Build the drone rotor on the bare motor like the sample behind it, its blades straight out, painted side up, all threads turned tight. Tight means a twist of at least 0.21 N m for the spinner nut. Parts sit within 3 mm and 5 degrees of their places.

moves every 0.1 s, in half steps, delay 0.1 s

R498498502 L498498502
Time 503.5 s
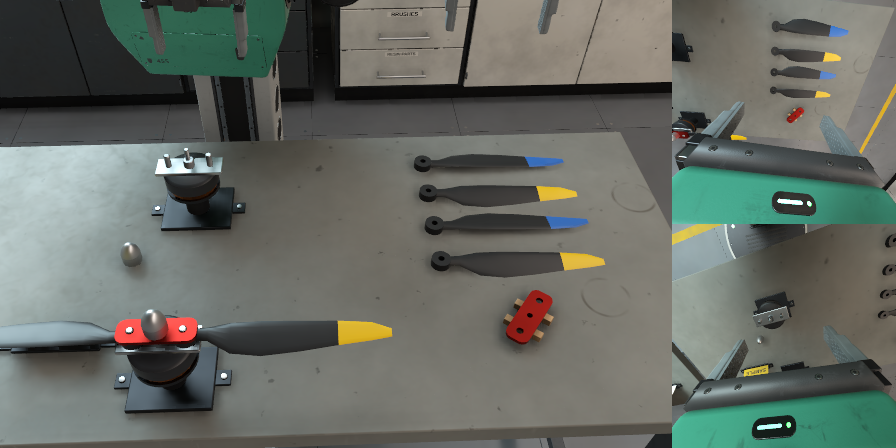C547 R449636462499600501600501494110e357571459 L552618446500600501600500494110e588586528

hold
L501504506500494500500
L506512509500486498500
L511520512500478498500
L516528517500470498500
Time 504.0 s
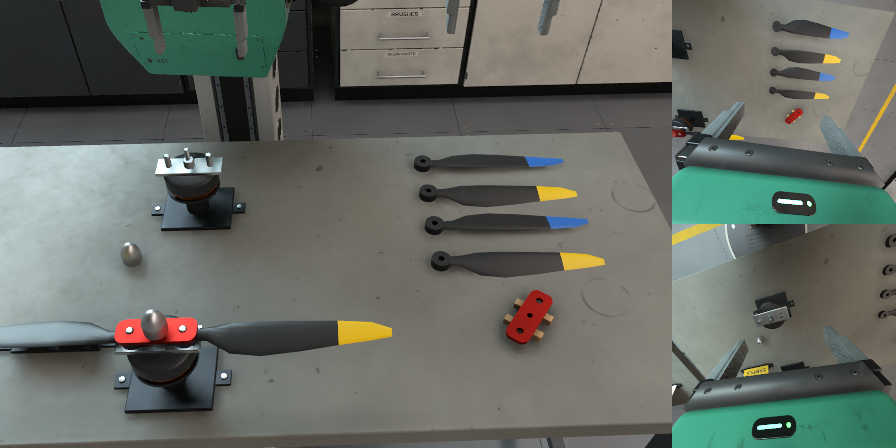C547 R449636462499600501600501494110e357571458 L552619447501600501600499499110e588587529

L518540521500462498500
L521548522500454498500
L519556525502448498500
L515562526502444498500e511530524
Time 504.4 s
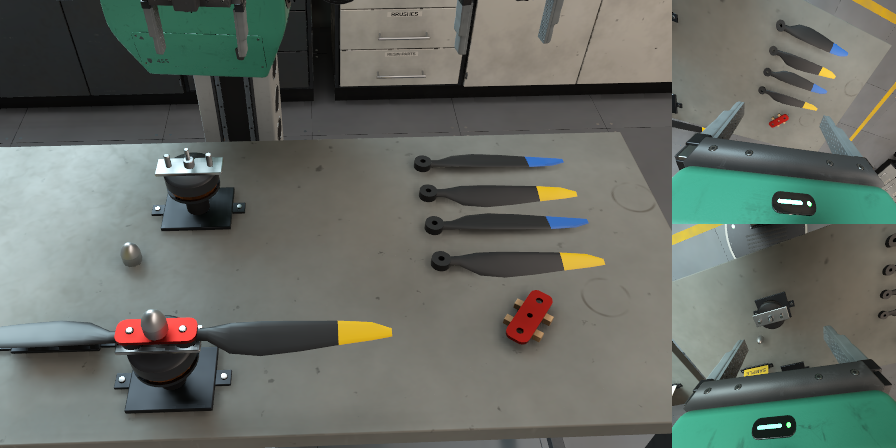C547 R449636462499600501600501494110e357572458 L557629451502600501595498530110e591595535

L509570527500442498500e513538524
L503572526500442498500e516546519
L497576527500440498500e515550515
L488576525500440498500e516554511
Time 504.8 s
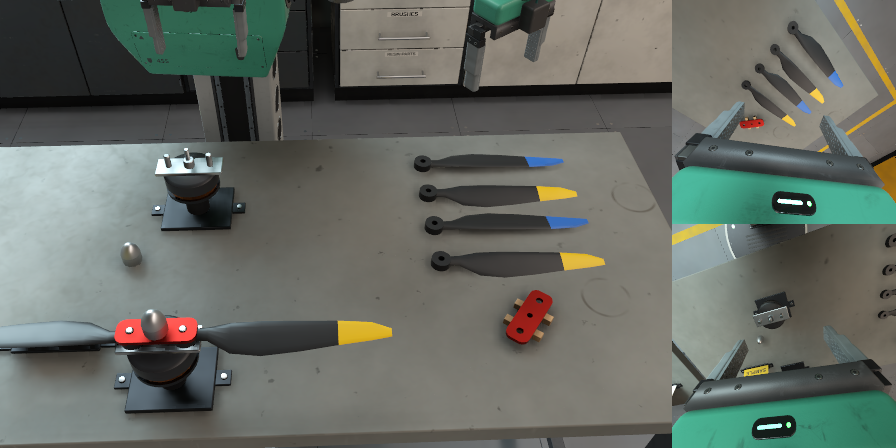C547 R449636462499600501600501494110e357571458 L559644456502600502574497567110e594603540

L480576524500442498500e516554507
L474570521498446500500e513552502
L467566521498448500500e512550500
L463560519498452500500e511548494
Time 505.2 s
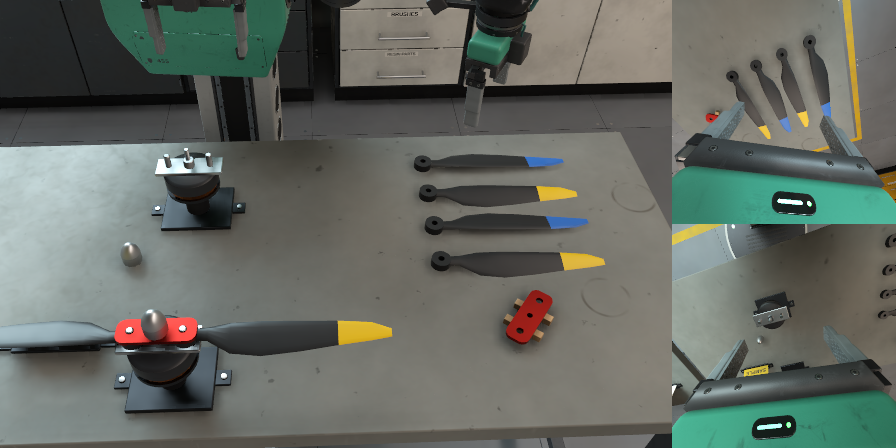C547 R449636462499600501600501494110e357572458 L555659460502600502546497589110e596612541

L461552518498458500500e508542488
L462544515498462502500e506536489
L464538513498468502500e506534489
L468532512498472500500e506530489
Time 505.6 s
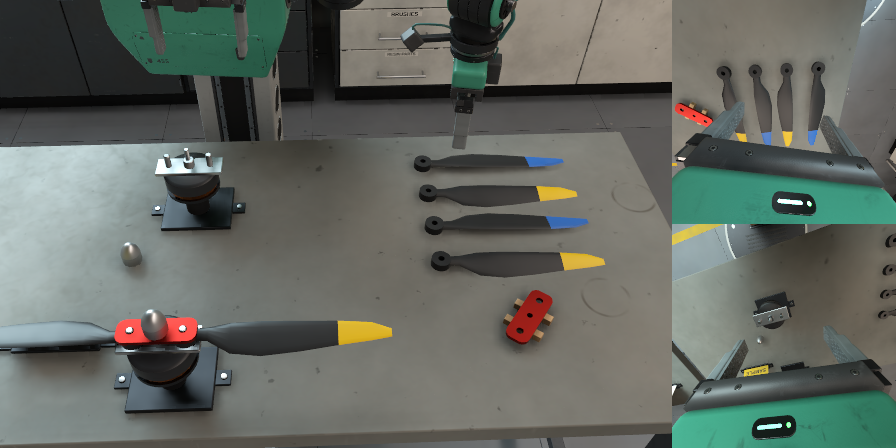C547 R449636462499600501600501494110e357572458 L548671463501600502515498599110e598620540

L474524511498478500500e505522493
L479516508498484500500e503514493
L485508507498490500500e501508496
L491502504
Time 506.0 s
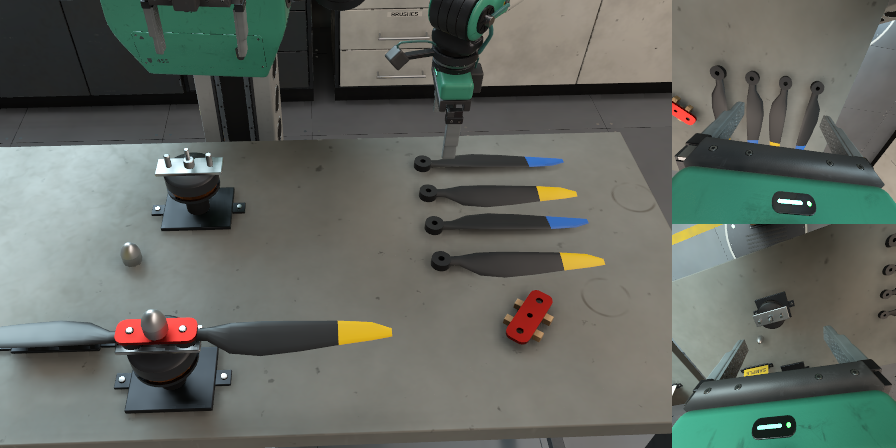C547 R449636462499600501600501494110e357572458 L542676465500600500498500600110e599625538

L496498503500498500500
hold
L498498502
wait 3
L496496503
hold
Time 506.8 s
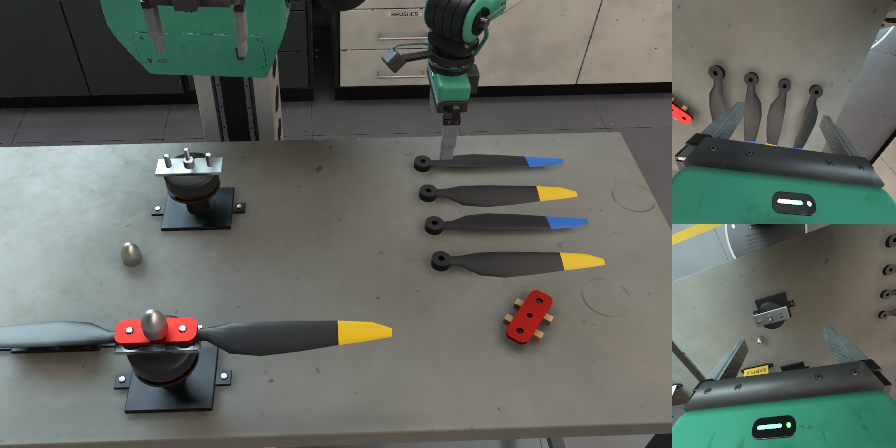C547 R449636462499600501600501494110e357572458 L541677465500600500496500600110e599626538

hold
hold
L496528503500500500460
L494558503500500500460
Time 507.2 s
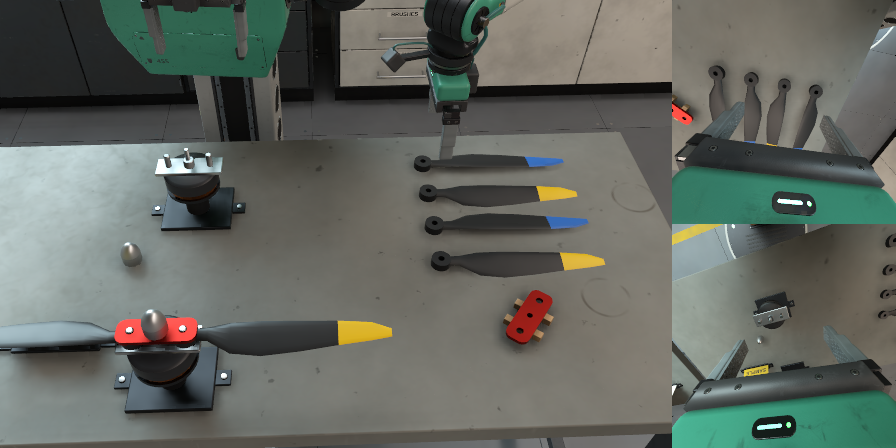C547 R449636462499600501600501494110e357572458 L541679465500600500496500600104e599626538

L494580501500500500460
L496586499500502500472
L496588501
L496586501
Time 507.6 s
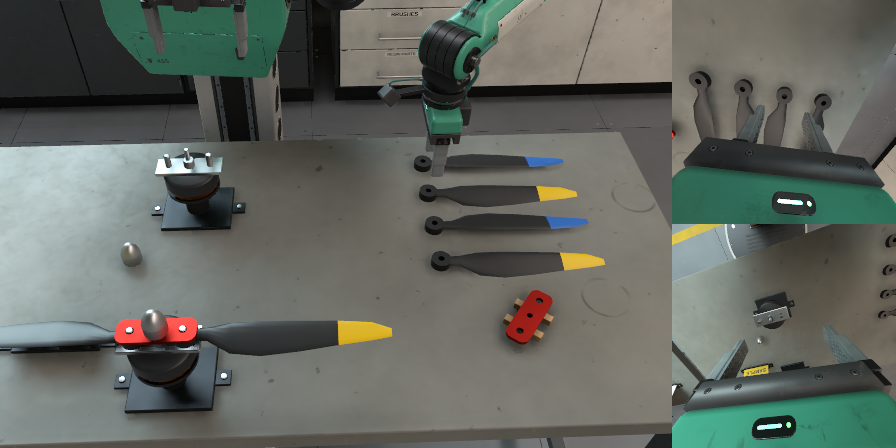C547 R449636462499600501600501494110e357572458 L540695465500600501497499600054e599625536

L496576501498500500500
L498564502
L498542502
L498522502
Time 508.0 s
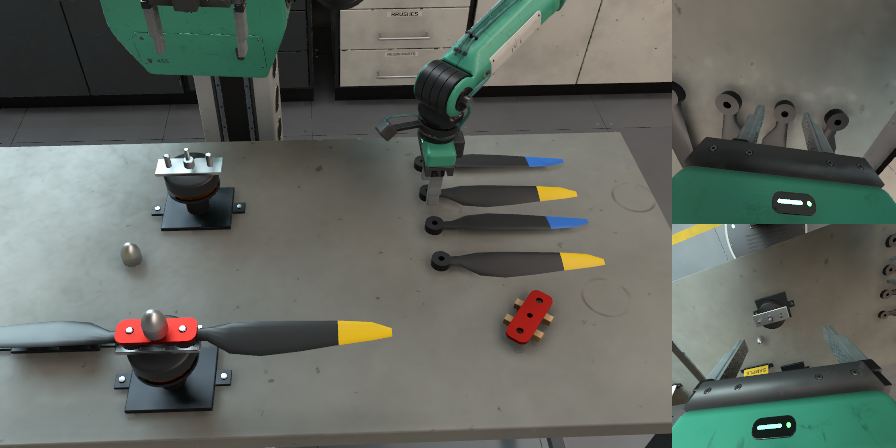C547 R449636462499600501600501494110e357572458 L540710465500600500497500600054e599626531

L498508502
hold
hold
L498498500500500500460
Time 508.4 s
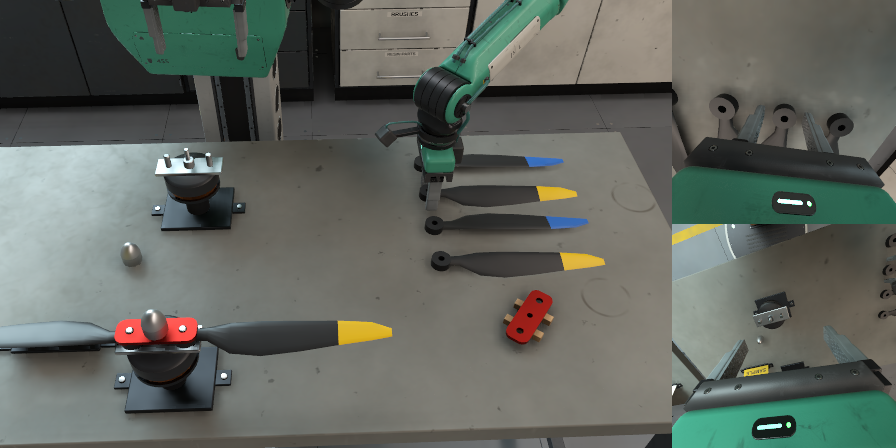C547 R449636462499600501600501494110e357572459 L540712465500600500497500600054e599627530

L498498502500500500460
L498498502500500500460
L498498502500500500490
L498498502500500500490
L498498502500500500490
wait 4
R470500502 L498468500
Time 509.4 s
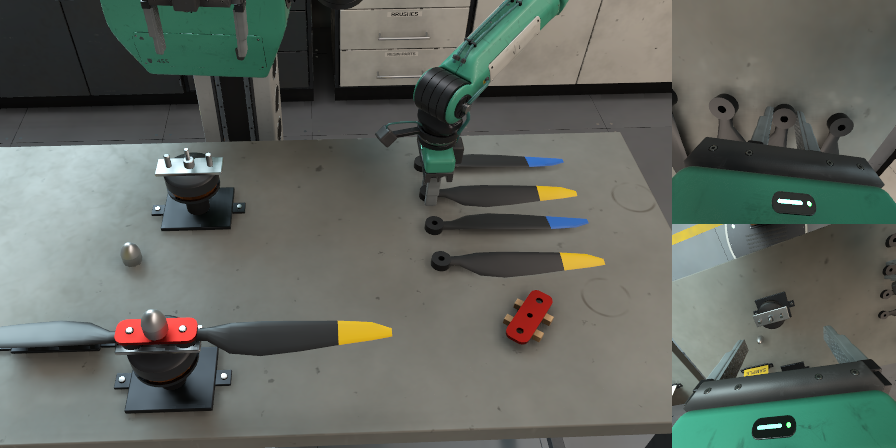C547 R449636462499600501600501494110e357572459 L540712465500600500497500600031e599627530

R439500502 L498436500e500498522
R411498501 L494410503500510498500
R398496501e403518525 L493400503500522498500
R394498500e399520534 L488400500500542498500
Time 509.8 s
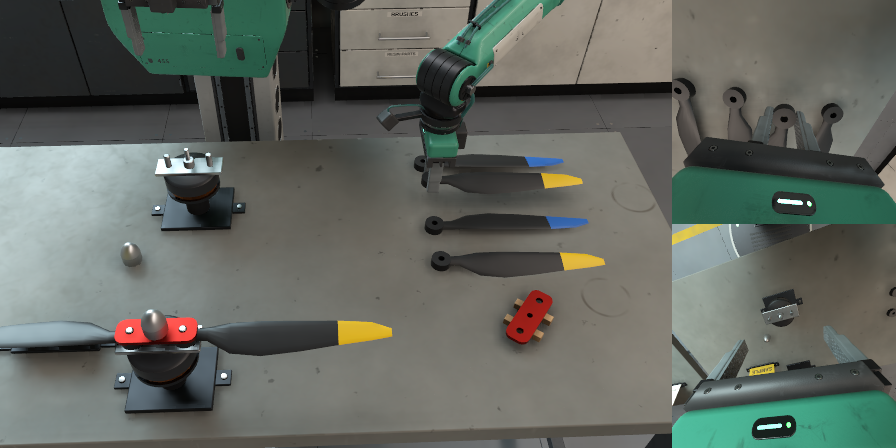C547 R438637462499600501600501494110e346574460 L540701465500600500499500600031e599626534

R394498500e397526538 L484402493500558500500
R396498500e400532542 L471410487500566500500
R396498500498500500500e401536548 L457418480502566500500
R394498500e404540553 L442434473502568498500
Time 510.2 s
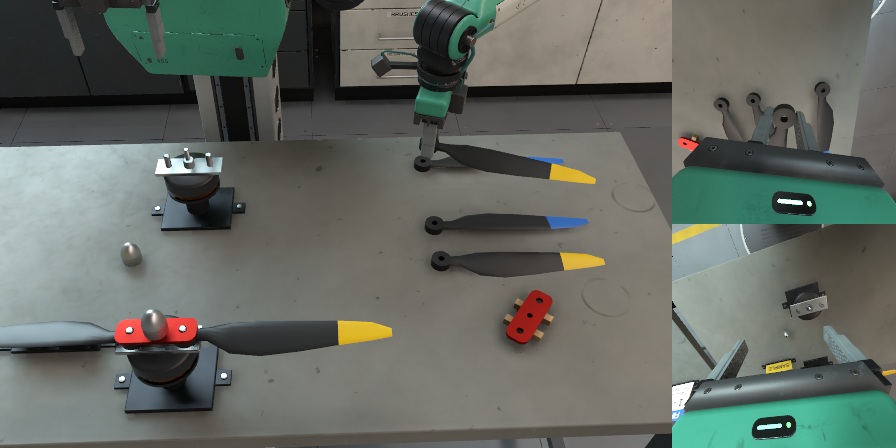C547 R416636462500600501600500494110e324579468 L537681463500600499536501593031e599628532

R392498499e407546559 L428450465500568498500
R392500499e413548564 L417470461500568500500
R392500501e419552567 L413486460500568500500
R394498502e426554569 L410494467498566500500
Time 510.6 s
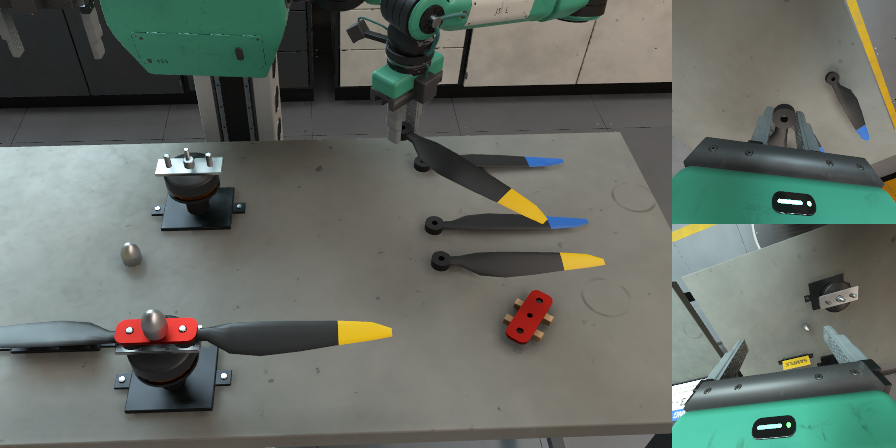C547 R392637461500600500600500494110e300591484 L521670455500600500580500560031e596638499

R394498502e432556570 L407498473498566500500
R404498500e442552566 L407498481498566500500
R413498501e455548560 L404498486498568500500e435500386
R429500502e467540549 L403500492498566500500e434476401
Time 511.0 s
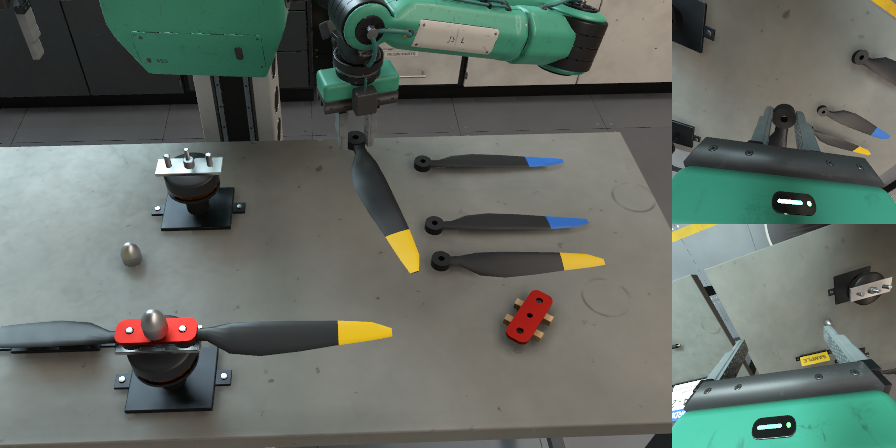C547 R373636460500600500600500494110e289600496 L504670449500600499598500521031e587642479

R445498502e477530537 L404498496498566500500e429472408
R470498502e487516519 L405498504500566500500e426472412
L403498506500568500500e420480414
L406498510498566502500e414488423
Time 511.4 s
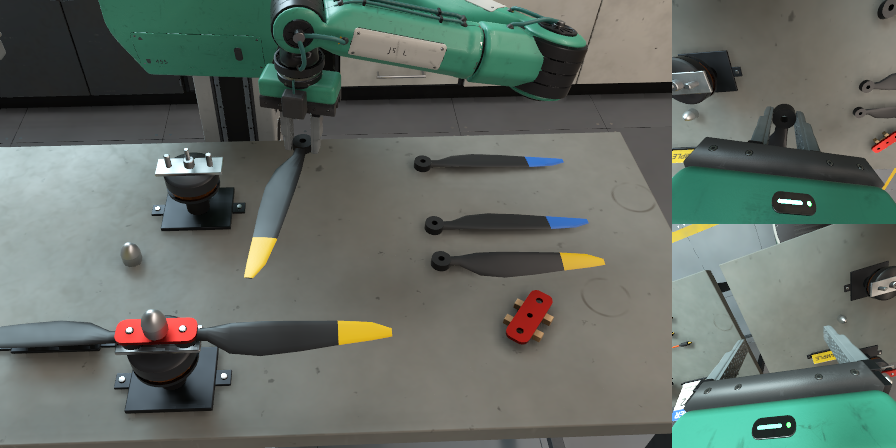C547 R361637460500600500600500494110e283607504 L481670448500600499594499467031e568636454

R502498502 L405498514498566502500e413474431
L405498516498566502500e411468438
L406498518498566502500e407486443
L408498518500566502500
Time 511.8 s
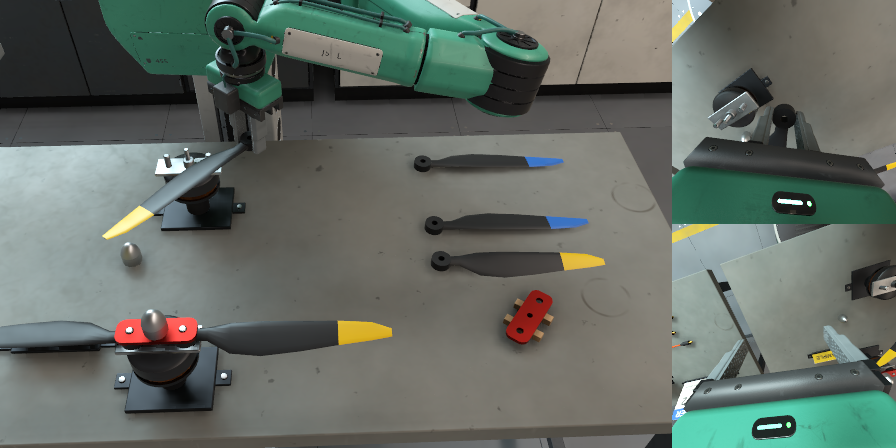C547 R361636460500600500600500494110e284607504 L463670450499600499571500430031e554631443

L406498518500566500500
L408498518498566500500
L410500518498564502500
L420504518500546502500
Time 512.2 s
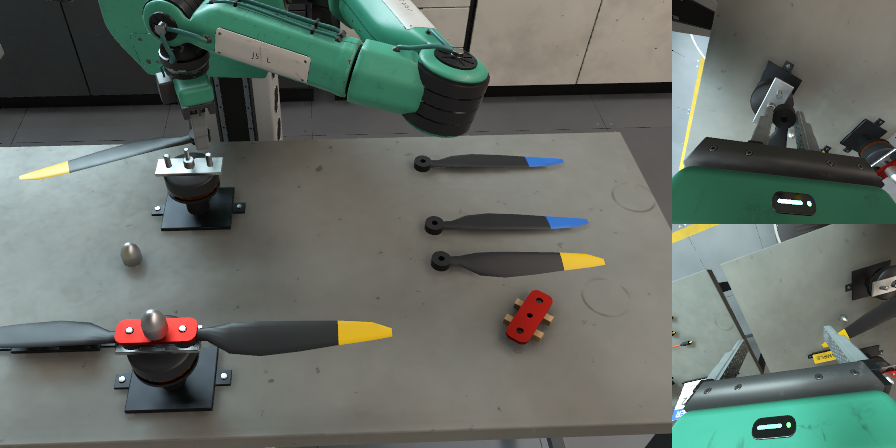C547 R361637460500600500600500494110e284607504 L443670453499600500530500405031e532632432

L436512515500526502500
L459518510
L483520505
hold
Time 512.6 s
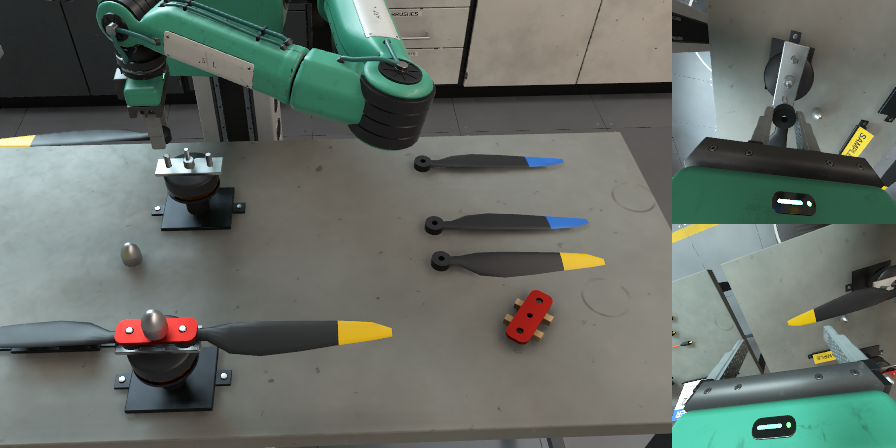C547 R360637460500600500600500494110e284607504 L428673456499600500507500400031e516633428

L502502502
hold
hold
hold
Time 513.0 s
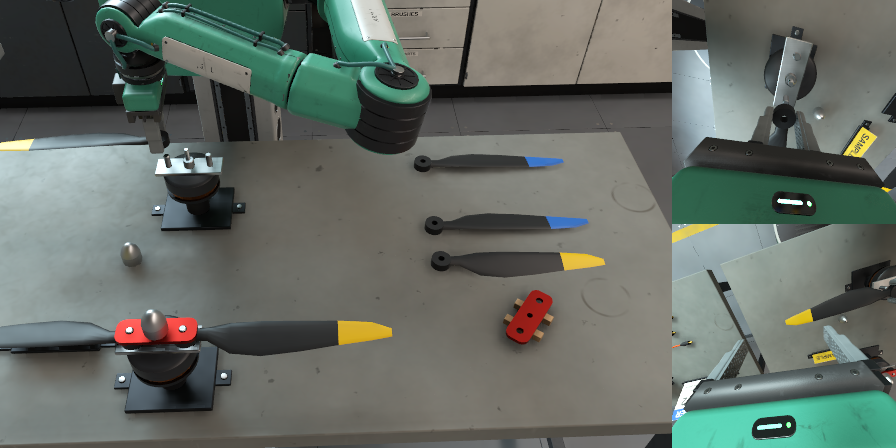C547 R361637460500600500600500494110e284607504 L428674456498600500507500400031e516634428

hold
R505496503 L506498501
hold
hold
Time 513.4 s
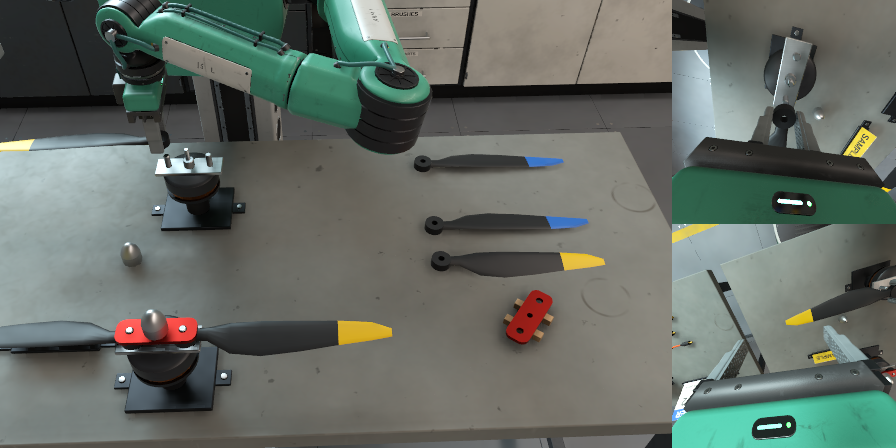C547 R361636460500600500600500494110e284607504 L428674456498600500507500400031e516634428

hold
L506516501500502500500
L510532500500504500500
L508530500
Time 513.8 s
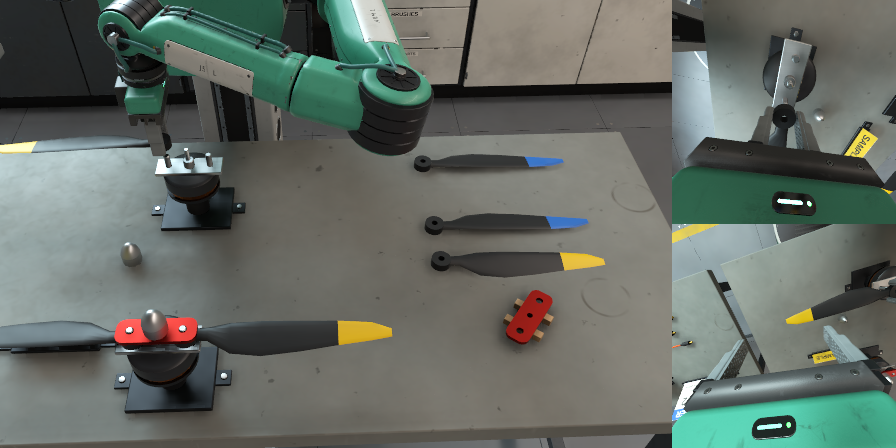C547 R361636460500600500600500494110e284607504 L429677455499600500506500400031e517635428

L504518501
L502510502
L500506502
L501506504
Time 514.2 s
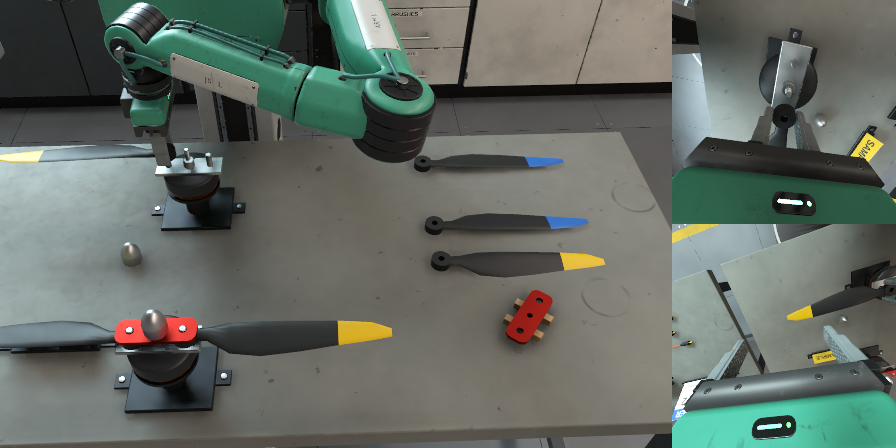C547 R361636460500600500600500494110e284607504 L429681455499600500505500400031e518639428

L502508502
hold
hold
hold
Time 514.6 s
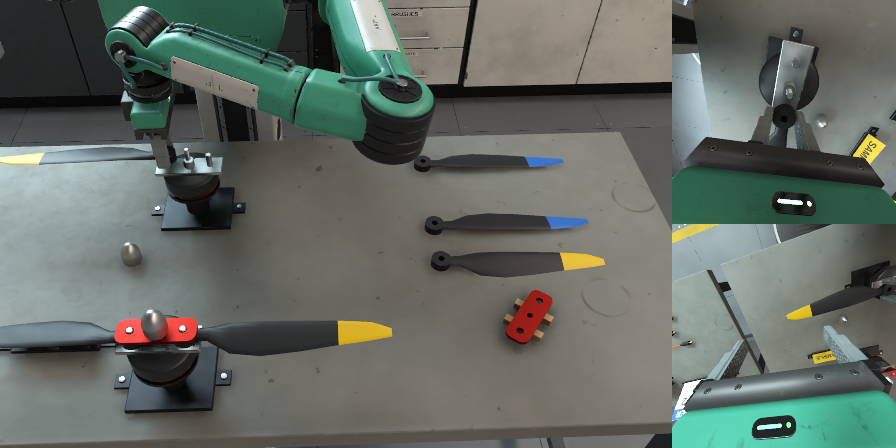C547 R361636460500600500600500494110e284607504 L429682455499600500505500400031e518639429

L502508502
L502516502
L502518502
L502514502
L502510502
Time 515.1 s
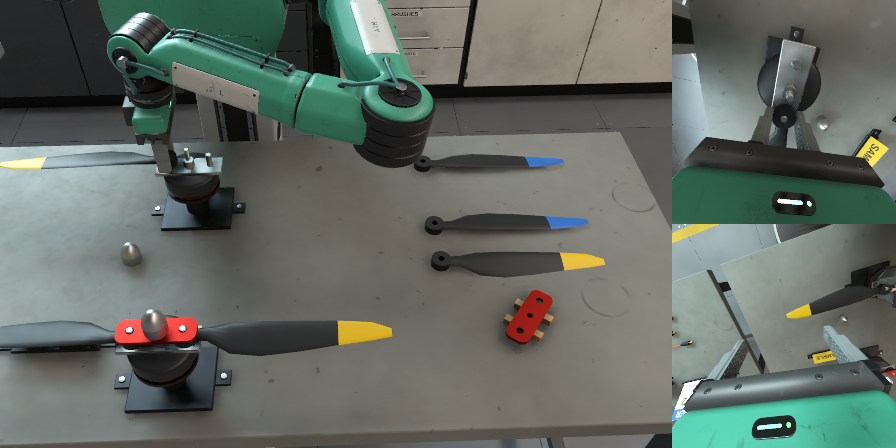C547 R361636460500600500600500494110e284607504 L429685455499600500505500400031e518641429

L502506502
hold
hold
L502502502500500500523
hold
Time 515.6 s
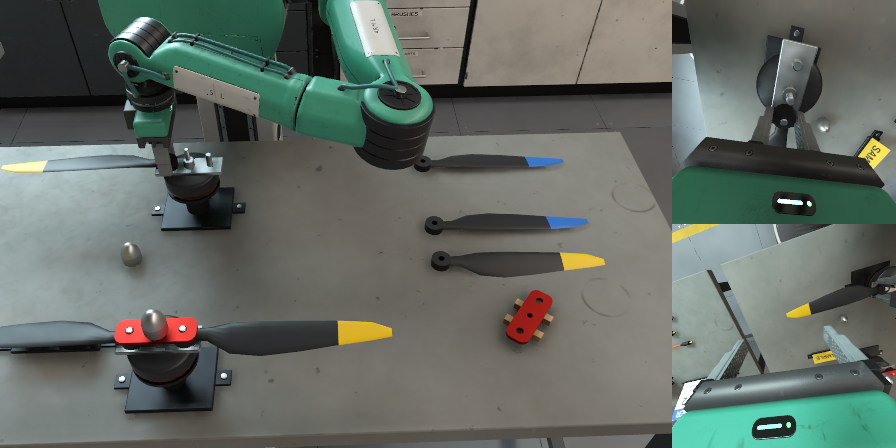C547 R361636460500600500600500494110e284607504 L429686455499600500505500400031e518642429

hold
hold
L502496502
L502490502
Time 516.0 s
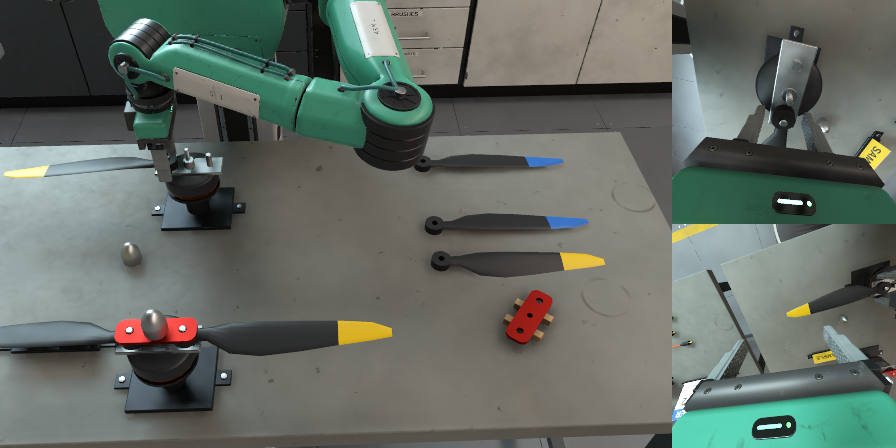C547 R361636460500600500600500494110e284607504 L429687455499600500505500400054e518642429

L502474502
L504452501
L518432499
L539424492
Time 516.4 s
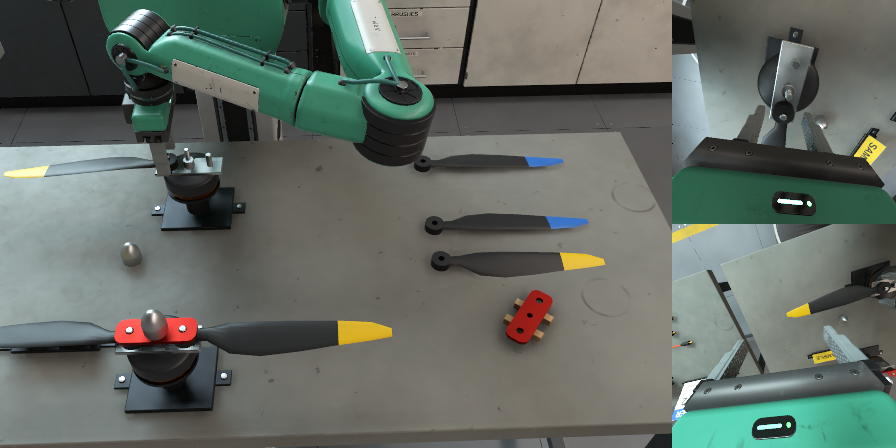C547 R361636460500600500600500494110e284607504 L429681455499600500505500400054e518639429

L566436485
L590464479e601464529
L601488474e620462542
L605500474e618482551
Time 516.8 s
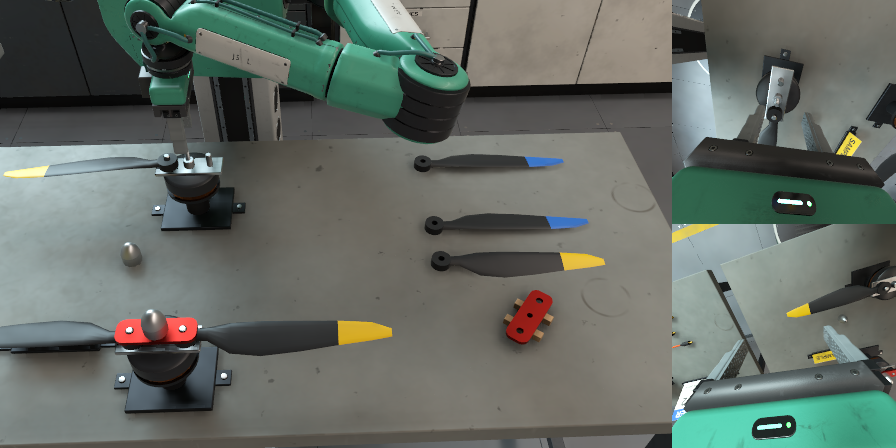C547 R361636460500600500600500494110e284607504 L442669452498600500506500400054e532631432

L605504474
L605506474500502498500
L603506474
L603508474
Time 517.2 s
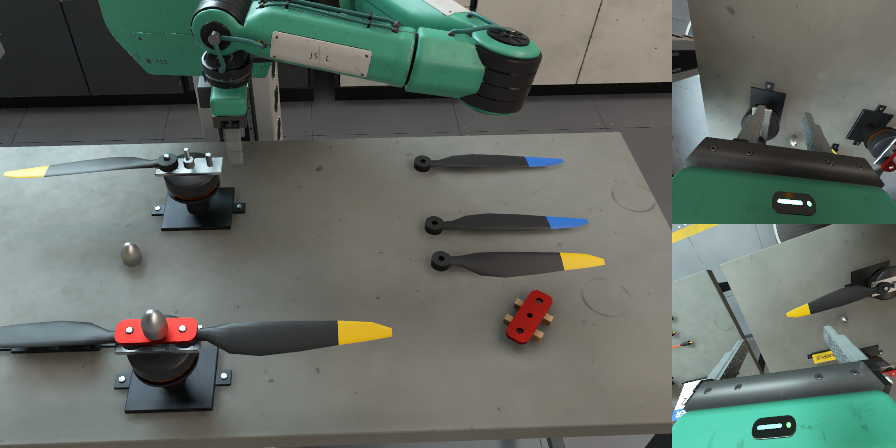C547 R361636460500600500600500494110e284607504 L463670446498600500505500400054e556630444

L605506472
L603506472
L605506472498500498500e576504585
L603506474
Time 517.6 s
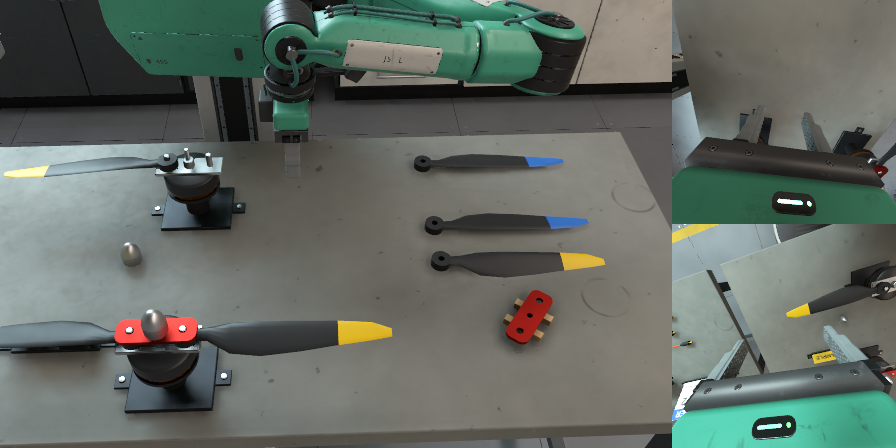C547 R361636460500600500600500494110e284607504 L488672440499600501505501400054e578634465

L603506474
L601506474500500498500
L603506472
L601504474
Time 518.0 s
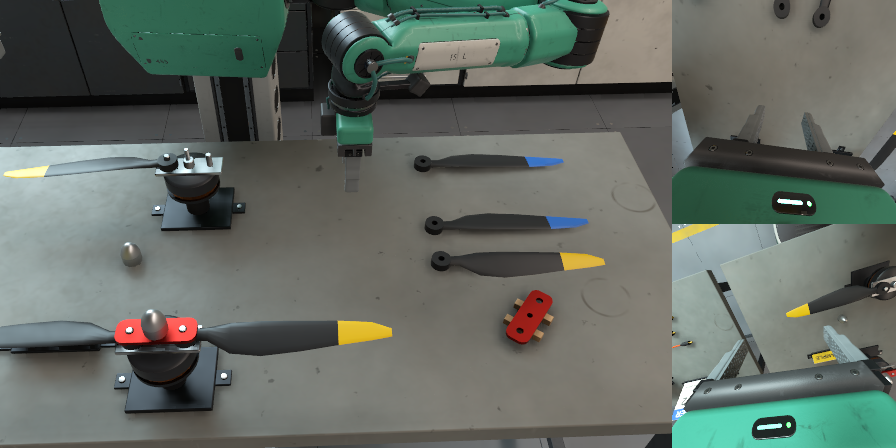C547 R361636460500600500600500494110e284607504 L507673434499600500504500400054e587635479

L603504474
L603506474
L593506476
L579504479500500498500
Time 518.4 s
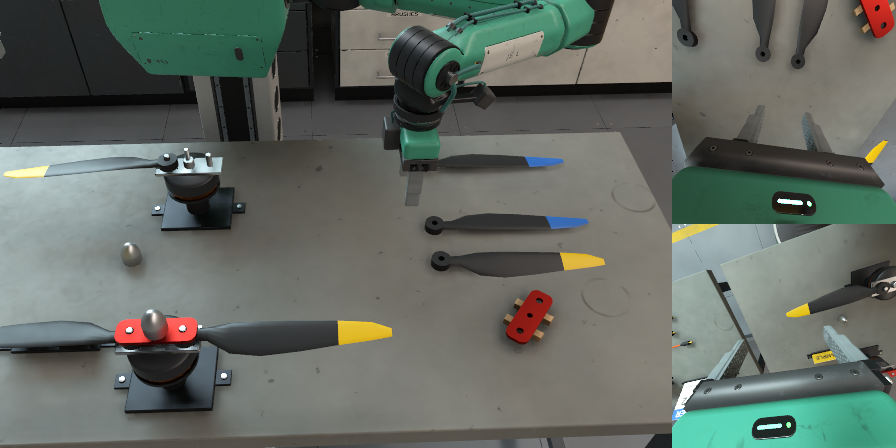C547 R361636460500600500600500494110e284607504 L528675429499600500504500400054e594635493

L560502484
L539500490
L522498496
L508498498
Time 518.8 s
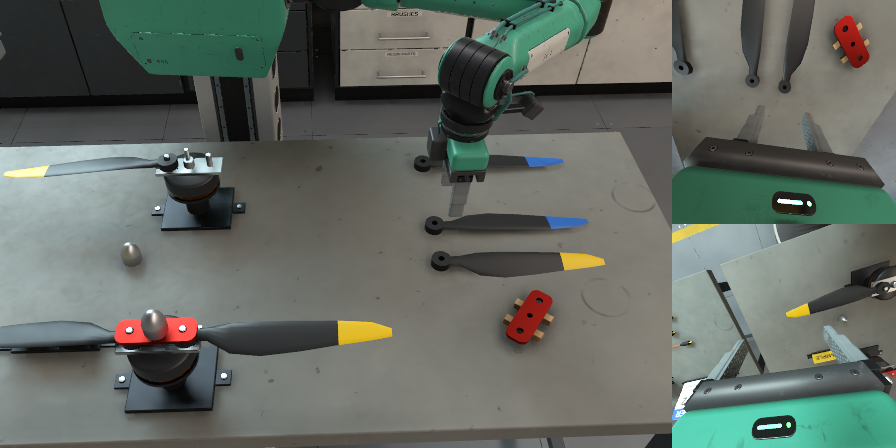C547 R361636460500600500600500494110e284607504 L542676425500600501504501400054e596635499

hold
hold
hold
hold
hold
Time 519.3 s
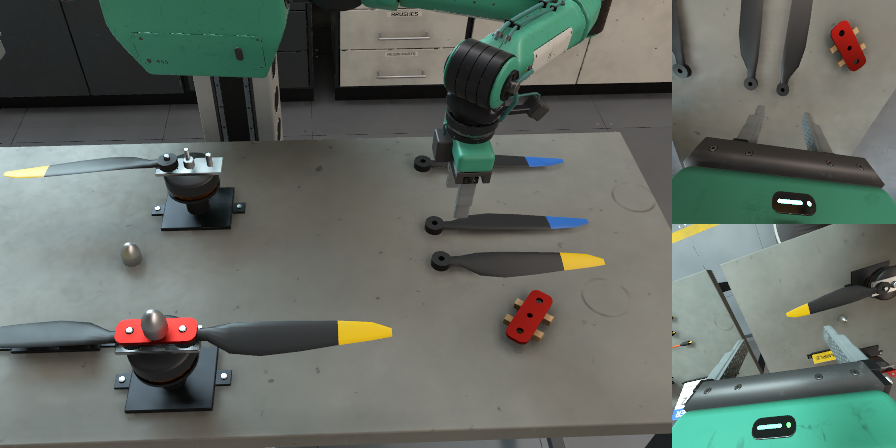C547 R361636460500600500600500494110e284607504 L543676425500600500504500400054e596635500

L496498503
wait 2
L498498502
hold
L498504502
L496528503
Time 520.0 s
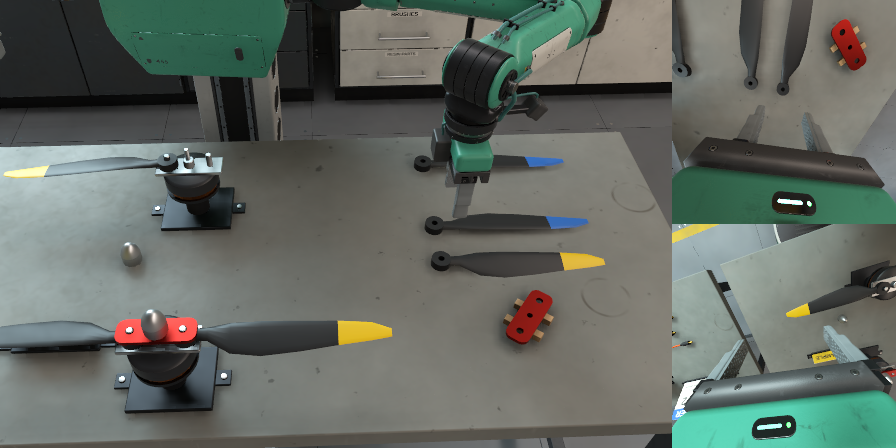C547 R361636460500600500600500494110e284607504 L543676425500600500504500400054e596636499

L497558505e503502504
L495580505500502500500
L494588503
L494594503
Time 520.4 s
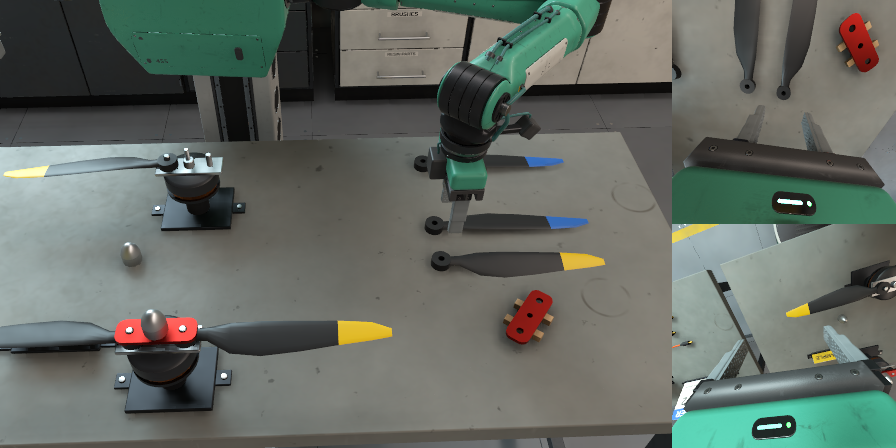C547 R361636460500600500600500494110e284606504 L542689425500600500504500400054e596637500

L496590503
L498578502
L498566502
L498544502
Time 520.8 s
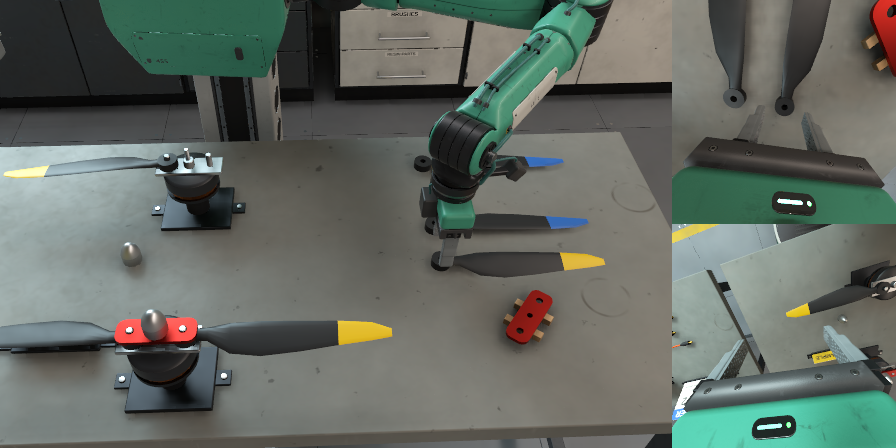C547 R361636460500600500600500494110e284607504 L541705425500600501503501400054e596640500

L498526502
hold
hold
L500496500
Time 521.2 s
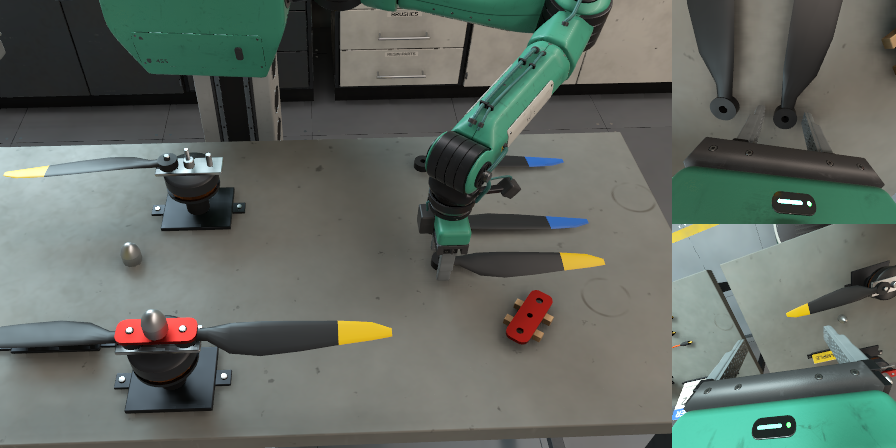C547 R361636460500600500600500494110e284606504 L541712426500600500503500400054e596641499

hold
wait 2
L498498502500500500460
L498498502500500500460
L500498502500500498460
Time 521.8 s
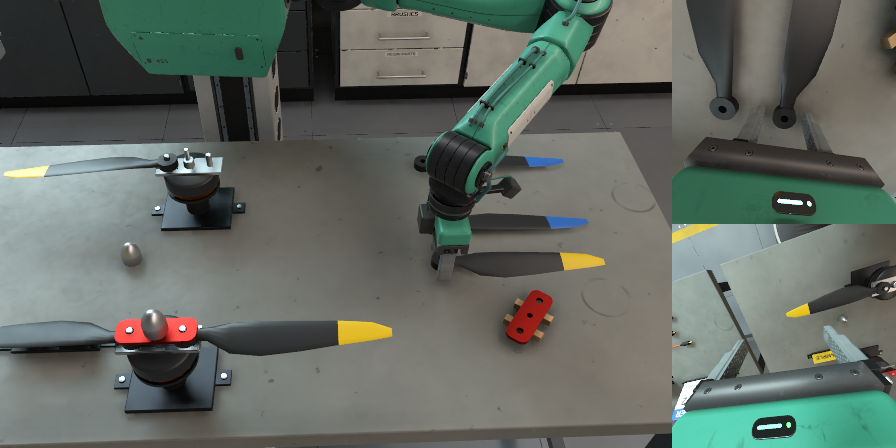C547 R361636460500600500600500494110e284606504 L541712425500600500503500400050e596641499

L500498502500500498469
hold
hold
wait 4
L498470502
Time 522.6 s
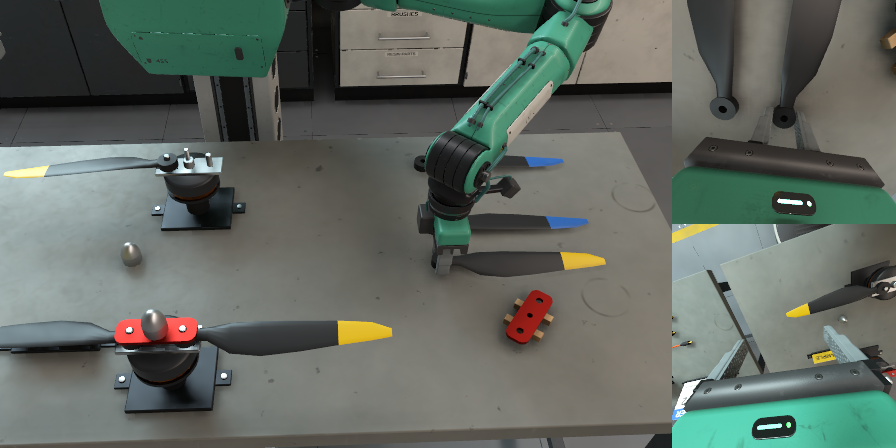C547 R361636460500600500600500494110e284606504 L541712425500600500503500400031e596641499

L498438502
L498410502
L495396505
L483394509e501482494
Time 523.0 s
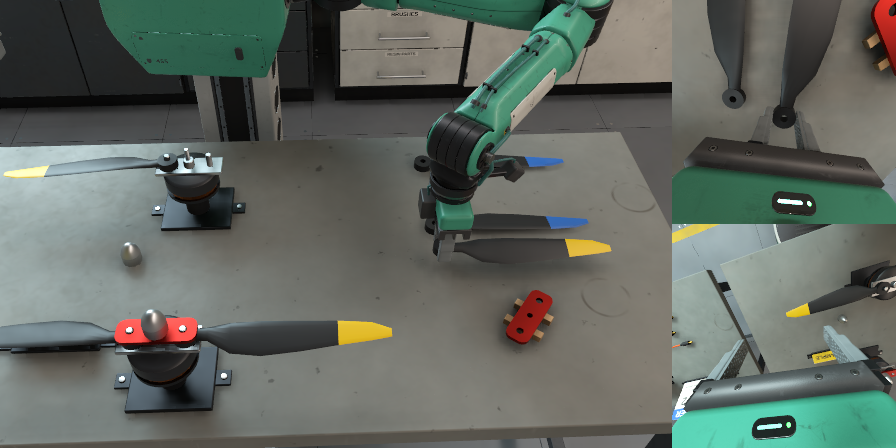C547 R361636460500600500600500494110e284606504 L541699425500600500503500400031e596638500

L470398512e497480482
L450406518500498500500
L433420523
L418440530
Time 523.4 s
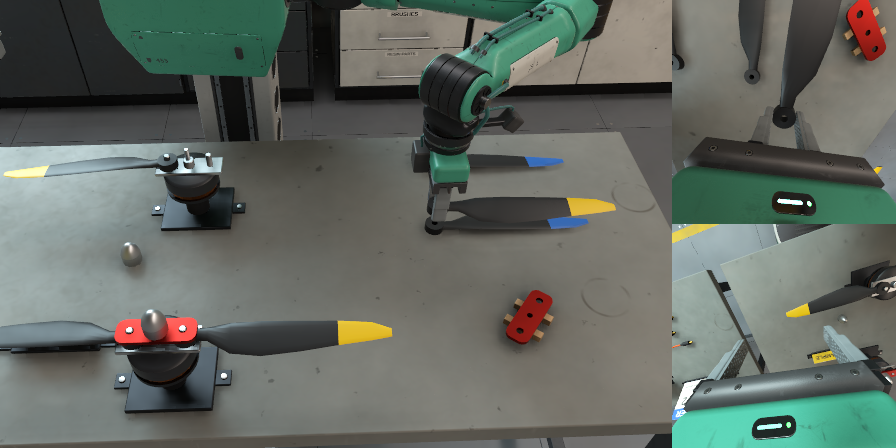C547 R361636460500600500600500494110e284606504 L535680427500600500504500400031e595635497

L407460534
L401476535
Re500500500 L397490536502498500500e465492425
L397496536
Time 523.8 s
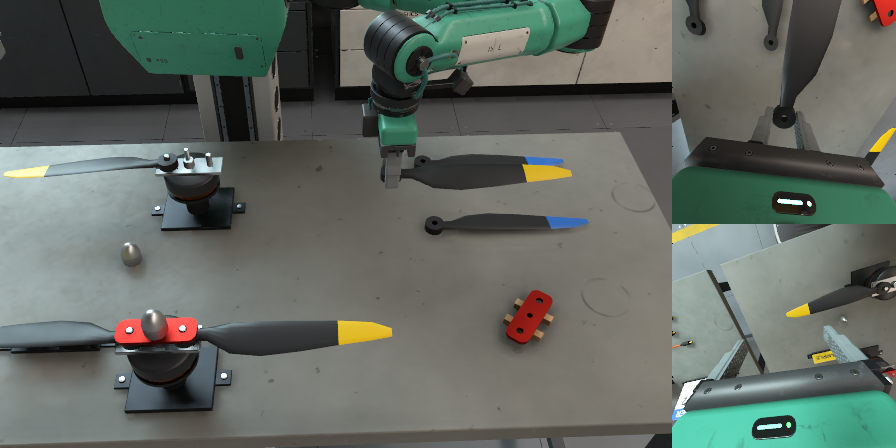C547 R361636460500600500600500494110e284606504 L516671434501600500505500400031e591634485

L397498534
L395498537
L397498536500498500500
L397498536e426490412
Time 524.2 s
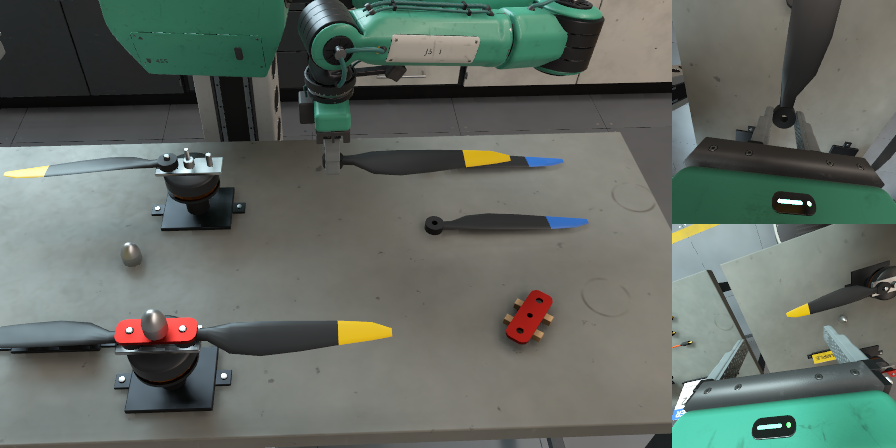C547 R361636460500600500600500494110e284606504 L494671440501600500506500400031e581633468

L397498536e416488414
L395498537e408490416
L397498536e399490422
L397500536500498500500e392488427
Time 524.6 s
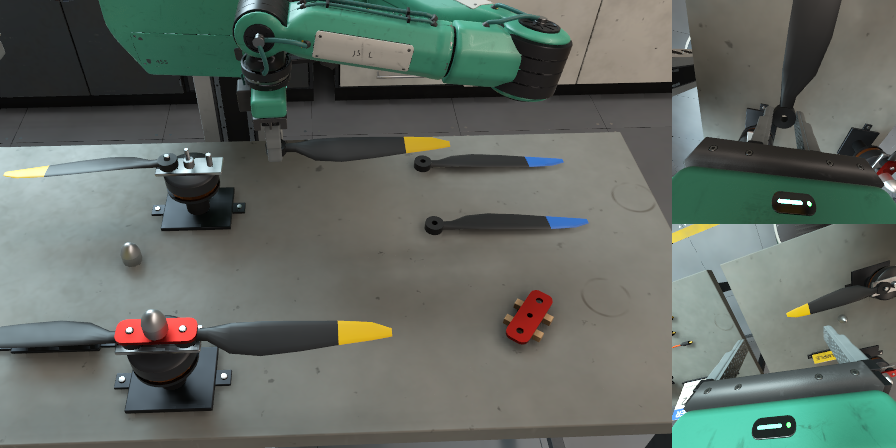C547 R361636460500600500600500494110e284606504 L472671447502600500507500400031e563631449

L401502537
L414506531
L432512525500500502500
L460518516
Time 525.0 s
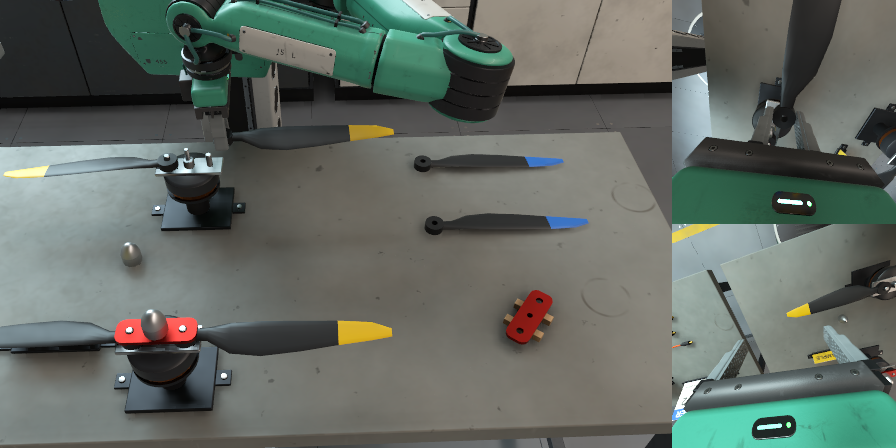C547 R361636460500600500600500494110e284606504 L452671454503600500508499400031e541629436

L485520509
L499512504
hold
hold
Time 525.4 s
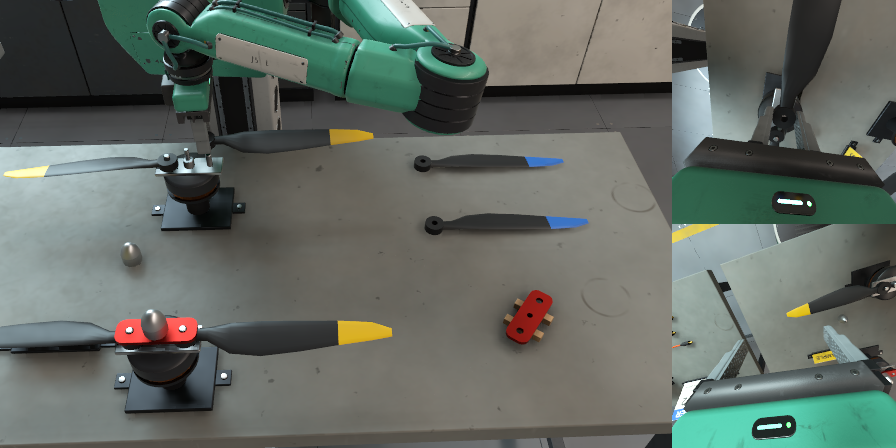C547 R361636460500600500600500494110e284606504 L446675456502600500508500400031e534631433

hold
hold
L502500502
L504500501
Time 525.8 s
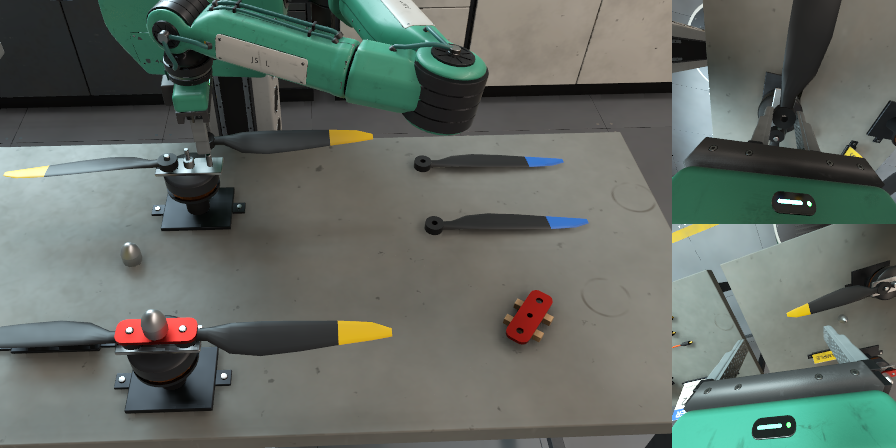C547 R361636460500600500600500494110e284606504 L446675456502600500508500400031e534631433

L506500501
L504498501
hold
hold
L500512502
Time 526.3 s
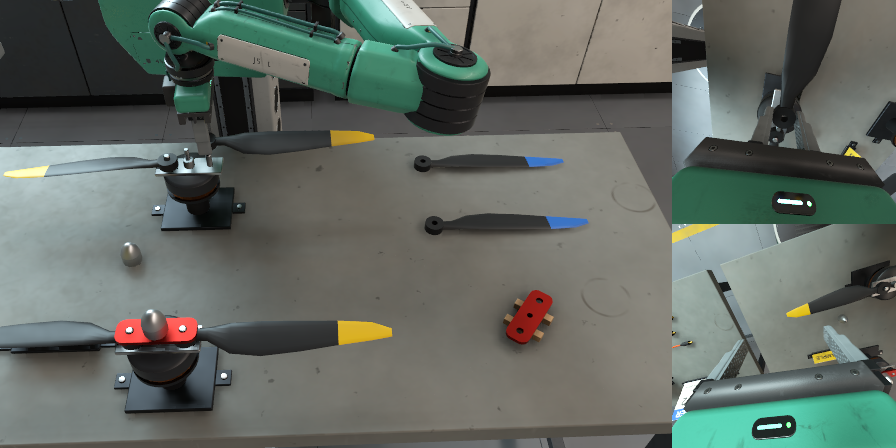C547 R361636460500600500600500494110e284606504 L447675456502600500508500400031e535631433

L501522504
L503522504
L502514502
L502510502
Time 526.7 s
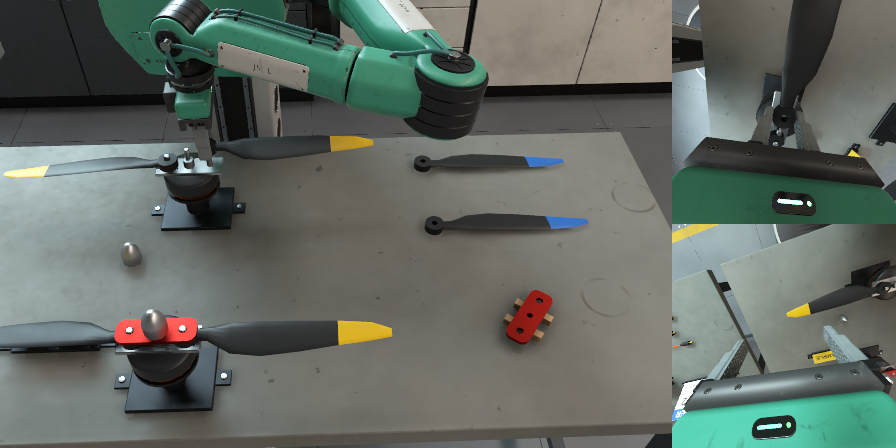C547 R361636460500600500600500494110e284606504 L446679456502600500508500400031e535633433

L503508504
L503508504
L502506502
L502506502
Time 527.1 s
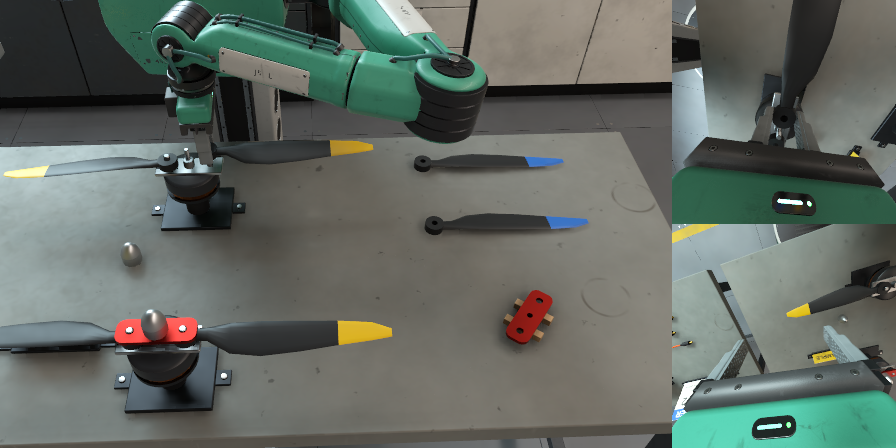C547 R361636460500600500600500494110e284606504 L446681456501600500508500400031e535634433

hold
hold
hold
L502506502
L502514502
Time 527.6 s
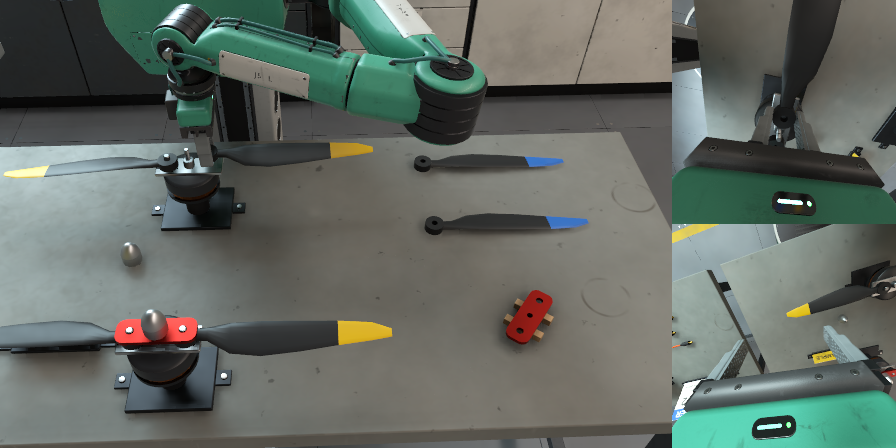C547 R361636460500600500600500494110e284606504 L446682456502600500508500400031e535635433

L502518502
L502516502
L502512502
L502506502
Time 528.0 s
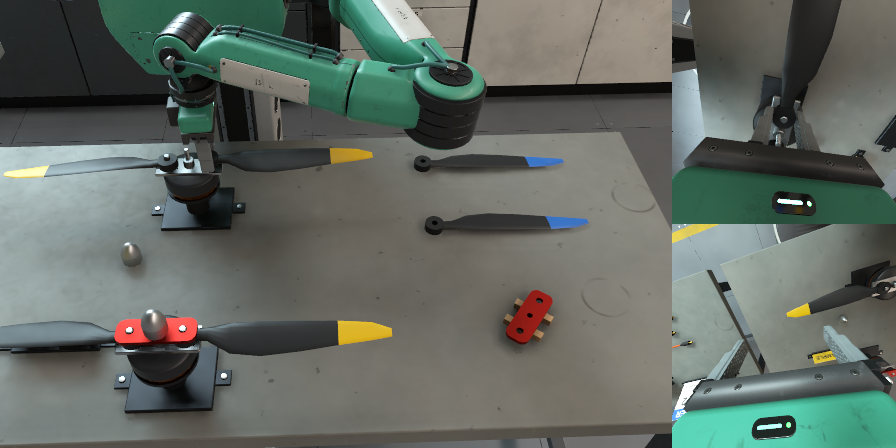C547 R361636460500600500600500494110e284606504 L446685456502600500508500400031e535637433

hold
hold
L502500502500498500523
hold
L502500502500500500500
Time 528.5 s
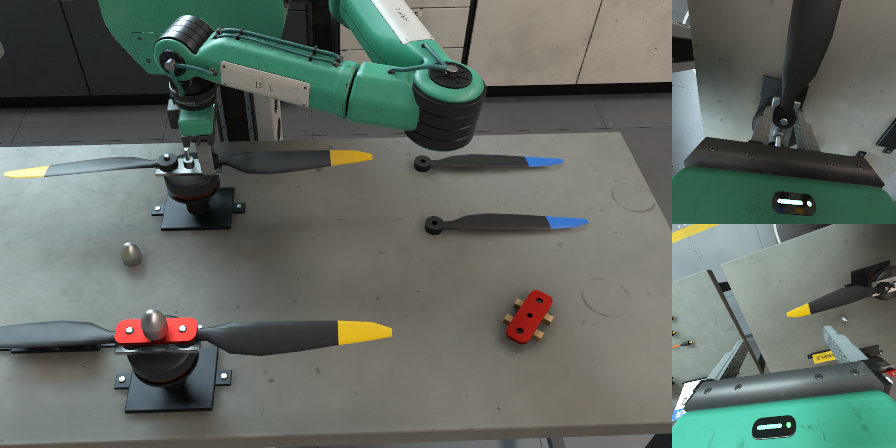C547 R361636460500600500600500494110e284606504 L446686456502600500508500400031e535638433

hold
L502496502
L502492502
L502476502
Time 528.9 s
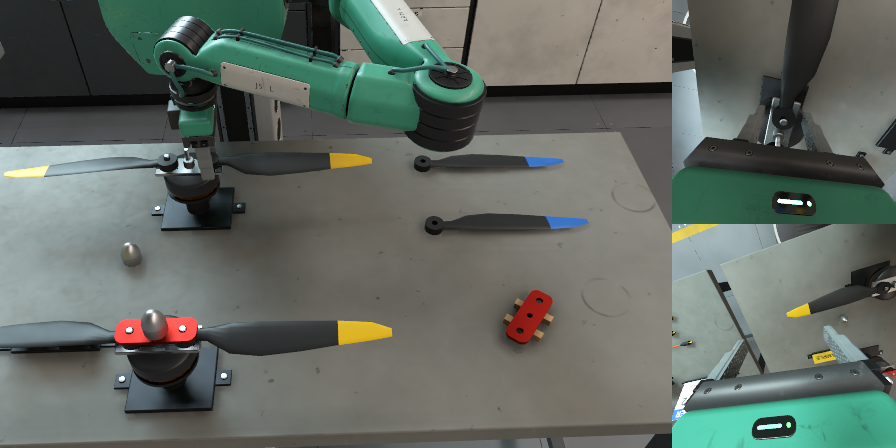C547 R361636460500600500600500494110e284606504 L446686456502600500508500400054e535638433

L504450501
L517432495
L542422484
L566436473500496500500e576464534
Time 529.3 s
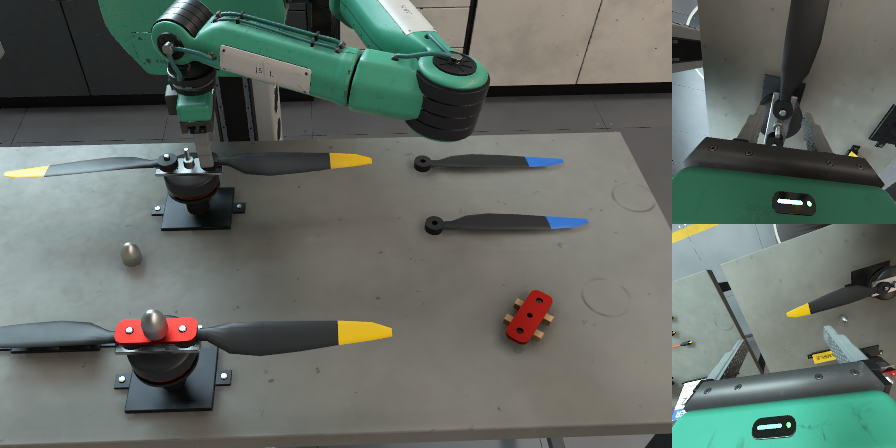C547 R361636460500600500600500494110e284606504 L448677455502600500508500400054e536632434

L587464463500490500500
L598486457500484500500
L601496454500482500500
L599500454500480500500
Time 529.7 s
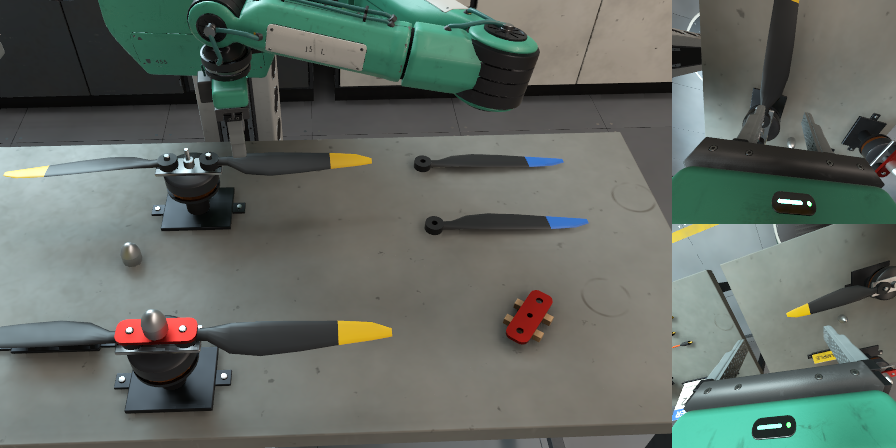C547 R361636460500600500600500494110e284606504 L467668447501600500516500401054e560629447

L599502454500480500500
L597502455498480498500
L599500454498480498500e567506571
L599500454500480500500e558500570
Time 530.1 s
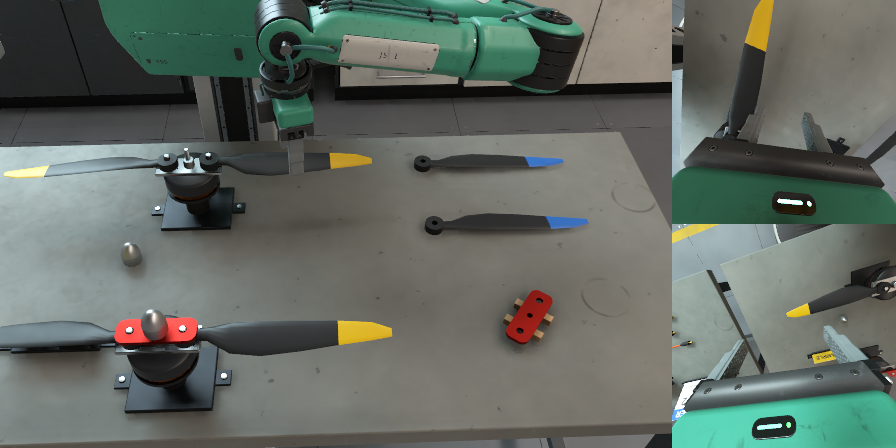C547 R361636460500600500600500494110e284606504 L485669438501600501529500404054e573632458

L599500454500480500500
L597500455500482500500
L597500453498482498500
L597500455498480498500
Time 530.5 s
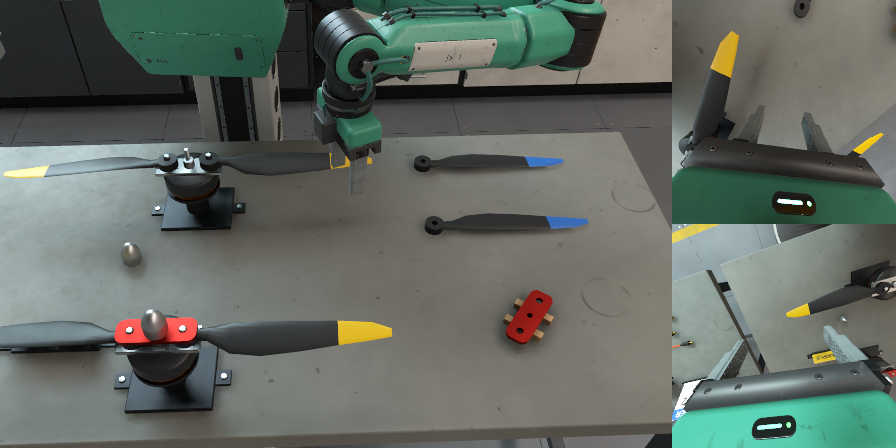C547 R361636460500600500600500494110e284606504 L505669428500600501542501409054e584632473

L597500455500480500500
L595500455500480500500
L595500455498480498500
L597500455498480498500
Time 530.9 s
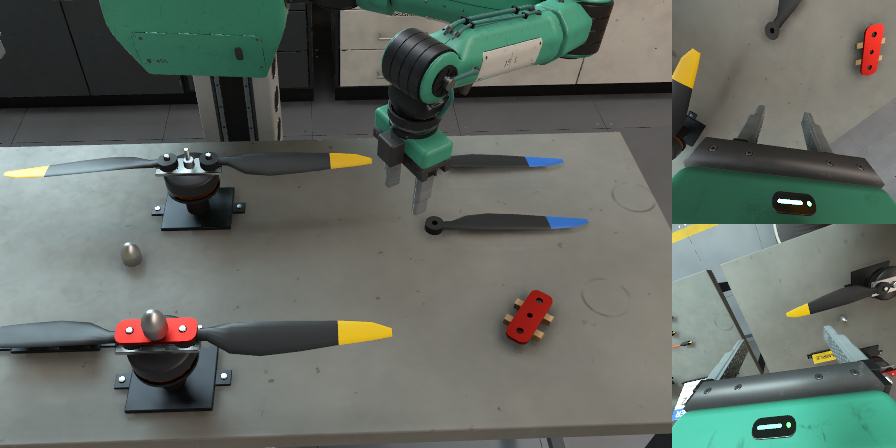C547 R361636460500600500600500494110e284606504 L526669418500600501555501416054e590634483

L595500455500482500500e506498519
L595502455500482500500e504494511
L595504455498480500500
L595512455498480498500
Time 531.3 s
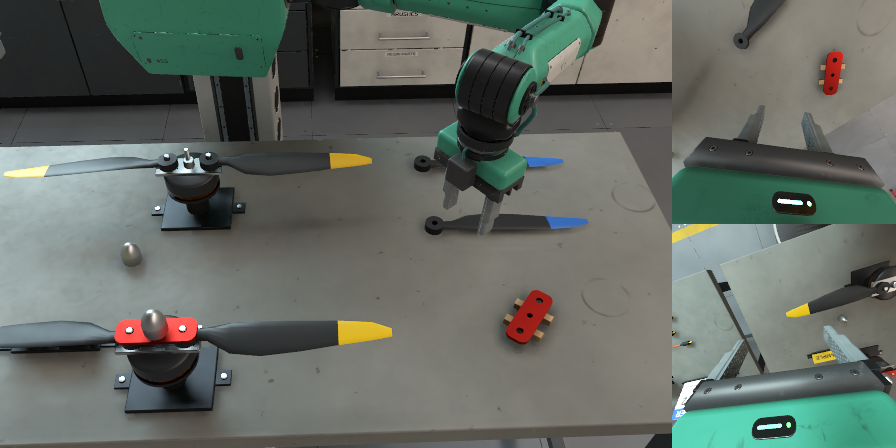C547 R361636460500600500600500494110e284606504 L549670407500600501567501426054e592633488

L591524456498480498500
L582540460498480498500
L573560466500480500500
L552570476500486500500
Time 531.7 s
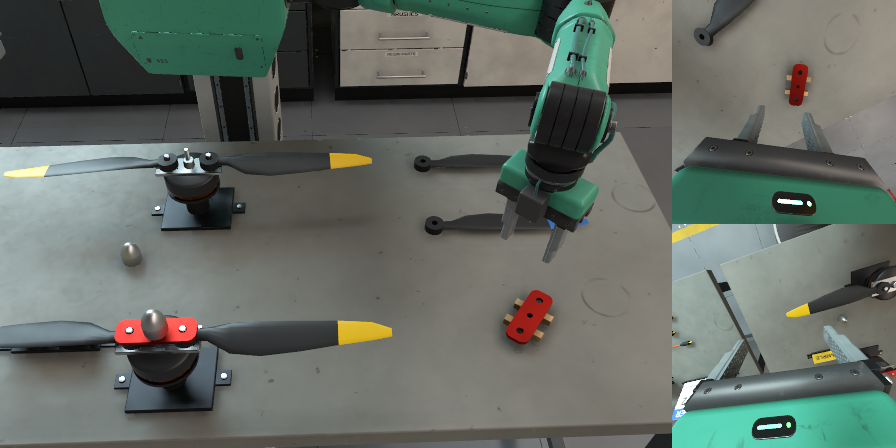C547 R361636460500600500600500494110e284606504 L566675399500600500576500435054e592635488

L530572486500492498500
L511560494498496498500
L502540498
L498522500
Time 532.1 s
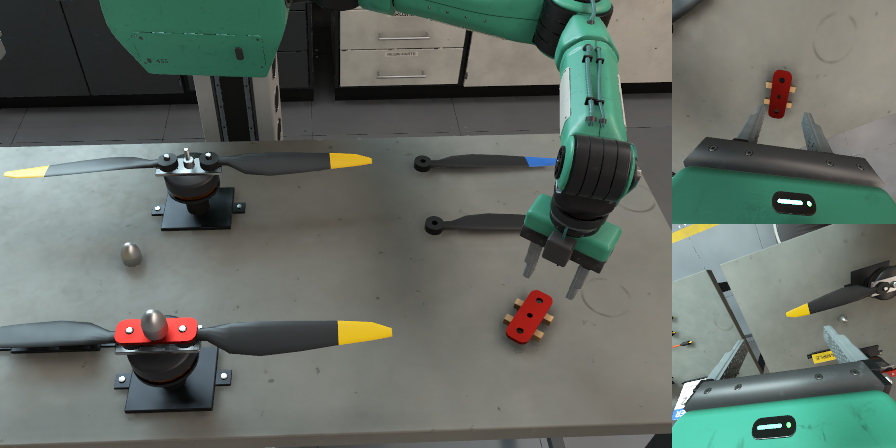C547 R361636460500600500600500494110e284606504 L574690395500600501581500441054e591638487

hold
hold
hold
hold
hold
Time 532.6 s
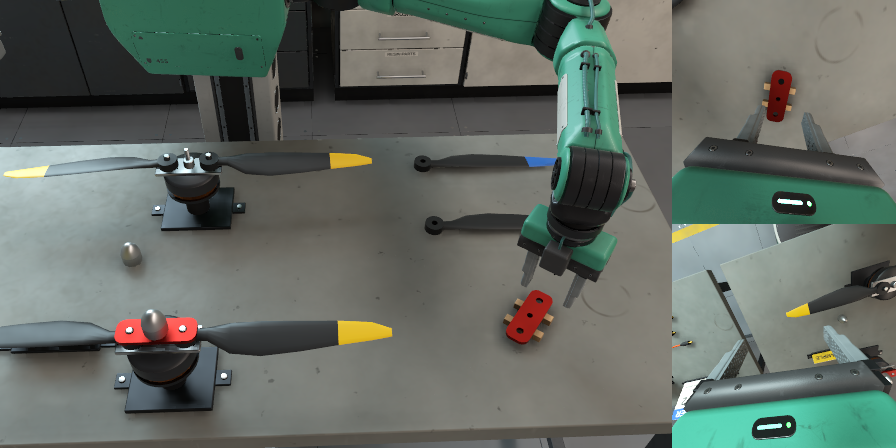C547 R361636460500600500600500494110e284606504 L574693395500600500581500441054e591639487

L496496503
hold
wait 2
L489524506e500498498
L483552507
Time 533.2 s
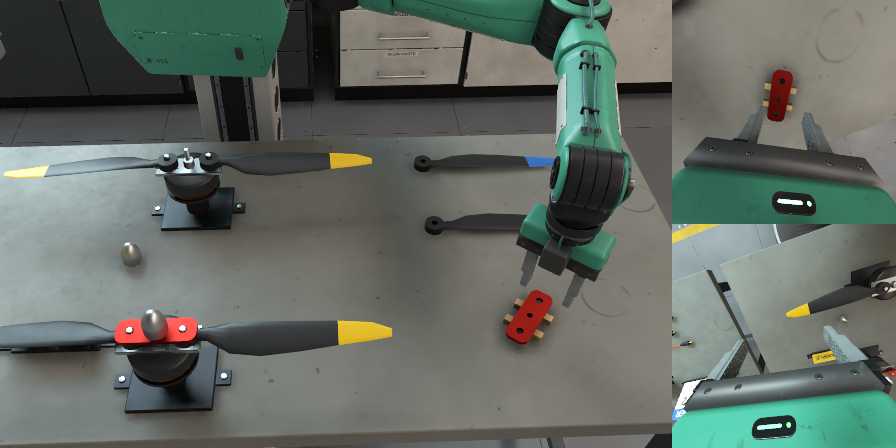C547 R361636460500600500600500494110e284606504 L574693395500600500581500441054e591639487

L485572507
L493576503500502500500
L498556502
L500530502
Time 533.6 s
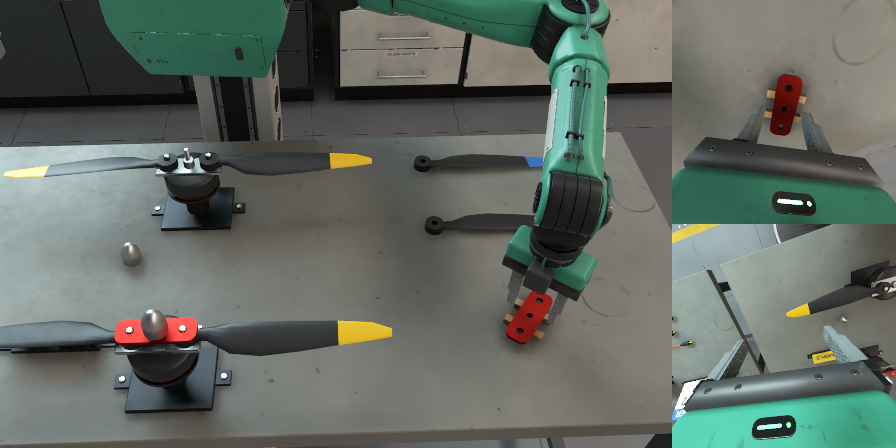C547 R361636460500600500600500494110e284606504 L571706396500600500581500441054e591641487

hold
hold
hold
L498498502
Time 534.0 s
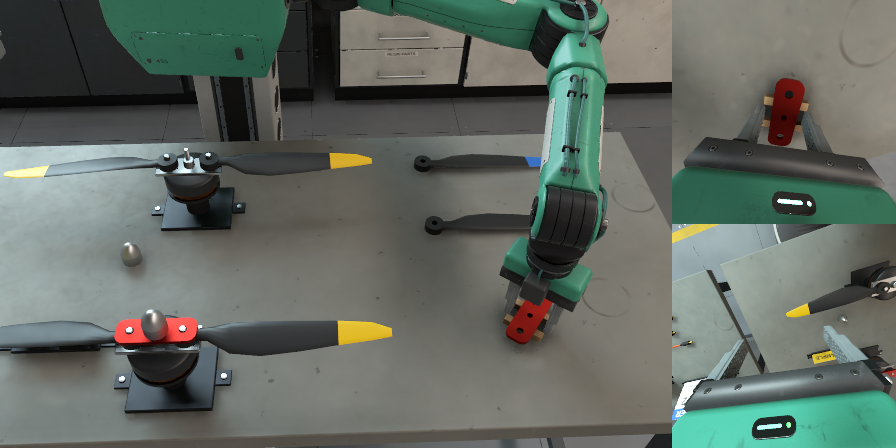C547 R361636460500600500600500494110e284606504 L572710396500600500580500440054e591642487

L498498502500500500460
L498498502500500500460
L498498502500500500460
L498498500500500500490
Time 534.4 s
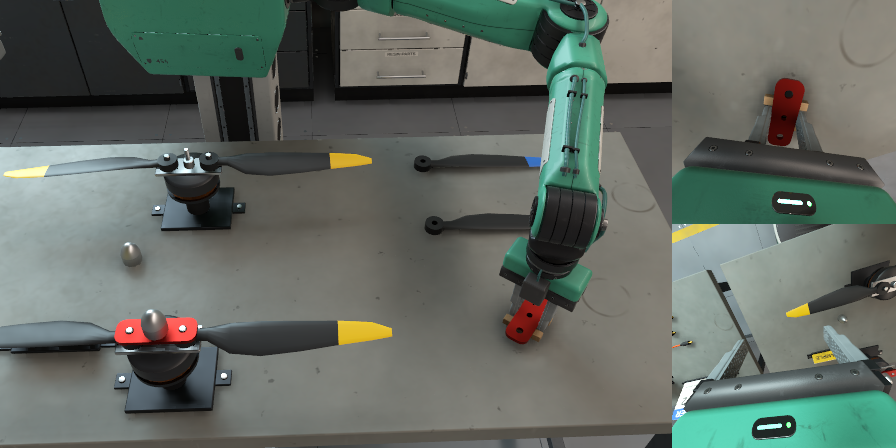C547 R361636460500600500600500494110e284606504 L571710396500600500580500440035e591642487

L498498500500500500490
L498498502500500500490
hold
hold
L500498502
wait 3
L498468502
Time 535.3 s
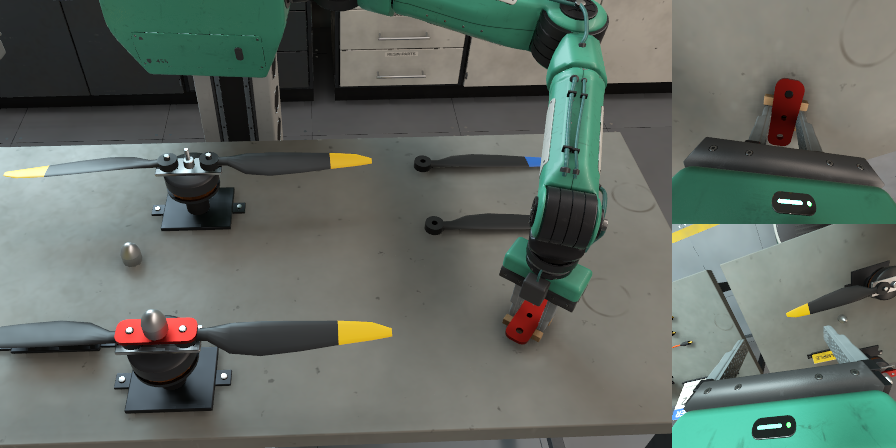C547 R361636460500600500600500494110e284606504 L571710396500600500580500440035e591642487

L498436502
L496408503
L491396506500502500500
L478392512500508500500
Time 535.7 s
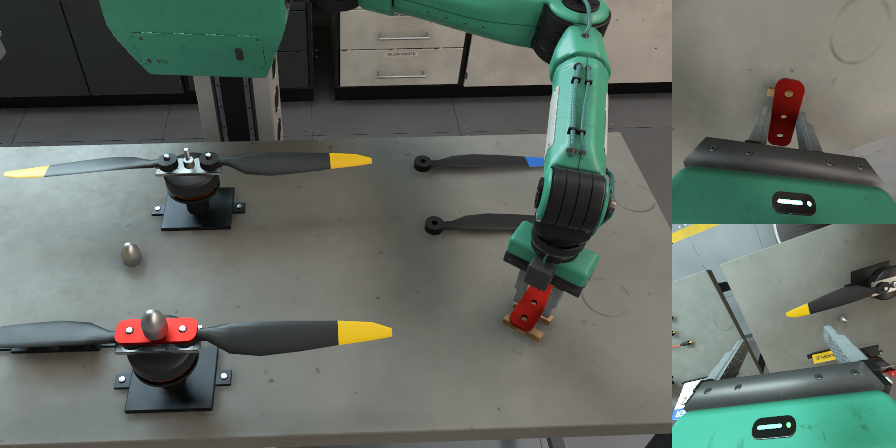C547 R361636460500600500600500494110e284606504 L571699396500600500580500440035e592640487

L465398517500516500500e502472498
L446412527500518500500
L429424534500518500500
L414446539500518500500
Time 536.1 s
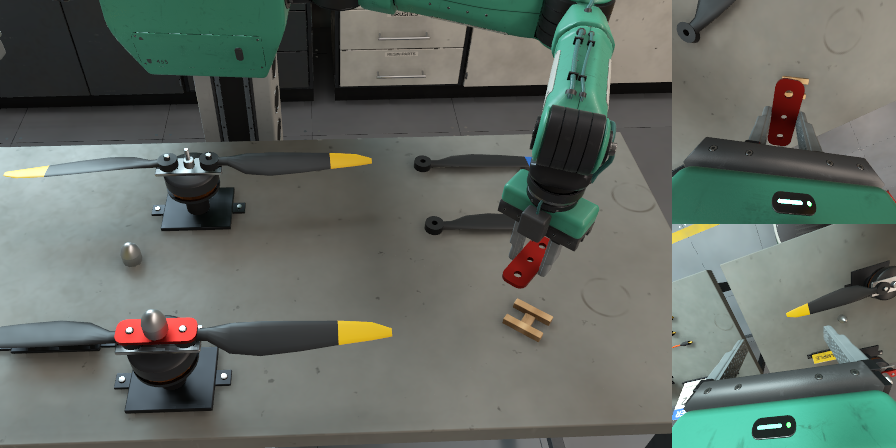C547 R361636460500600500600500494110e284606504 L564679399500600500575500433035e592635488

L406466543502520500500
L401482546502520500500
L399492546500518500500
L397498546500518502500
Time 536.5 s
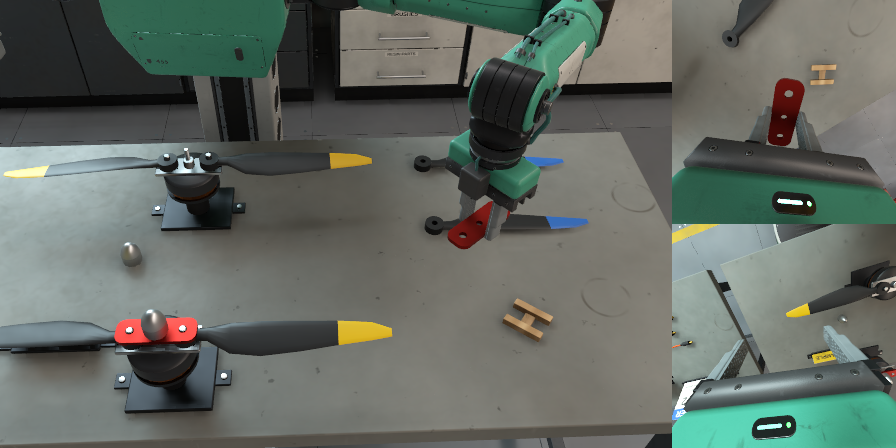C547 R361636460500600500600500494110e284606504 L545671408501600500565499424035e591634486

L399498546500518502500e484496472
L397500546500518502500e481496463
L397498544500520500500e478496458
L399498544500520500500
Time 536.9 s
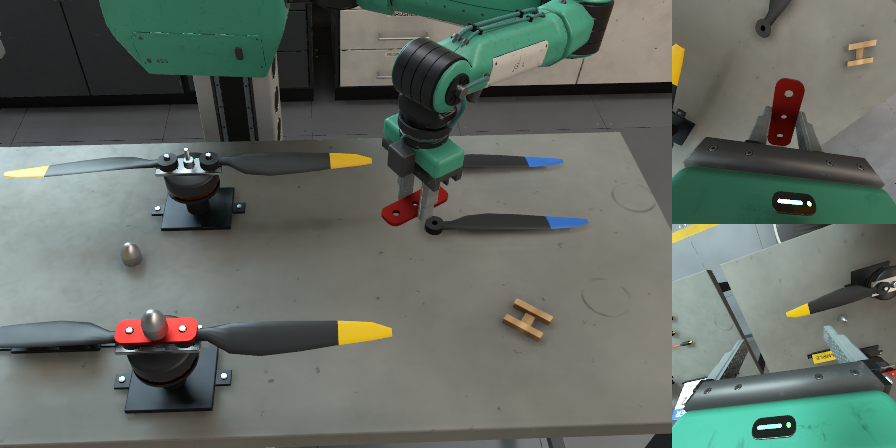C547 R361636460500600500600500494110e284606504 L524670417500600500554500416035e589633481

L399498546500518502500
L399500546502518502500
L399500546502518502500
L401498546500518500500e446494433
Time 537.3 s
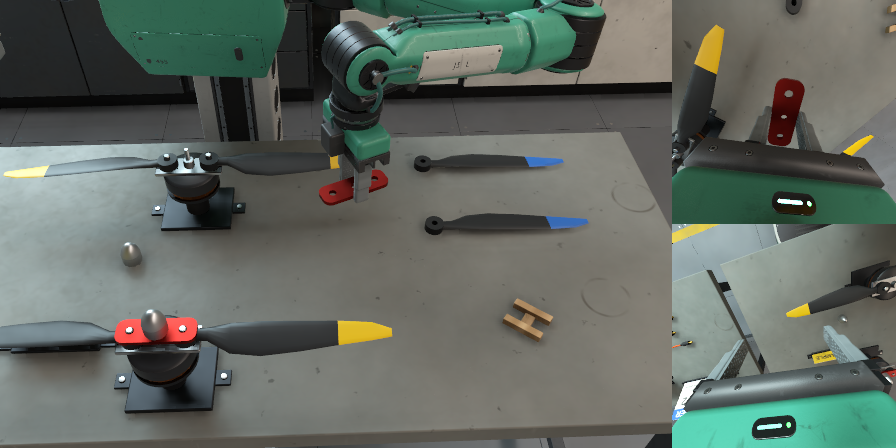C547 R361636460500600500600500494110e284606504 L502670426500600500542500409035e582633470

L399498546500518500500e440490430
L399498546500518502500e431492430
L399498546500520502500e425498429
L403498545500520500500e422494432
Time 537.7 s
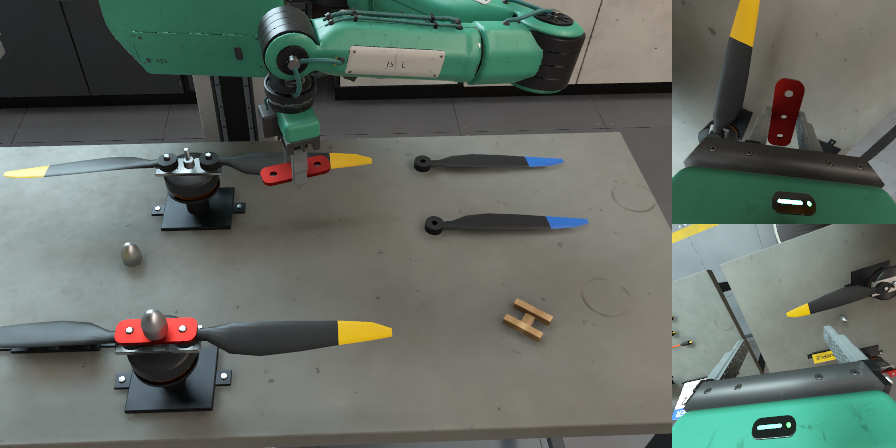C547 R361636460500600500600500494110e284606504 L481670435500600500530500404035e570632455

L401498546500518500500
L401498548500518502500
L401498548500518502500
L401498546500518502500
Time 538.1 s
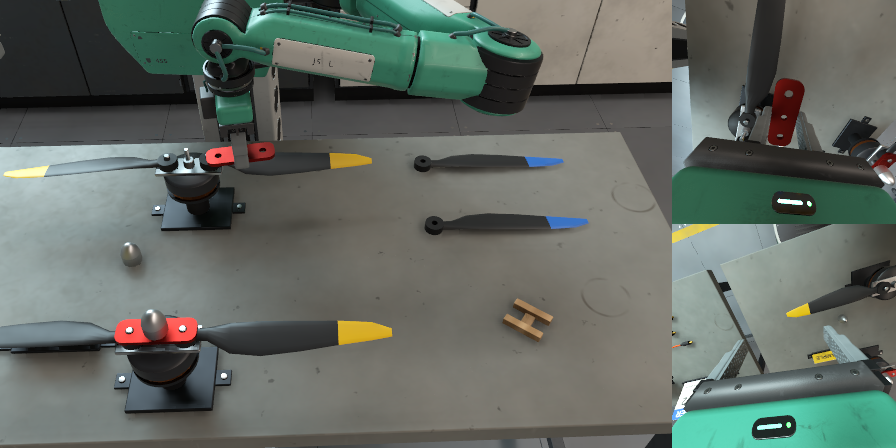C547 R361636460500600500600500494110e284606504 L460670444501600500516500401035e551630441

L403500545500518500500
L416502539500512500500
L433504533500506502500
L458508522
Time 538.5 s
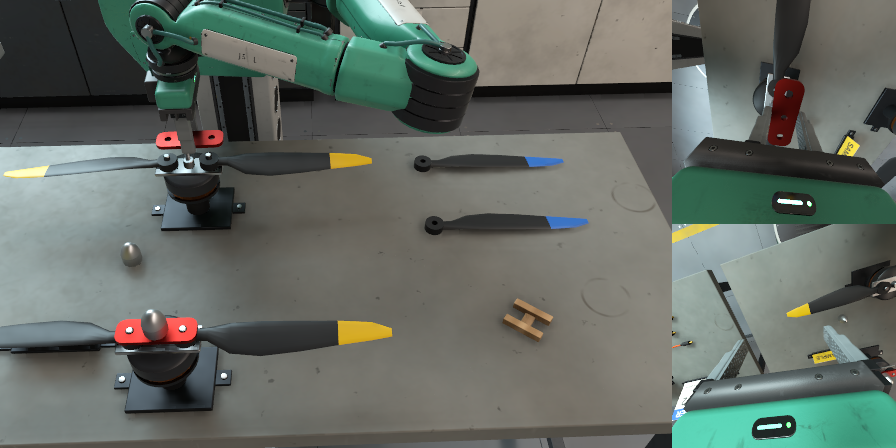C547 R361636460500600500600500494110e284606504 L440671453501600500504500400035e528629431

L478510514
L491508508
hold
hold
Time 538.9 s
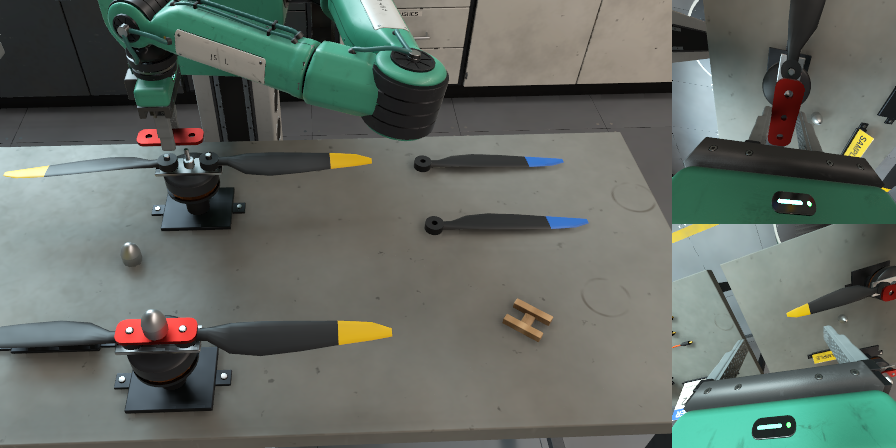C547 R361636460500600500600500494110e284606504 L433673456500600500504500400035e521630429

hold
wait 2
L506498501
hold
hold
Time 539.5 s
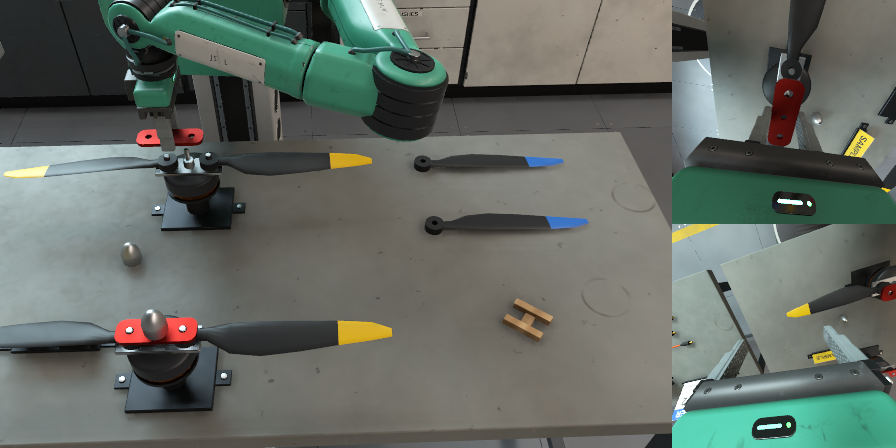C547 R361636460500600500600500494110e284606504 L433673456500600500504500400035e521630429

hold
L511506502
L521512502
L527514503e528506507
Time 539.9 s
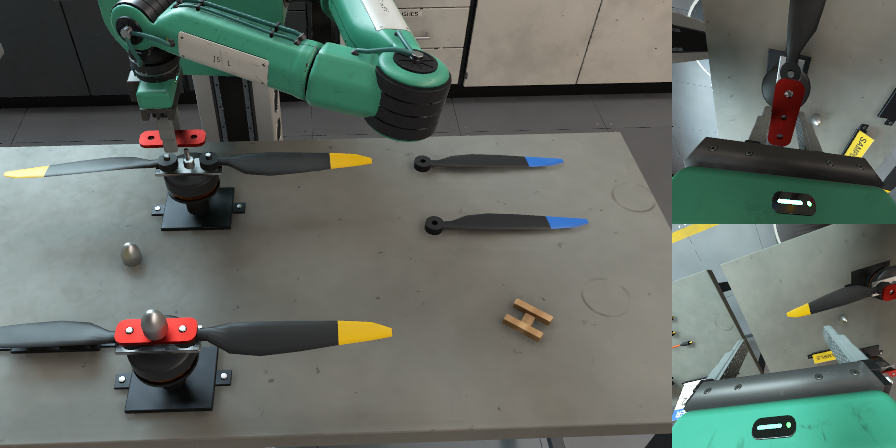C547 R361636460500600500600500494110e284606504 L434674456500600500503500400035e522630429

L525514501
L516512501
L506510501
L502508502
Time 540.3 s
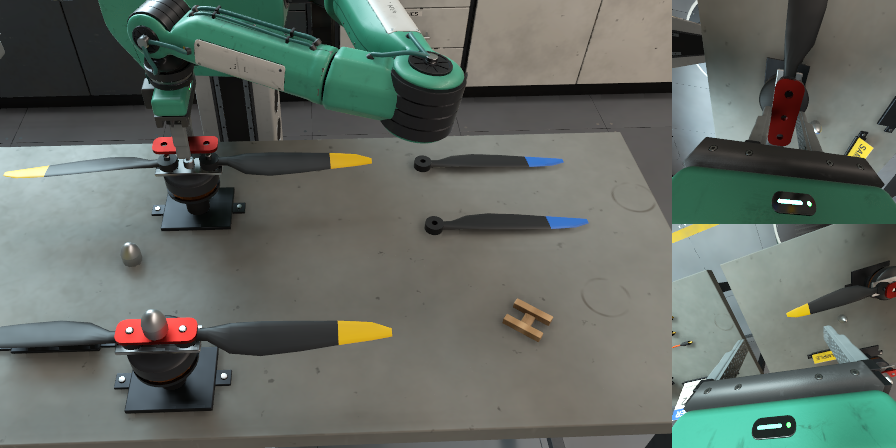C547 R361636460500600500600500494110e284606504 L438677456500600500503500400035e527632431

L502508502
L503508504
L503506504
L502504502
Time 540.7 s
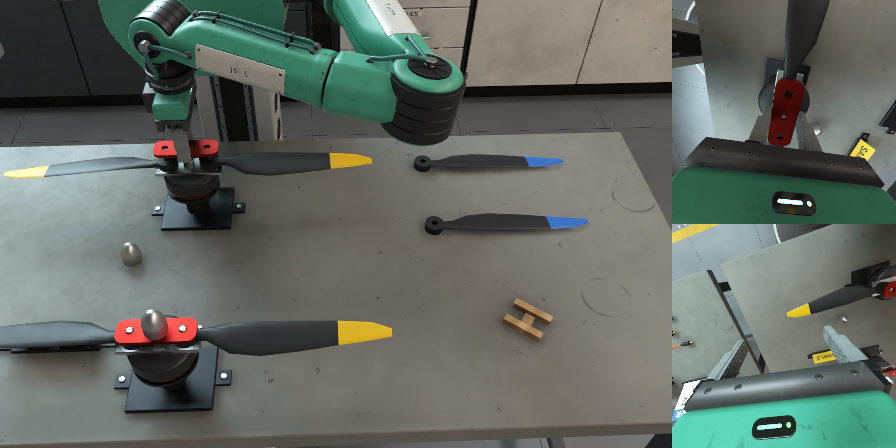C547 R361636460500600500600500494110e284606504 L438679456500600500503500400035e527633431

hold
hold
hold
L502504502
L502508502
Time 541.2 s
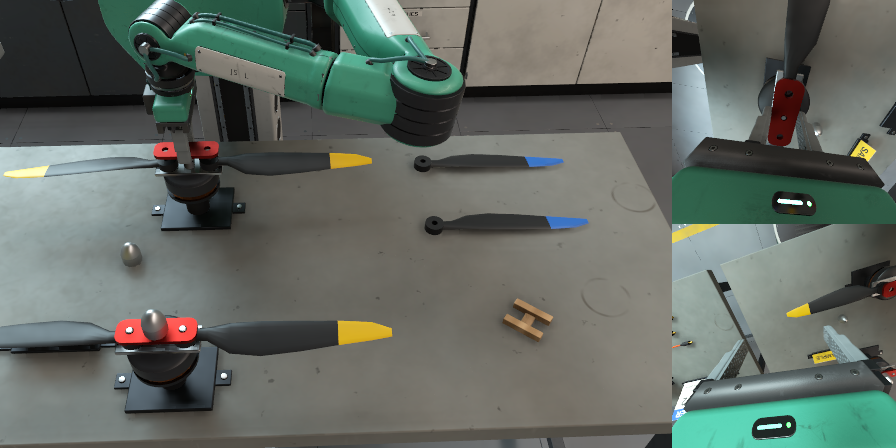C547 R361636460500600500600500494110e284606504 L438680456500600500503500400035e527634431

L502510502
L502510502
L502512502
L502512502
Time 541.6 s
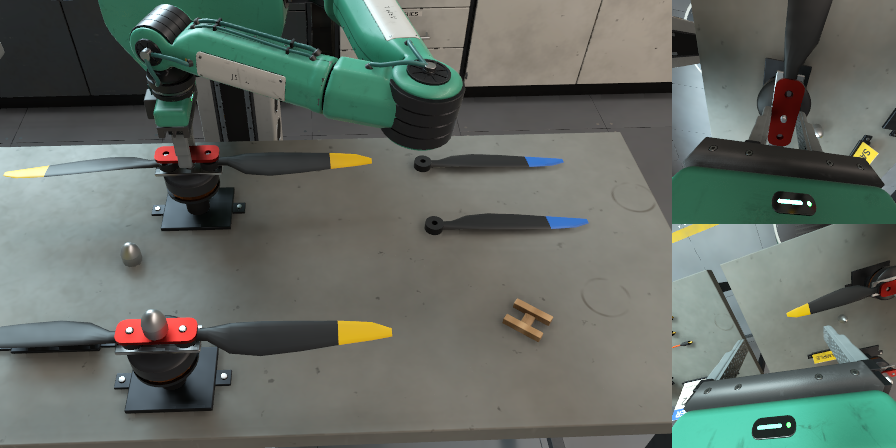C547 R361636460500600500600500494110e284606504 L438682456500600500503500400035e527635431

hold
hold
hold
L502500502500500500521
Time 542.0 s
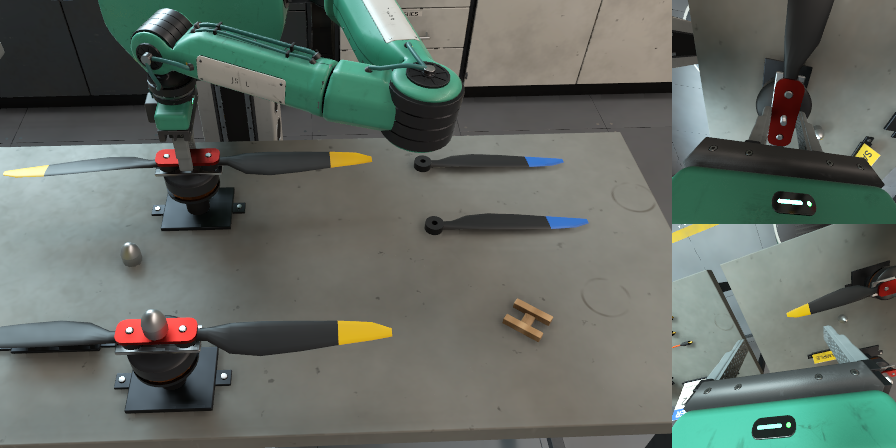C547 R361636460500600500600500494110e284606504 L438683456500600500503500400035e527636431

hold
hold
hold
L503496504
L503492504
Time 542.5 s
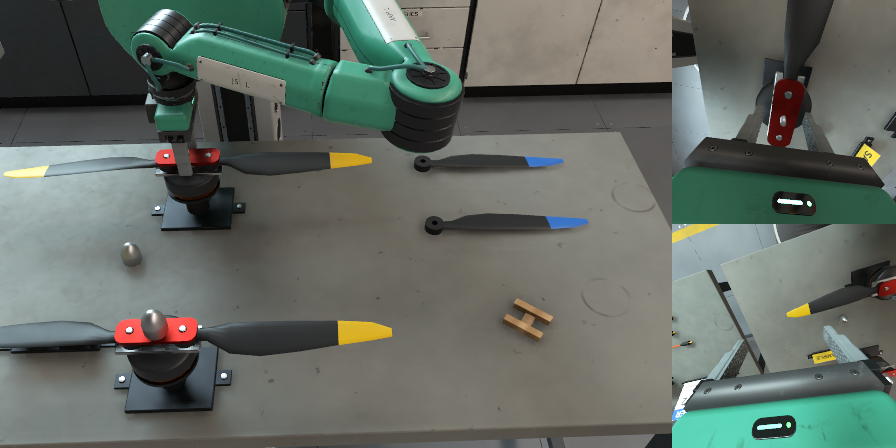C547 R361636460500600500600500494110e284606504 L438683456500600500503500400056e527636431

L500474500
L497452494
L487440486500514500500
L474442472500540500500
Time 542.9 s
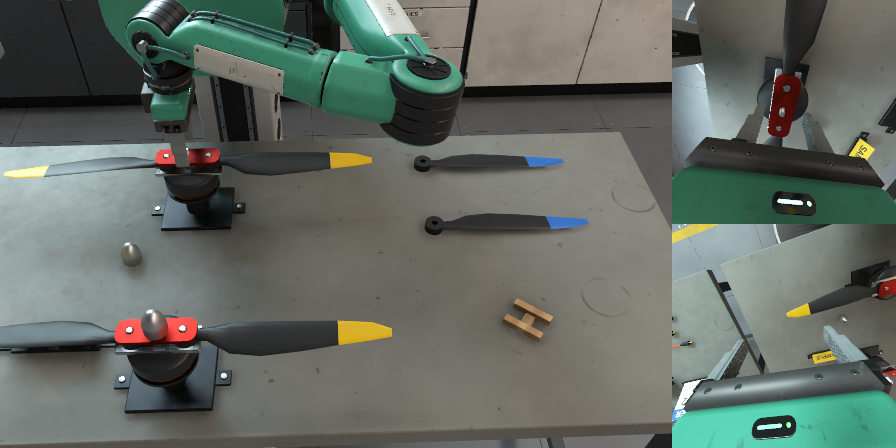C547 R361636460500600500600500494110e284606504 L438677455500600500503500400056e527633430

L461456459500558500500
L456476450498566500500
L453492446498568500500
L451504444498568502500
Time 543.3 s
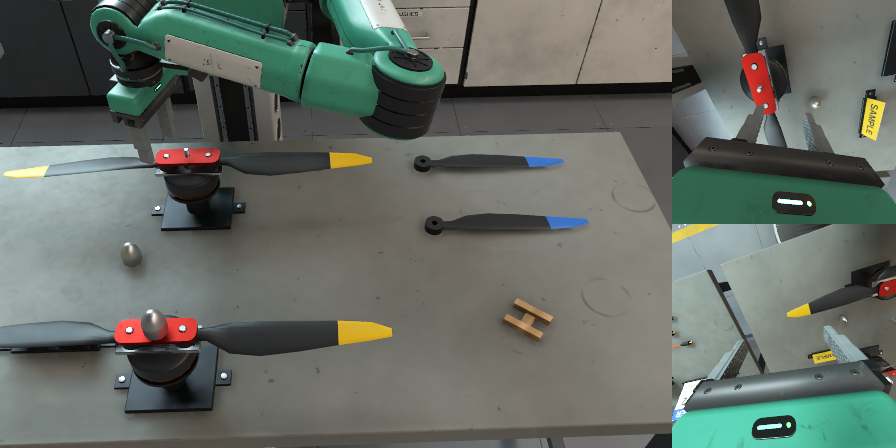C547 R361636460500600500600500494110e284606504 L429669445500600500462500408056e520629429

L451514446498568502500e460512493
L453526448498568500500e458512494
Re500502498 L461538455498566500500
L468552463498566502500
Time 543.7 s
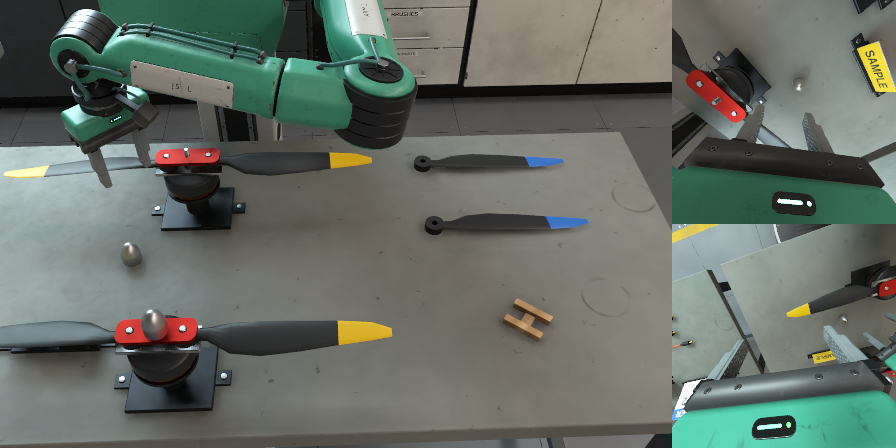C547 R361636460500600500600500494110e284606504 L419673434501600501422501437056e511632427

L476564472498566502500
L484566481498566500500e488532500
L490568492498562500500e494530501
L495560497498552502500e500526502
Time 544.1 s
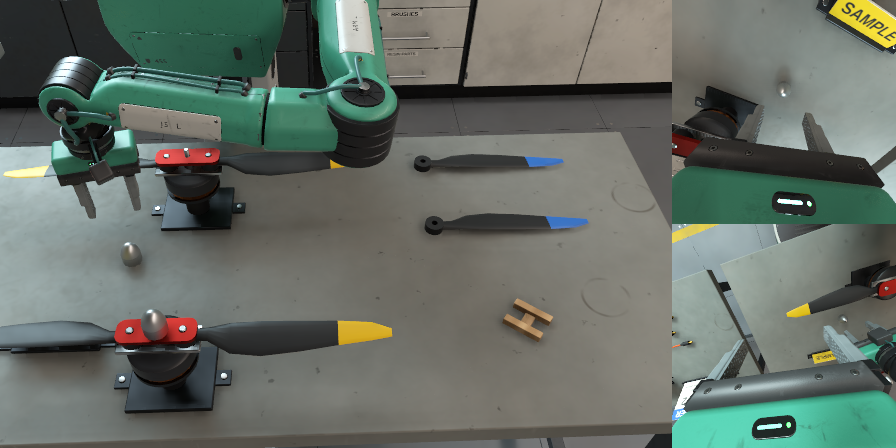C547 R361636460500600500600500494110e284606504 L414687428501600501402501480056e506639427

L500546498498534502500e502524502
L502534500498516500500
L502522502
L502506502500500500500
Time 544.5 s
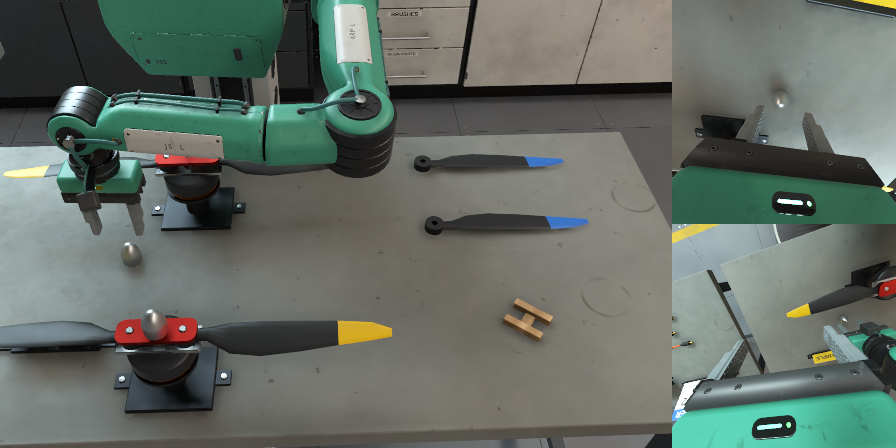C547 R361636460500600500600500494110e284606504 L413696427500600500400500501056e506644427

L502500502
hold
hold
L508520500
L515546501
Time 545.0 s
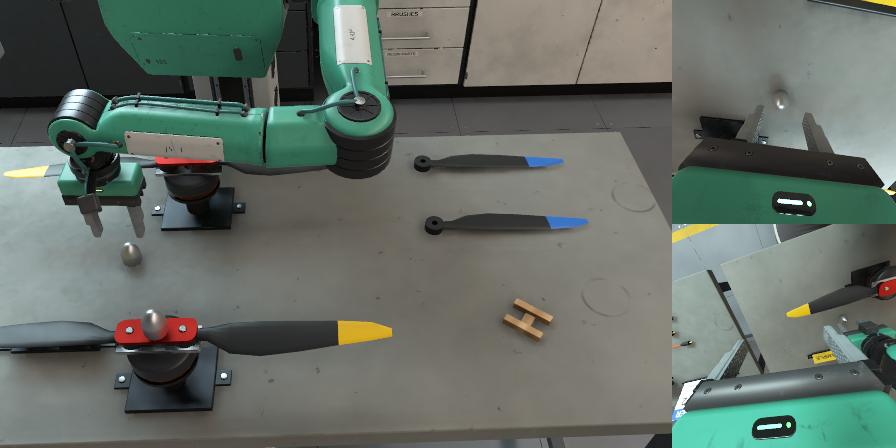C547 R361636460500600500600500494110e284606504 L413697427500600500400500501056e506645427

L513566502
L506566501
L500548502
L500526502
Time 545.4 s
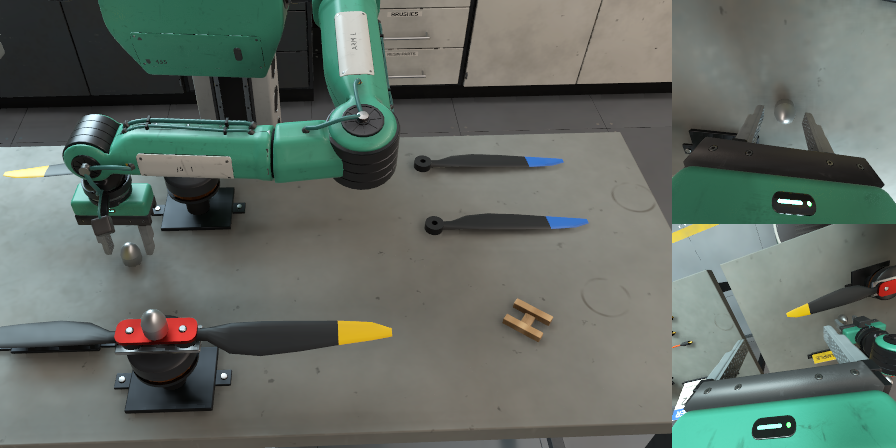C547 R361636460500600500600500494110e284606504 L415709427500600500400500501056e508651428

hold
L502500502
hold
hold
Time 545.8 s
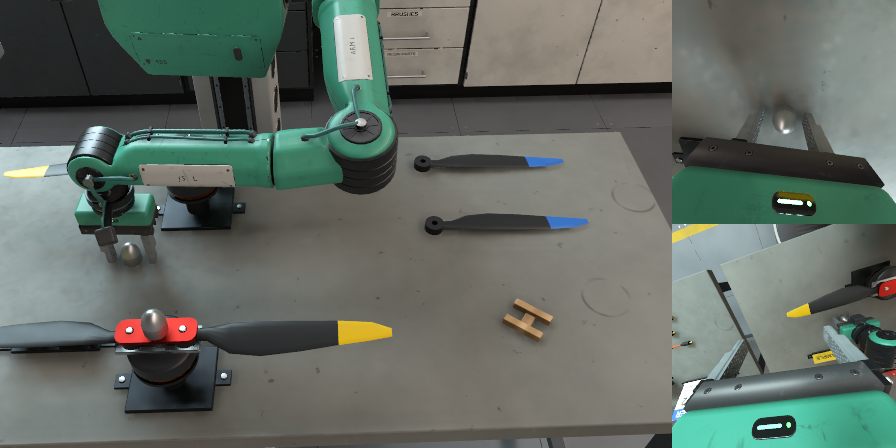C547 R361636460500600500600500494110e284606504 L415712427500600500400500501056e508653429

L500498502500500500460
L500498502500500500460
L502498502500500500460
L502498502500500500469
hold
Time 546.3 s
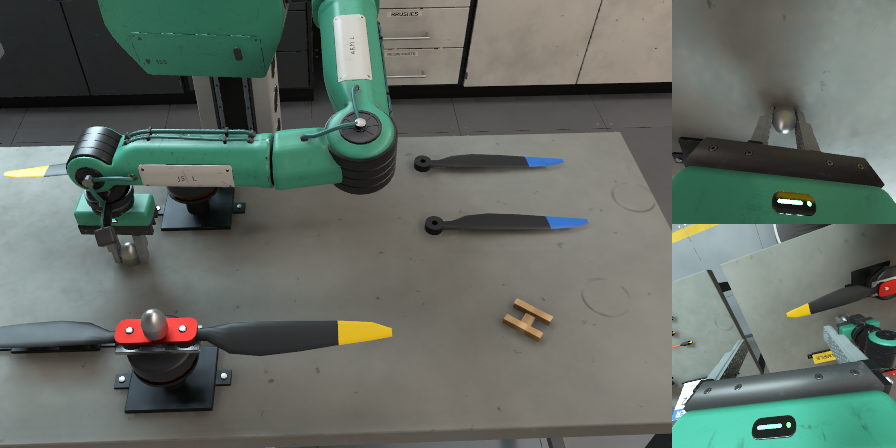C547 R361636460500600500600500494110e284606504 L415712427500600500400500501031e508653429

hold
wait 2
L502470502
L502442502498494500500
L502434502500470500500
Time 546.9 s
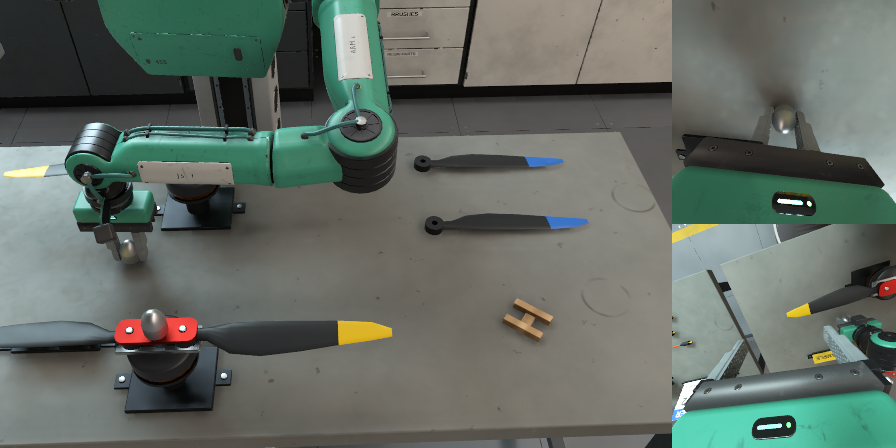C547 R361636460500600500600500494110e284606504 L415709427500600500400500501031e508652429

L503444504500446500500e499474496
L503448504500436500500e497474496
L503448504500432500500
L505450505502432500500
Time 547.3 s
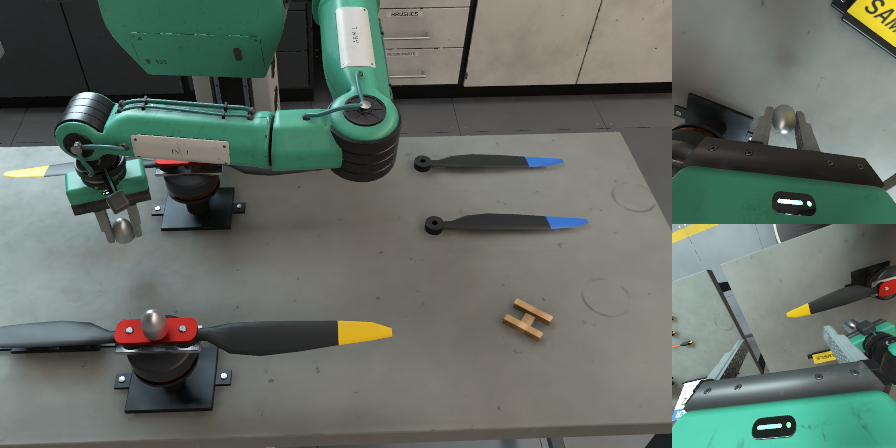C547 R361636460500600500600500494110e284606504 L415697427500600500407500464031e508646428

L505450505502432500500
L507450507500434500500
L508450509500432500500
L511452512502432500500
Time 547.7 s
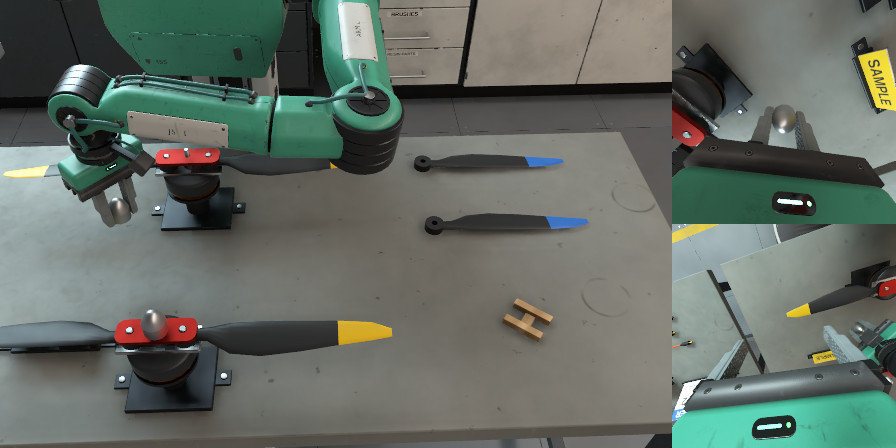C547 R361636460500600500600500494110e284606504 L416687428500600500435500424031e508643427

L513452516502434500500
L516454519500434500500e512476500
L519456523500432500500e510470500
L523462526500432500500e519456502
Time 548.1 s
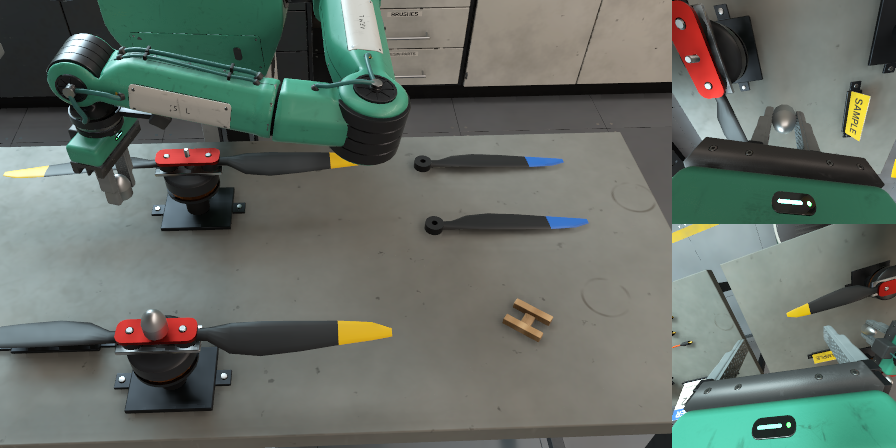C547 R361636460500600500600500494110e284606504 L418677431500600500479500402031e509638427

L526466530502432500500e525450503
L529472535502432500500e527456505
L532482537502432500500
L532490539502432500500
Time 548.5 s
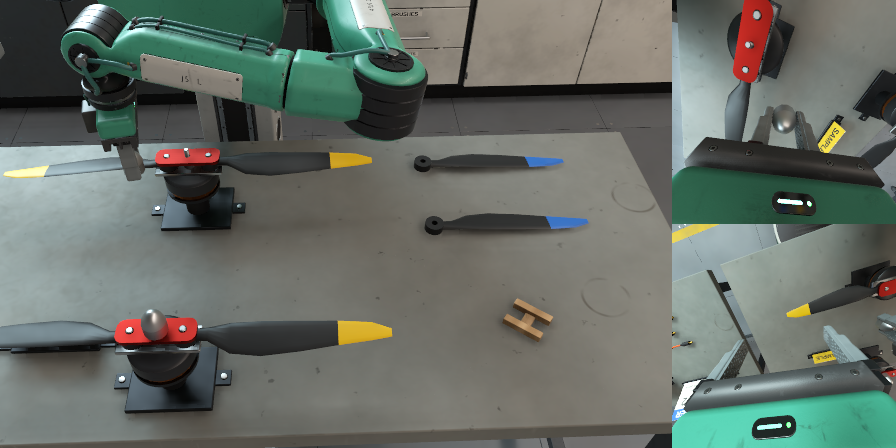C547 R361636460500600500600500494110e284606504 L423671438500600500528500404031e514629428

L532494539502432500500
L534496540500432500500
L534498540500432500500
L534498540502430500500
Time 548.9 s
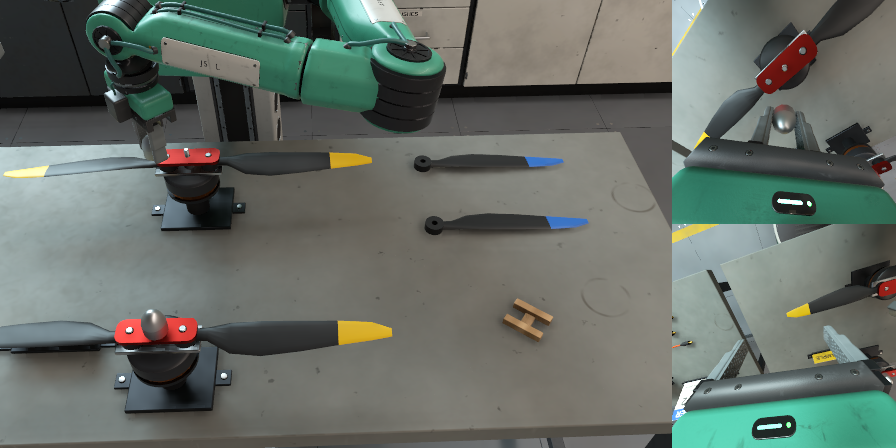C547 R361636460500600500600500494110e284607504 L430670445500600499570500429031e520627429

L532500539502434500500
L529500535500444500500
L526502532500456500500
L521506524502476500500
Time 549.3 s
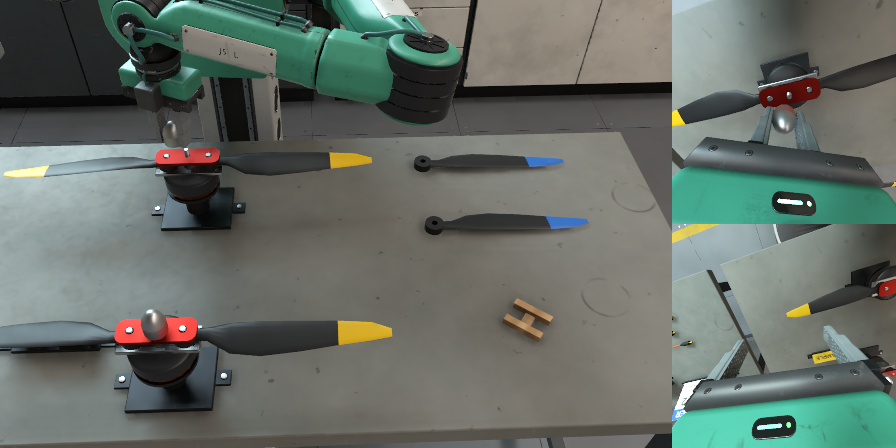C547 R361636460500600500600500494110e284607504 L436670453500600499594500466031e525625430

L516510519
L510508510
L505502505
hold
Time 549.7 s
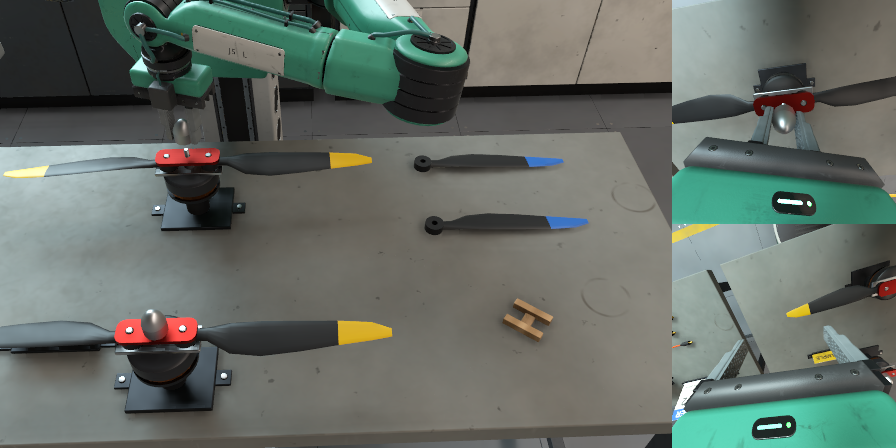C547 R361636460500600500600500494110e284607504 L438672456500600500596500473031e527625431

hold
L500510500
L500522500
L500522500
L500514502
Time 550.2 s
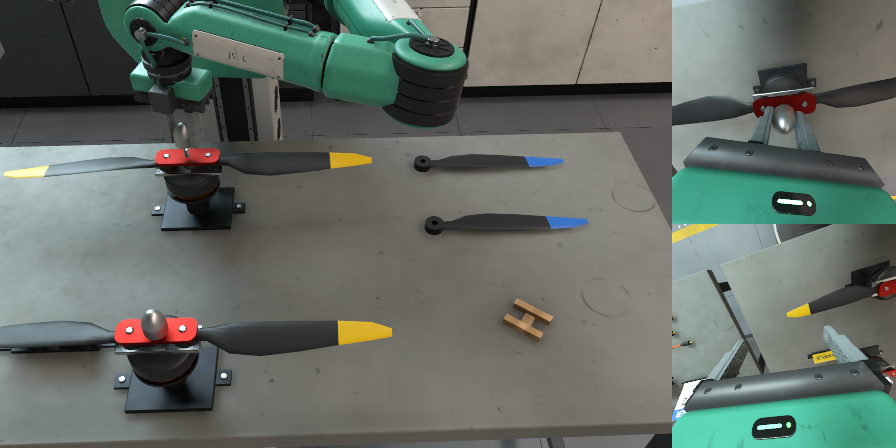C547 R361636460500600500600500494110e284607504 L438675456500600500596500473031e527627431

L502510502
L502508502
L502506502
L502506502
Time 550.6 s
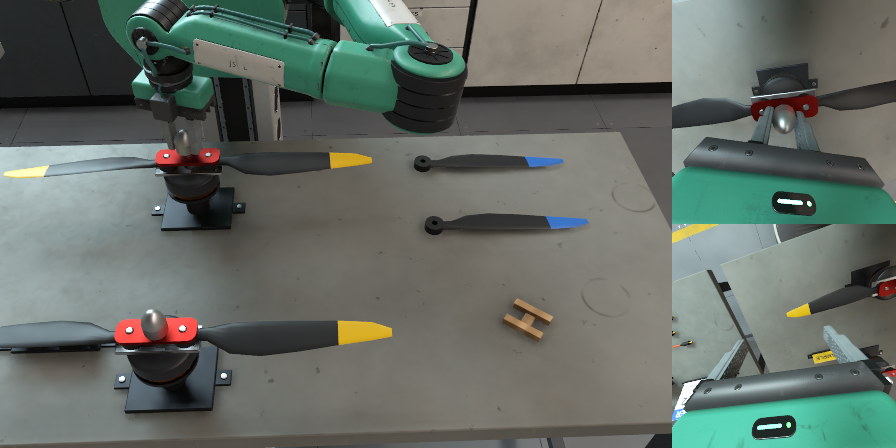C547 R361636460500600500600500494110e284607504 L438677456500600500596500472031e527629431

hold
hold
hold
L500504502
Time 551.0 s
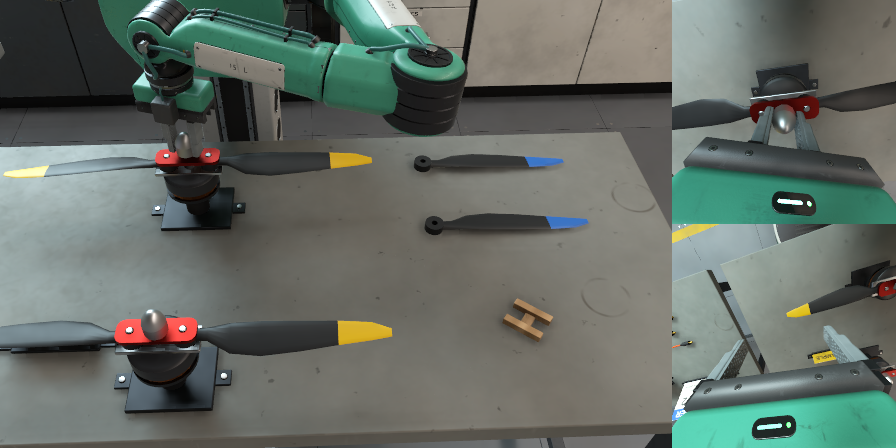C547 R361636460500600500600500494110e284607504 L438678456500600501596500472031e527629431

L502510502498502500500
L502508502498518500500
L502502502500540500500e498502500
L502500502500574500500
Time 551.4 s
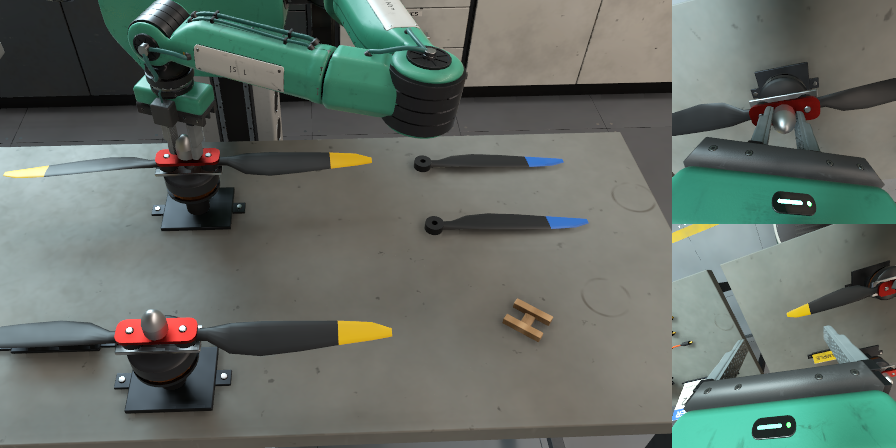C547 R361636460500600500600500494110e284607504 L438680456500600500593500464031e527630431

L502500502500600500500
L502500502498614500500
L502500502498614500500
L502500502498616500500e502506500
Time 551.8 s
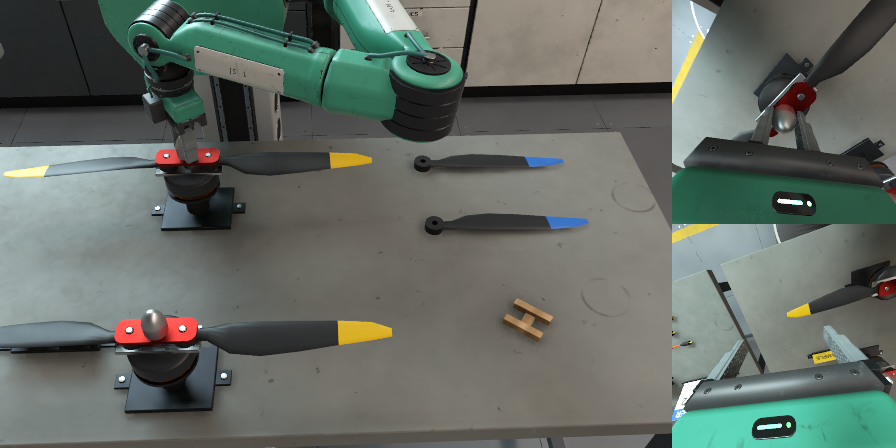C547 R361636460500600500600500494110e284606504 L438680456500600500547500412031e527632431

L502500502498616500500
L502500502498614500500
L502500502498616500500
L502500502498616500500
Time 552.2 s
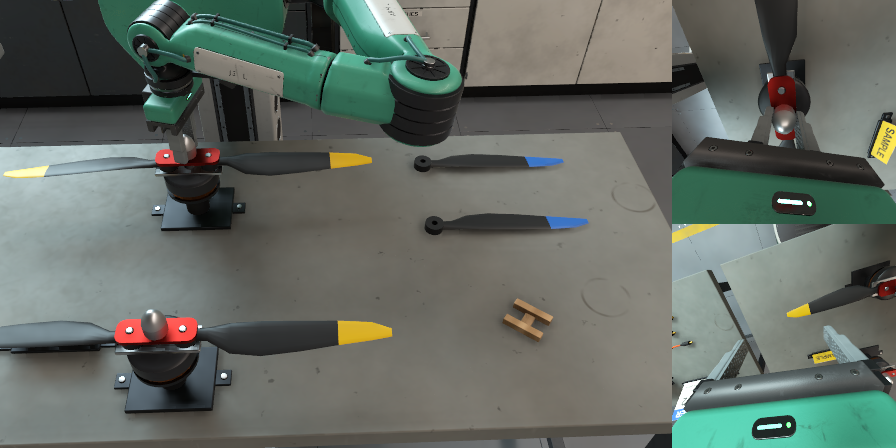C547 R361636460500600500600500494110e284606504 L438680456501600501456501410031e526634430

L502500502498616502500
L502500502498616502500e502504500
L502500502498616502500
L502500502498614502500
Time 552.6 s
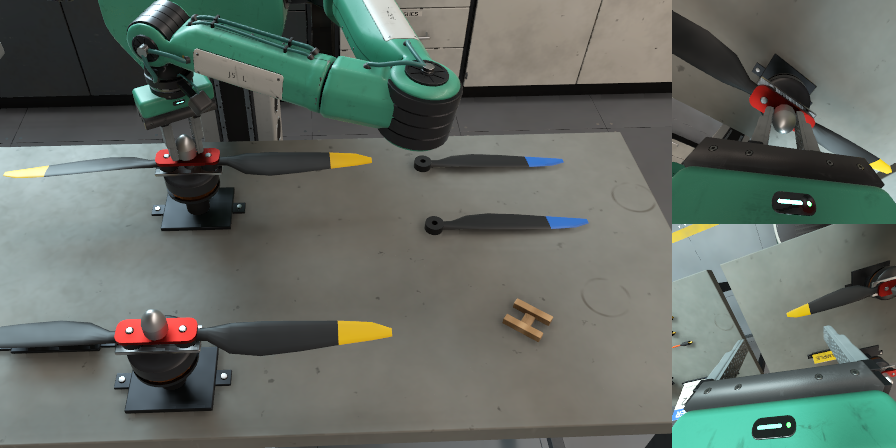C547 R361636460500600500600500494110e284607504 L438680456501600501407501463031e526635430

L502500502498614502500
L502500502498614502500
L502500502498616502500e506506501
L502500502499616504500
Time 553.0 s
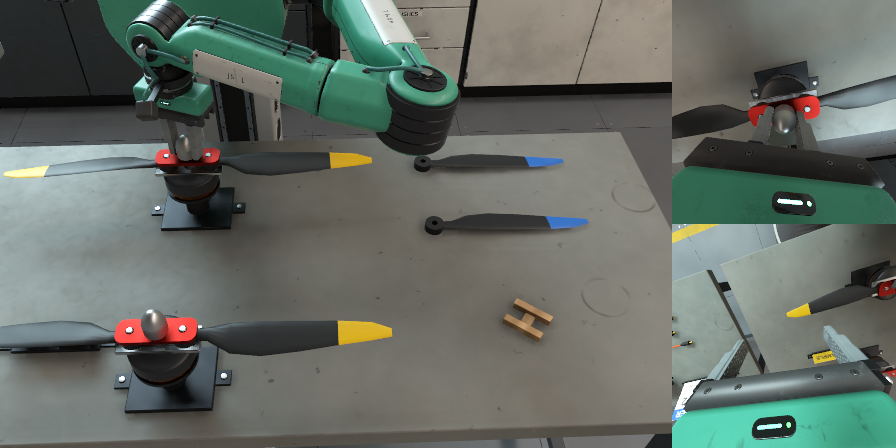C547 R361636460500600500600500494110e284607504 L438680456501600500410501544031e526637430

L502500502499616504500
L502500502500616502500
L502500502500606502500
L502500502500570502500
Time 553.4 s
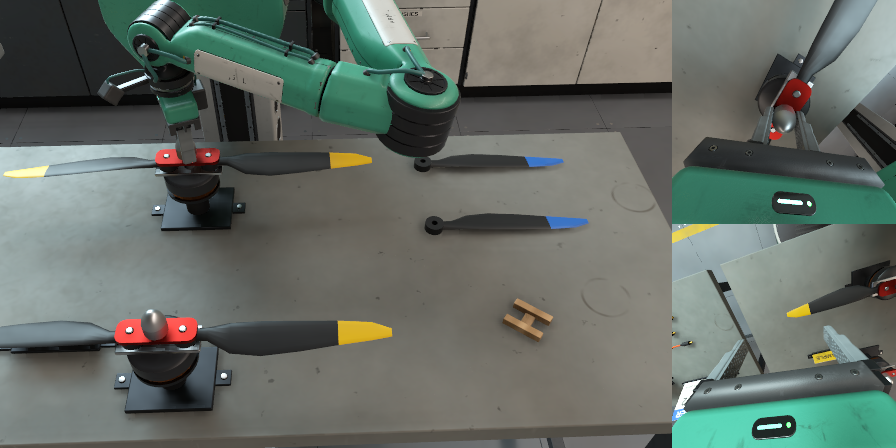C547 R361636460500600500600500494110e283606504 L438680456501600500472500596030e526638430

hold
L502500502500504500500
hold
L502500502500498502510
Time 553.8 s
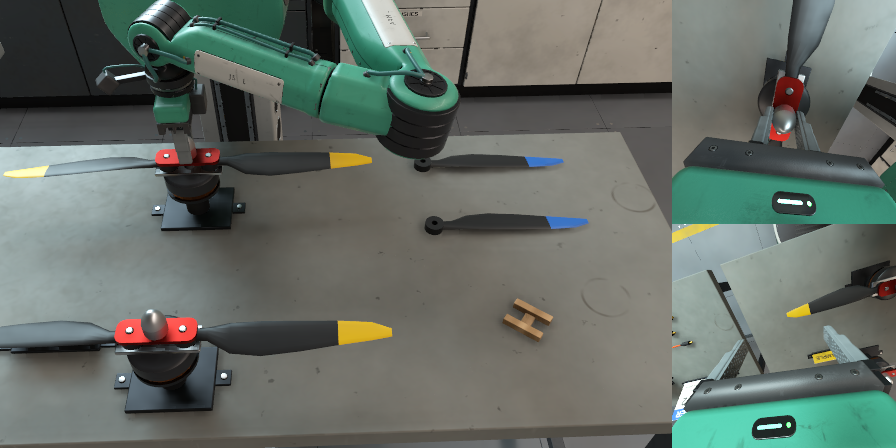C547 R361636460500600500600500494110e283606504 L438680456500600500493500600030e526639430

L502500502500484500500
L502498502500464500500
L503494504500432500500
L503494504500404500500
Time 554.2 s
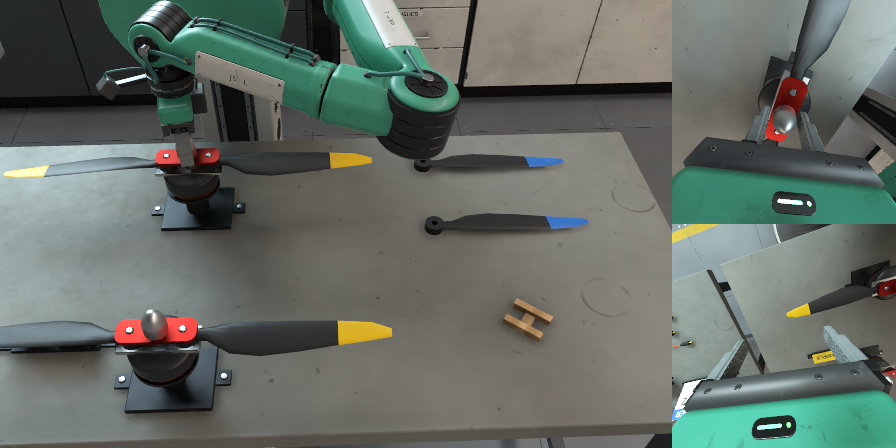C547 R361636460500600500600500494110e283606504 L438680456500600500475500597040e526639430

L502496502502392500500
L500498502502386500500
L500498502500384500500
L502498502500386500500
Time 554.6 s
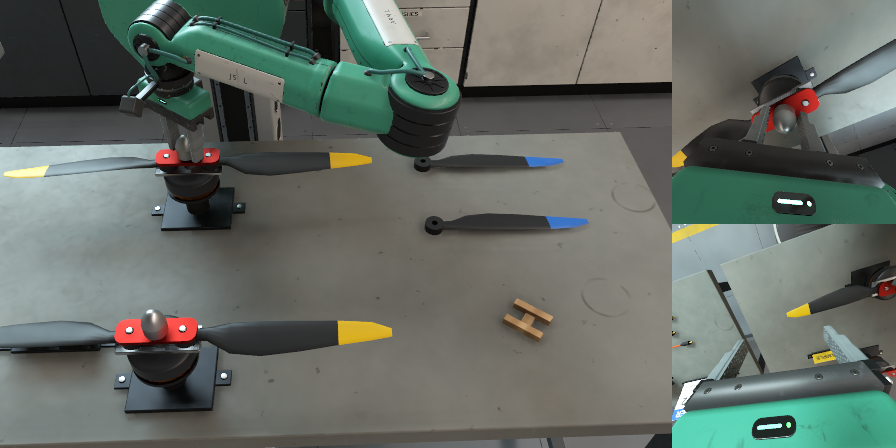C547 R361636460500600500600500494110e283606504 L438679456500600500414500550040e526638430

L502498502500388500500e506490501
Re500502498 L502498502500386500500
L502498502500386500500e500494500
L503500504502388500500
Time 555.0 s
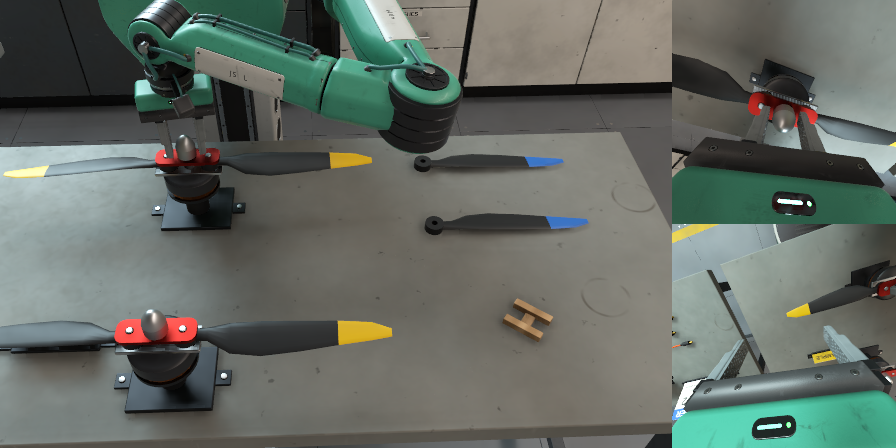C547 R361637460500600500600500494110e283606504 L438680456500600500408500461040e526637430

L500496502502388500500
L503500504502386500500
L502500502500388500500
L502498502500388500500
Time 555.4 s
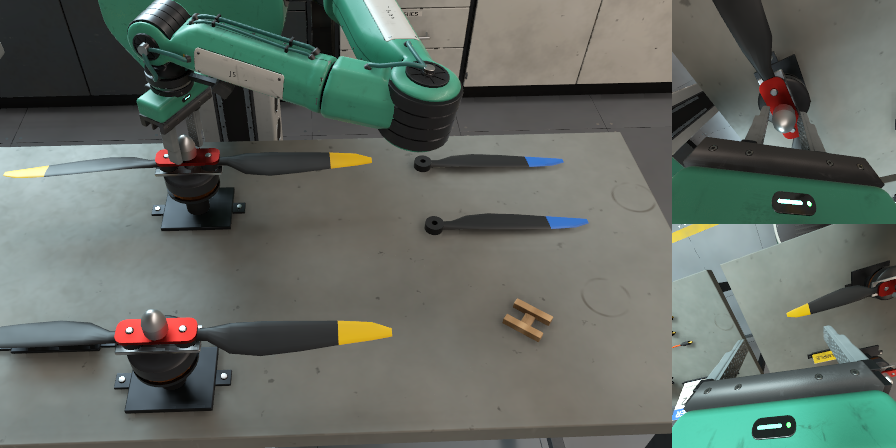C547 R361636460500600500600500494110e284606504 L438679456500600500456500410040e526635430

L502498502500386500500e502486500
L502498502502384500500
L502498502502388500500
L500500502500388500500
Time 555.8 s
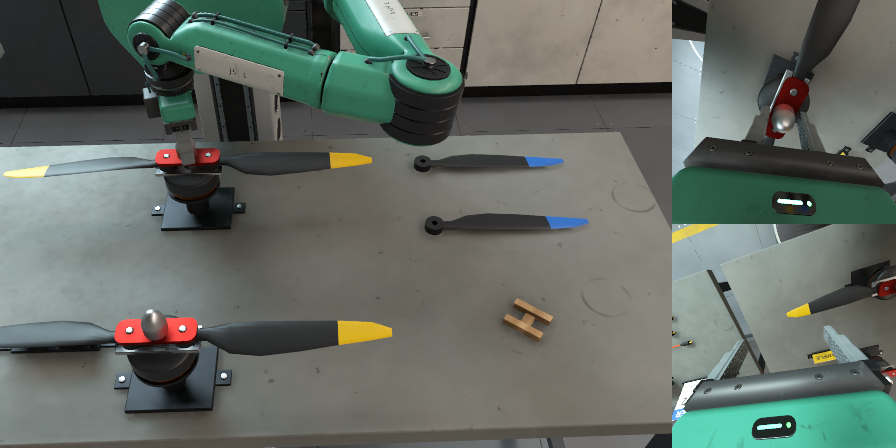C547 R361636460500600500600500494110e283606504 L438679456500600500546500411040e527633430

L500500502500386500500
L503498504500388500500
L503498504500386500500
L502498502500386502500
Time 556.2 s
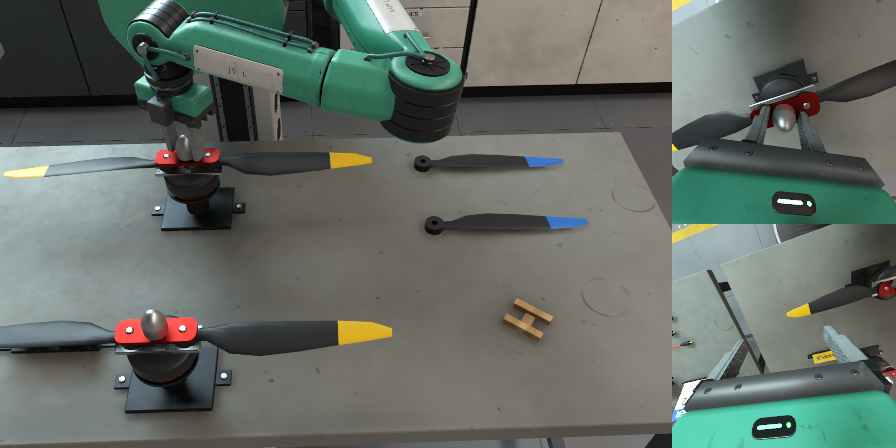C547 R361636460500600500600500494110e283606504 L438679456501600500593499463040e527632430

L502498502502386502500
L502498502502388500500e506486501
L502498502500388500500
L500498502500394500500
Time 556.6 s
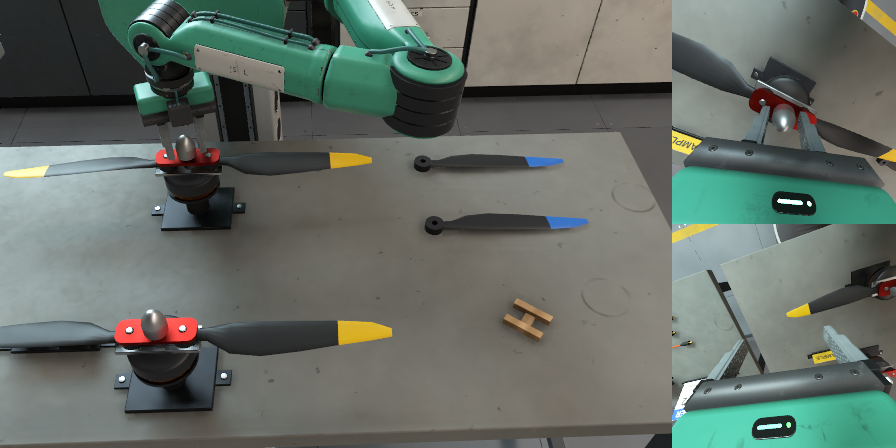C547 R361636460500600500600500494110e283606504 L438679456500600500590500544040e527630431

L502500502500434500500
L502500502500474500500
hold
hold
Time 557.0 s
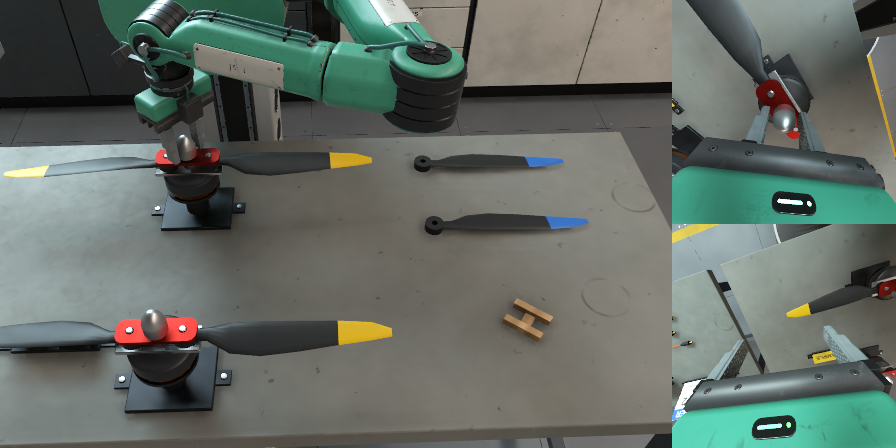C547 R361636460500600500600500494110e284606504 L438680456500600500565500576040e527628431

L502498502500520500460
L502498502500544500500
L502498502500578500500
L502498502498606500500
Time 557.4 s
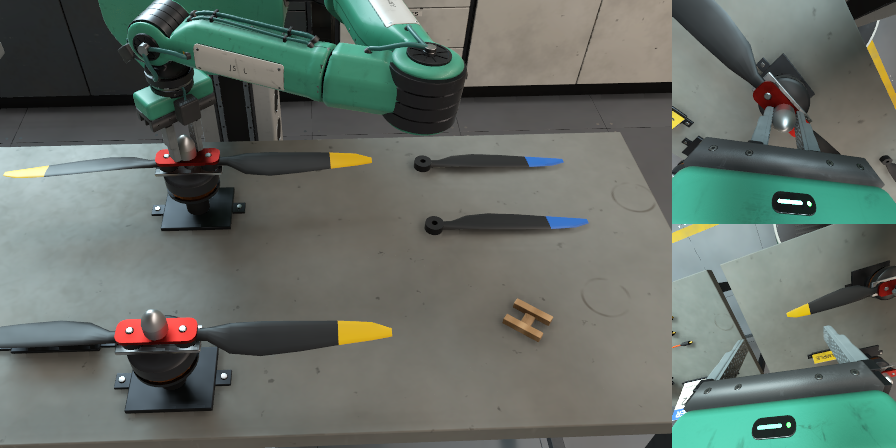C547 R361636460500600500600500494110e284606504 L438679456500600500580500560030e527629431

L502498502498620502500
L502498502498622502500
L502498502498620500500e502504500
L502498502498624500500
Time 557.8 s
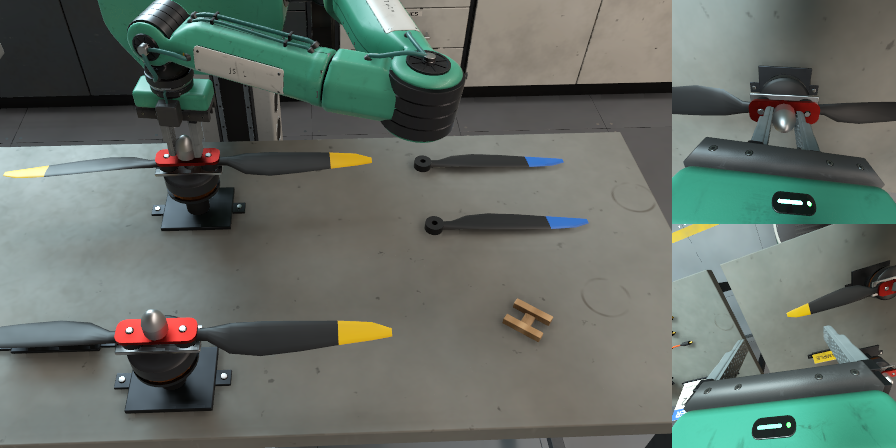C547 R361636460500600500600500494110e284606504 L438680456500600500595500469030e527632430

L502498502498622502500
L502498502498622502500
L502498502498622500500
L502498502498622500500e500502498
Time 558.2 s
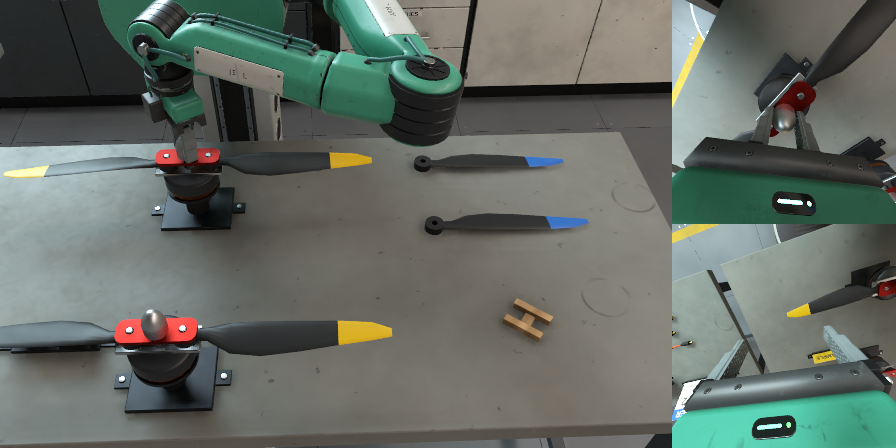C547 R361636460500600500600500494110e284606504 L438680456500600500535500406030e527634430

L502498502498622500500
L502498502498622500500
L502498502498622502500
L502498502498622502500
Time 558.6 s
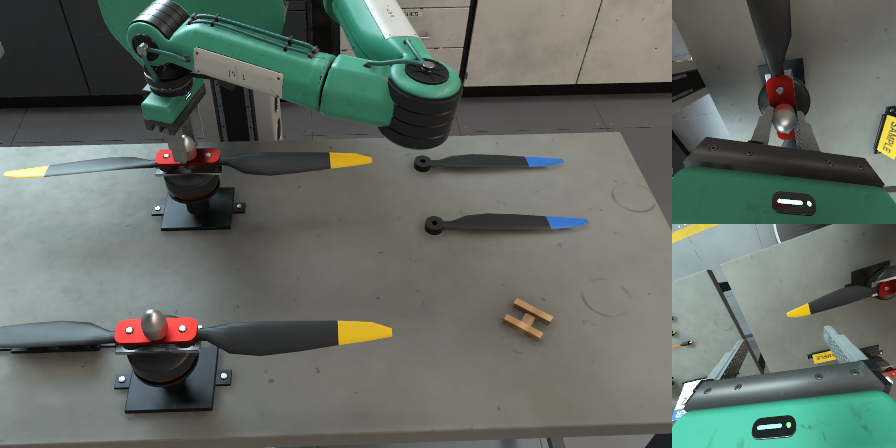C547 R361636460500600500600500494110e283606504 L438680456500600500450501414030e526635430

L502498502498622500500
L502498502498622500500e504500499
L502498502498622502500
L502498500498622502500
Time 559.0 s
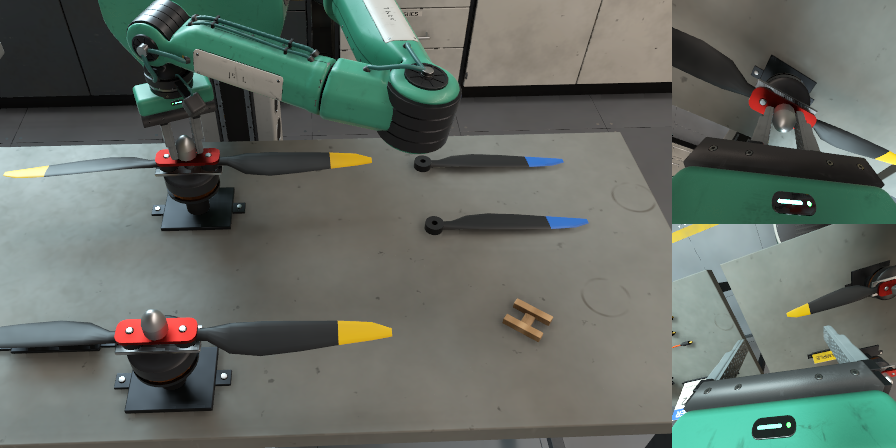C547 R361636460500600500600500494110e283606504 L438680456501600501404501473030e526636430

L502498500498622502500
L502498500498622502500
L502498500499622504500
L502498500499622504500
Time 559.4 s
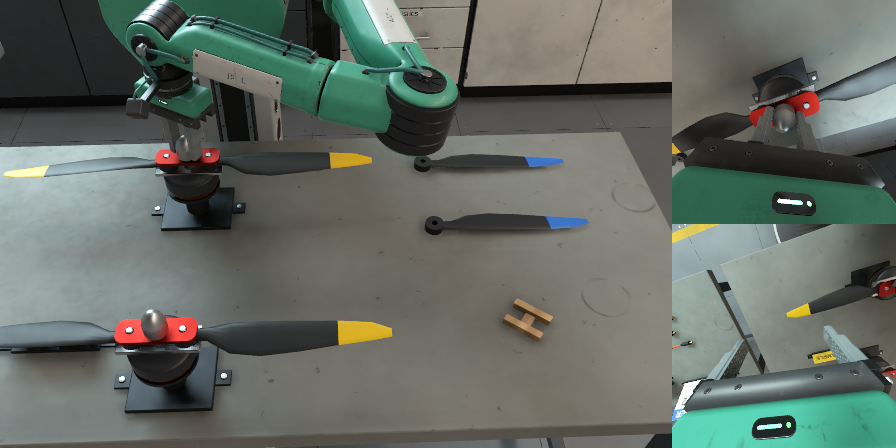C547 R361636460500600500600500494110e283605504 L438680456501600500419501558030e526637430

L502498502498622502500
L502498502498616502500
L502498502500572502500
hold
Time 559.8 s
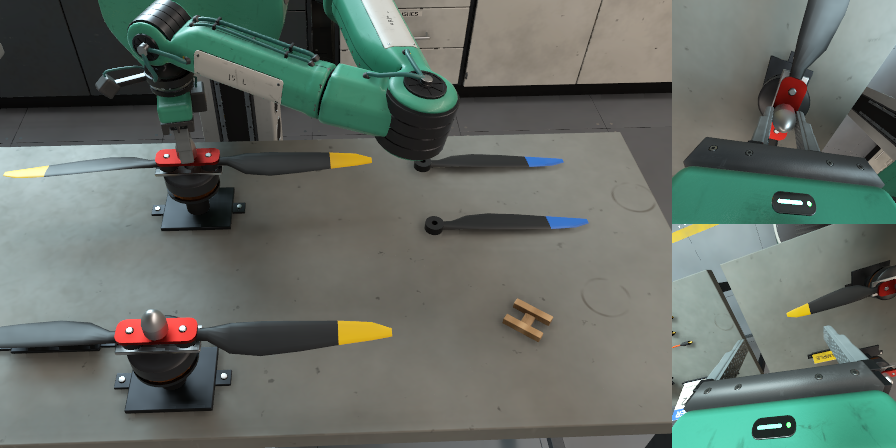C547 R361636460500600500600500494110e283605504 L438680456501600500488500599030e526639430

hold
hold
L502498502500484502511
L502498502500464502500e504492501
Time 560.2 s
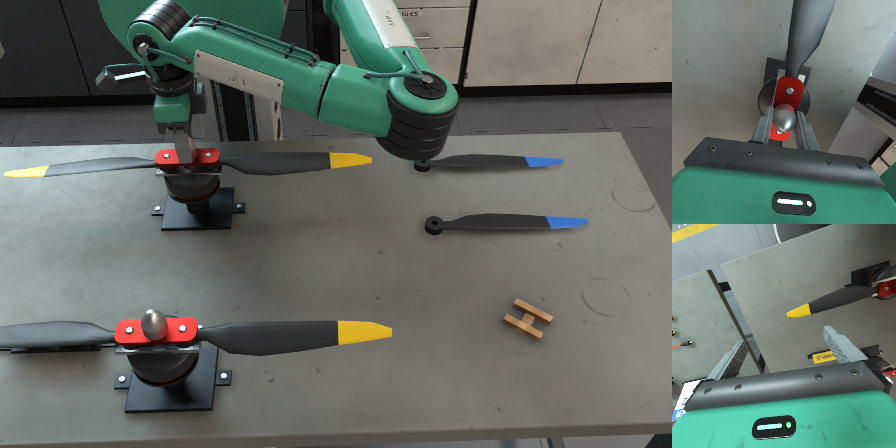C547 R361636460500600500600500494110e283605504 L438680456500600500492500600030e526639430

L502498502500432500500
L502496502502404500500
L502496502502388500500
L502498502500388500500
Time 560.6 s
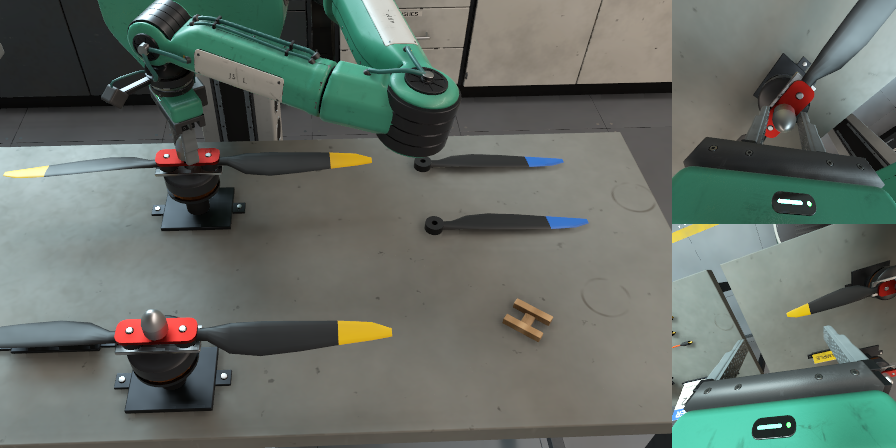C547 R361636460500600500600500494110e283606504 L438679456500600500441500581041e526638430

L500500502500388500500
L500498502500386500500
L502498502500386500500
L502498502500386500500
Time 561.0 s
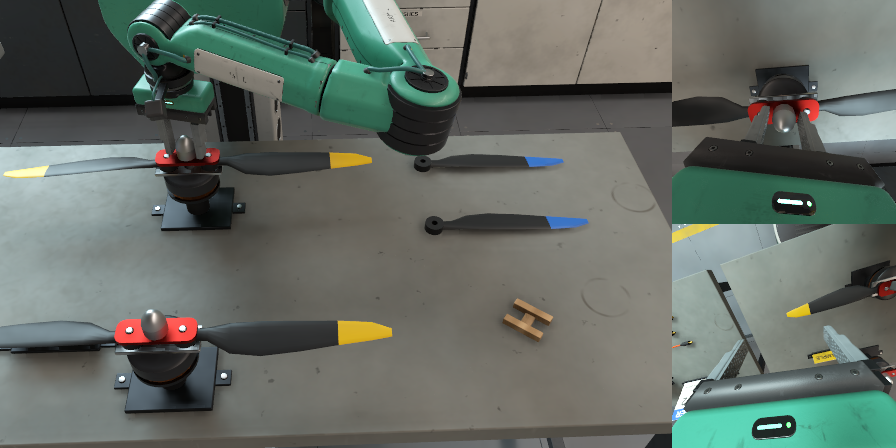C547 R361636460500600500600500494110e283606504 L438679456500600500401500511041e526637430

L502498502502388500500
L503498504502388500500e504488499
Re500500498 L503500504500386500500
L502498502500388500500e502492500
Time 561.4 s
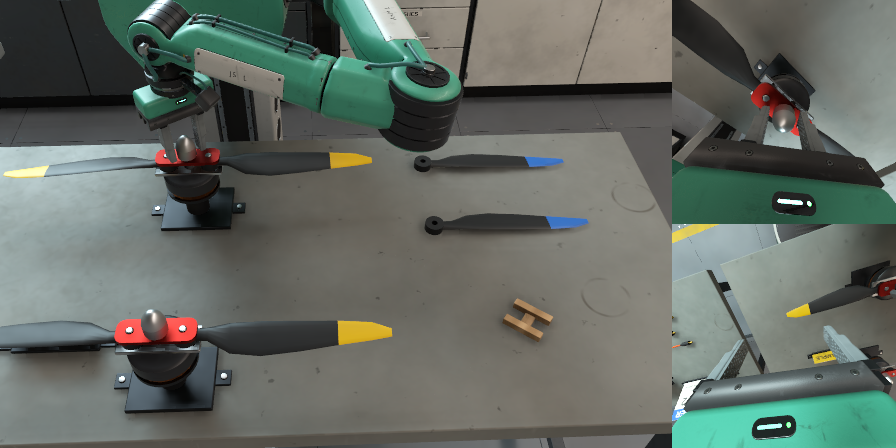C547 R361637460500600500600500494110e284606504 L438680456500600500424500434041e526635430

L502496502500388500500
L503500504502386500500
L500496502500386500500
L500500502500386500500
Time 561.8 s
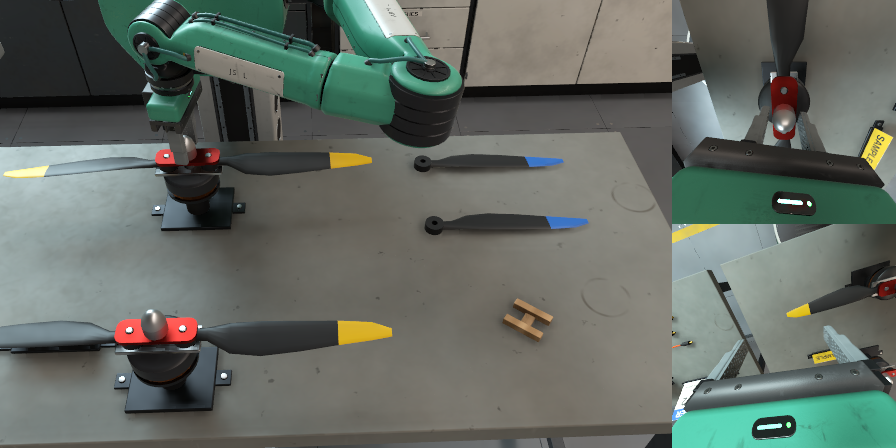C547 R361636460500600500600500494110e284606504 L438679456500600500496500400041e527634430

L502500502500388502500
L502500502502386502500
L502498502502386500500
L502498502502386500500
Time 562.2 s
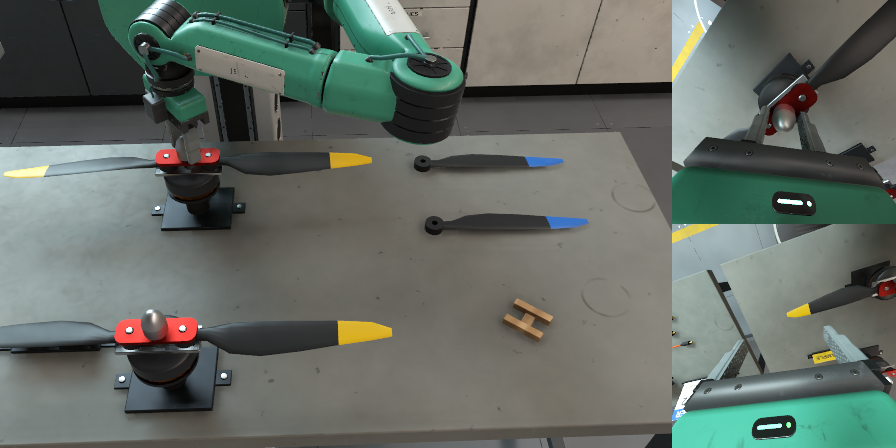C547 R361636460500600500600500494110e284606504 L438679456500600500571500430041e527633431

L502498502500388500500
L502498502500388500500
L503498504500386500500
L501500504502388500500
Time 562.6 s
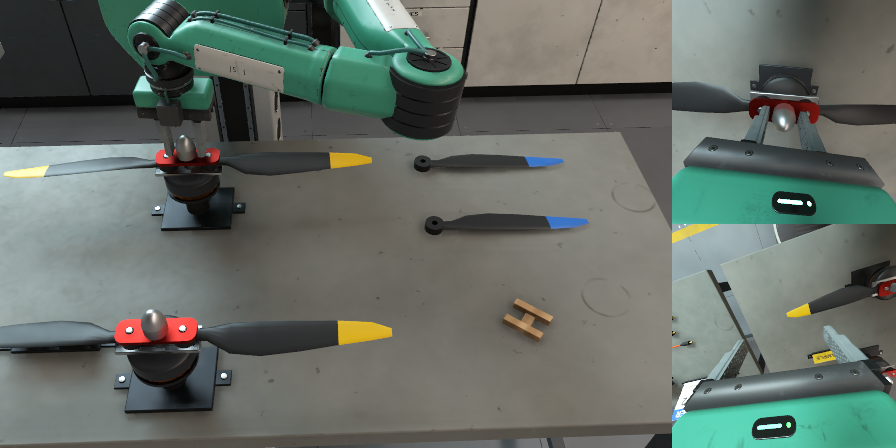C547 R361636460500600500600500494110e284606504 L438679456500600500600500504041e527631431

L500500502502388502500
L502498502500396500500
L504498501500432500500
L502498502500474500500
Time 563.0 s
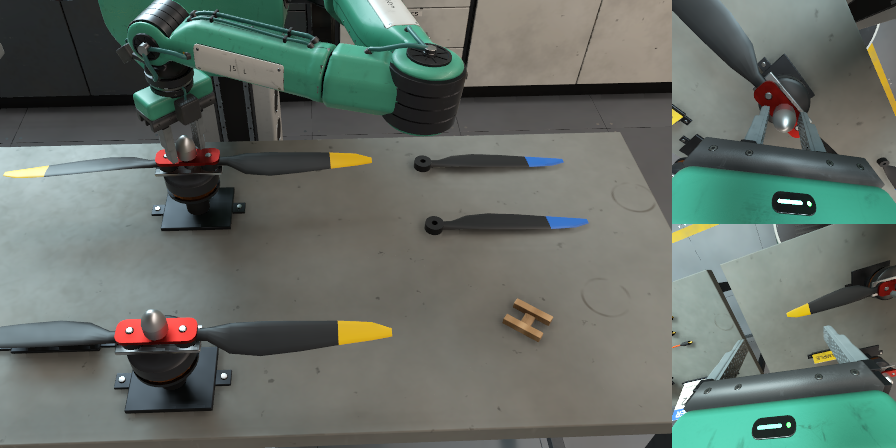C547 R361636460500600500600500494110e284606504 L438679456500600500569500572041e527629431

hold
hold
L502498502500520500460
L503498504500544500500
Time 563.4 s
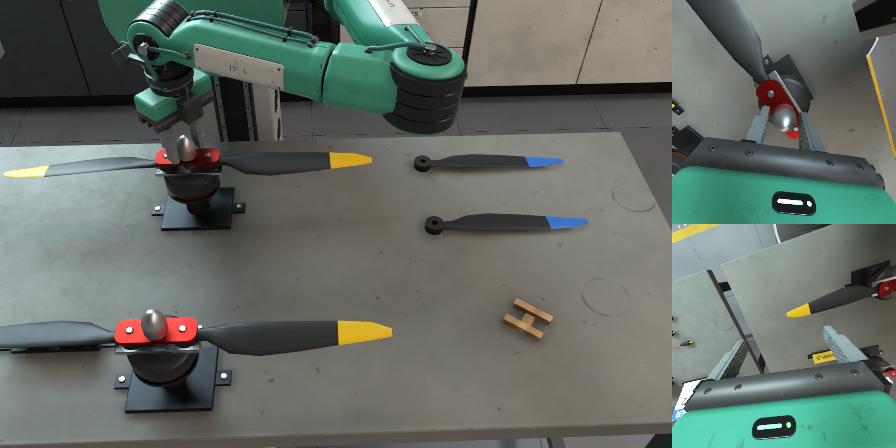C547 R361636460500600500600500494110e284606504 L438679456500600500569500572040e527629431

L503500504498576500500
L502500502498604500500
L502500502500618502500
L502500502500622502500
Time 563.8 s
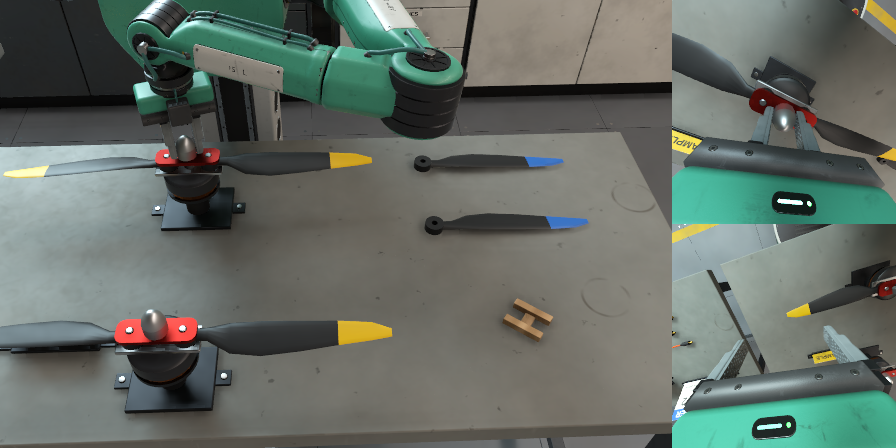C547 R361636460500600500600500494110e284606504 L438679456500600500599500512031e527631431

L502500502498622500500
L502500502498622502500e500508500
L502500502498622502500
L502500502498622502500
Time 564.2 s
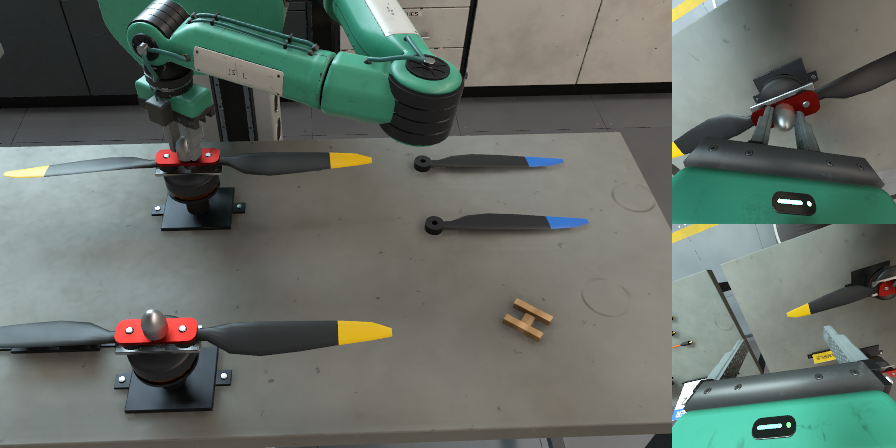C547 R361636460500600500600500494110e283606504 L438679456500600500572500430031e527633430

L502500502498622500500
L502500502498622500500
L502500502498622500500
L502500502498622500500
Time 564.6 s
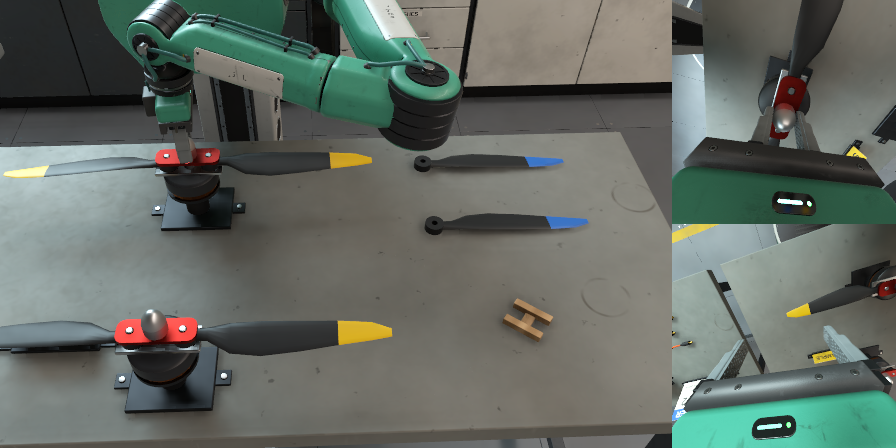C547 R361636460500600500600500494110e283606504 L438679456500600500503500400031e526635430

L502500502498622502500
L502500502498624502500
L502500502498624502500
L502500502498620502500
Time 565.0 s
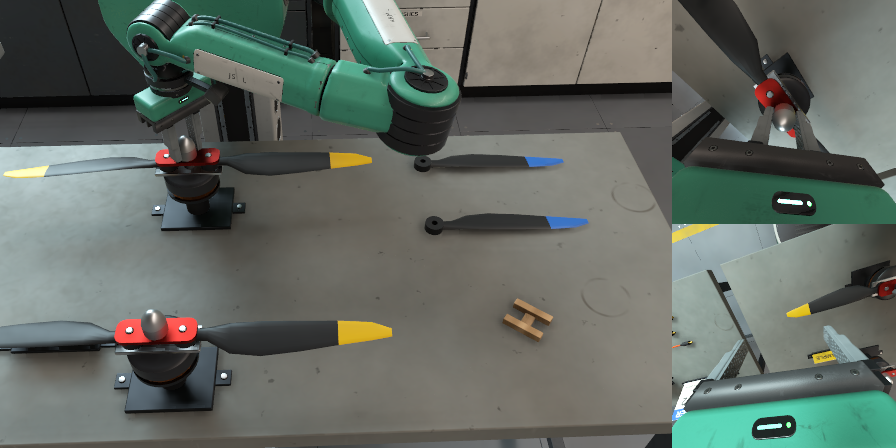C547 R361636460500600500600500494110e283606504 L438679456501600501424501435031e526637430

L502500502498622502500
L502500502498624502500
L502500500498622502500
L502500500499622504500e506504501
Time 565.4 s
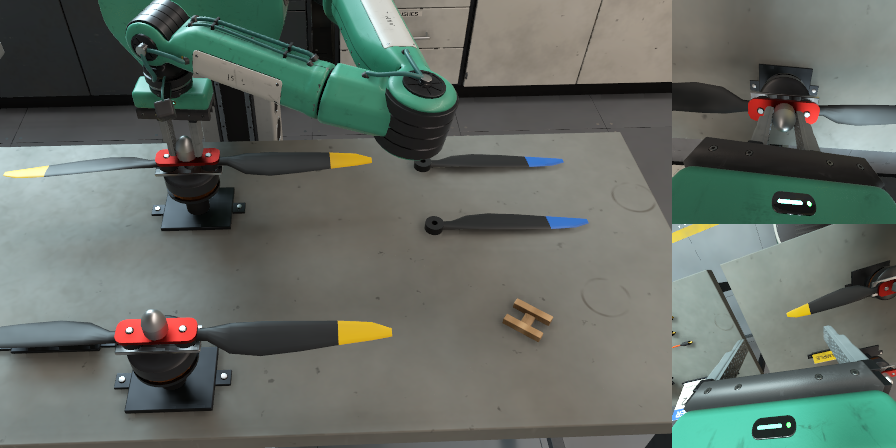C547 R361636460500600500600500494110e283606504 L438679456501600501402501518031e525639430

L502500500499620504500
L502500502498622502500
L502500502498624502500
L502500502498614502500e505506503
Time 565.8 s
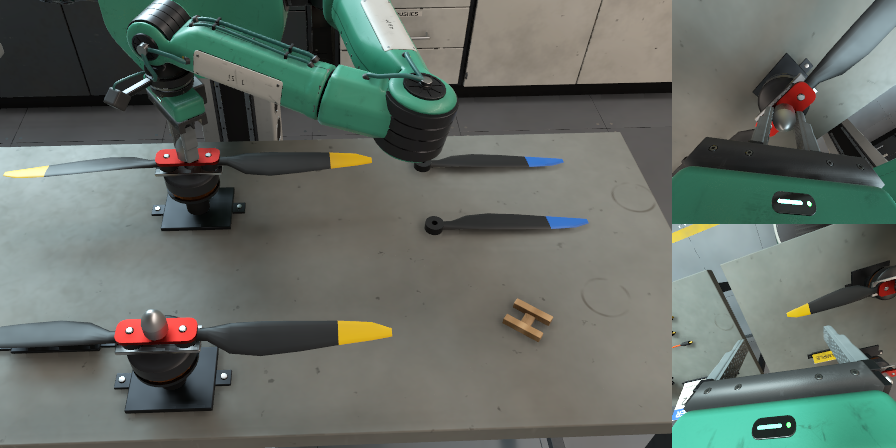C547 R361636460500600500600500494110e284607504 L438680456501600500451500587031e525640430

L502500502500574502500
L502500502500528500500
hold
hold
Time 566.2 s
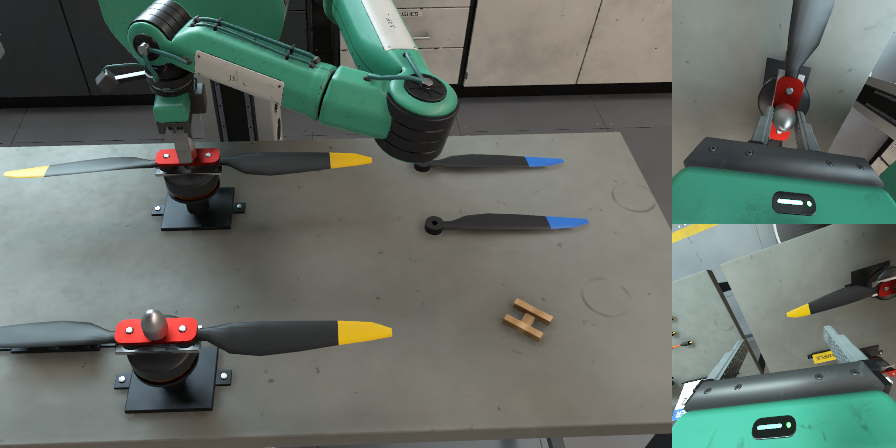C547 R361636460500600500600500494110e283606504 L438680456500600500493500600031e526640430

L502500502500484500510
L502498502500464500500
L502498502500432500500
L502496502500404500500
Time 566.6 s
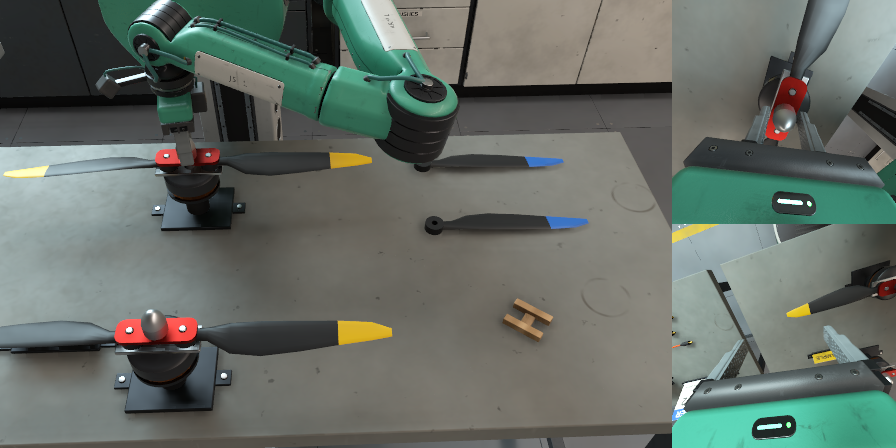C547 R361636460500600500600500494110e283606504 L438680456500600500476500597041e526640430

L503498504500388500500
L503498504502388500500
L502498502502388500500
L500498502500388500500
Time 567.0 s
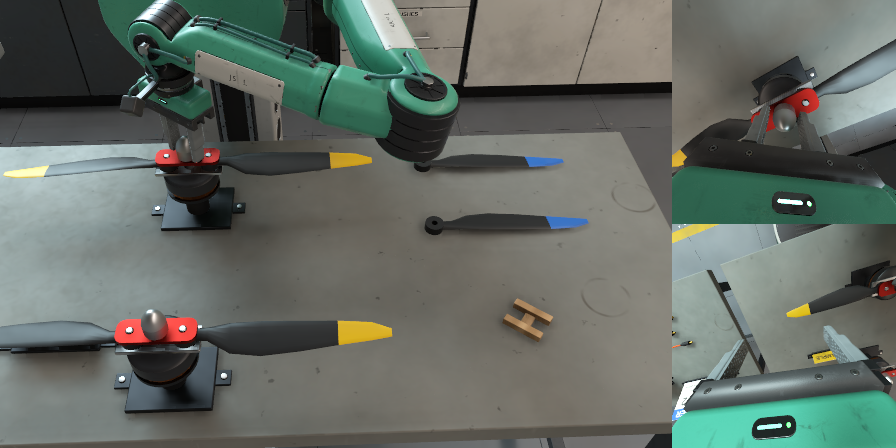C547 R361636460500600500600500494110e283606504 L438679456500600500414500550041e526640430

L500498502500388500500
L502498502500386500500
L502498502500386500500
L502500502500388500500e502492500
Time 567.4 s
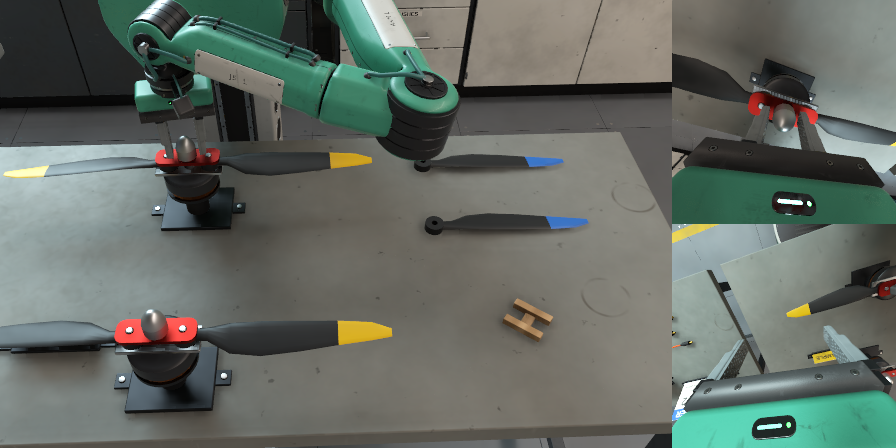C547 R361636460500600500600500494110e283606504 L438679456500600500404500471041e526639430

L502500502502386500500
L502498502502386500500
L500496502500388500500
L501498504500386500500
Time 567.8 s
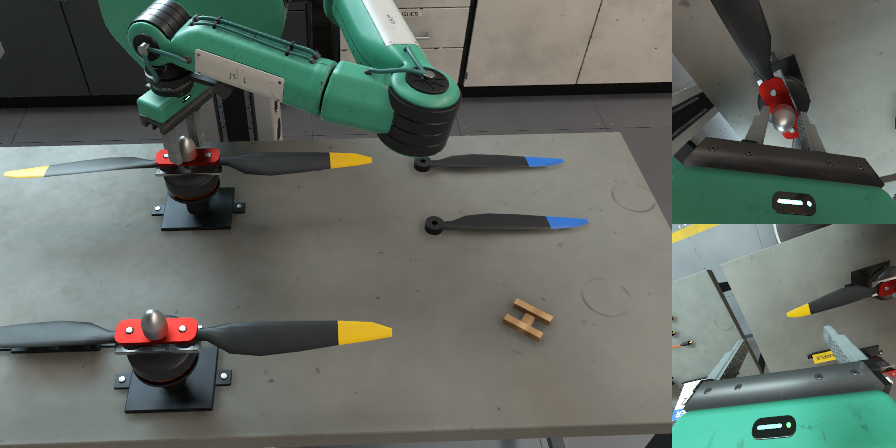C547 R361636460500600500600500494110e284606504 L438679456500600500456500410041e526638430

L503500504502384500500
L502500502502388500500
L502498502500388500500
L502498502500388500500
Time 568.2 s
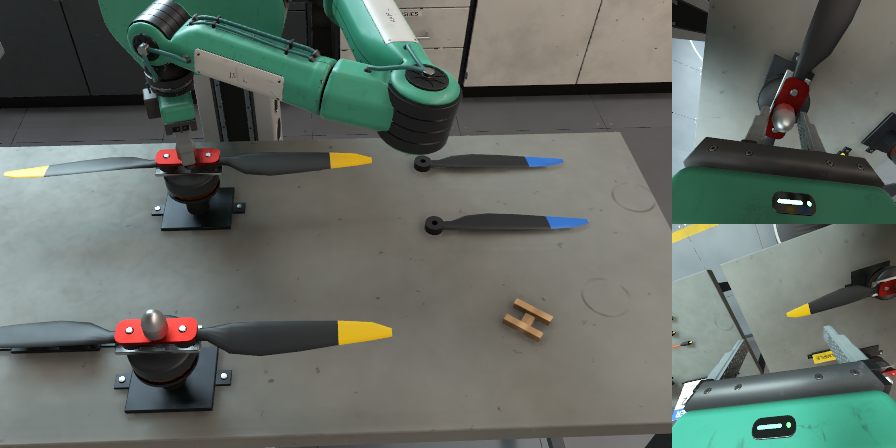C547 R361636460500600500600500494110e284606504 L438679456500600500546500411041e526636430

L502498502500386500500
L502500502502386500500
L503500504502388502500
L502498502500386502500
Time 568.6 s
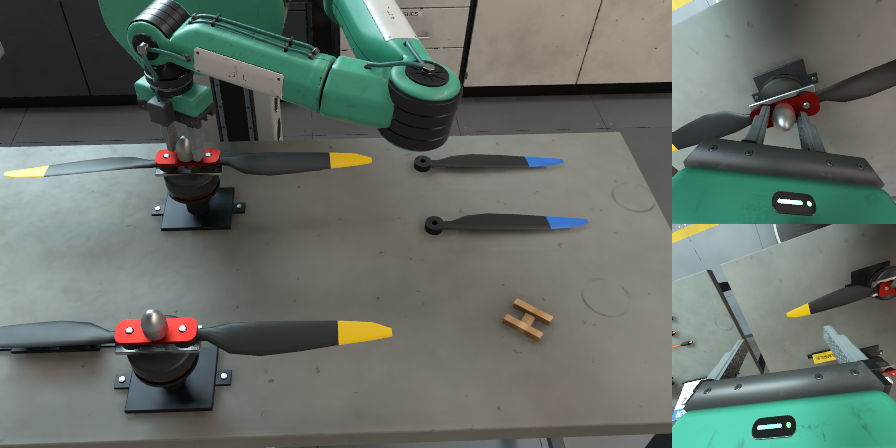C547 R361636460500600500600500494110e284606504 L438680456500600500596500473041e527635430

L502498502500386500500
L500498502502388500500
L500498502502388500500
L502498502500392500500
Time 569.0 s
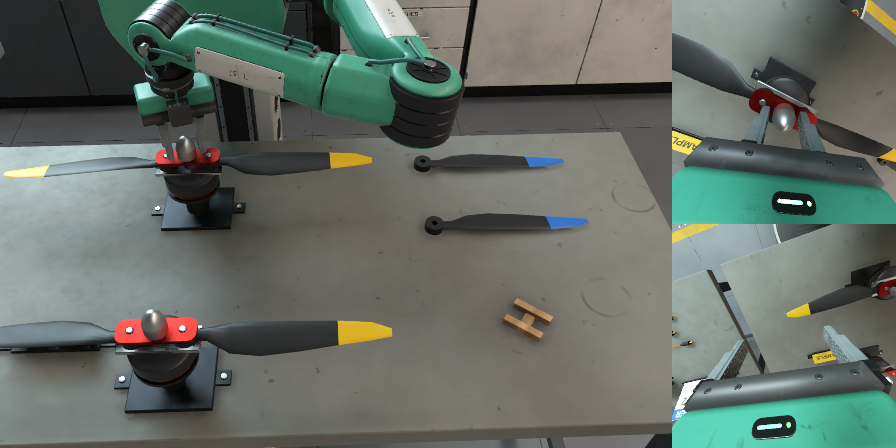C547 R361636460500600500600500494110e284606504 L438679456500600500590500544041e527634430

L502498502500434500500
L503500504500476500500
hold
hold
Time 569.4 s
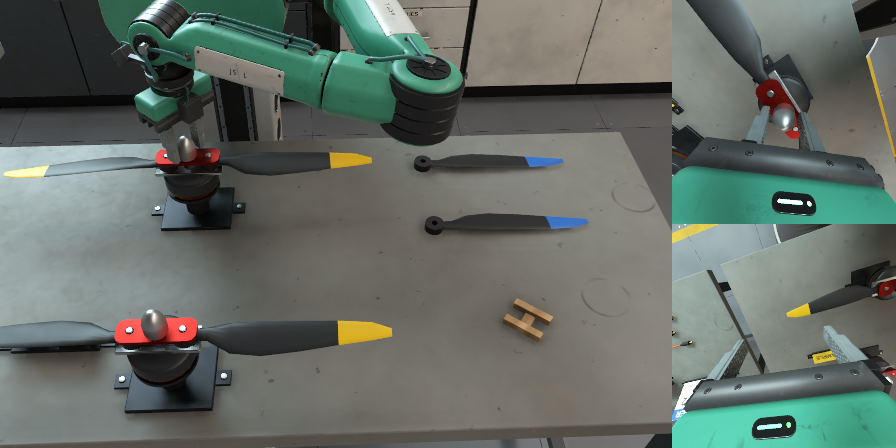C547 R361636460500600500600500494110e284606504 L438679456500600500565500576041e527633430

L502498502500520500460e500498500
L502498502500544500500
L502498502498576500500
L502498502498606500500
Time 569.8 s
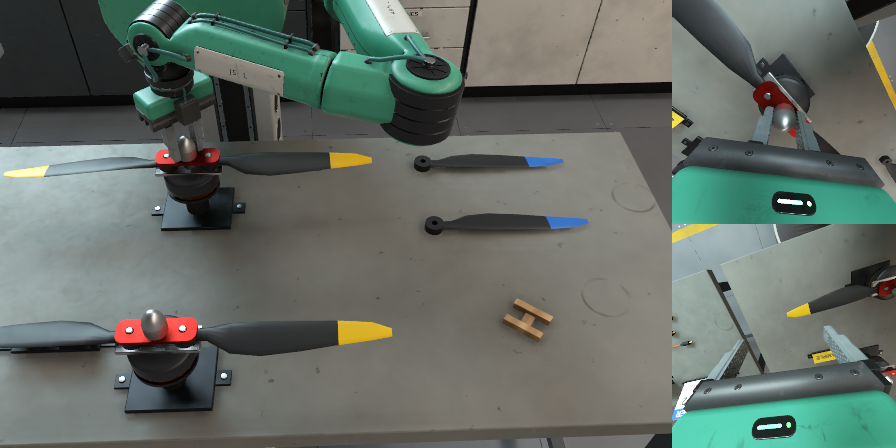C547 R361636460500600500600500494110e283605504 L438680456500600500580499560031e527633430

L502498502498618502500
L502498502498624502500
L502498502498622502500e504504501
L502498502498624502500
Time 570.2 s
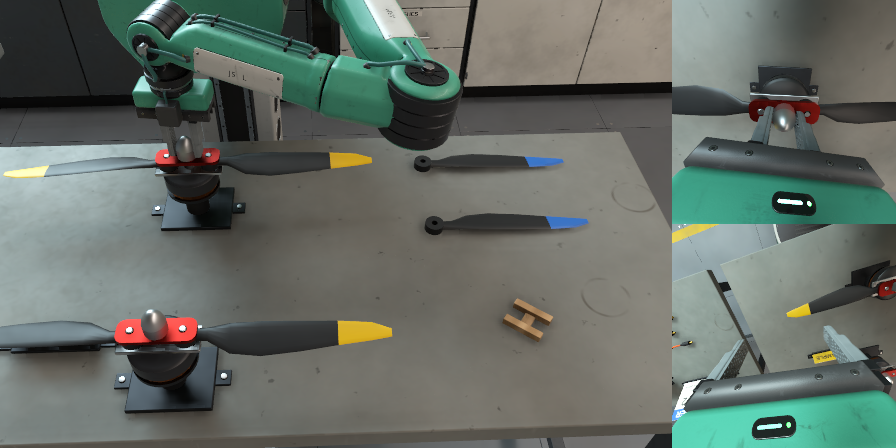C547 R361636460500600500600500494110e283606504 L438680456501600500598499478031e526635430

L502498502498620502500
L502498502498622502500
L502498502498622502500
L502498502500622500500
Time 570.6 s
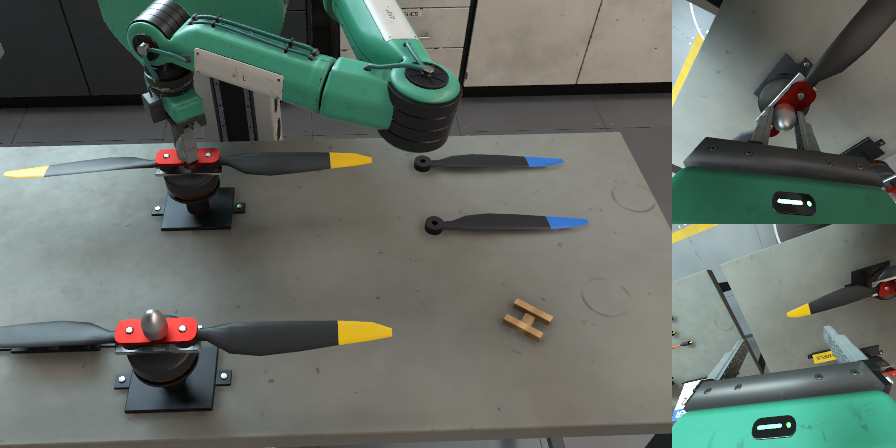C547 R361636460500600500600500494110e283605504 L438680456500600500546500411031e526636430

L502498502498624500500
L502498502498624500500
L502498502498622500500
L502498502498622500500
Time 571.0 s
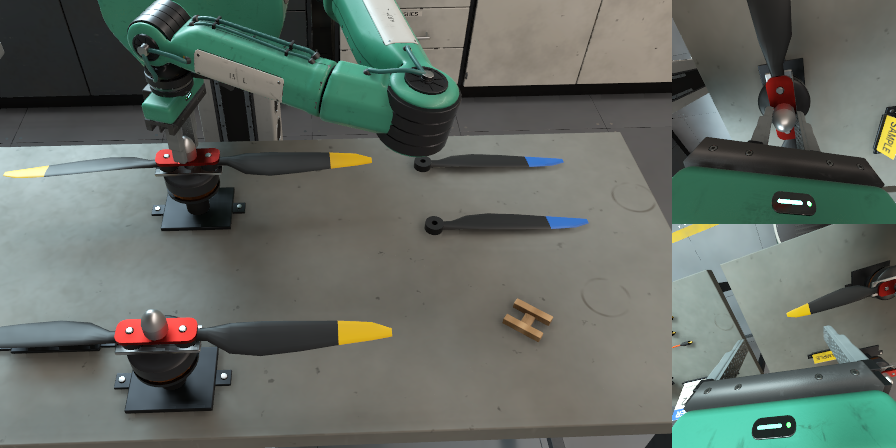C547 R361636460500600500600500494110e283605504 L438680456500600500459501409031e526638430

L502498502498622500500
L502498502498624502500
L502498502498624502500
L502498502498624502500
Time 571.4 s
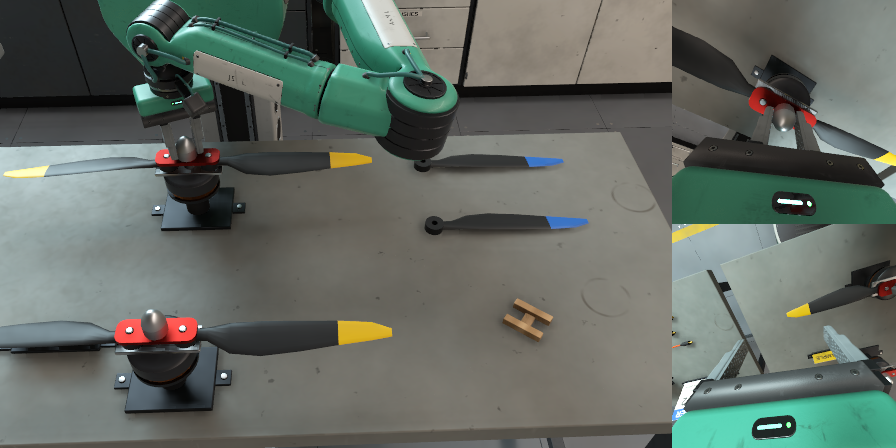C547 R361636460500600500600500494110e283605504 L438680456501600501403501474031e526639430

L502498502498620502500
L502498502498620502500
L502498502499624504500e509500502
L502498502499622504500
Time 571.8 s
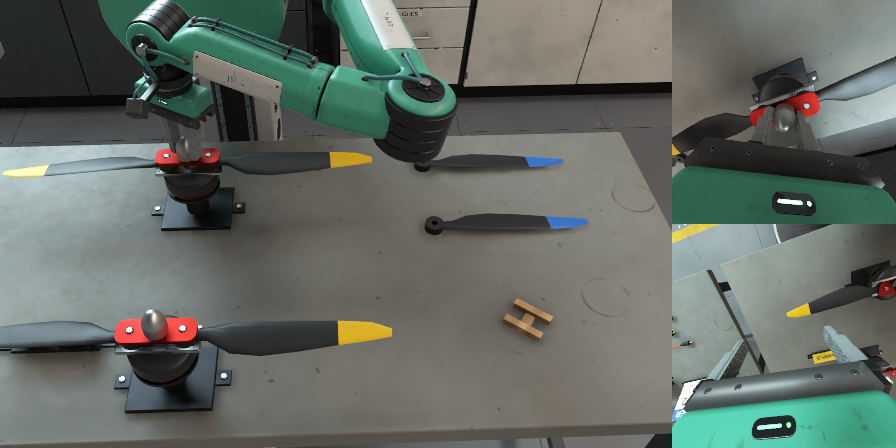C547 R361636460500600500600500494110e283605504 L438680456501600500419501558031e525640430

L502498502498622502500
L502498502500614502500
L502498502500572502500
L502498502500530500500
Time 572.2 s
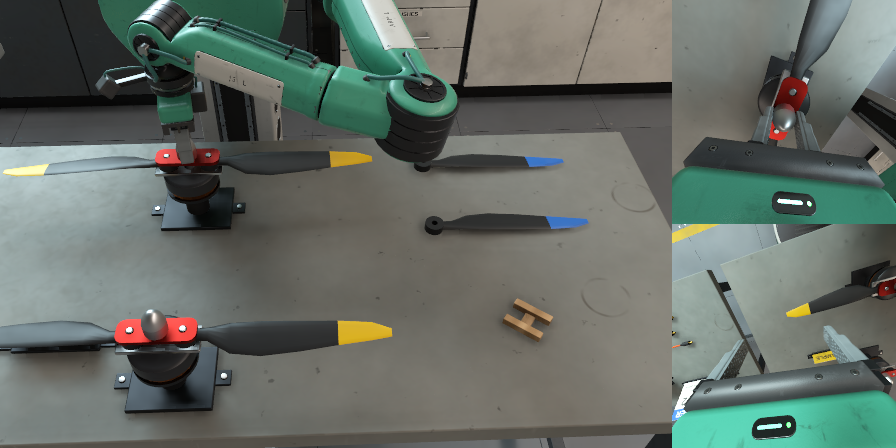C547 R361636460500600500600500494110e283605504 L438680456500600500487500599031e526640430

hold
hold
L502498502500484500510
L502498502500462500500
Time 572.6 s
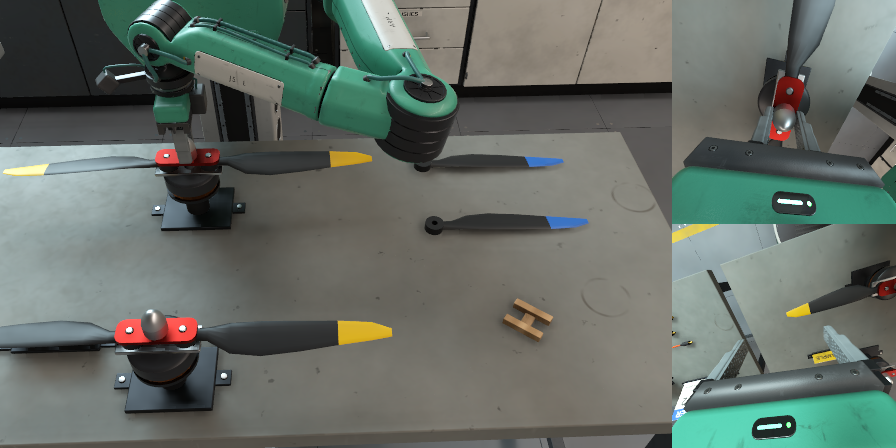C547 R361636460500600500600500494110e283605504 L438680456500600500492500600031e526640431

L502496502500430500500
L502496502500404500500
L502498502500392500500
L502498502502386500500
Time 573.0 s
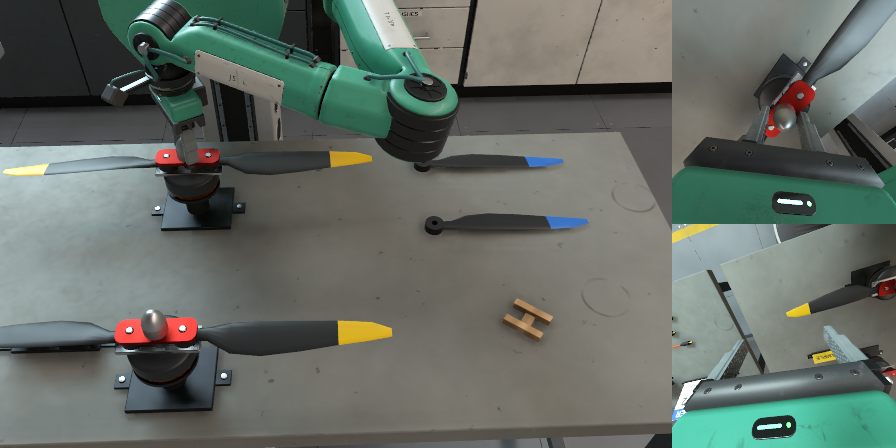C547 R361636460500600500600500494110e283605504 L438679456500600500441500581041e526640430

L502498502502386500500
L500500502500386500500
L501500504500388500500
L503498504500388500500
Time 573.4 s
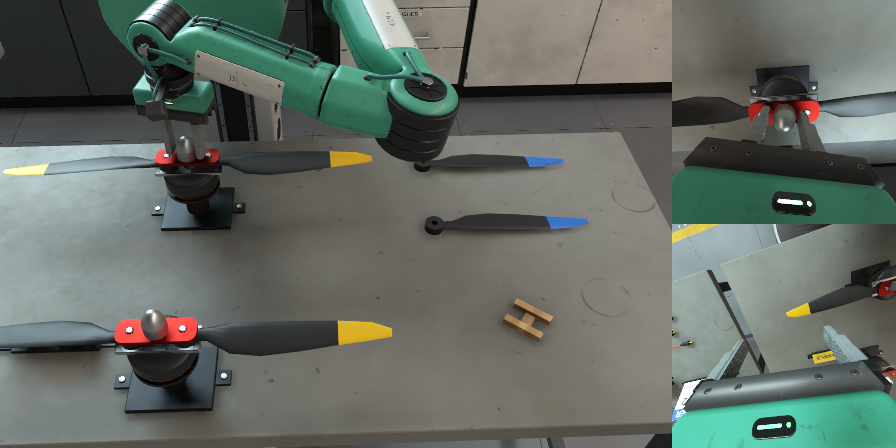C547 R361636460500600500600500494110e283605504 L438680456500600500401500511041e526640430

L502498502500388500500
L502498502500386500500
L502498502502386500500e502496500
L502498502502386500500
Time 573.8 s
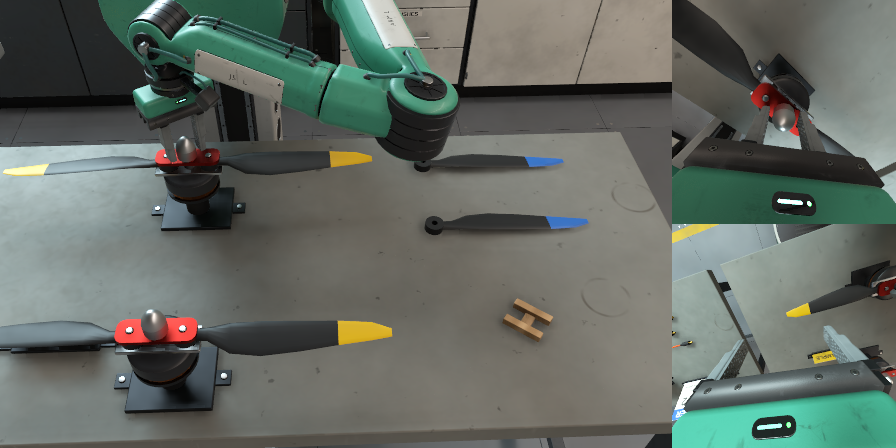C547 R361636460500600500600500494110e283605504 L438679456500600500432500427041e526639430

L502500502502388500500
L500498502500386500500
L503498504500386500500
L503498504500388500500
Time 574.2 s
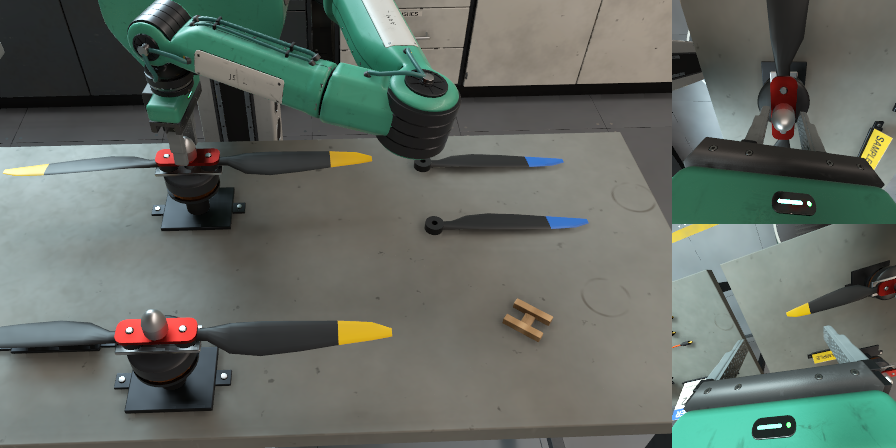C547 R361636460500600500600500494110e283606504 L438679456500600500497500400041e526639430

L502500502500388500500
L502500502502386500500
L500498502502386500500
L502498502500386500500
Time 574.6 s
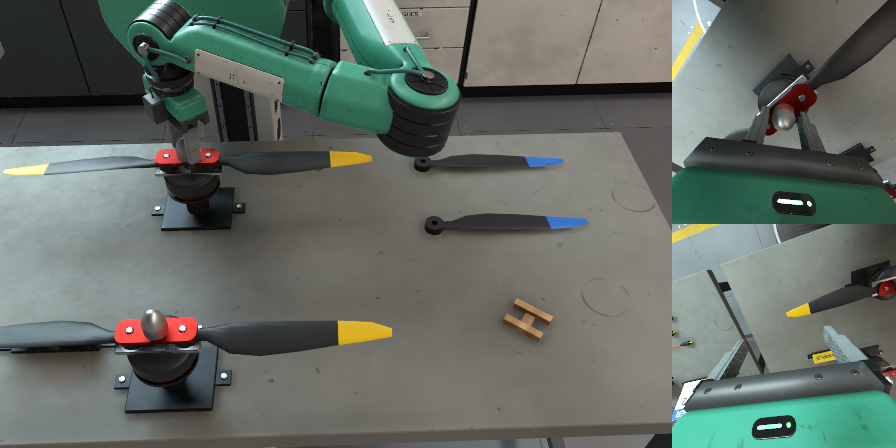C547 R361636460500600500600500494110e283606504 L438680456500600500571500430041e526638430

L502498502500388500500
L502498502500388502500
L502498502500388500500
L502500502502386500500
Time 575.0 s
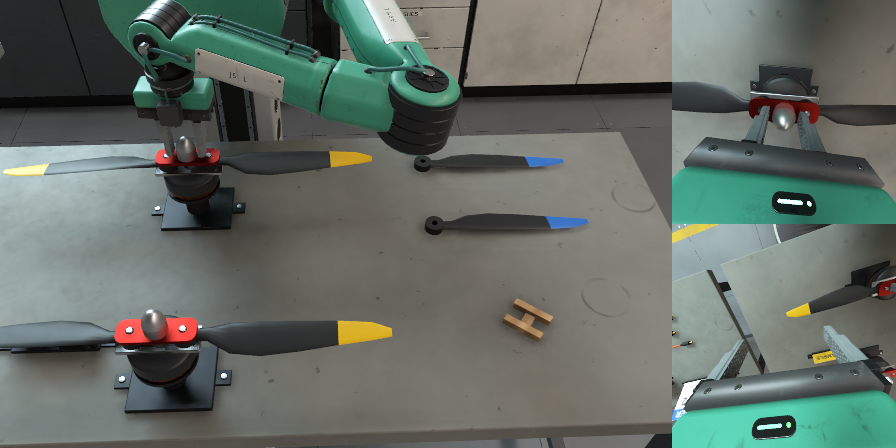C547 R361636460500600500600500494110e283606504 L438679456500600500599500514041e526637430

L500500502502386500500
L502498502500396500500
L503498504500434500500
L503498504500474500500
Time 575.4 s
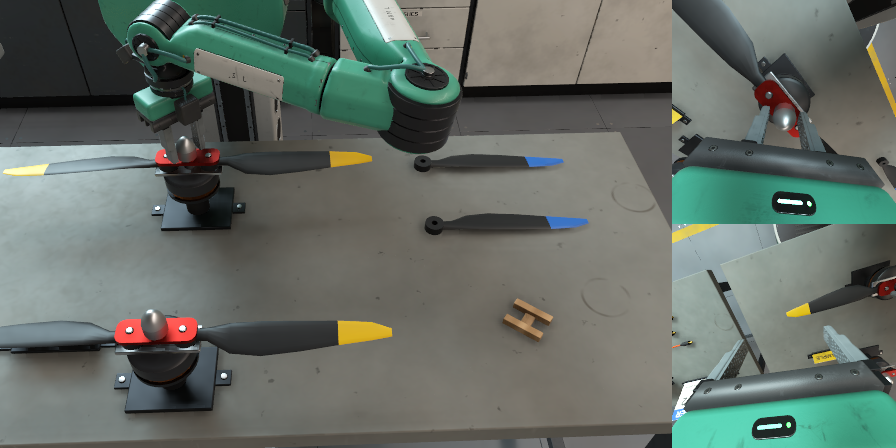C547 R361636460500600500600500494110e283606504 L438679456500600500569500572041e526636430

hold
hold
L500498502498520502460
L502498502498544502500
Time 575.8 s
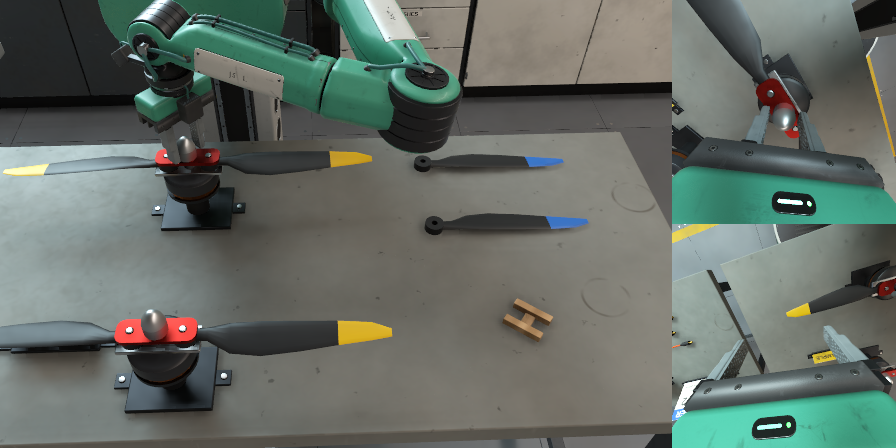C547 R361636460500600500600500494110e283606504 L438679456500600500569500572032e526636430

L502500502500578500500
L502500502498606500500
L502500502498618500500
L502500502498622500500
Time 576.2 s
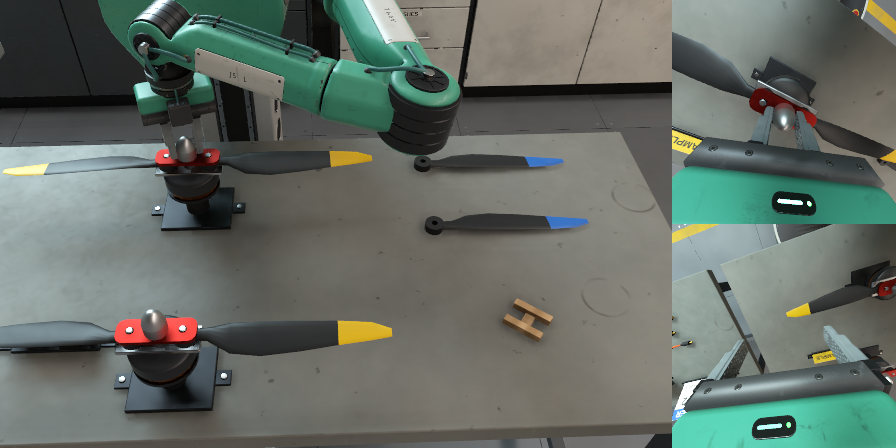C547 R361636460500600500600500494110e283606504 L438679456500600500599500512031e526637430

L502500502498622500500
L502500502498622500500
L502500502498622500500
L502500502498622500500
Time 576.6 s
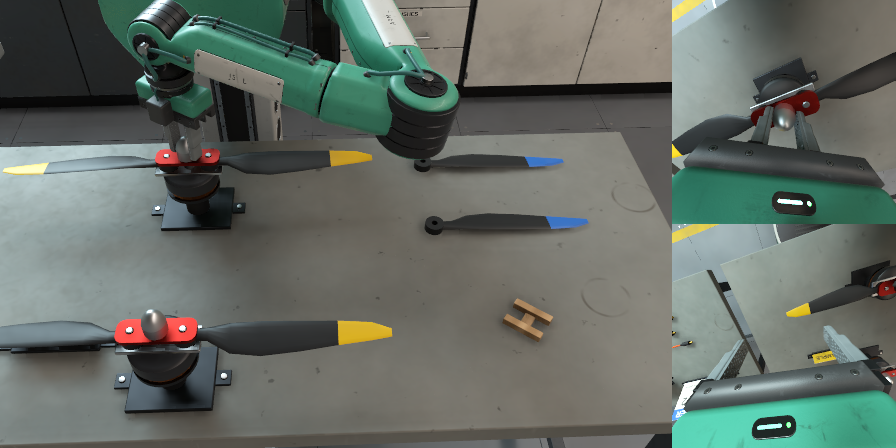C547 R361636460500600500600500494110e283606504 L438679456500600500579500439031e526639430

L502500502498622500500
L502500502498622500500e500500500
L502500502498622500500
L502500502498622502500
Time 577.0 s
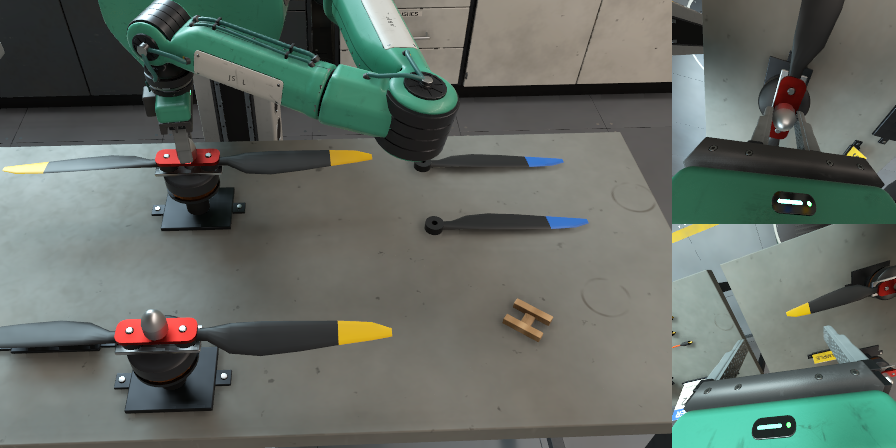C547 R361636460500600500600500494110e283606504 L438679456501600500503500400031e526639430

L502500502498622502500
L502500502498622502500
L502500502498622500500
L502500502496622503500e506472501
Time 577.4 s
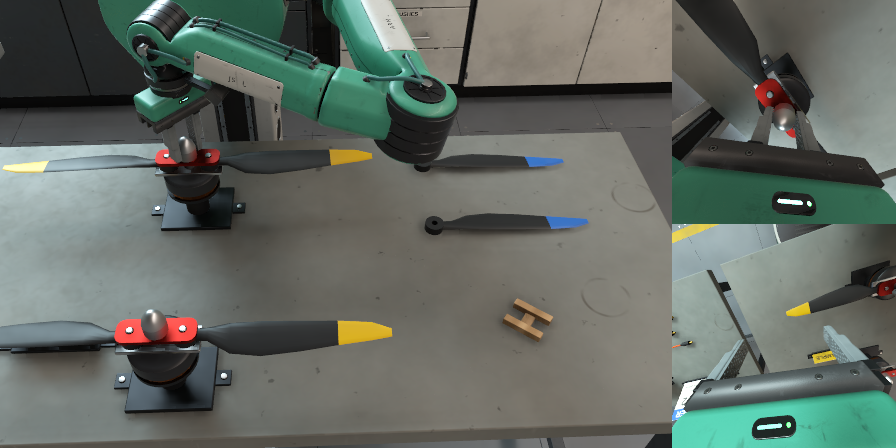C547 R361636460500600500600500494110e283606504 L438679456501600501424501435031e526641430

L502500502498622502500e511460502
L502500502498622502500
L502500502498624502500
L502500502498624502500
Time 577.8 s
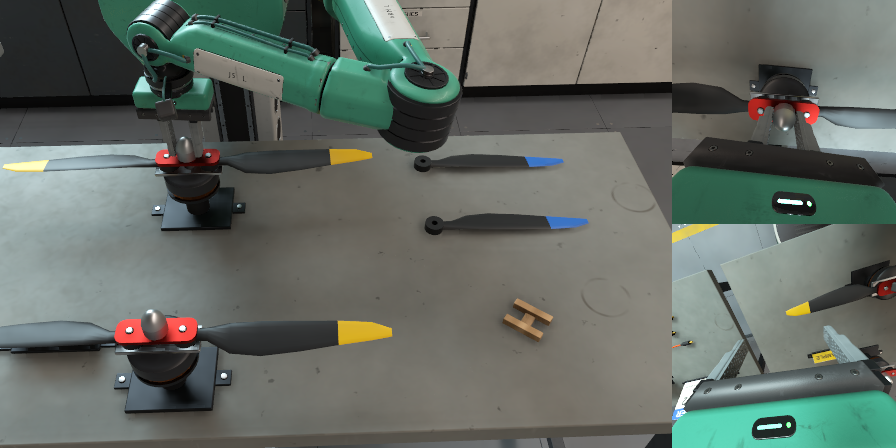C547 R361636460500600500600500494110e283605504 L438680456501600500401501517031e526636430

L502500502498622502500
L502500502498622502500
L502500502498622502500
L502500502498614502500
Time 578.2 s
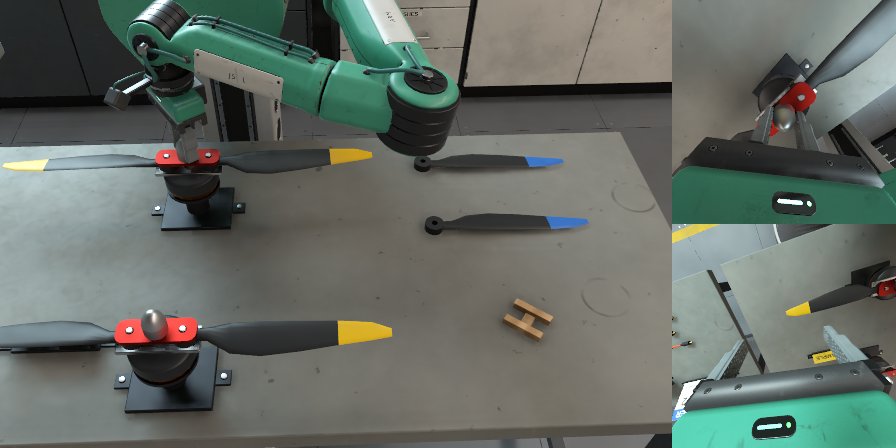C547 R361636460500600500600500494110e283605504 L438680456500600500451500587031e526637430

L502498502500576500500
L502498502500532500500
hold
hold
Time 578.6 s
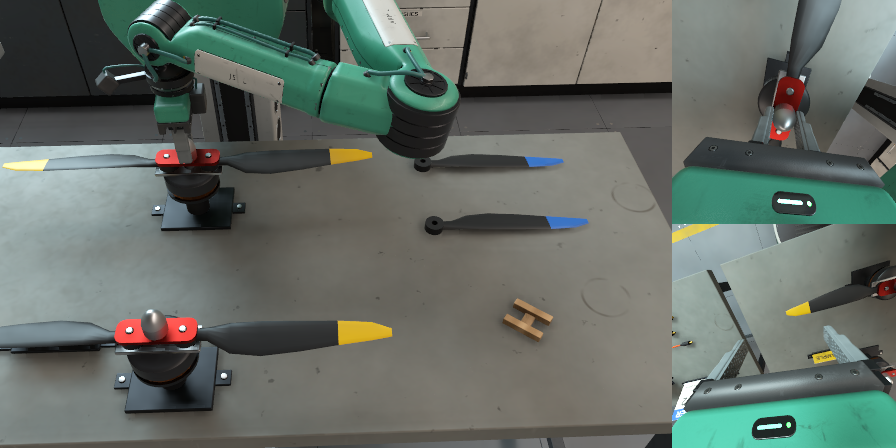C547 R361636460500600500600500494110e283605504 L438680456500600500491500600030e526638430

L502498502500504500526
hold
hold
hold
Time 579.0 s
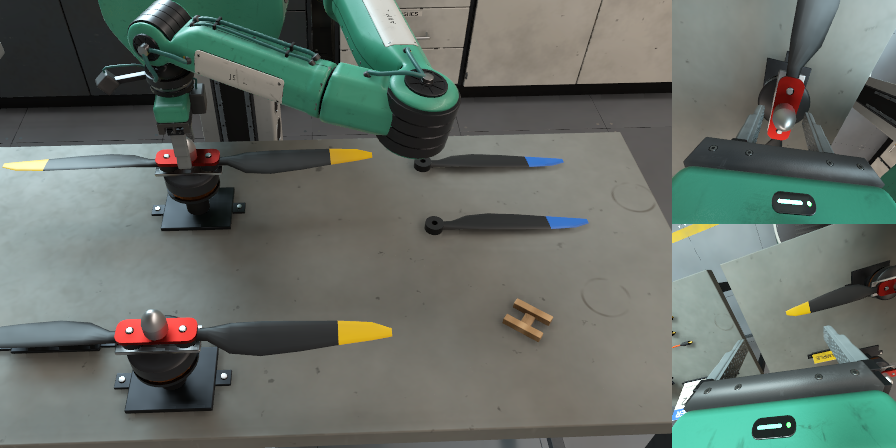C547 R361636460500600500600500494110e283605504 L438680456500600500493500600056e526638430

L502496502
L502492502
L504476501
L504454501
L516438489500496500500
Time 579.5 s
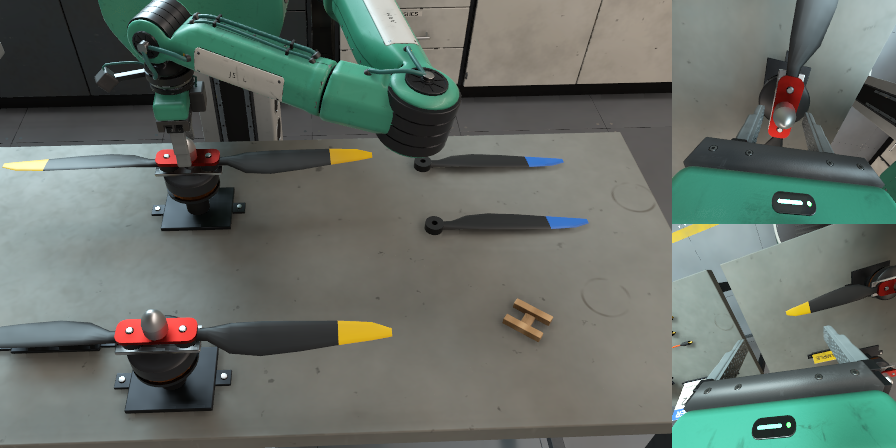C547 R361636460500600500600500494110e283605504 L438678456500600500493500600056e526637430

L535434469500492500500
L553450449500482500500e570454523
L567472436500468500500e584454533
L572486429500458500500e585474537
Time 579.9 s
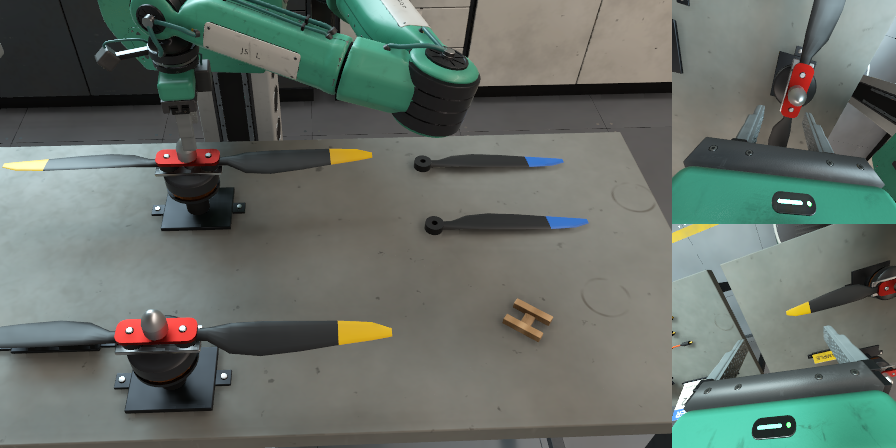C547 R361636460500600500600500494110e283605504 L444666449500600500487500599056e534629433

L572494429500456500500e576494536
L572498429500456500500
L571494427500456500500
L571494427500454500500
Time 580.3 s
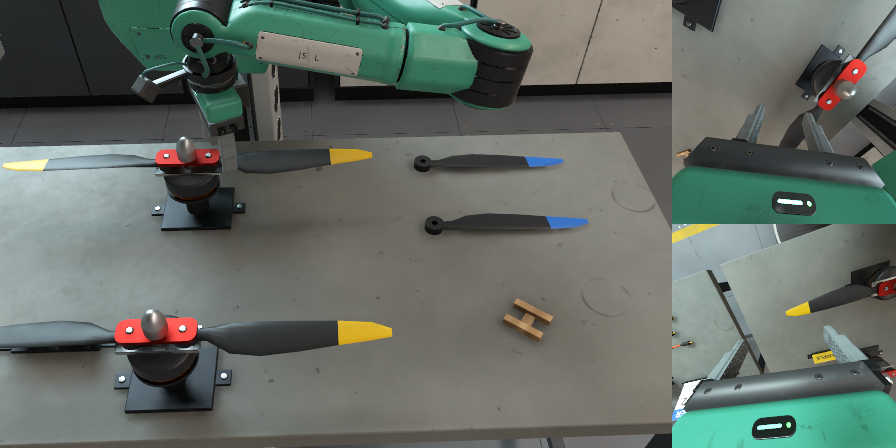C547 R361636460500600500600500494110e283605504 L461664432500600501453499588056e553626443

L572496429498454498500
L568496432498456498500
L563494437500460500500
L553494447500466500500
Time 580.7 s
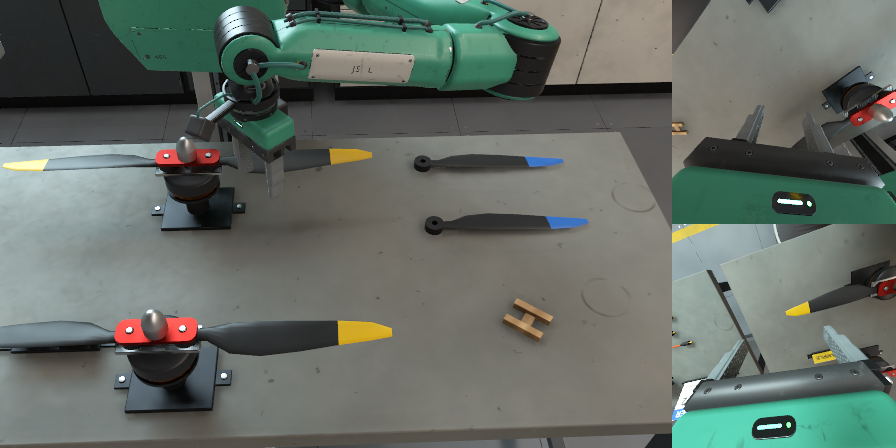C547 R361636460500600500600500494110e283605504 L474663419500600500430500571056e560627447

L545496457500472500500e515492513
L529498472498482498500e510492508
L514496489498492498500
hold
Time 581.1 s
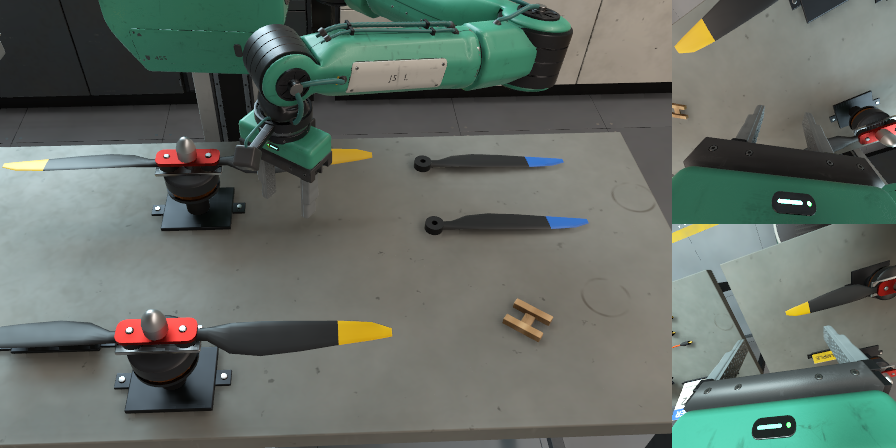C547 R361636460500600500600500494110e283605504 L483663409500600500417500555056e564626451

L500500502500500500500
hold
L502500510500490500540
L506504521500474500540
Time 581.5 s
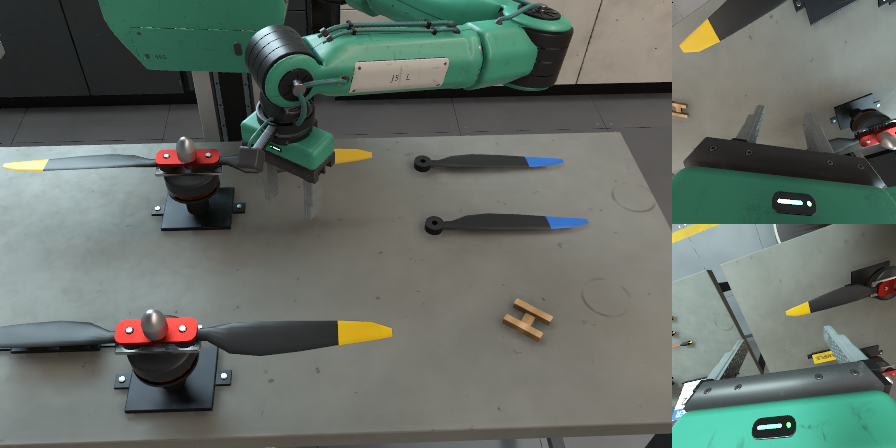C547 R361636460500600500600500494110e283605504 L484663409500600500416500554056e565626451

L511506535500454500540
L515508544500440500529
L515510548500434500500
L515512548500432502500
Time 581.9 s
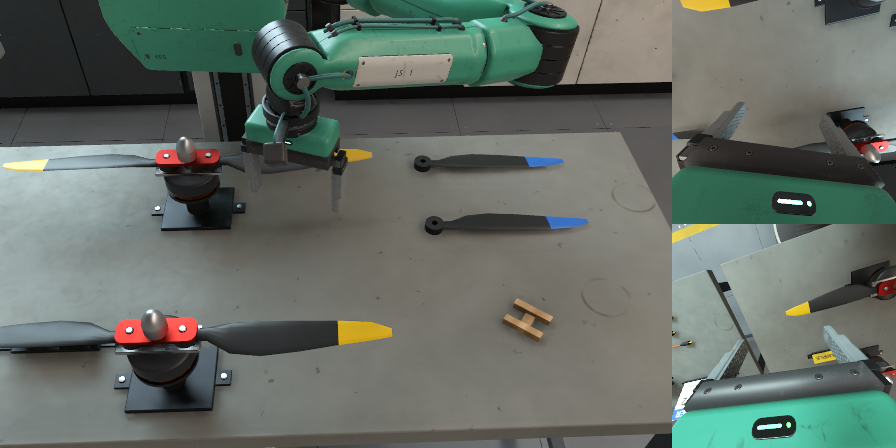C547 R361636460500600500600500494110e283605504 L486664415500600500404500527110e568627454

L516512550500430502500e523496526
L518510550502430500500
L516508550502430500500
L515510548502430500500
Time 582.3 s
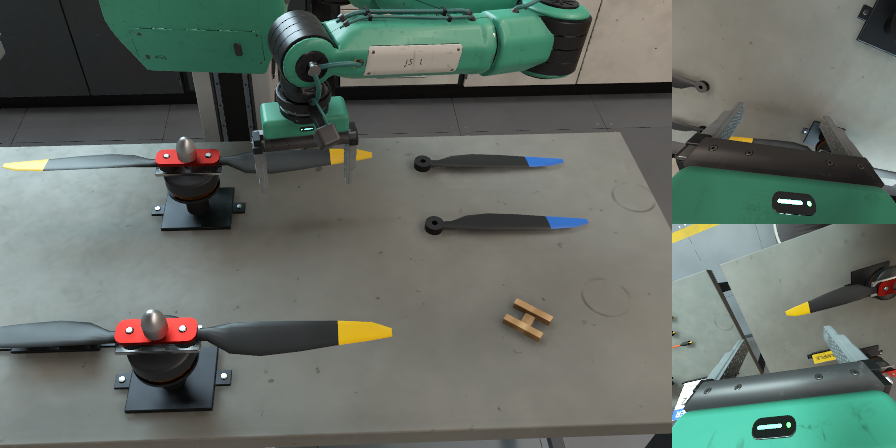C547 R361636460500600500600500494110e283605504 L489667425500600500403500477110e574627460

L516512550500430500500
L518512550500430500500
L518510550502430500500
L515510548502432500500e521498526
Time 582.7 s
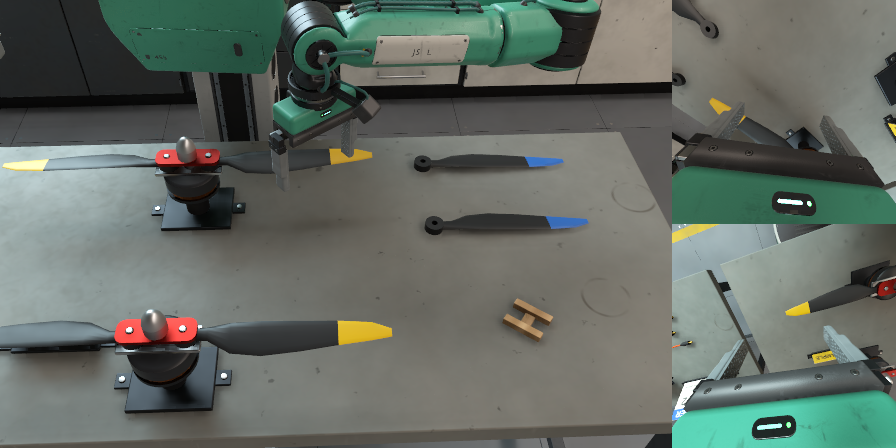C547 R361636460500600500600500494110e283605504 L492669435500600499427500432110e579628466

L515510548500432500500e517496527
L516512550500430500500e520496531
L515510546502436502500
L512506539500446502500
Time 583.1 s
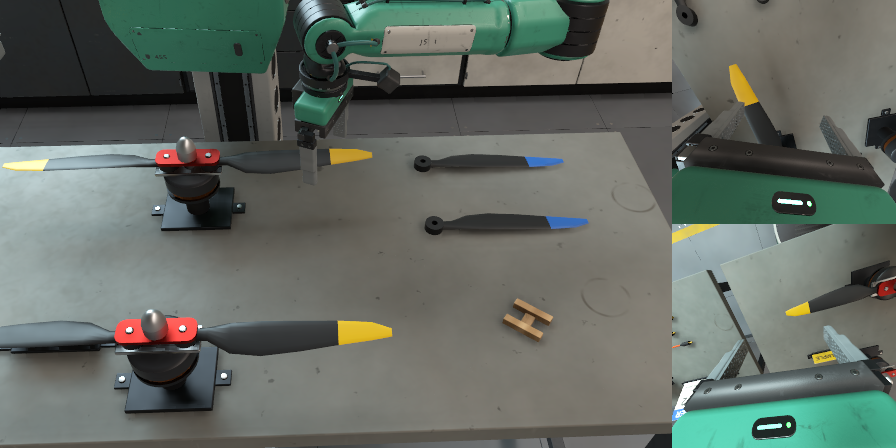C547 R361636460500600500600500494110e283605504 L496672446500600500474500403110e584627474

L510506529500458500500
L506504519502472500500
L505502513502484500500
L501500506500494500500
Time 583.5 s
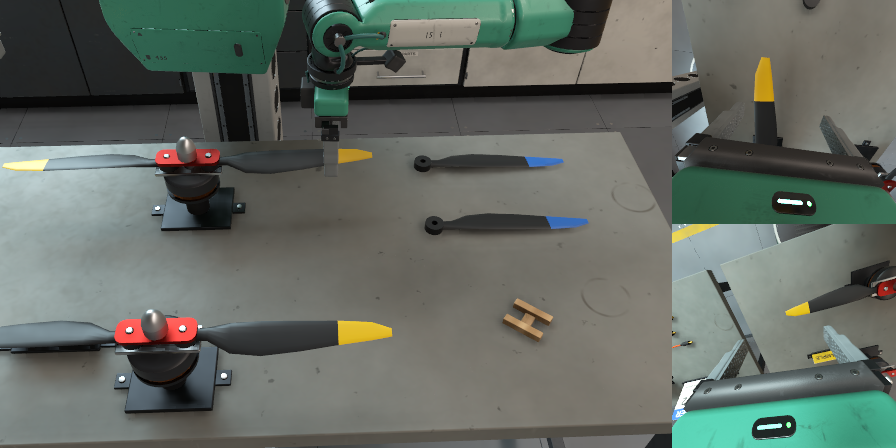C547 R361636460500600500600500494110e283605504 L497673451500600500500500400110e586628476

hold
hold
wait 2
L498498502
hold
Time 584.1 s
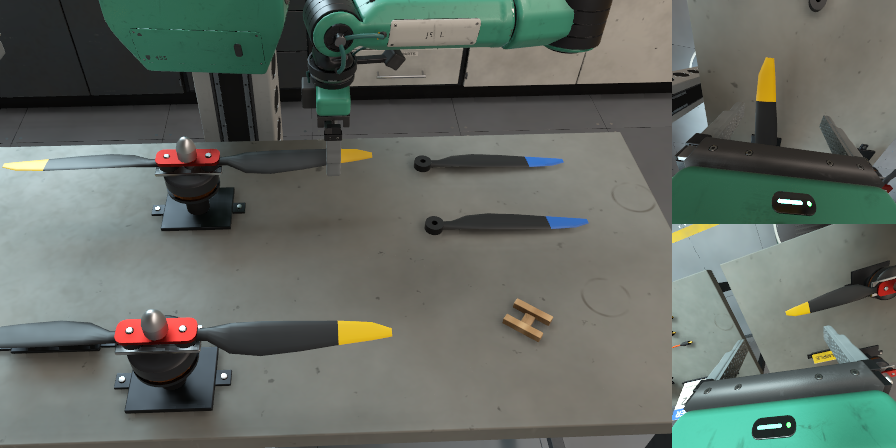C547 R361636460500600500600500494110e283605504 L497673452500600500503500400110e586628477

hold
hold
L499530504
L497560507
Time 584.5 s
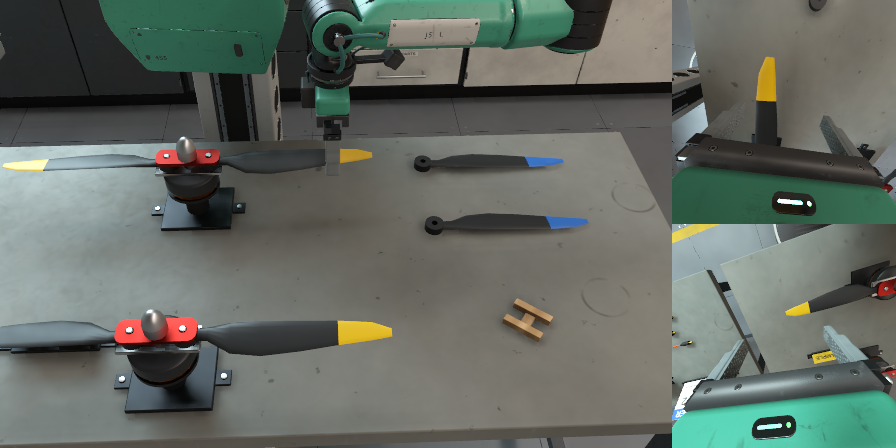C547 R361636460500600500600500494110e283605504 L497674452500600500503500400110e586628476

L497566507
L498552502
L500528500
L501510496
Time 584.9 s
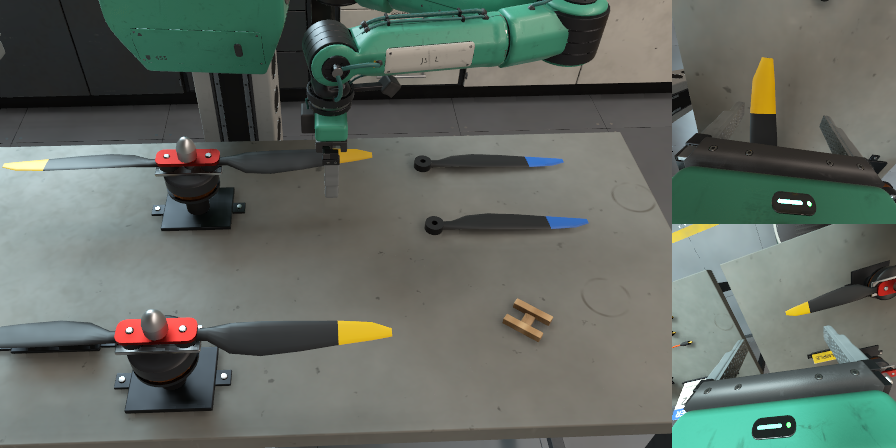C547 R361636460500600500600500494110e283605504 L496686452500600500503500400110e586633476

L500500492
L500498490
L500498488
L502498487
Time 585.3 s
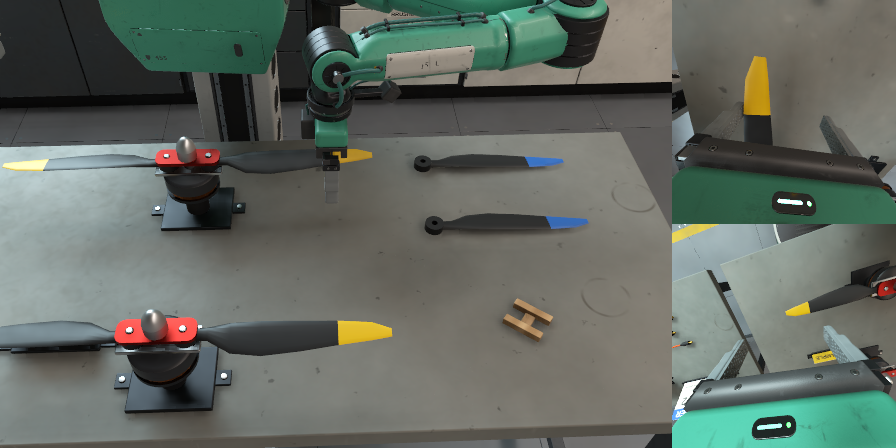C547 R361636460500600500600500494110e283605504 L497687450500600500503500400110e586634476

L500498490
L500498490
L500498492
L499498494
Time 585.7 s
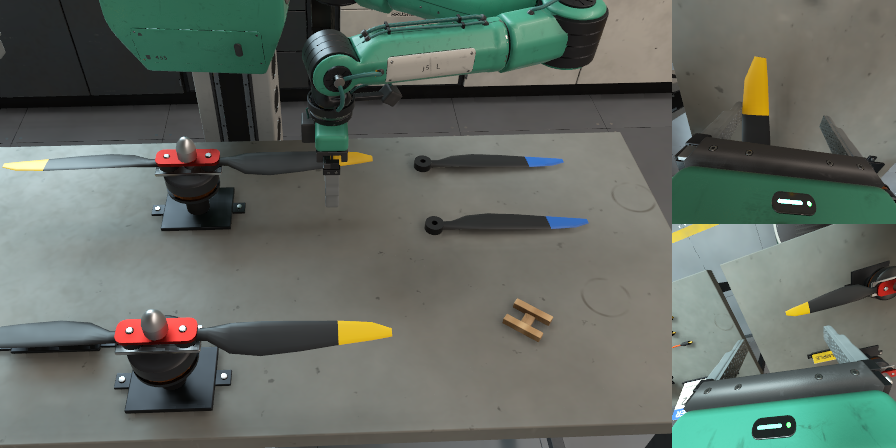C547 R361636460500600500600500494110e283605504 L497687448500600500503500400110e586634475

hold
hold
hold
L499494506
L500486512
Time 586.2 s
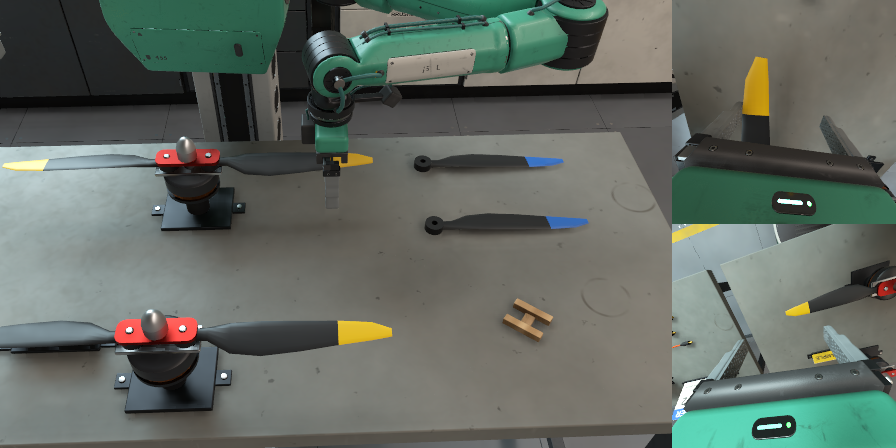C547 R361636460500600500600500494110e283605504 L497687448500600500503500400110e585634475

Re500498498 L500452512e500476500
L503418504e498466498
L513406481e500462502
L527420460
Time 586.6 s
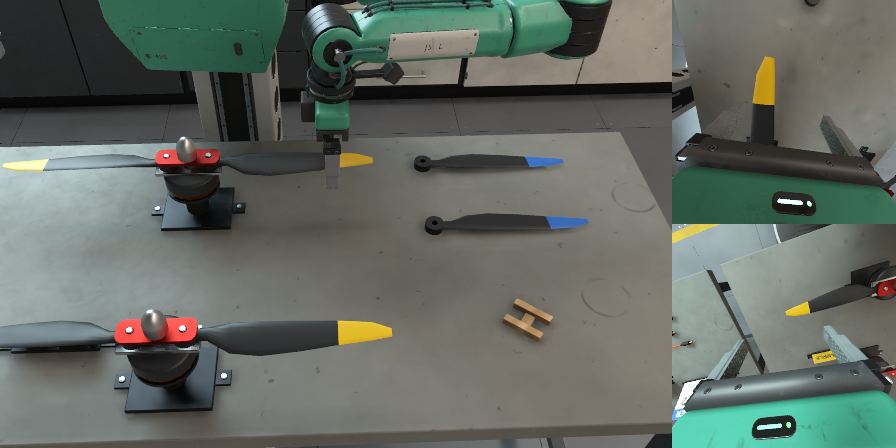C547 R361636460500600500600500494110e283605504 L497675449500600500503500400110e586629476

L541442437
L549464427
L551476425
L546480432
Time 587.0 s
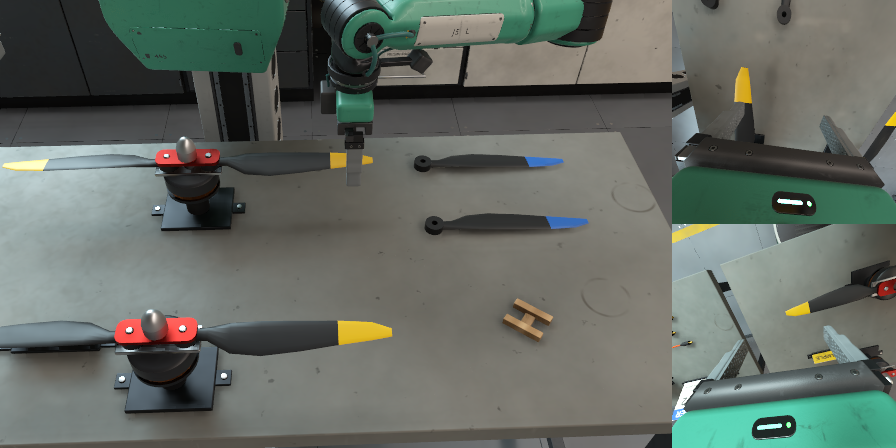C547 R361636460500600500600500494110e283605504 L507664433500600501503501400110e587626478

L536484446
L528488458
L516492477
hold
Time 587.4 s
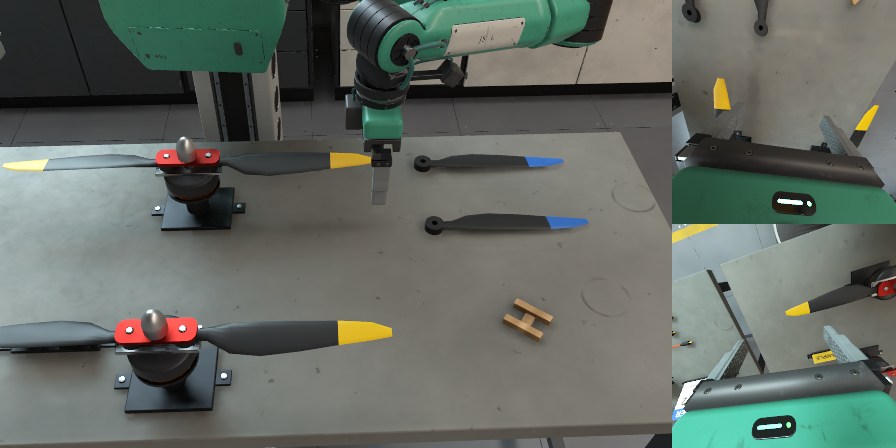C547 R361636460500600500600500494110e283605504 L513662424500600501503501400110e587626478

hold
hold
hold
hold
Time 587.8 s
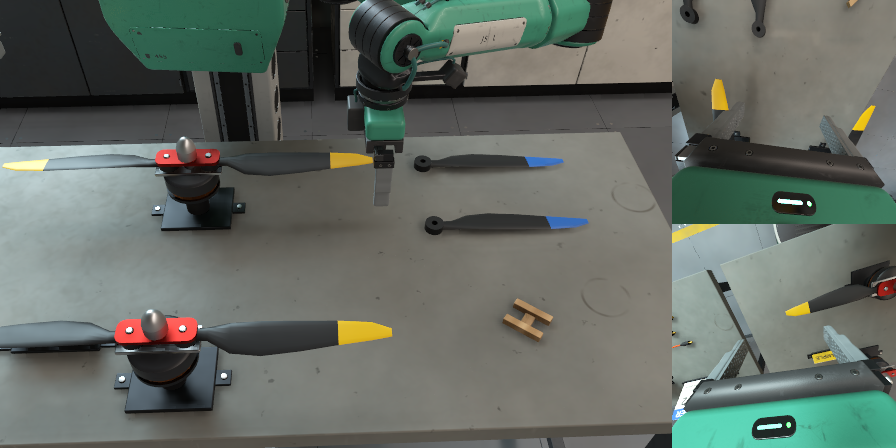C547 R361636460500600500600500494110e283605504 L513661423500600500503500400110e587626477

hold
hold
hold
hold
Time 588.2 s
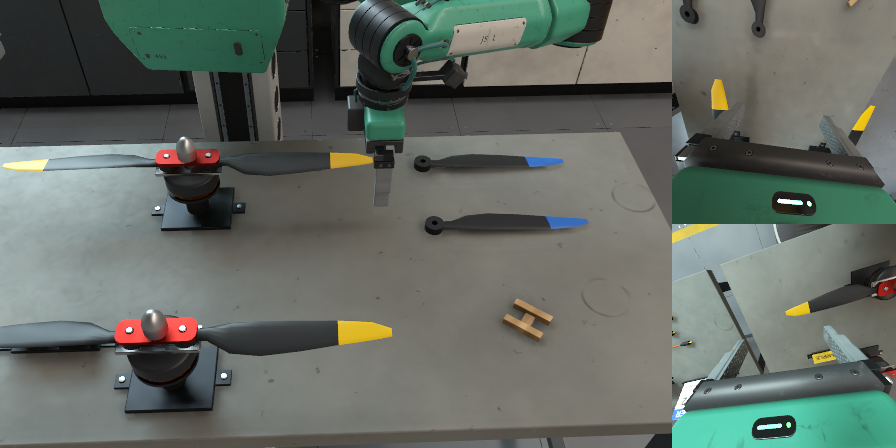C547 R361636460500600500600500494110e283605504 L513661423500600500503500400110e587626477

hold
hold
hold
hold
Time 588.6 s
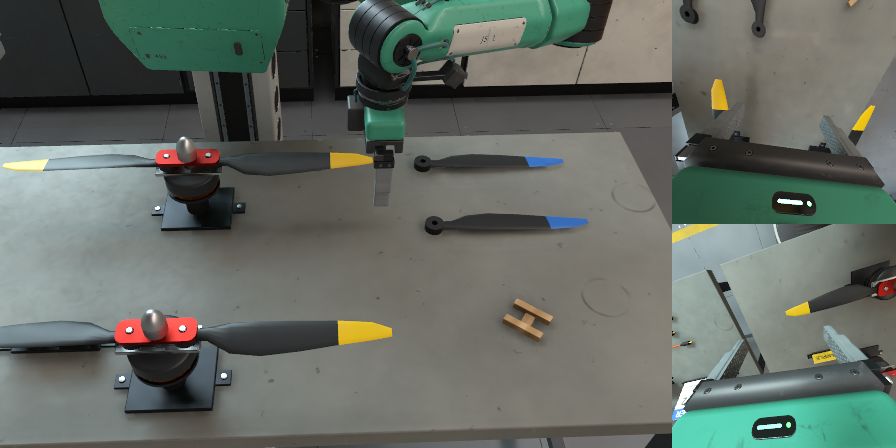C547 R361636460500600500600500494110e283605504 L513661423500600500503500400110e587626477

done
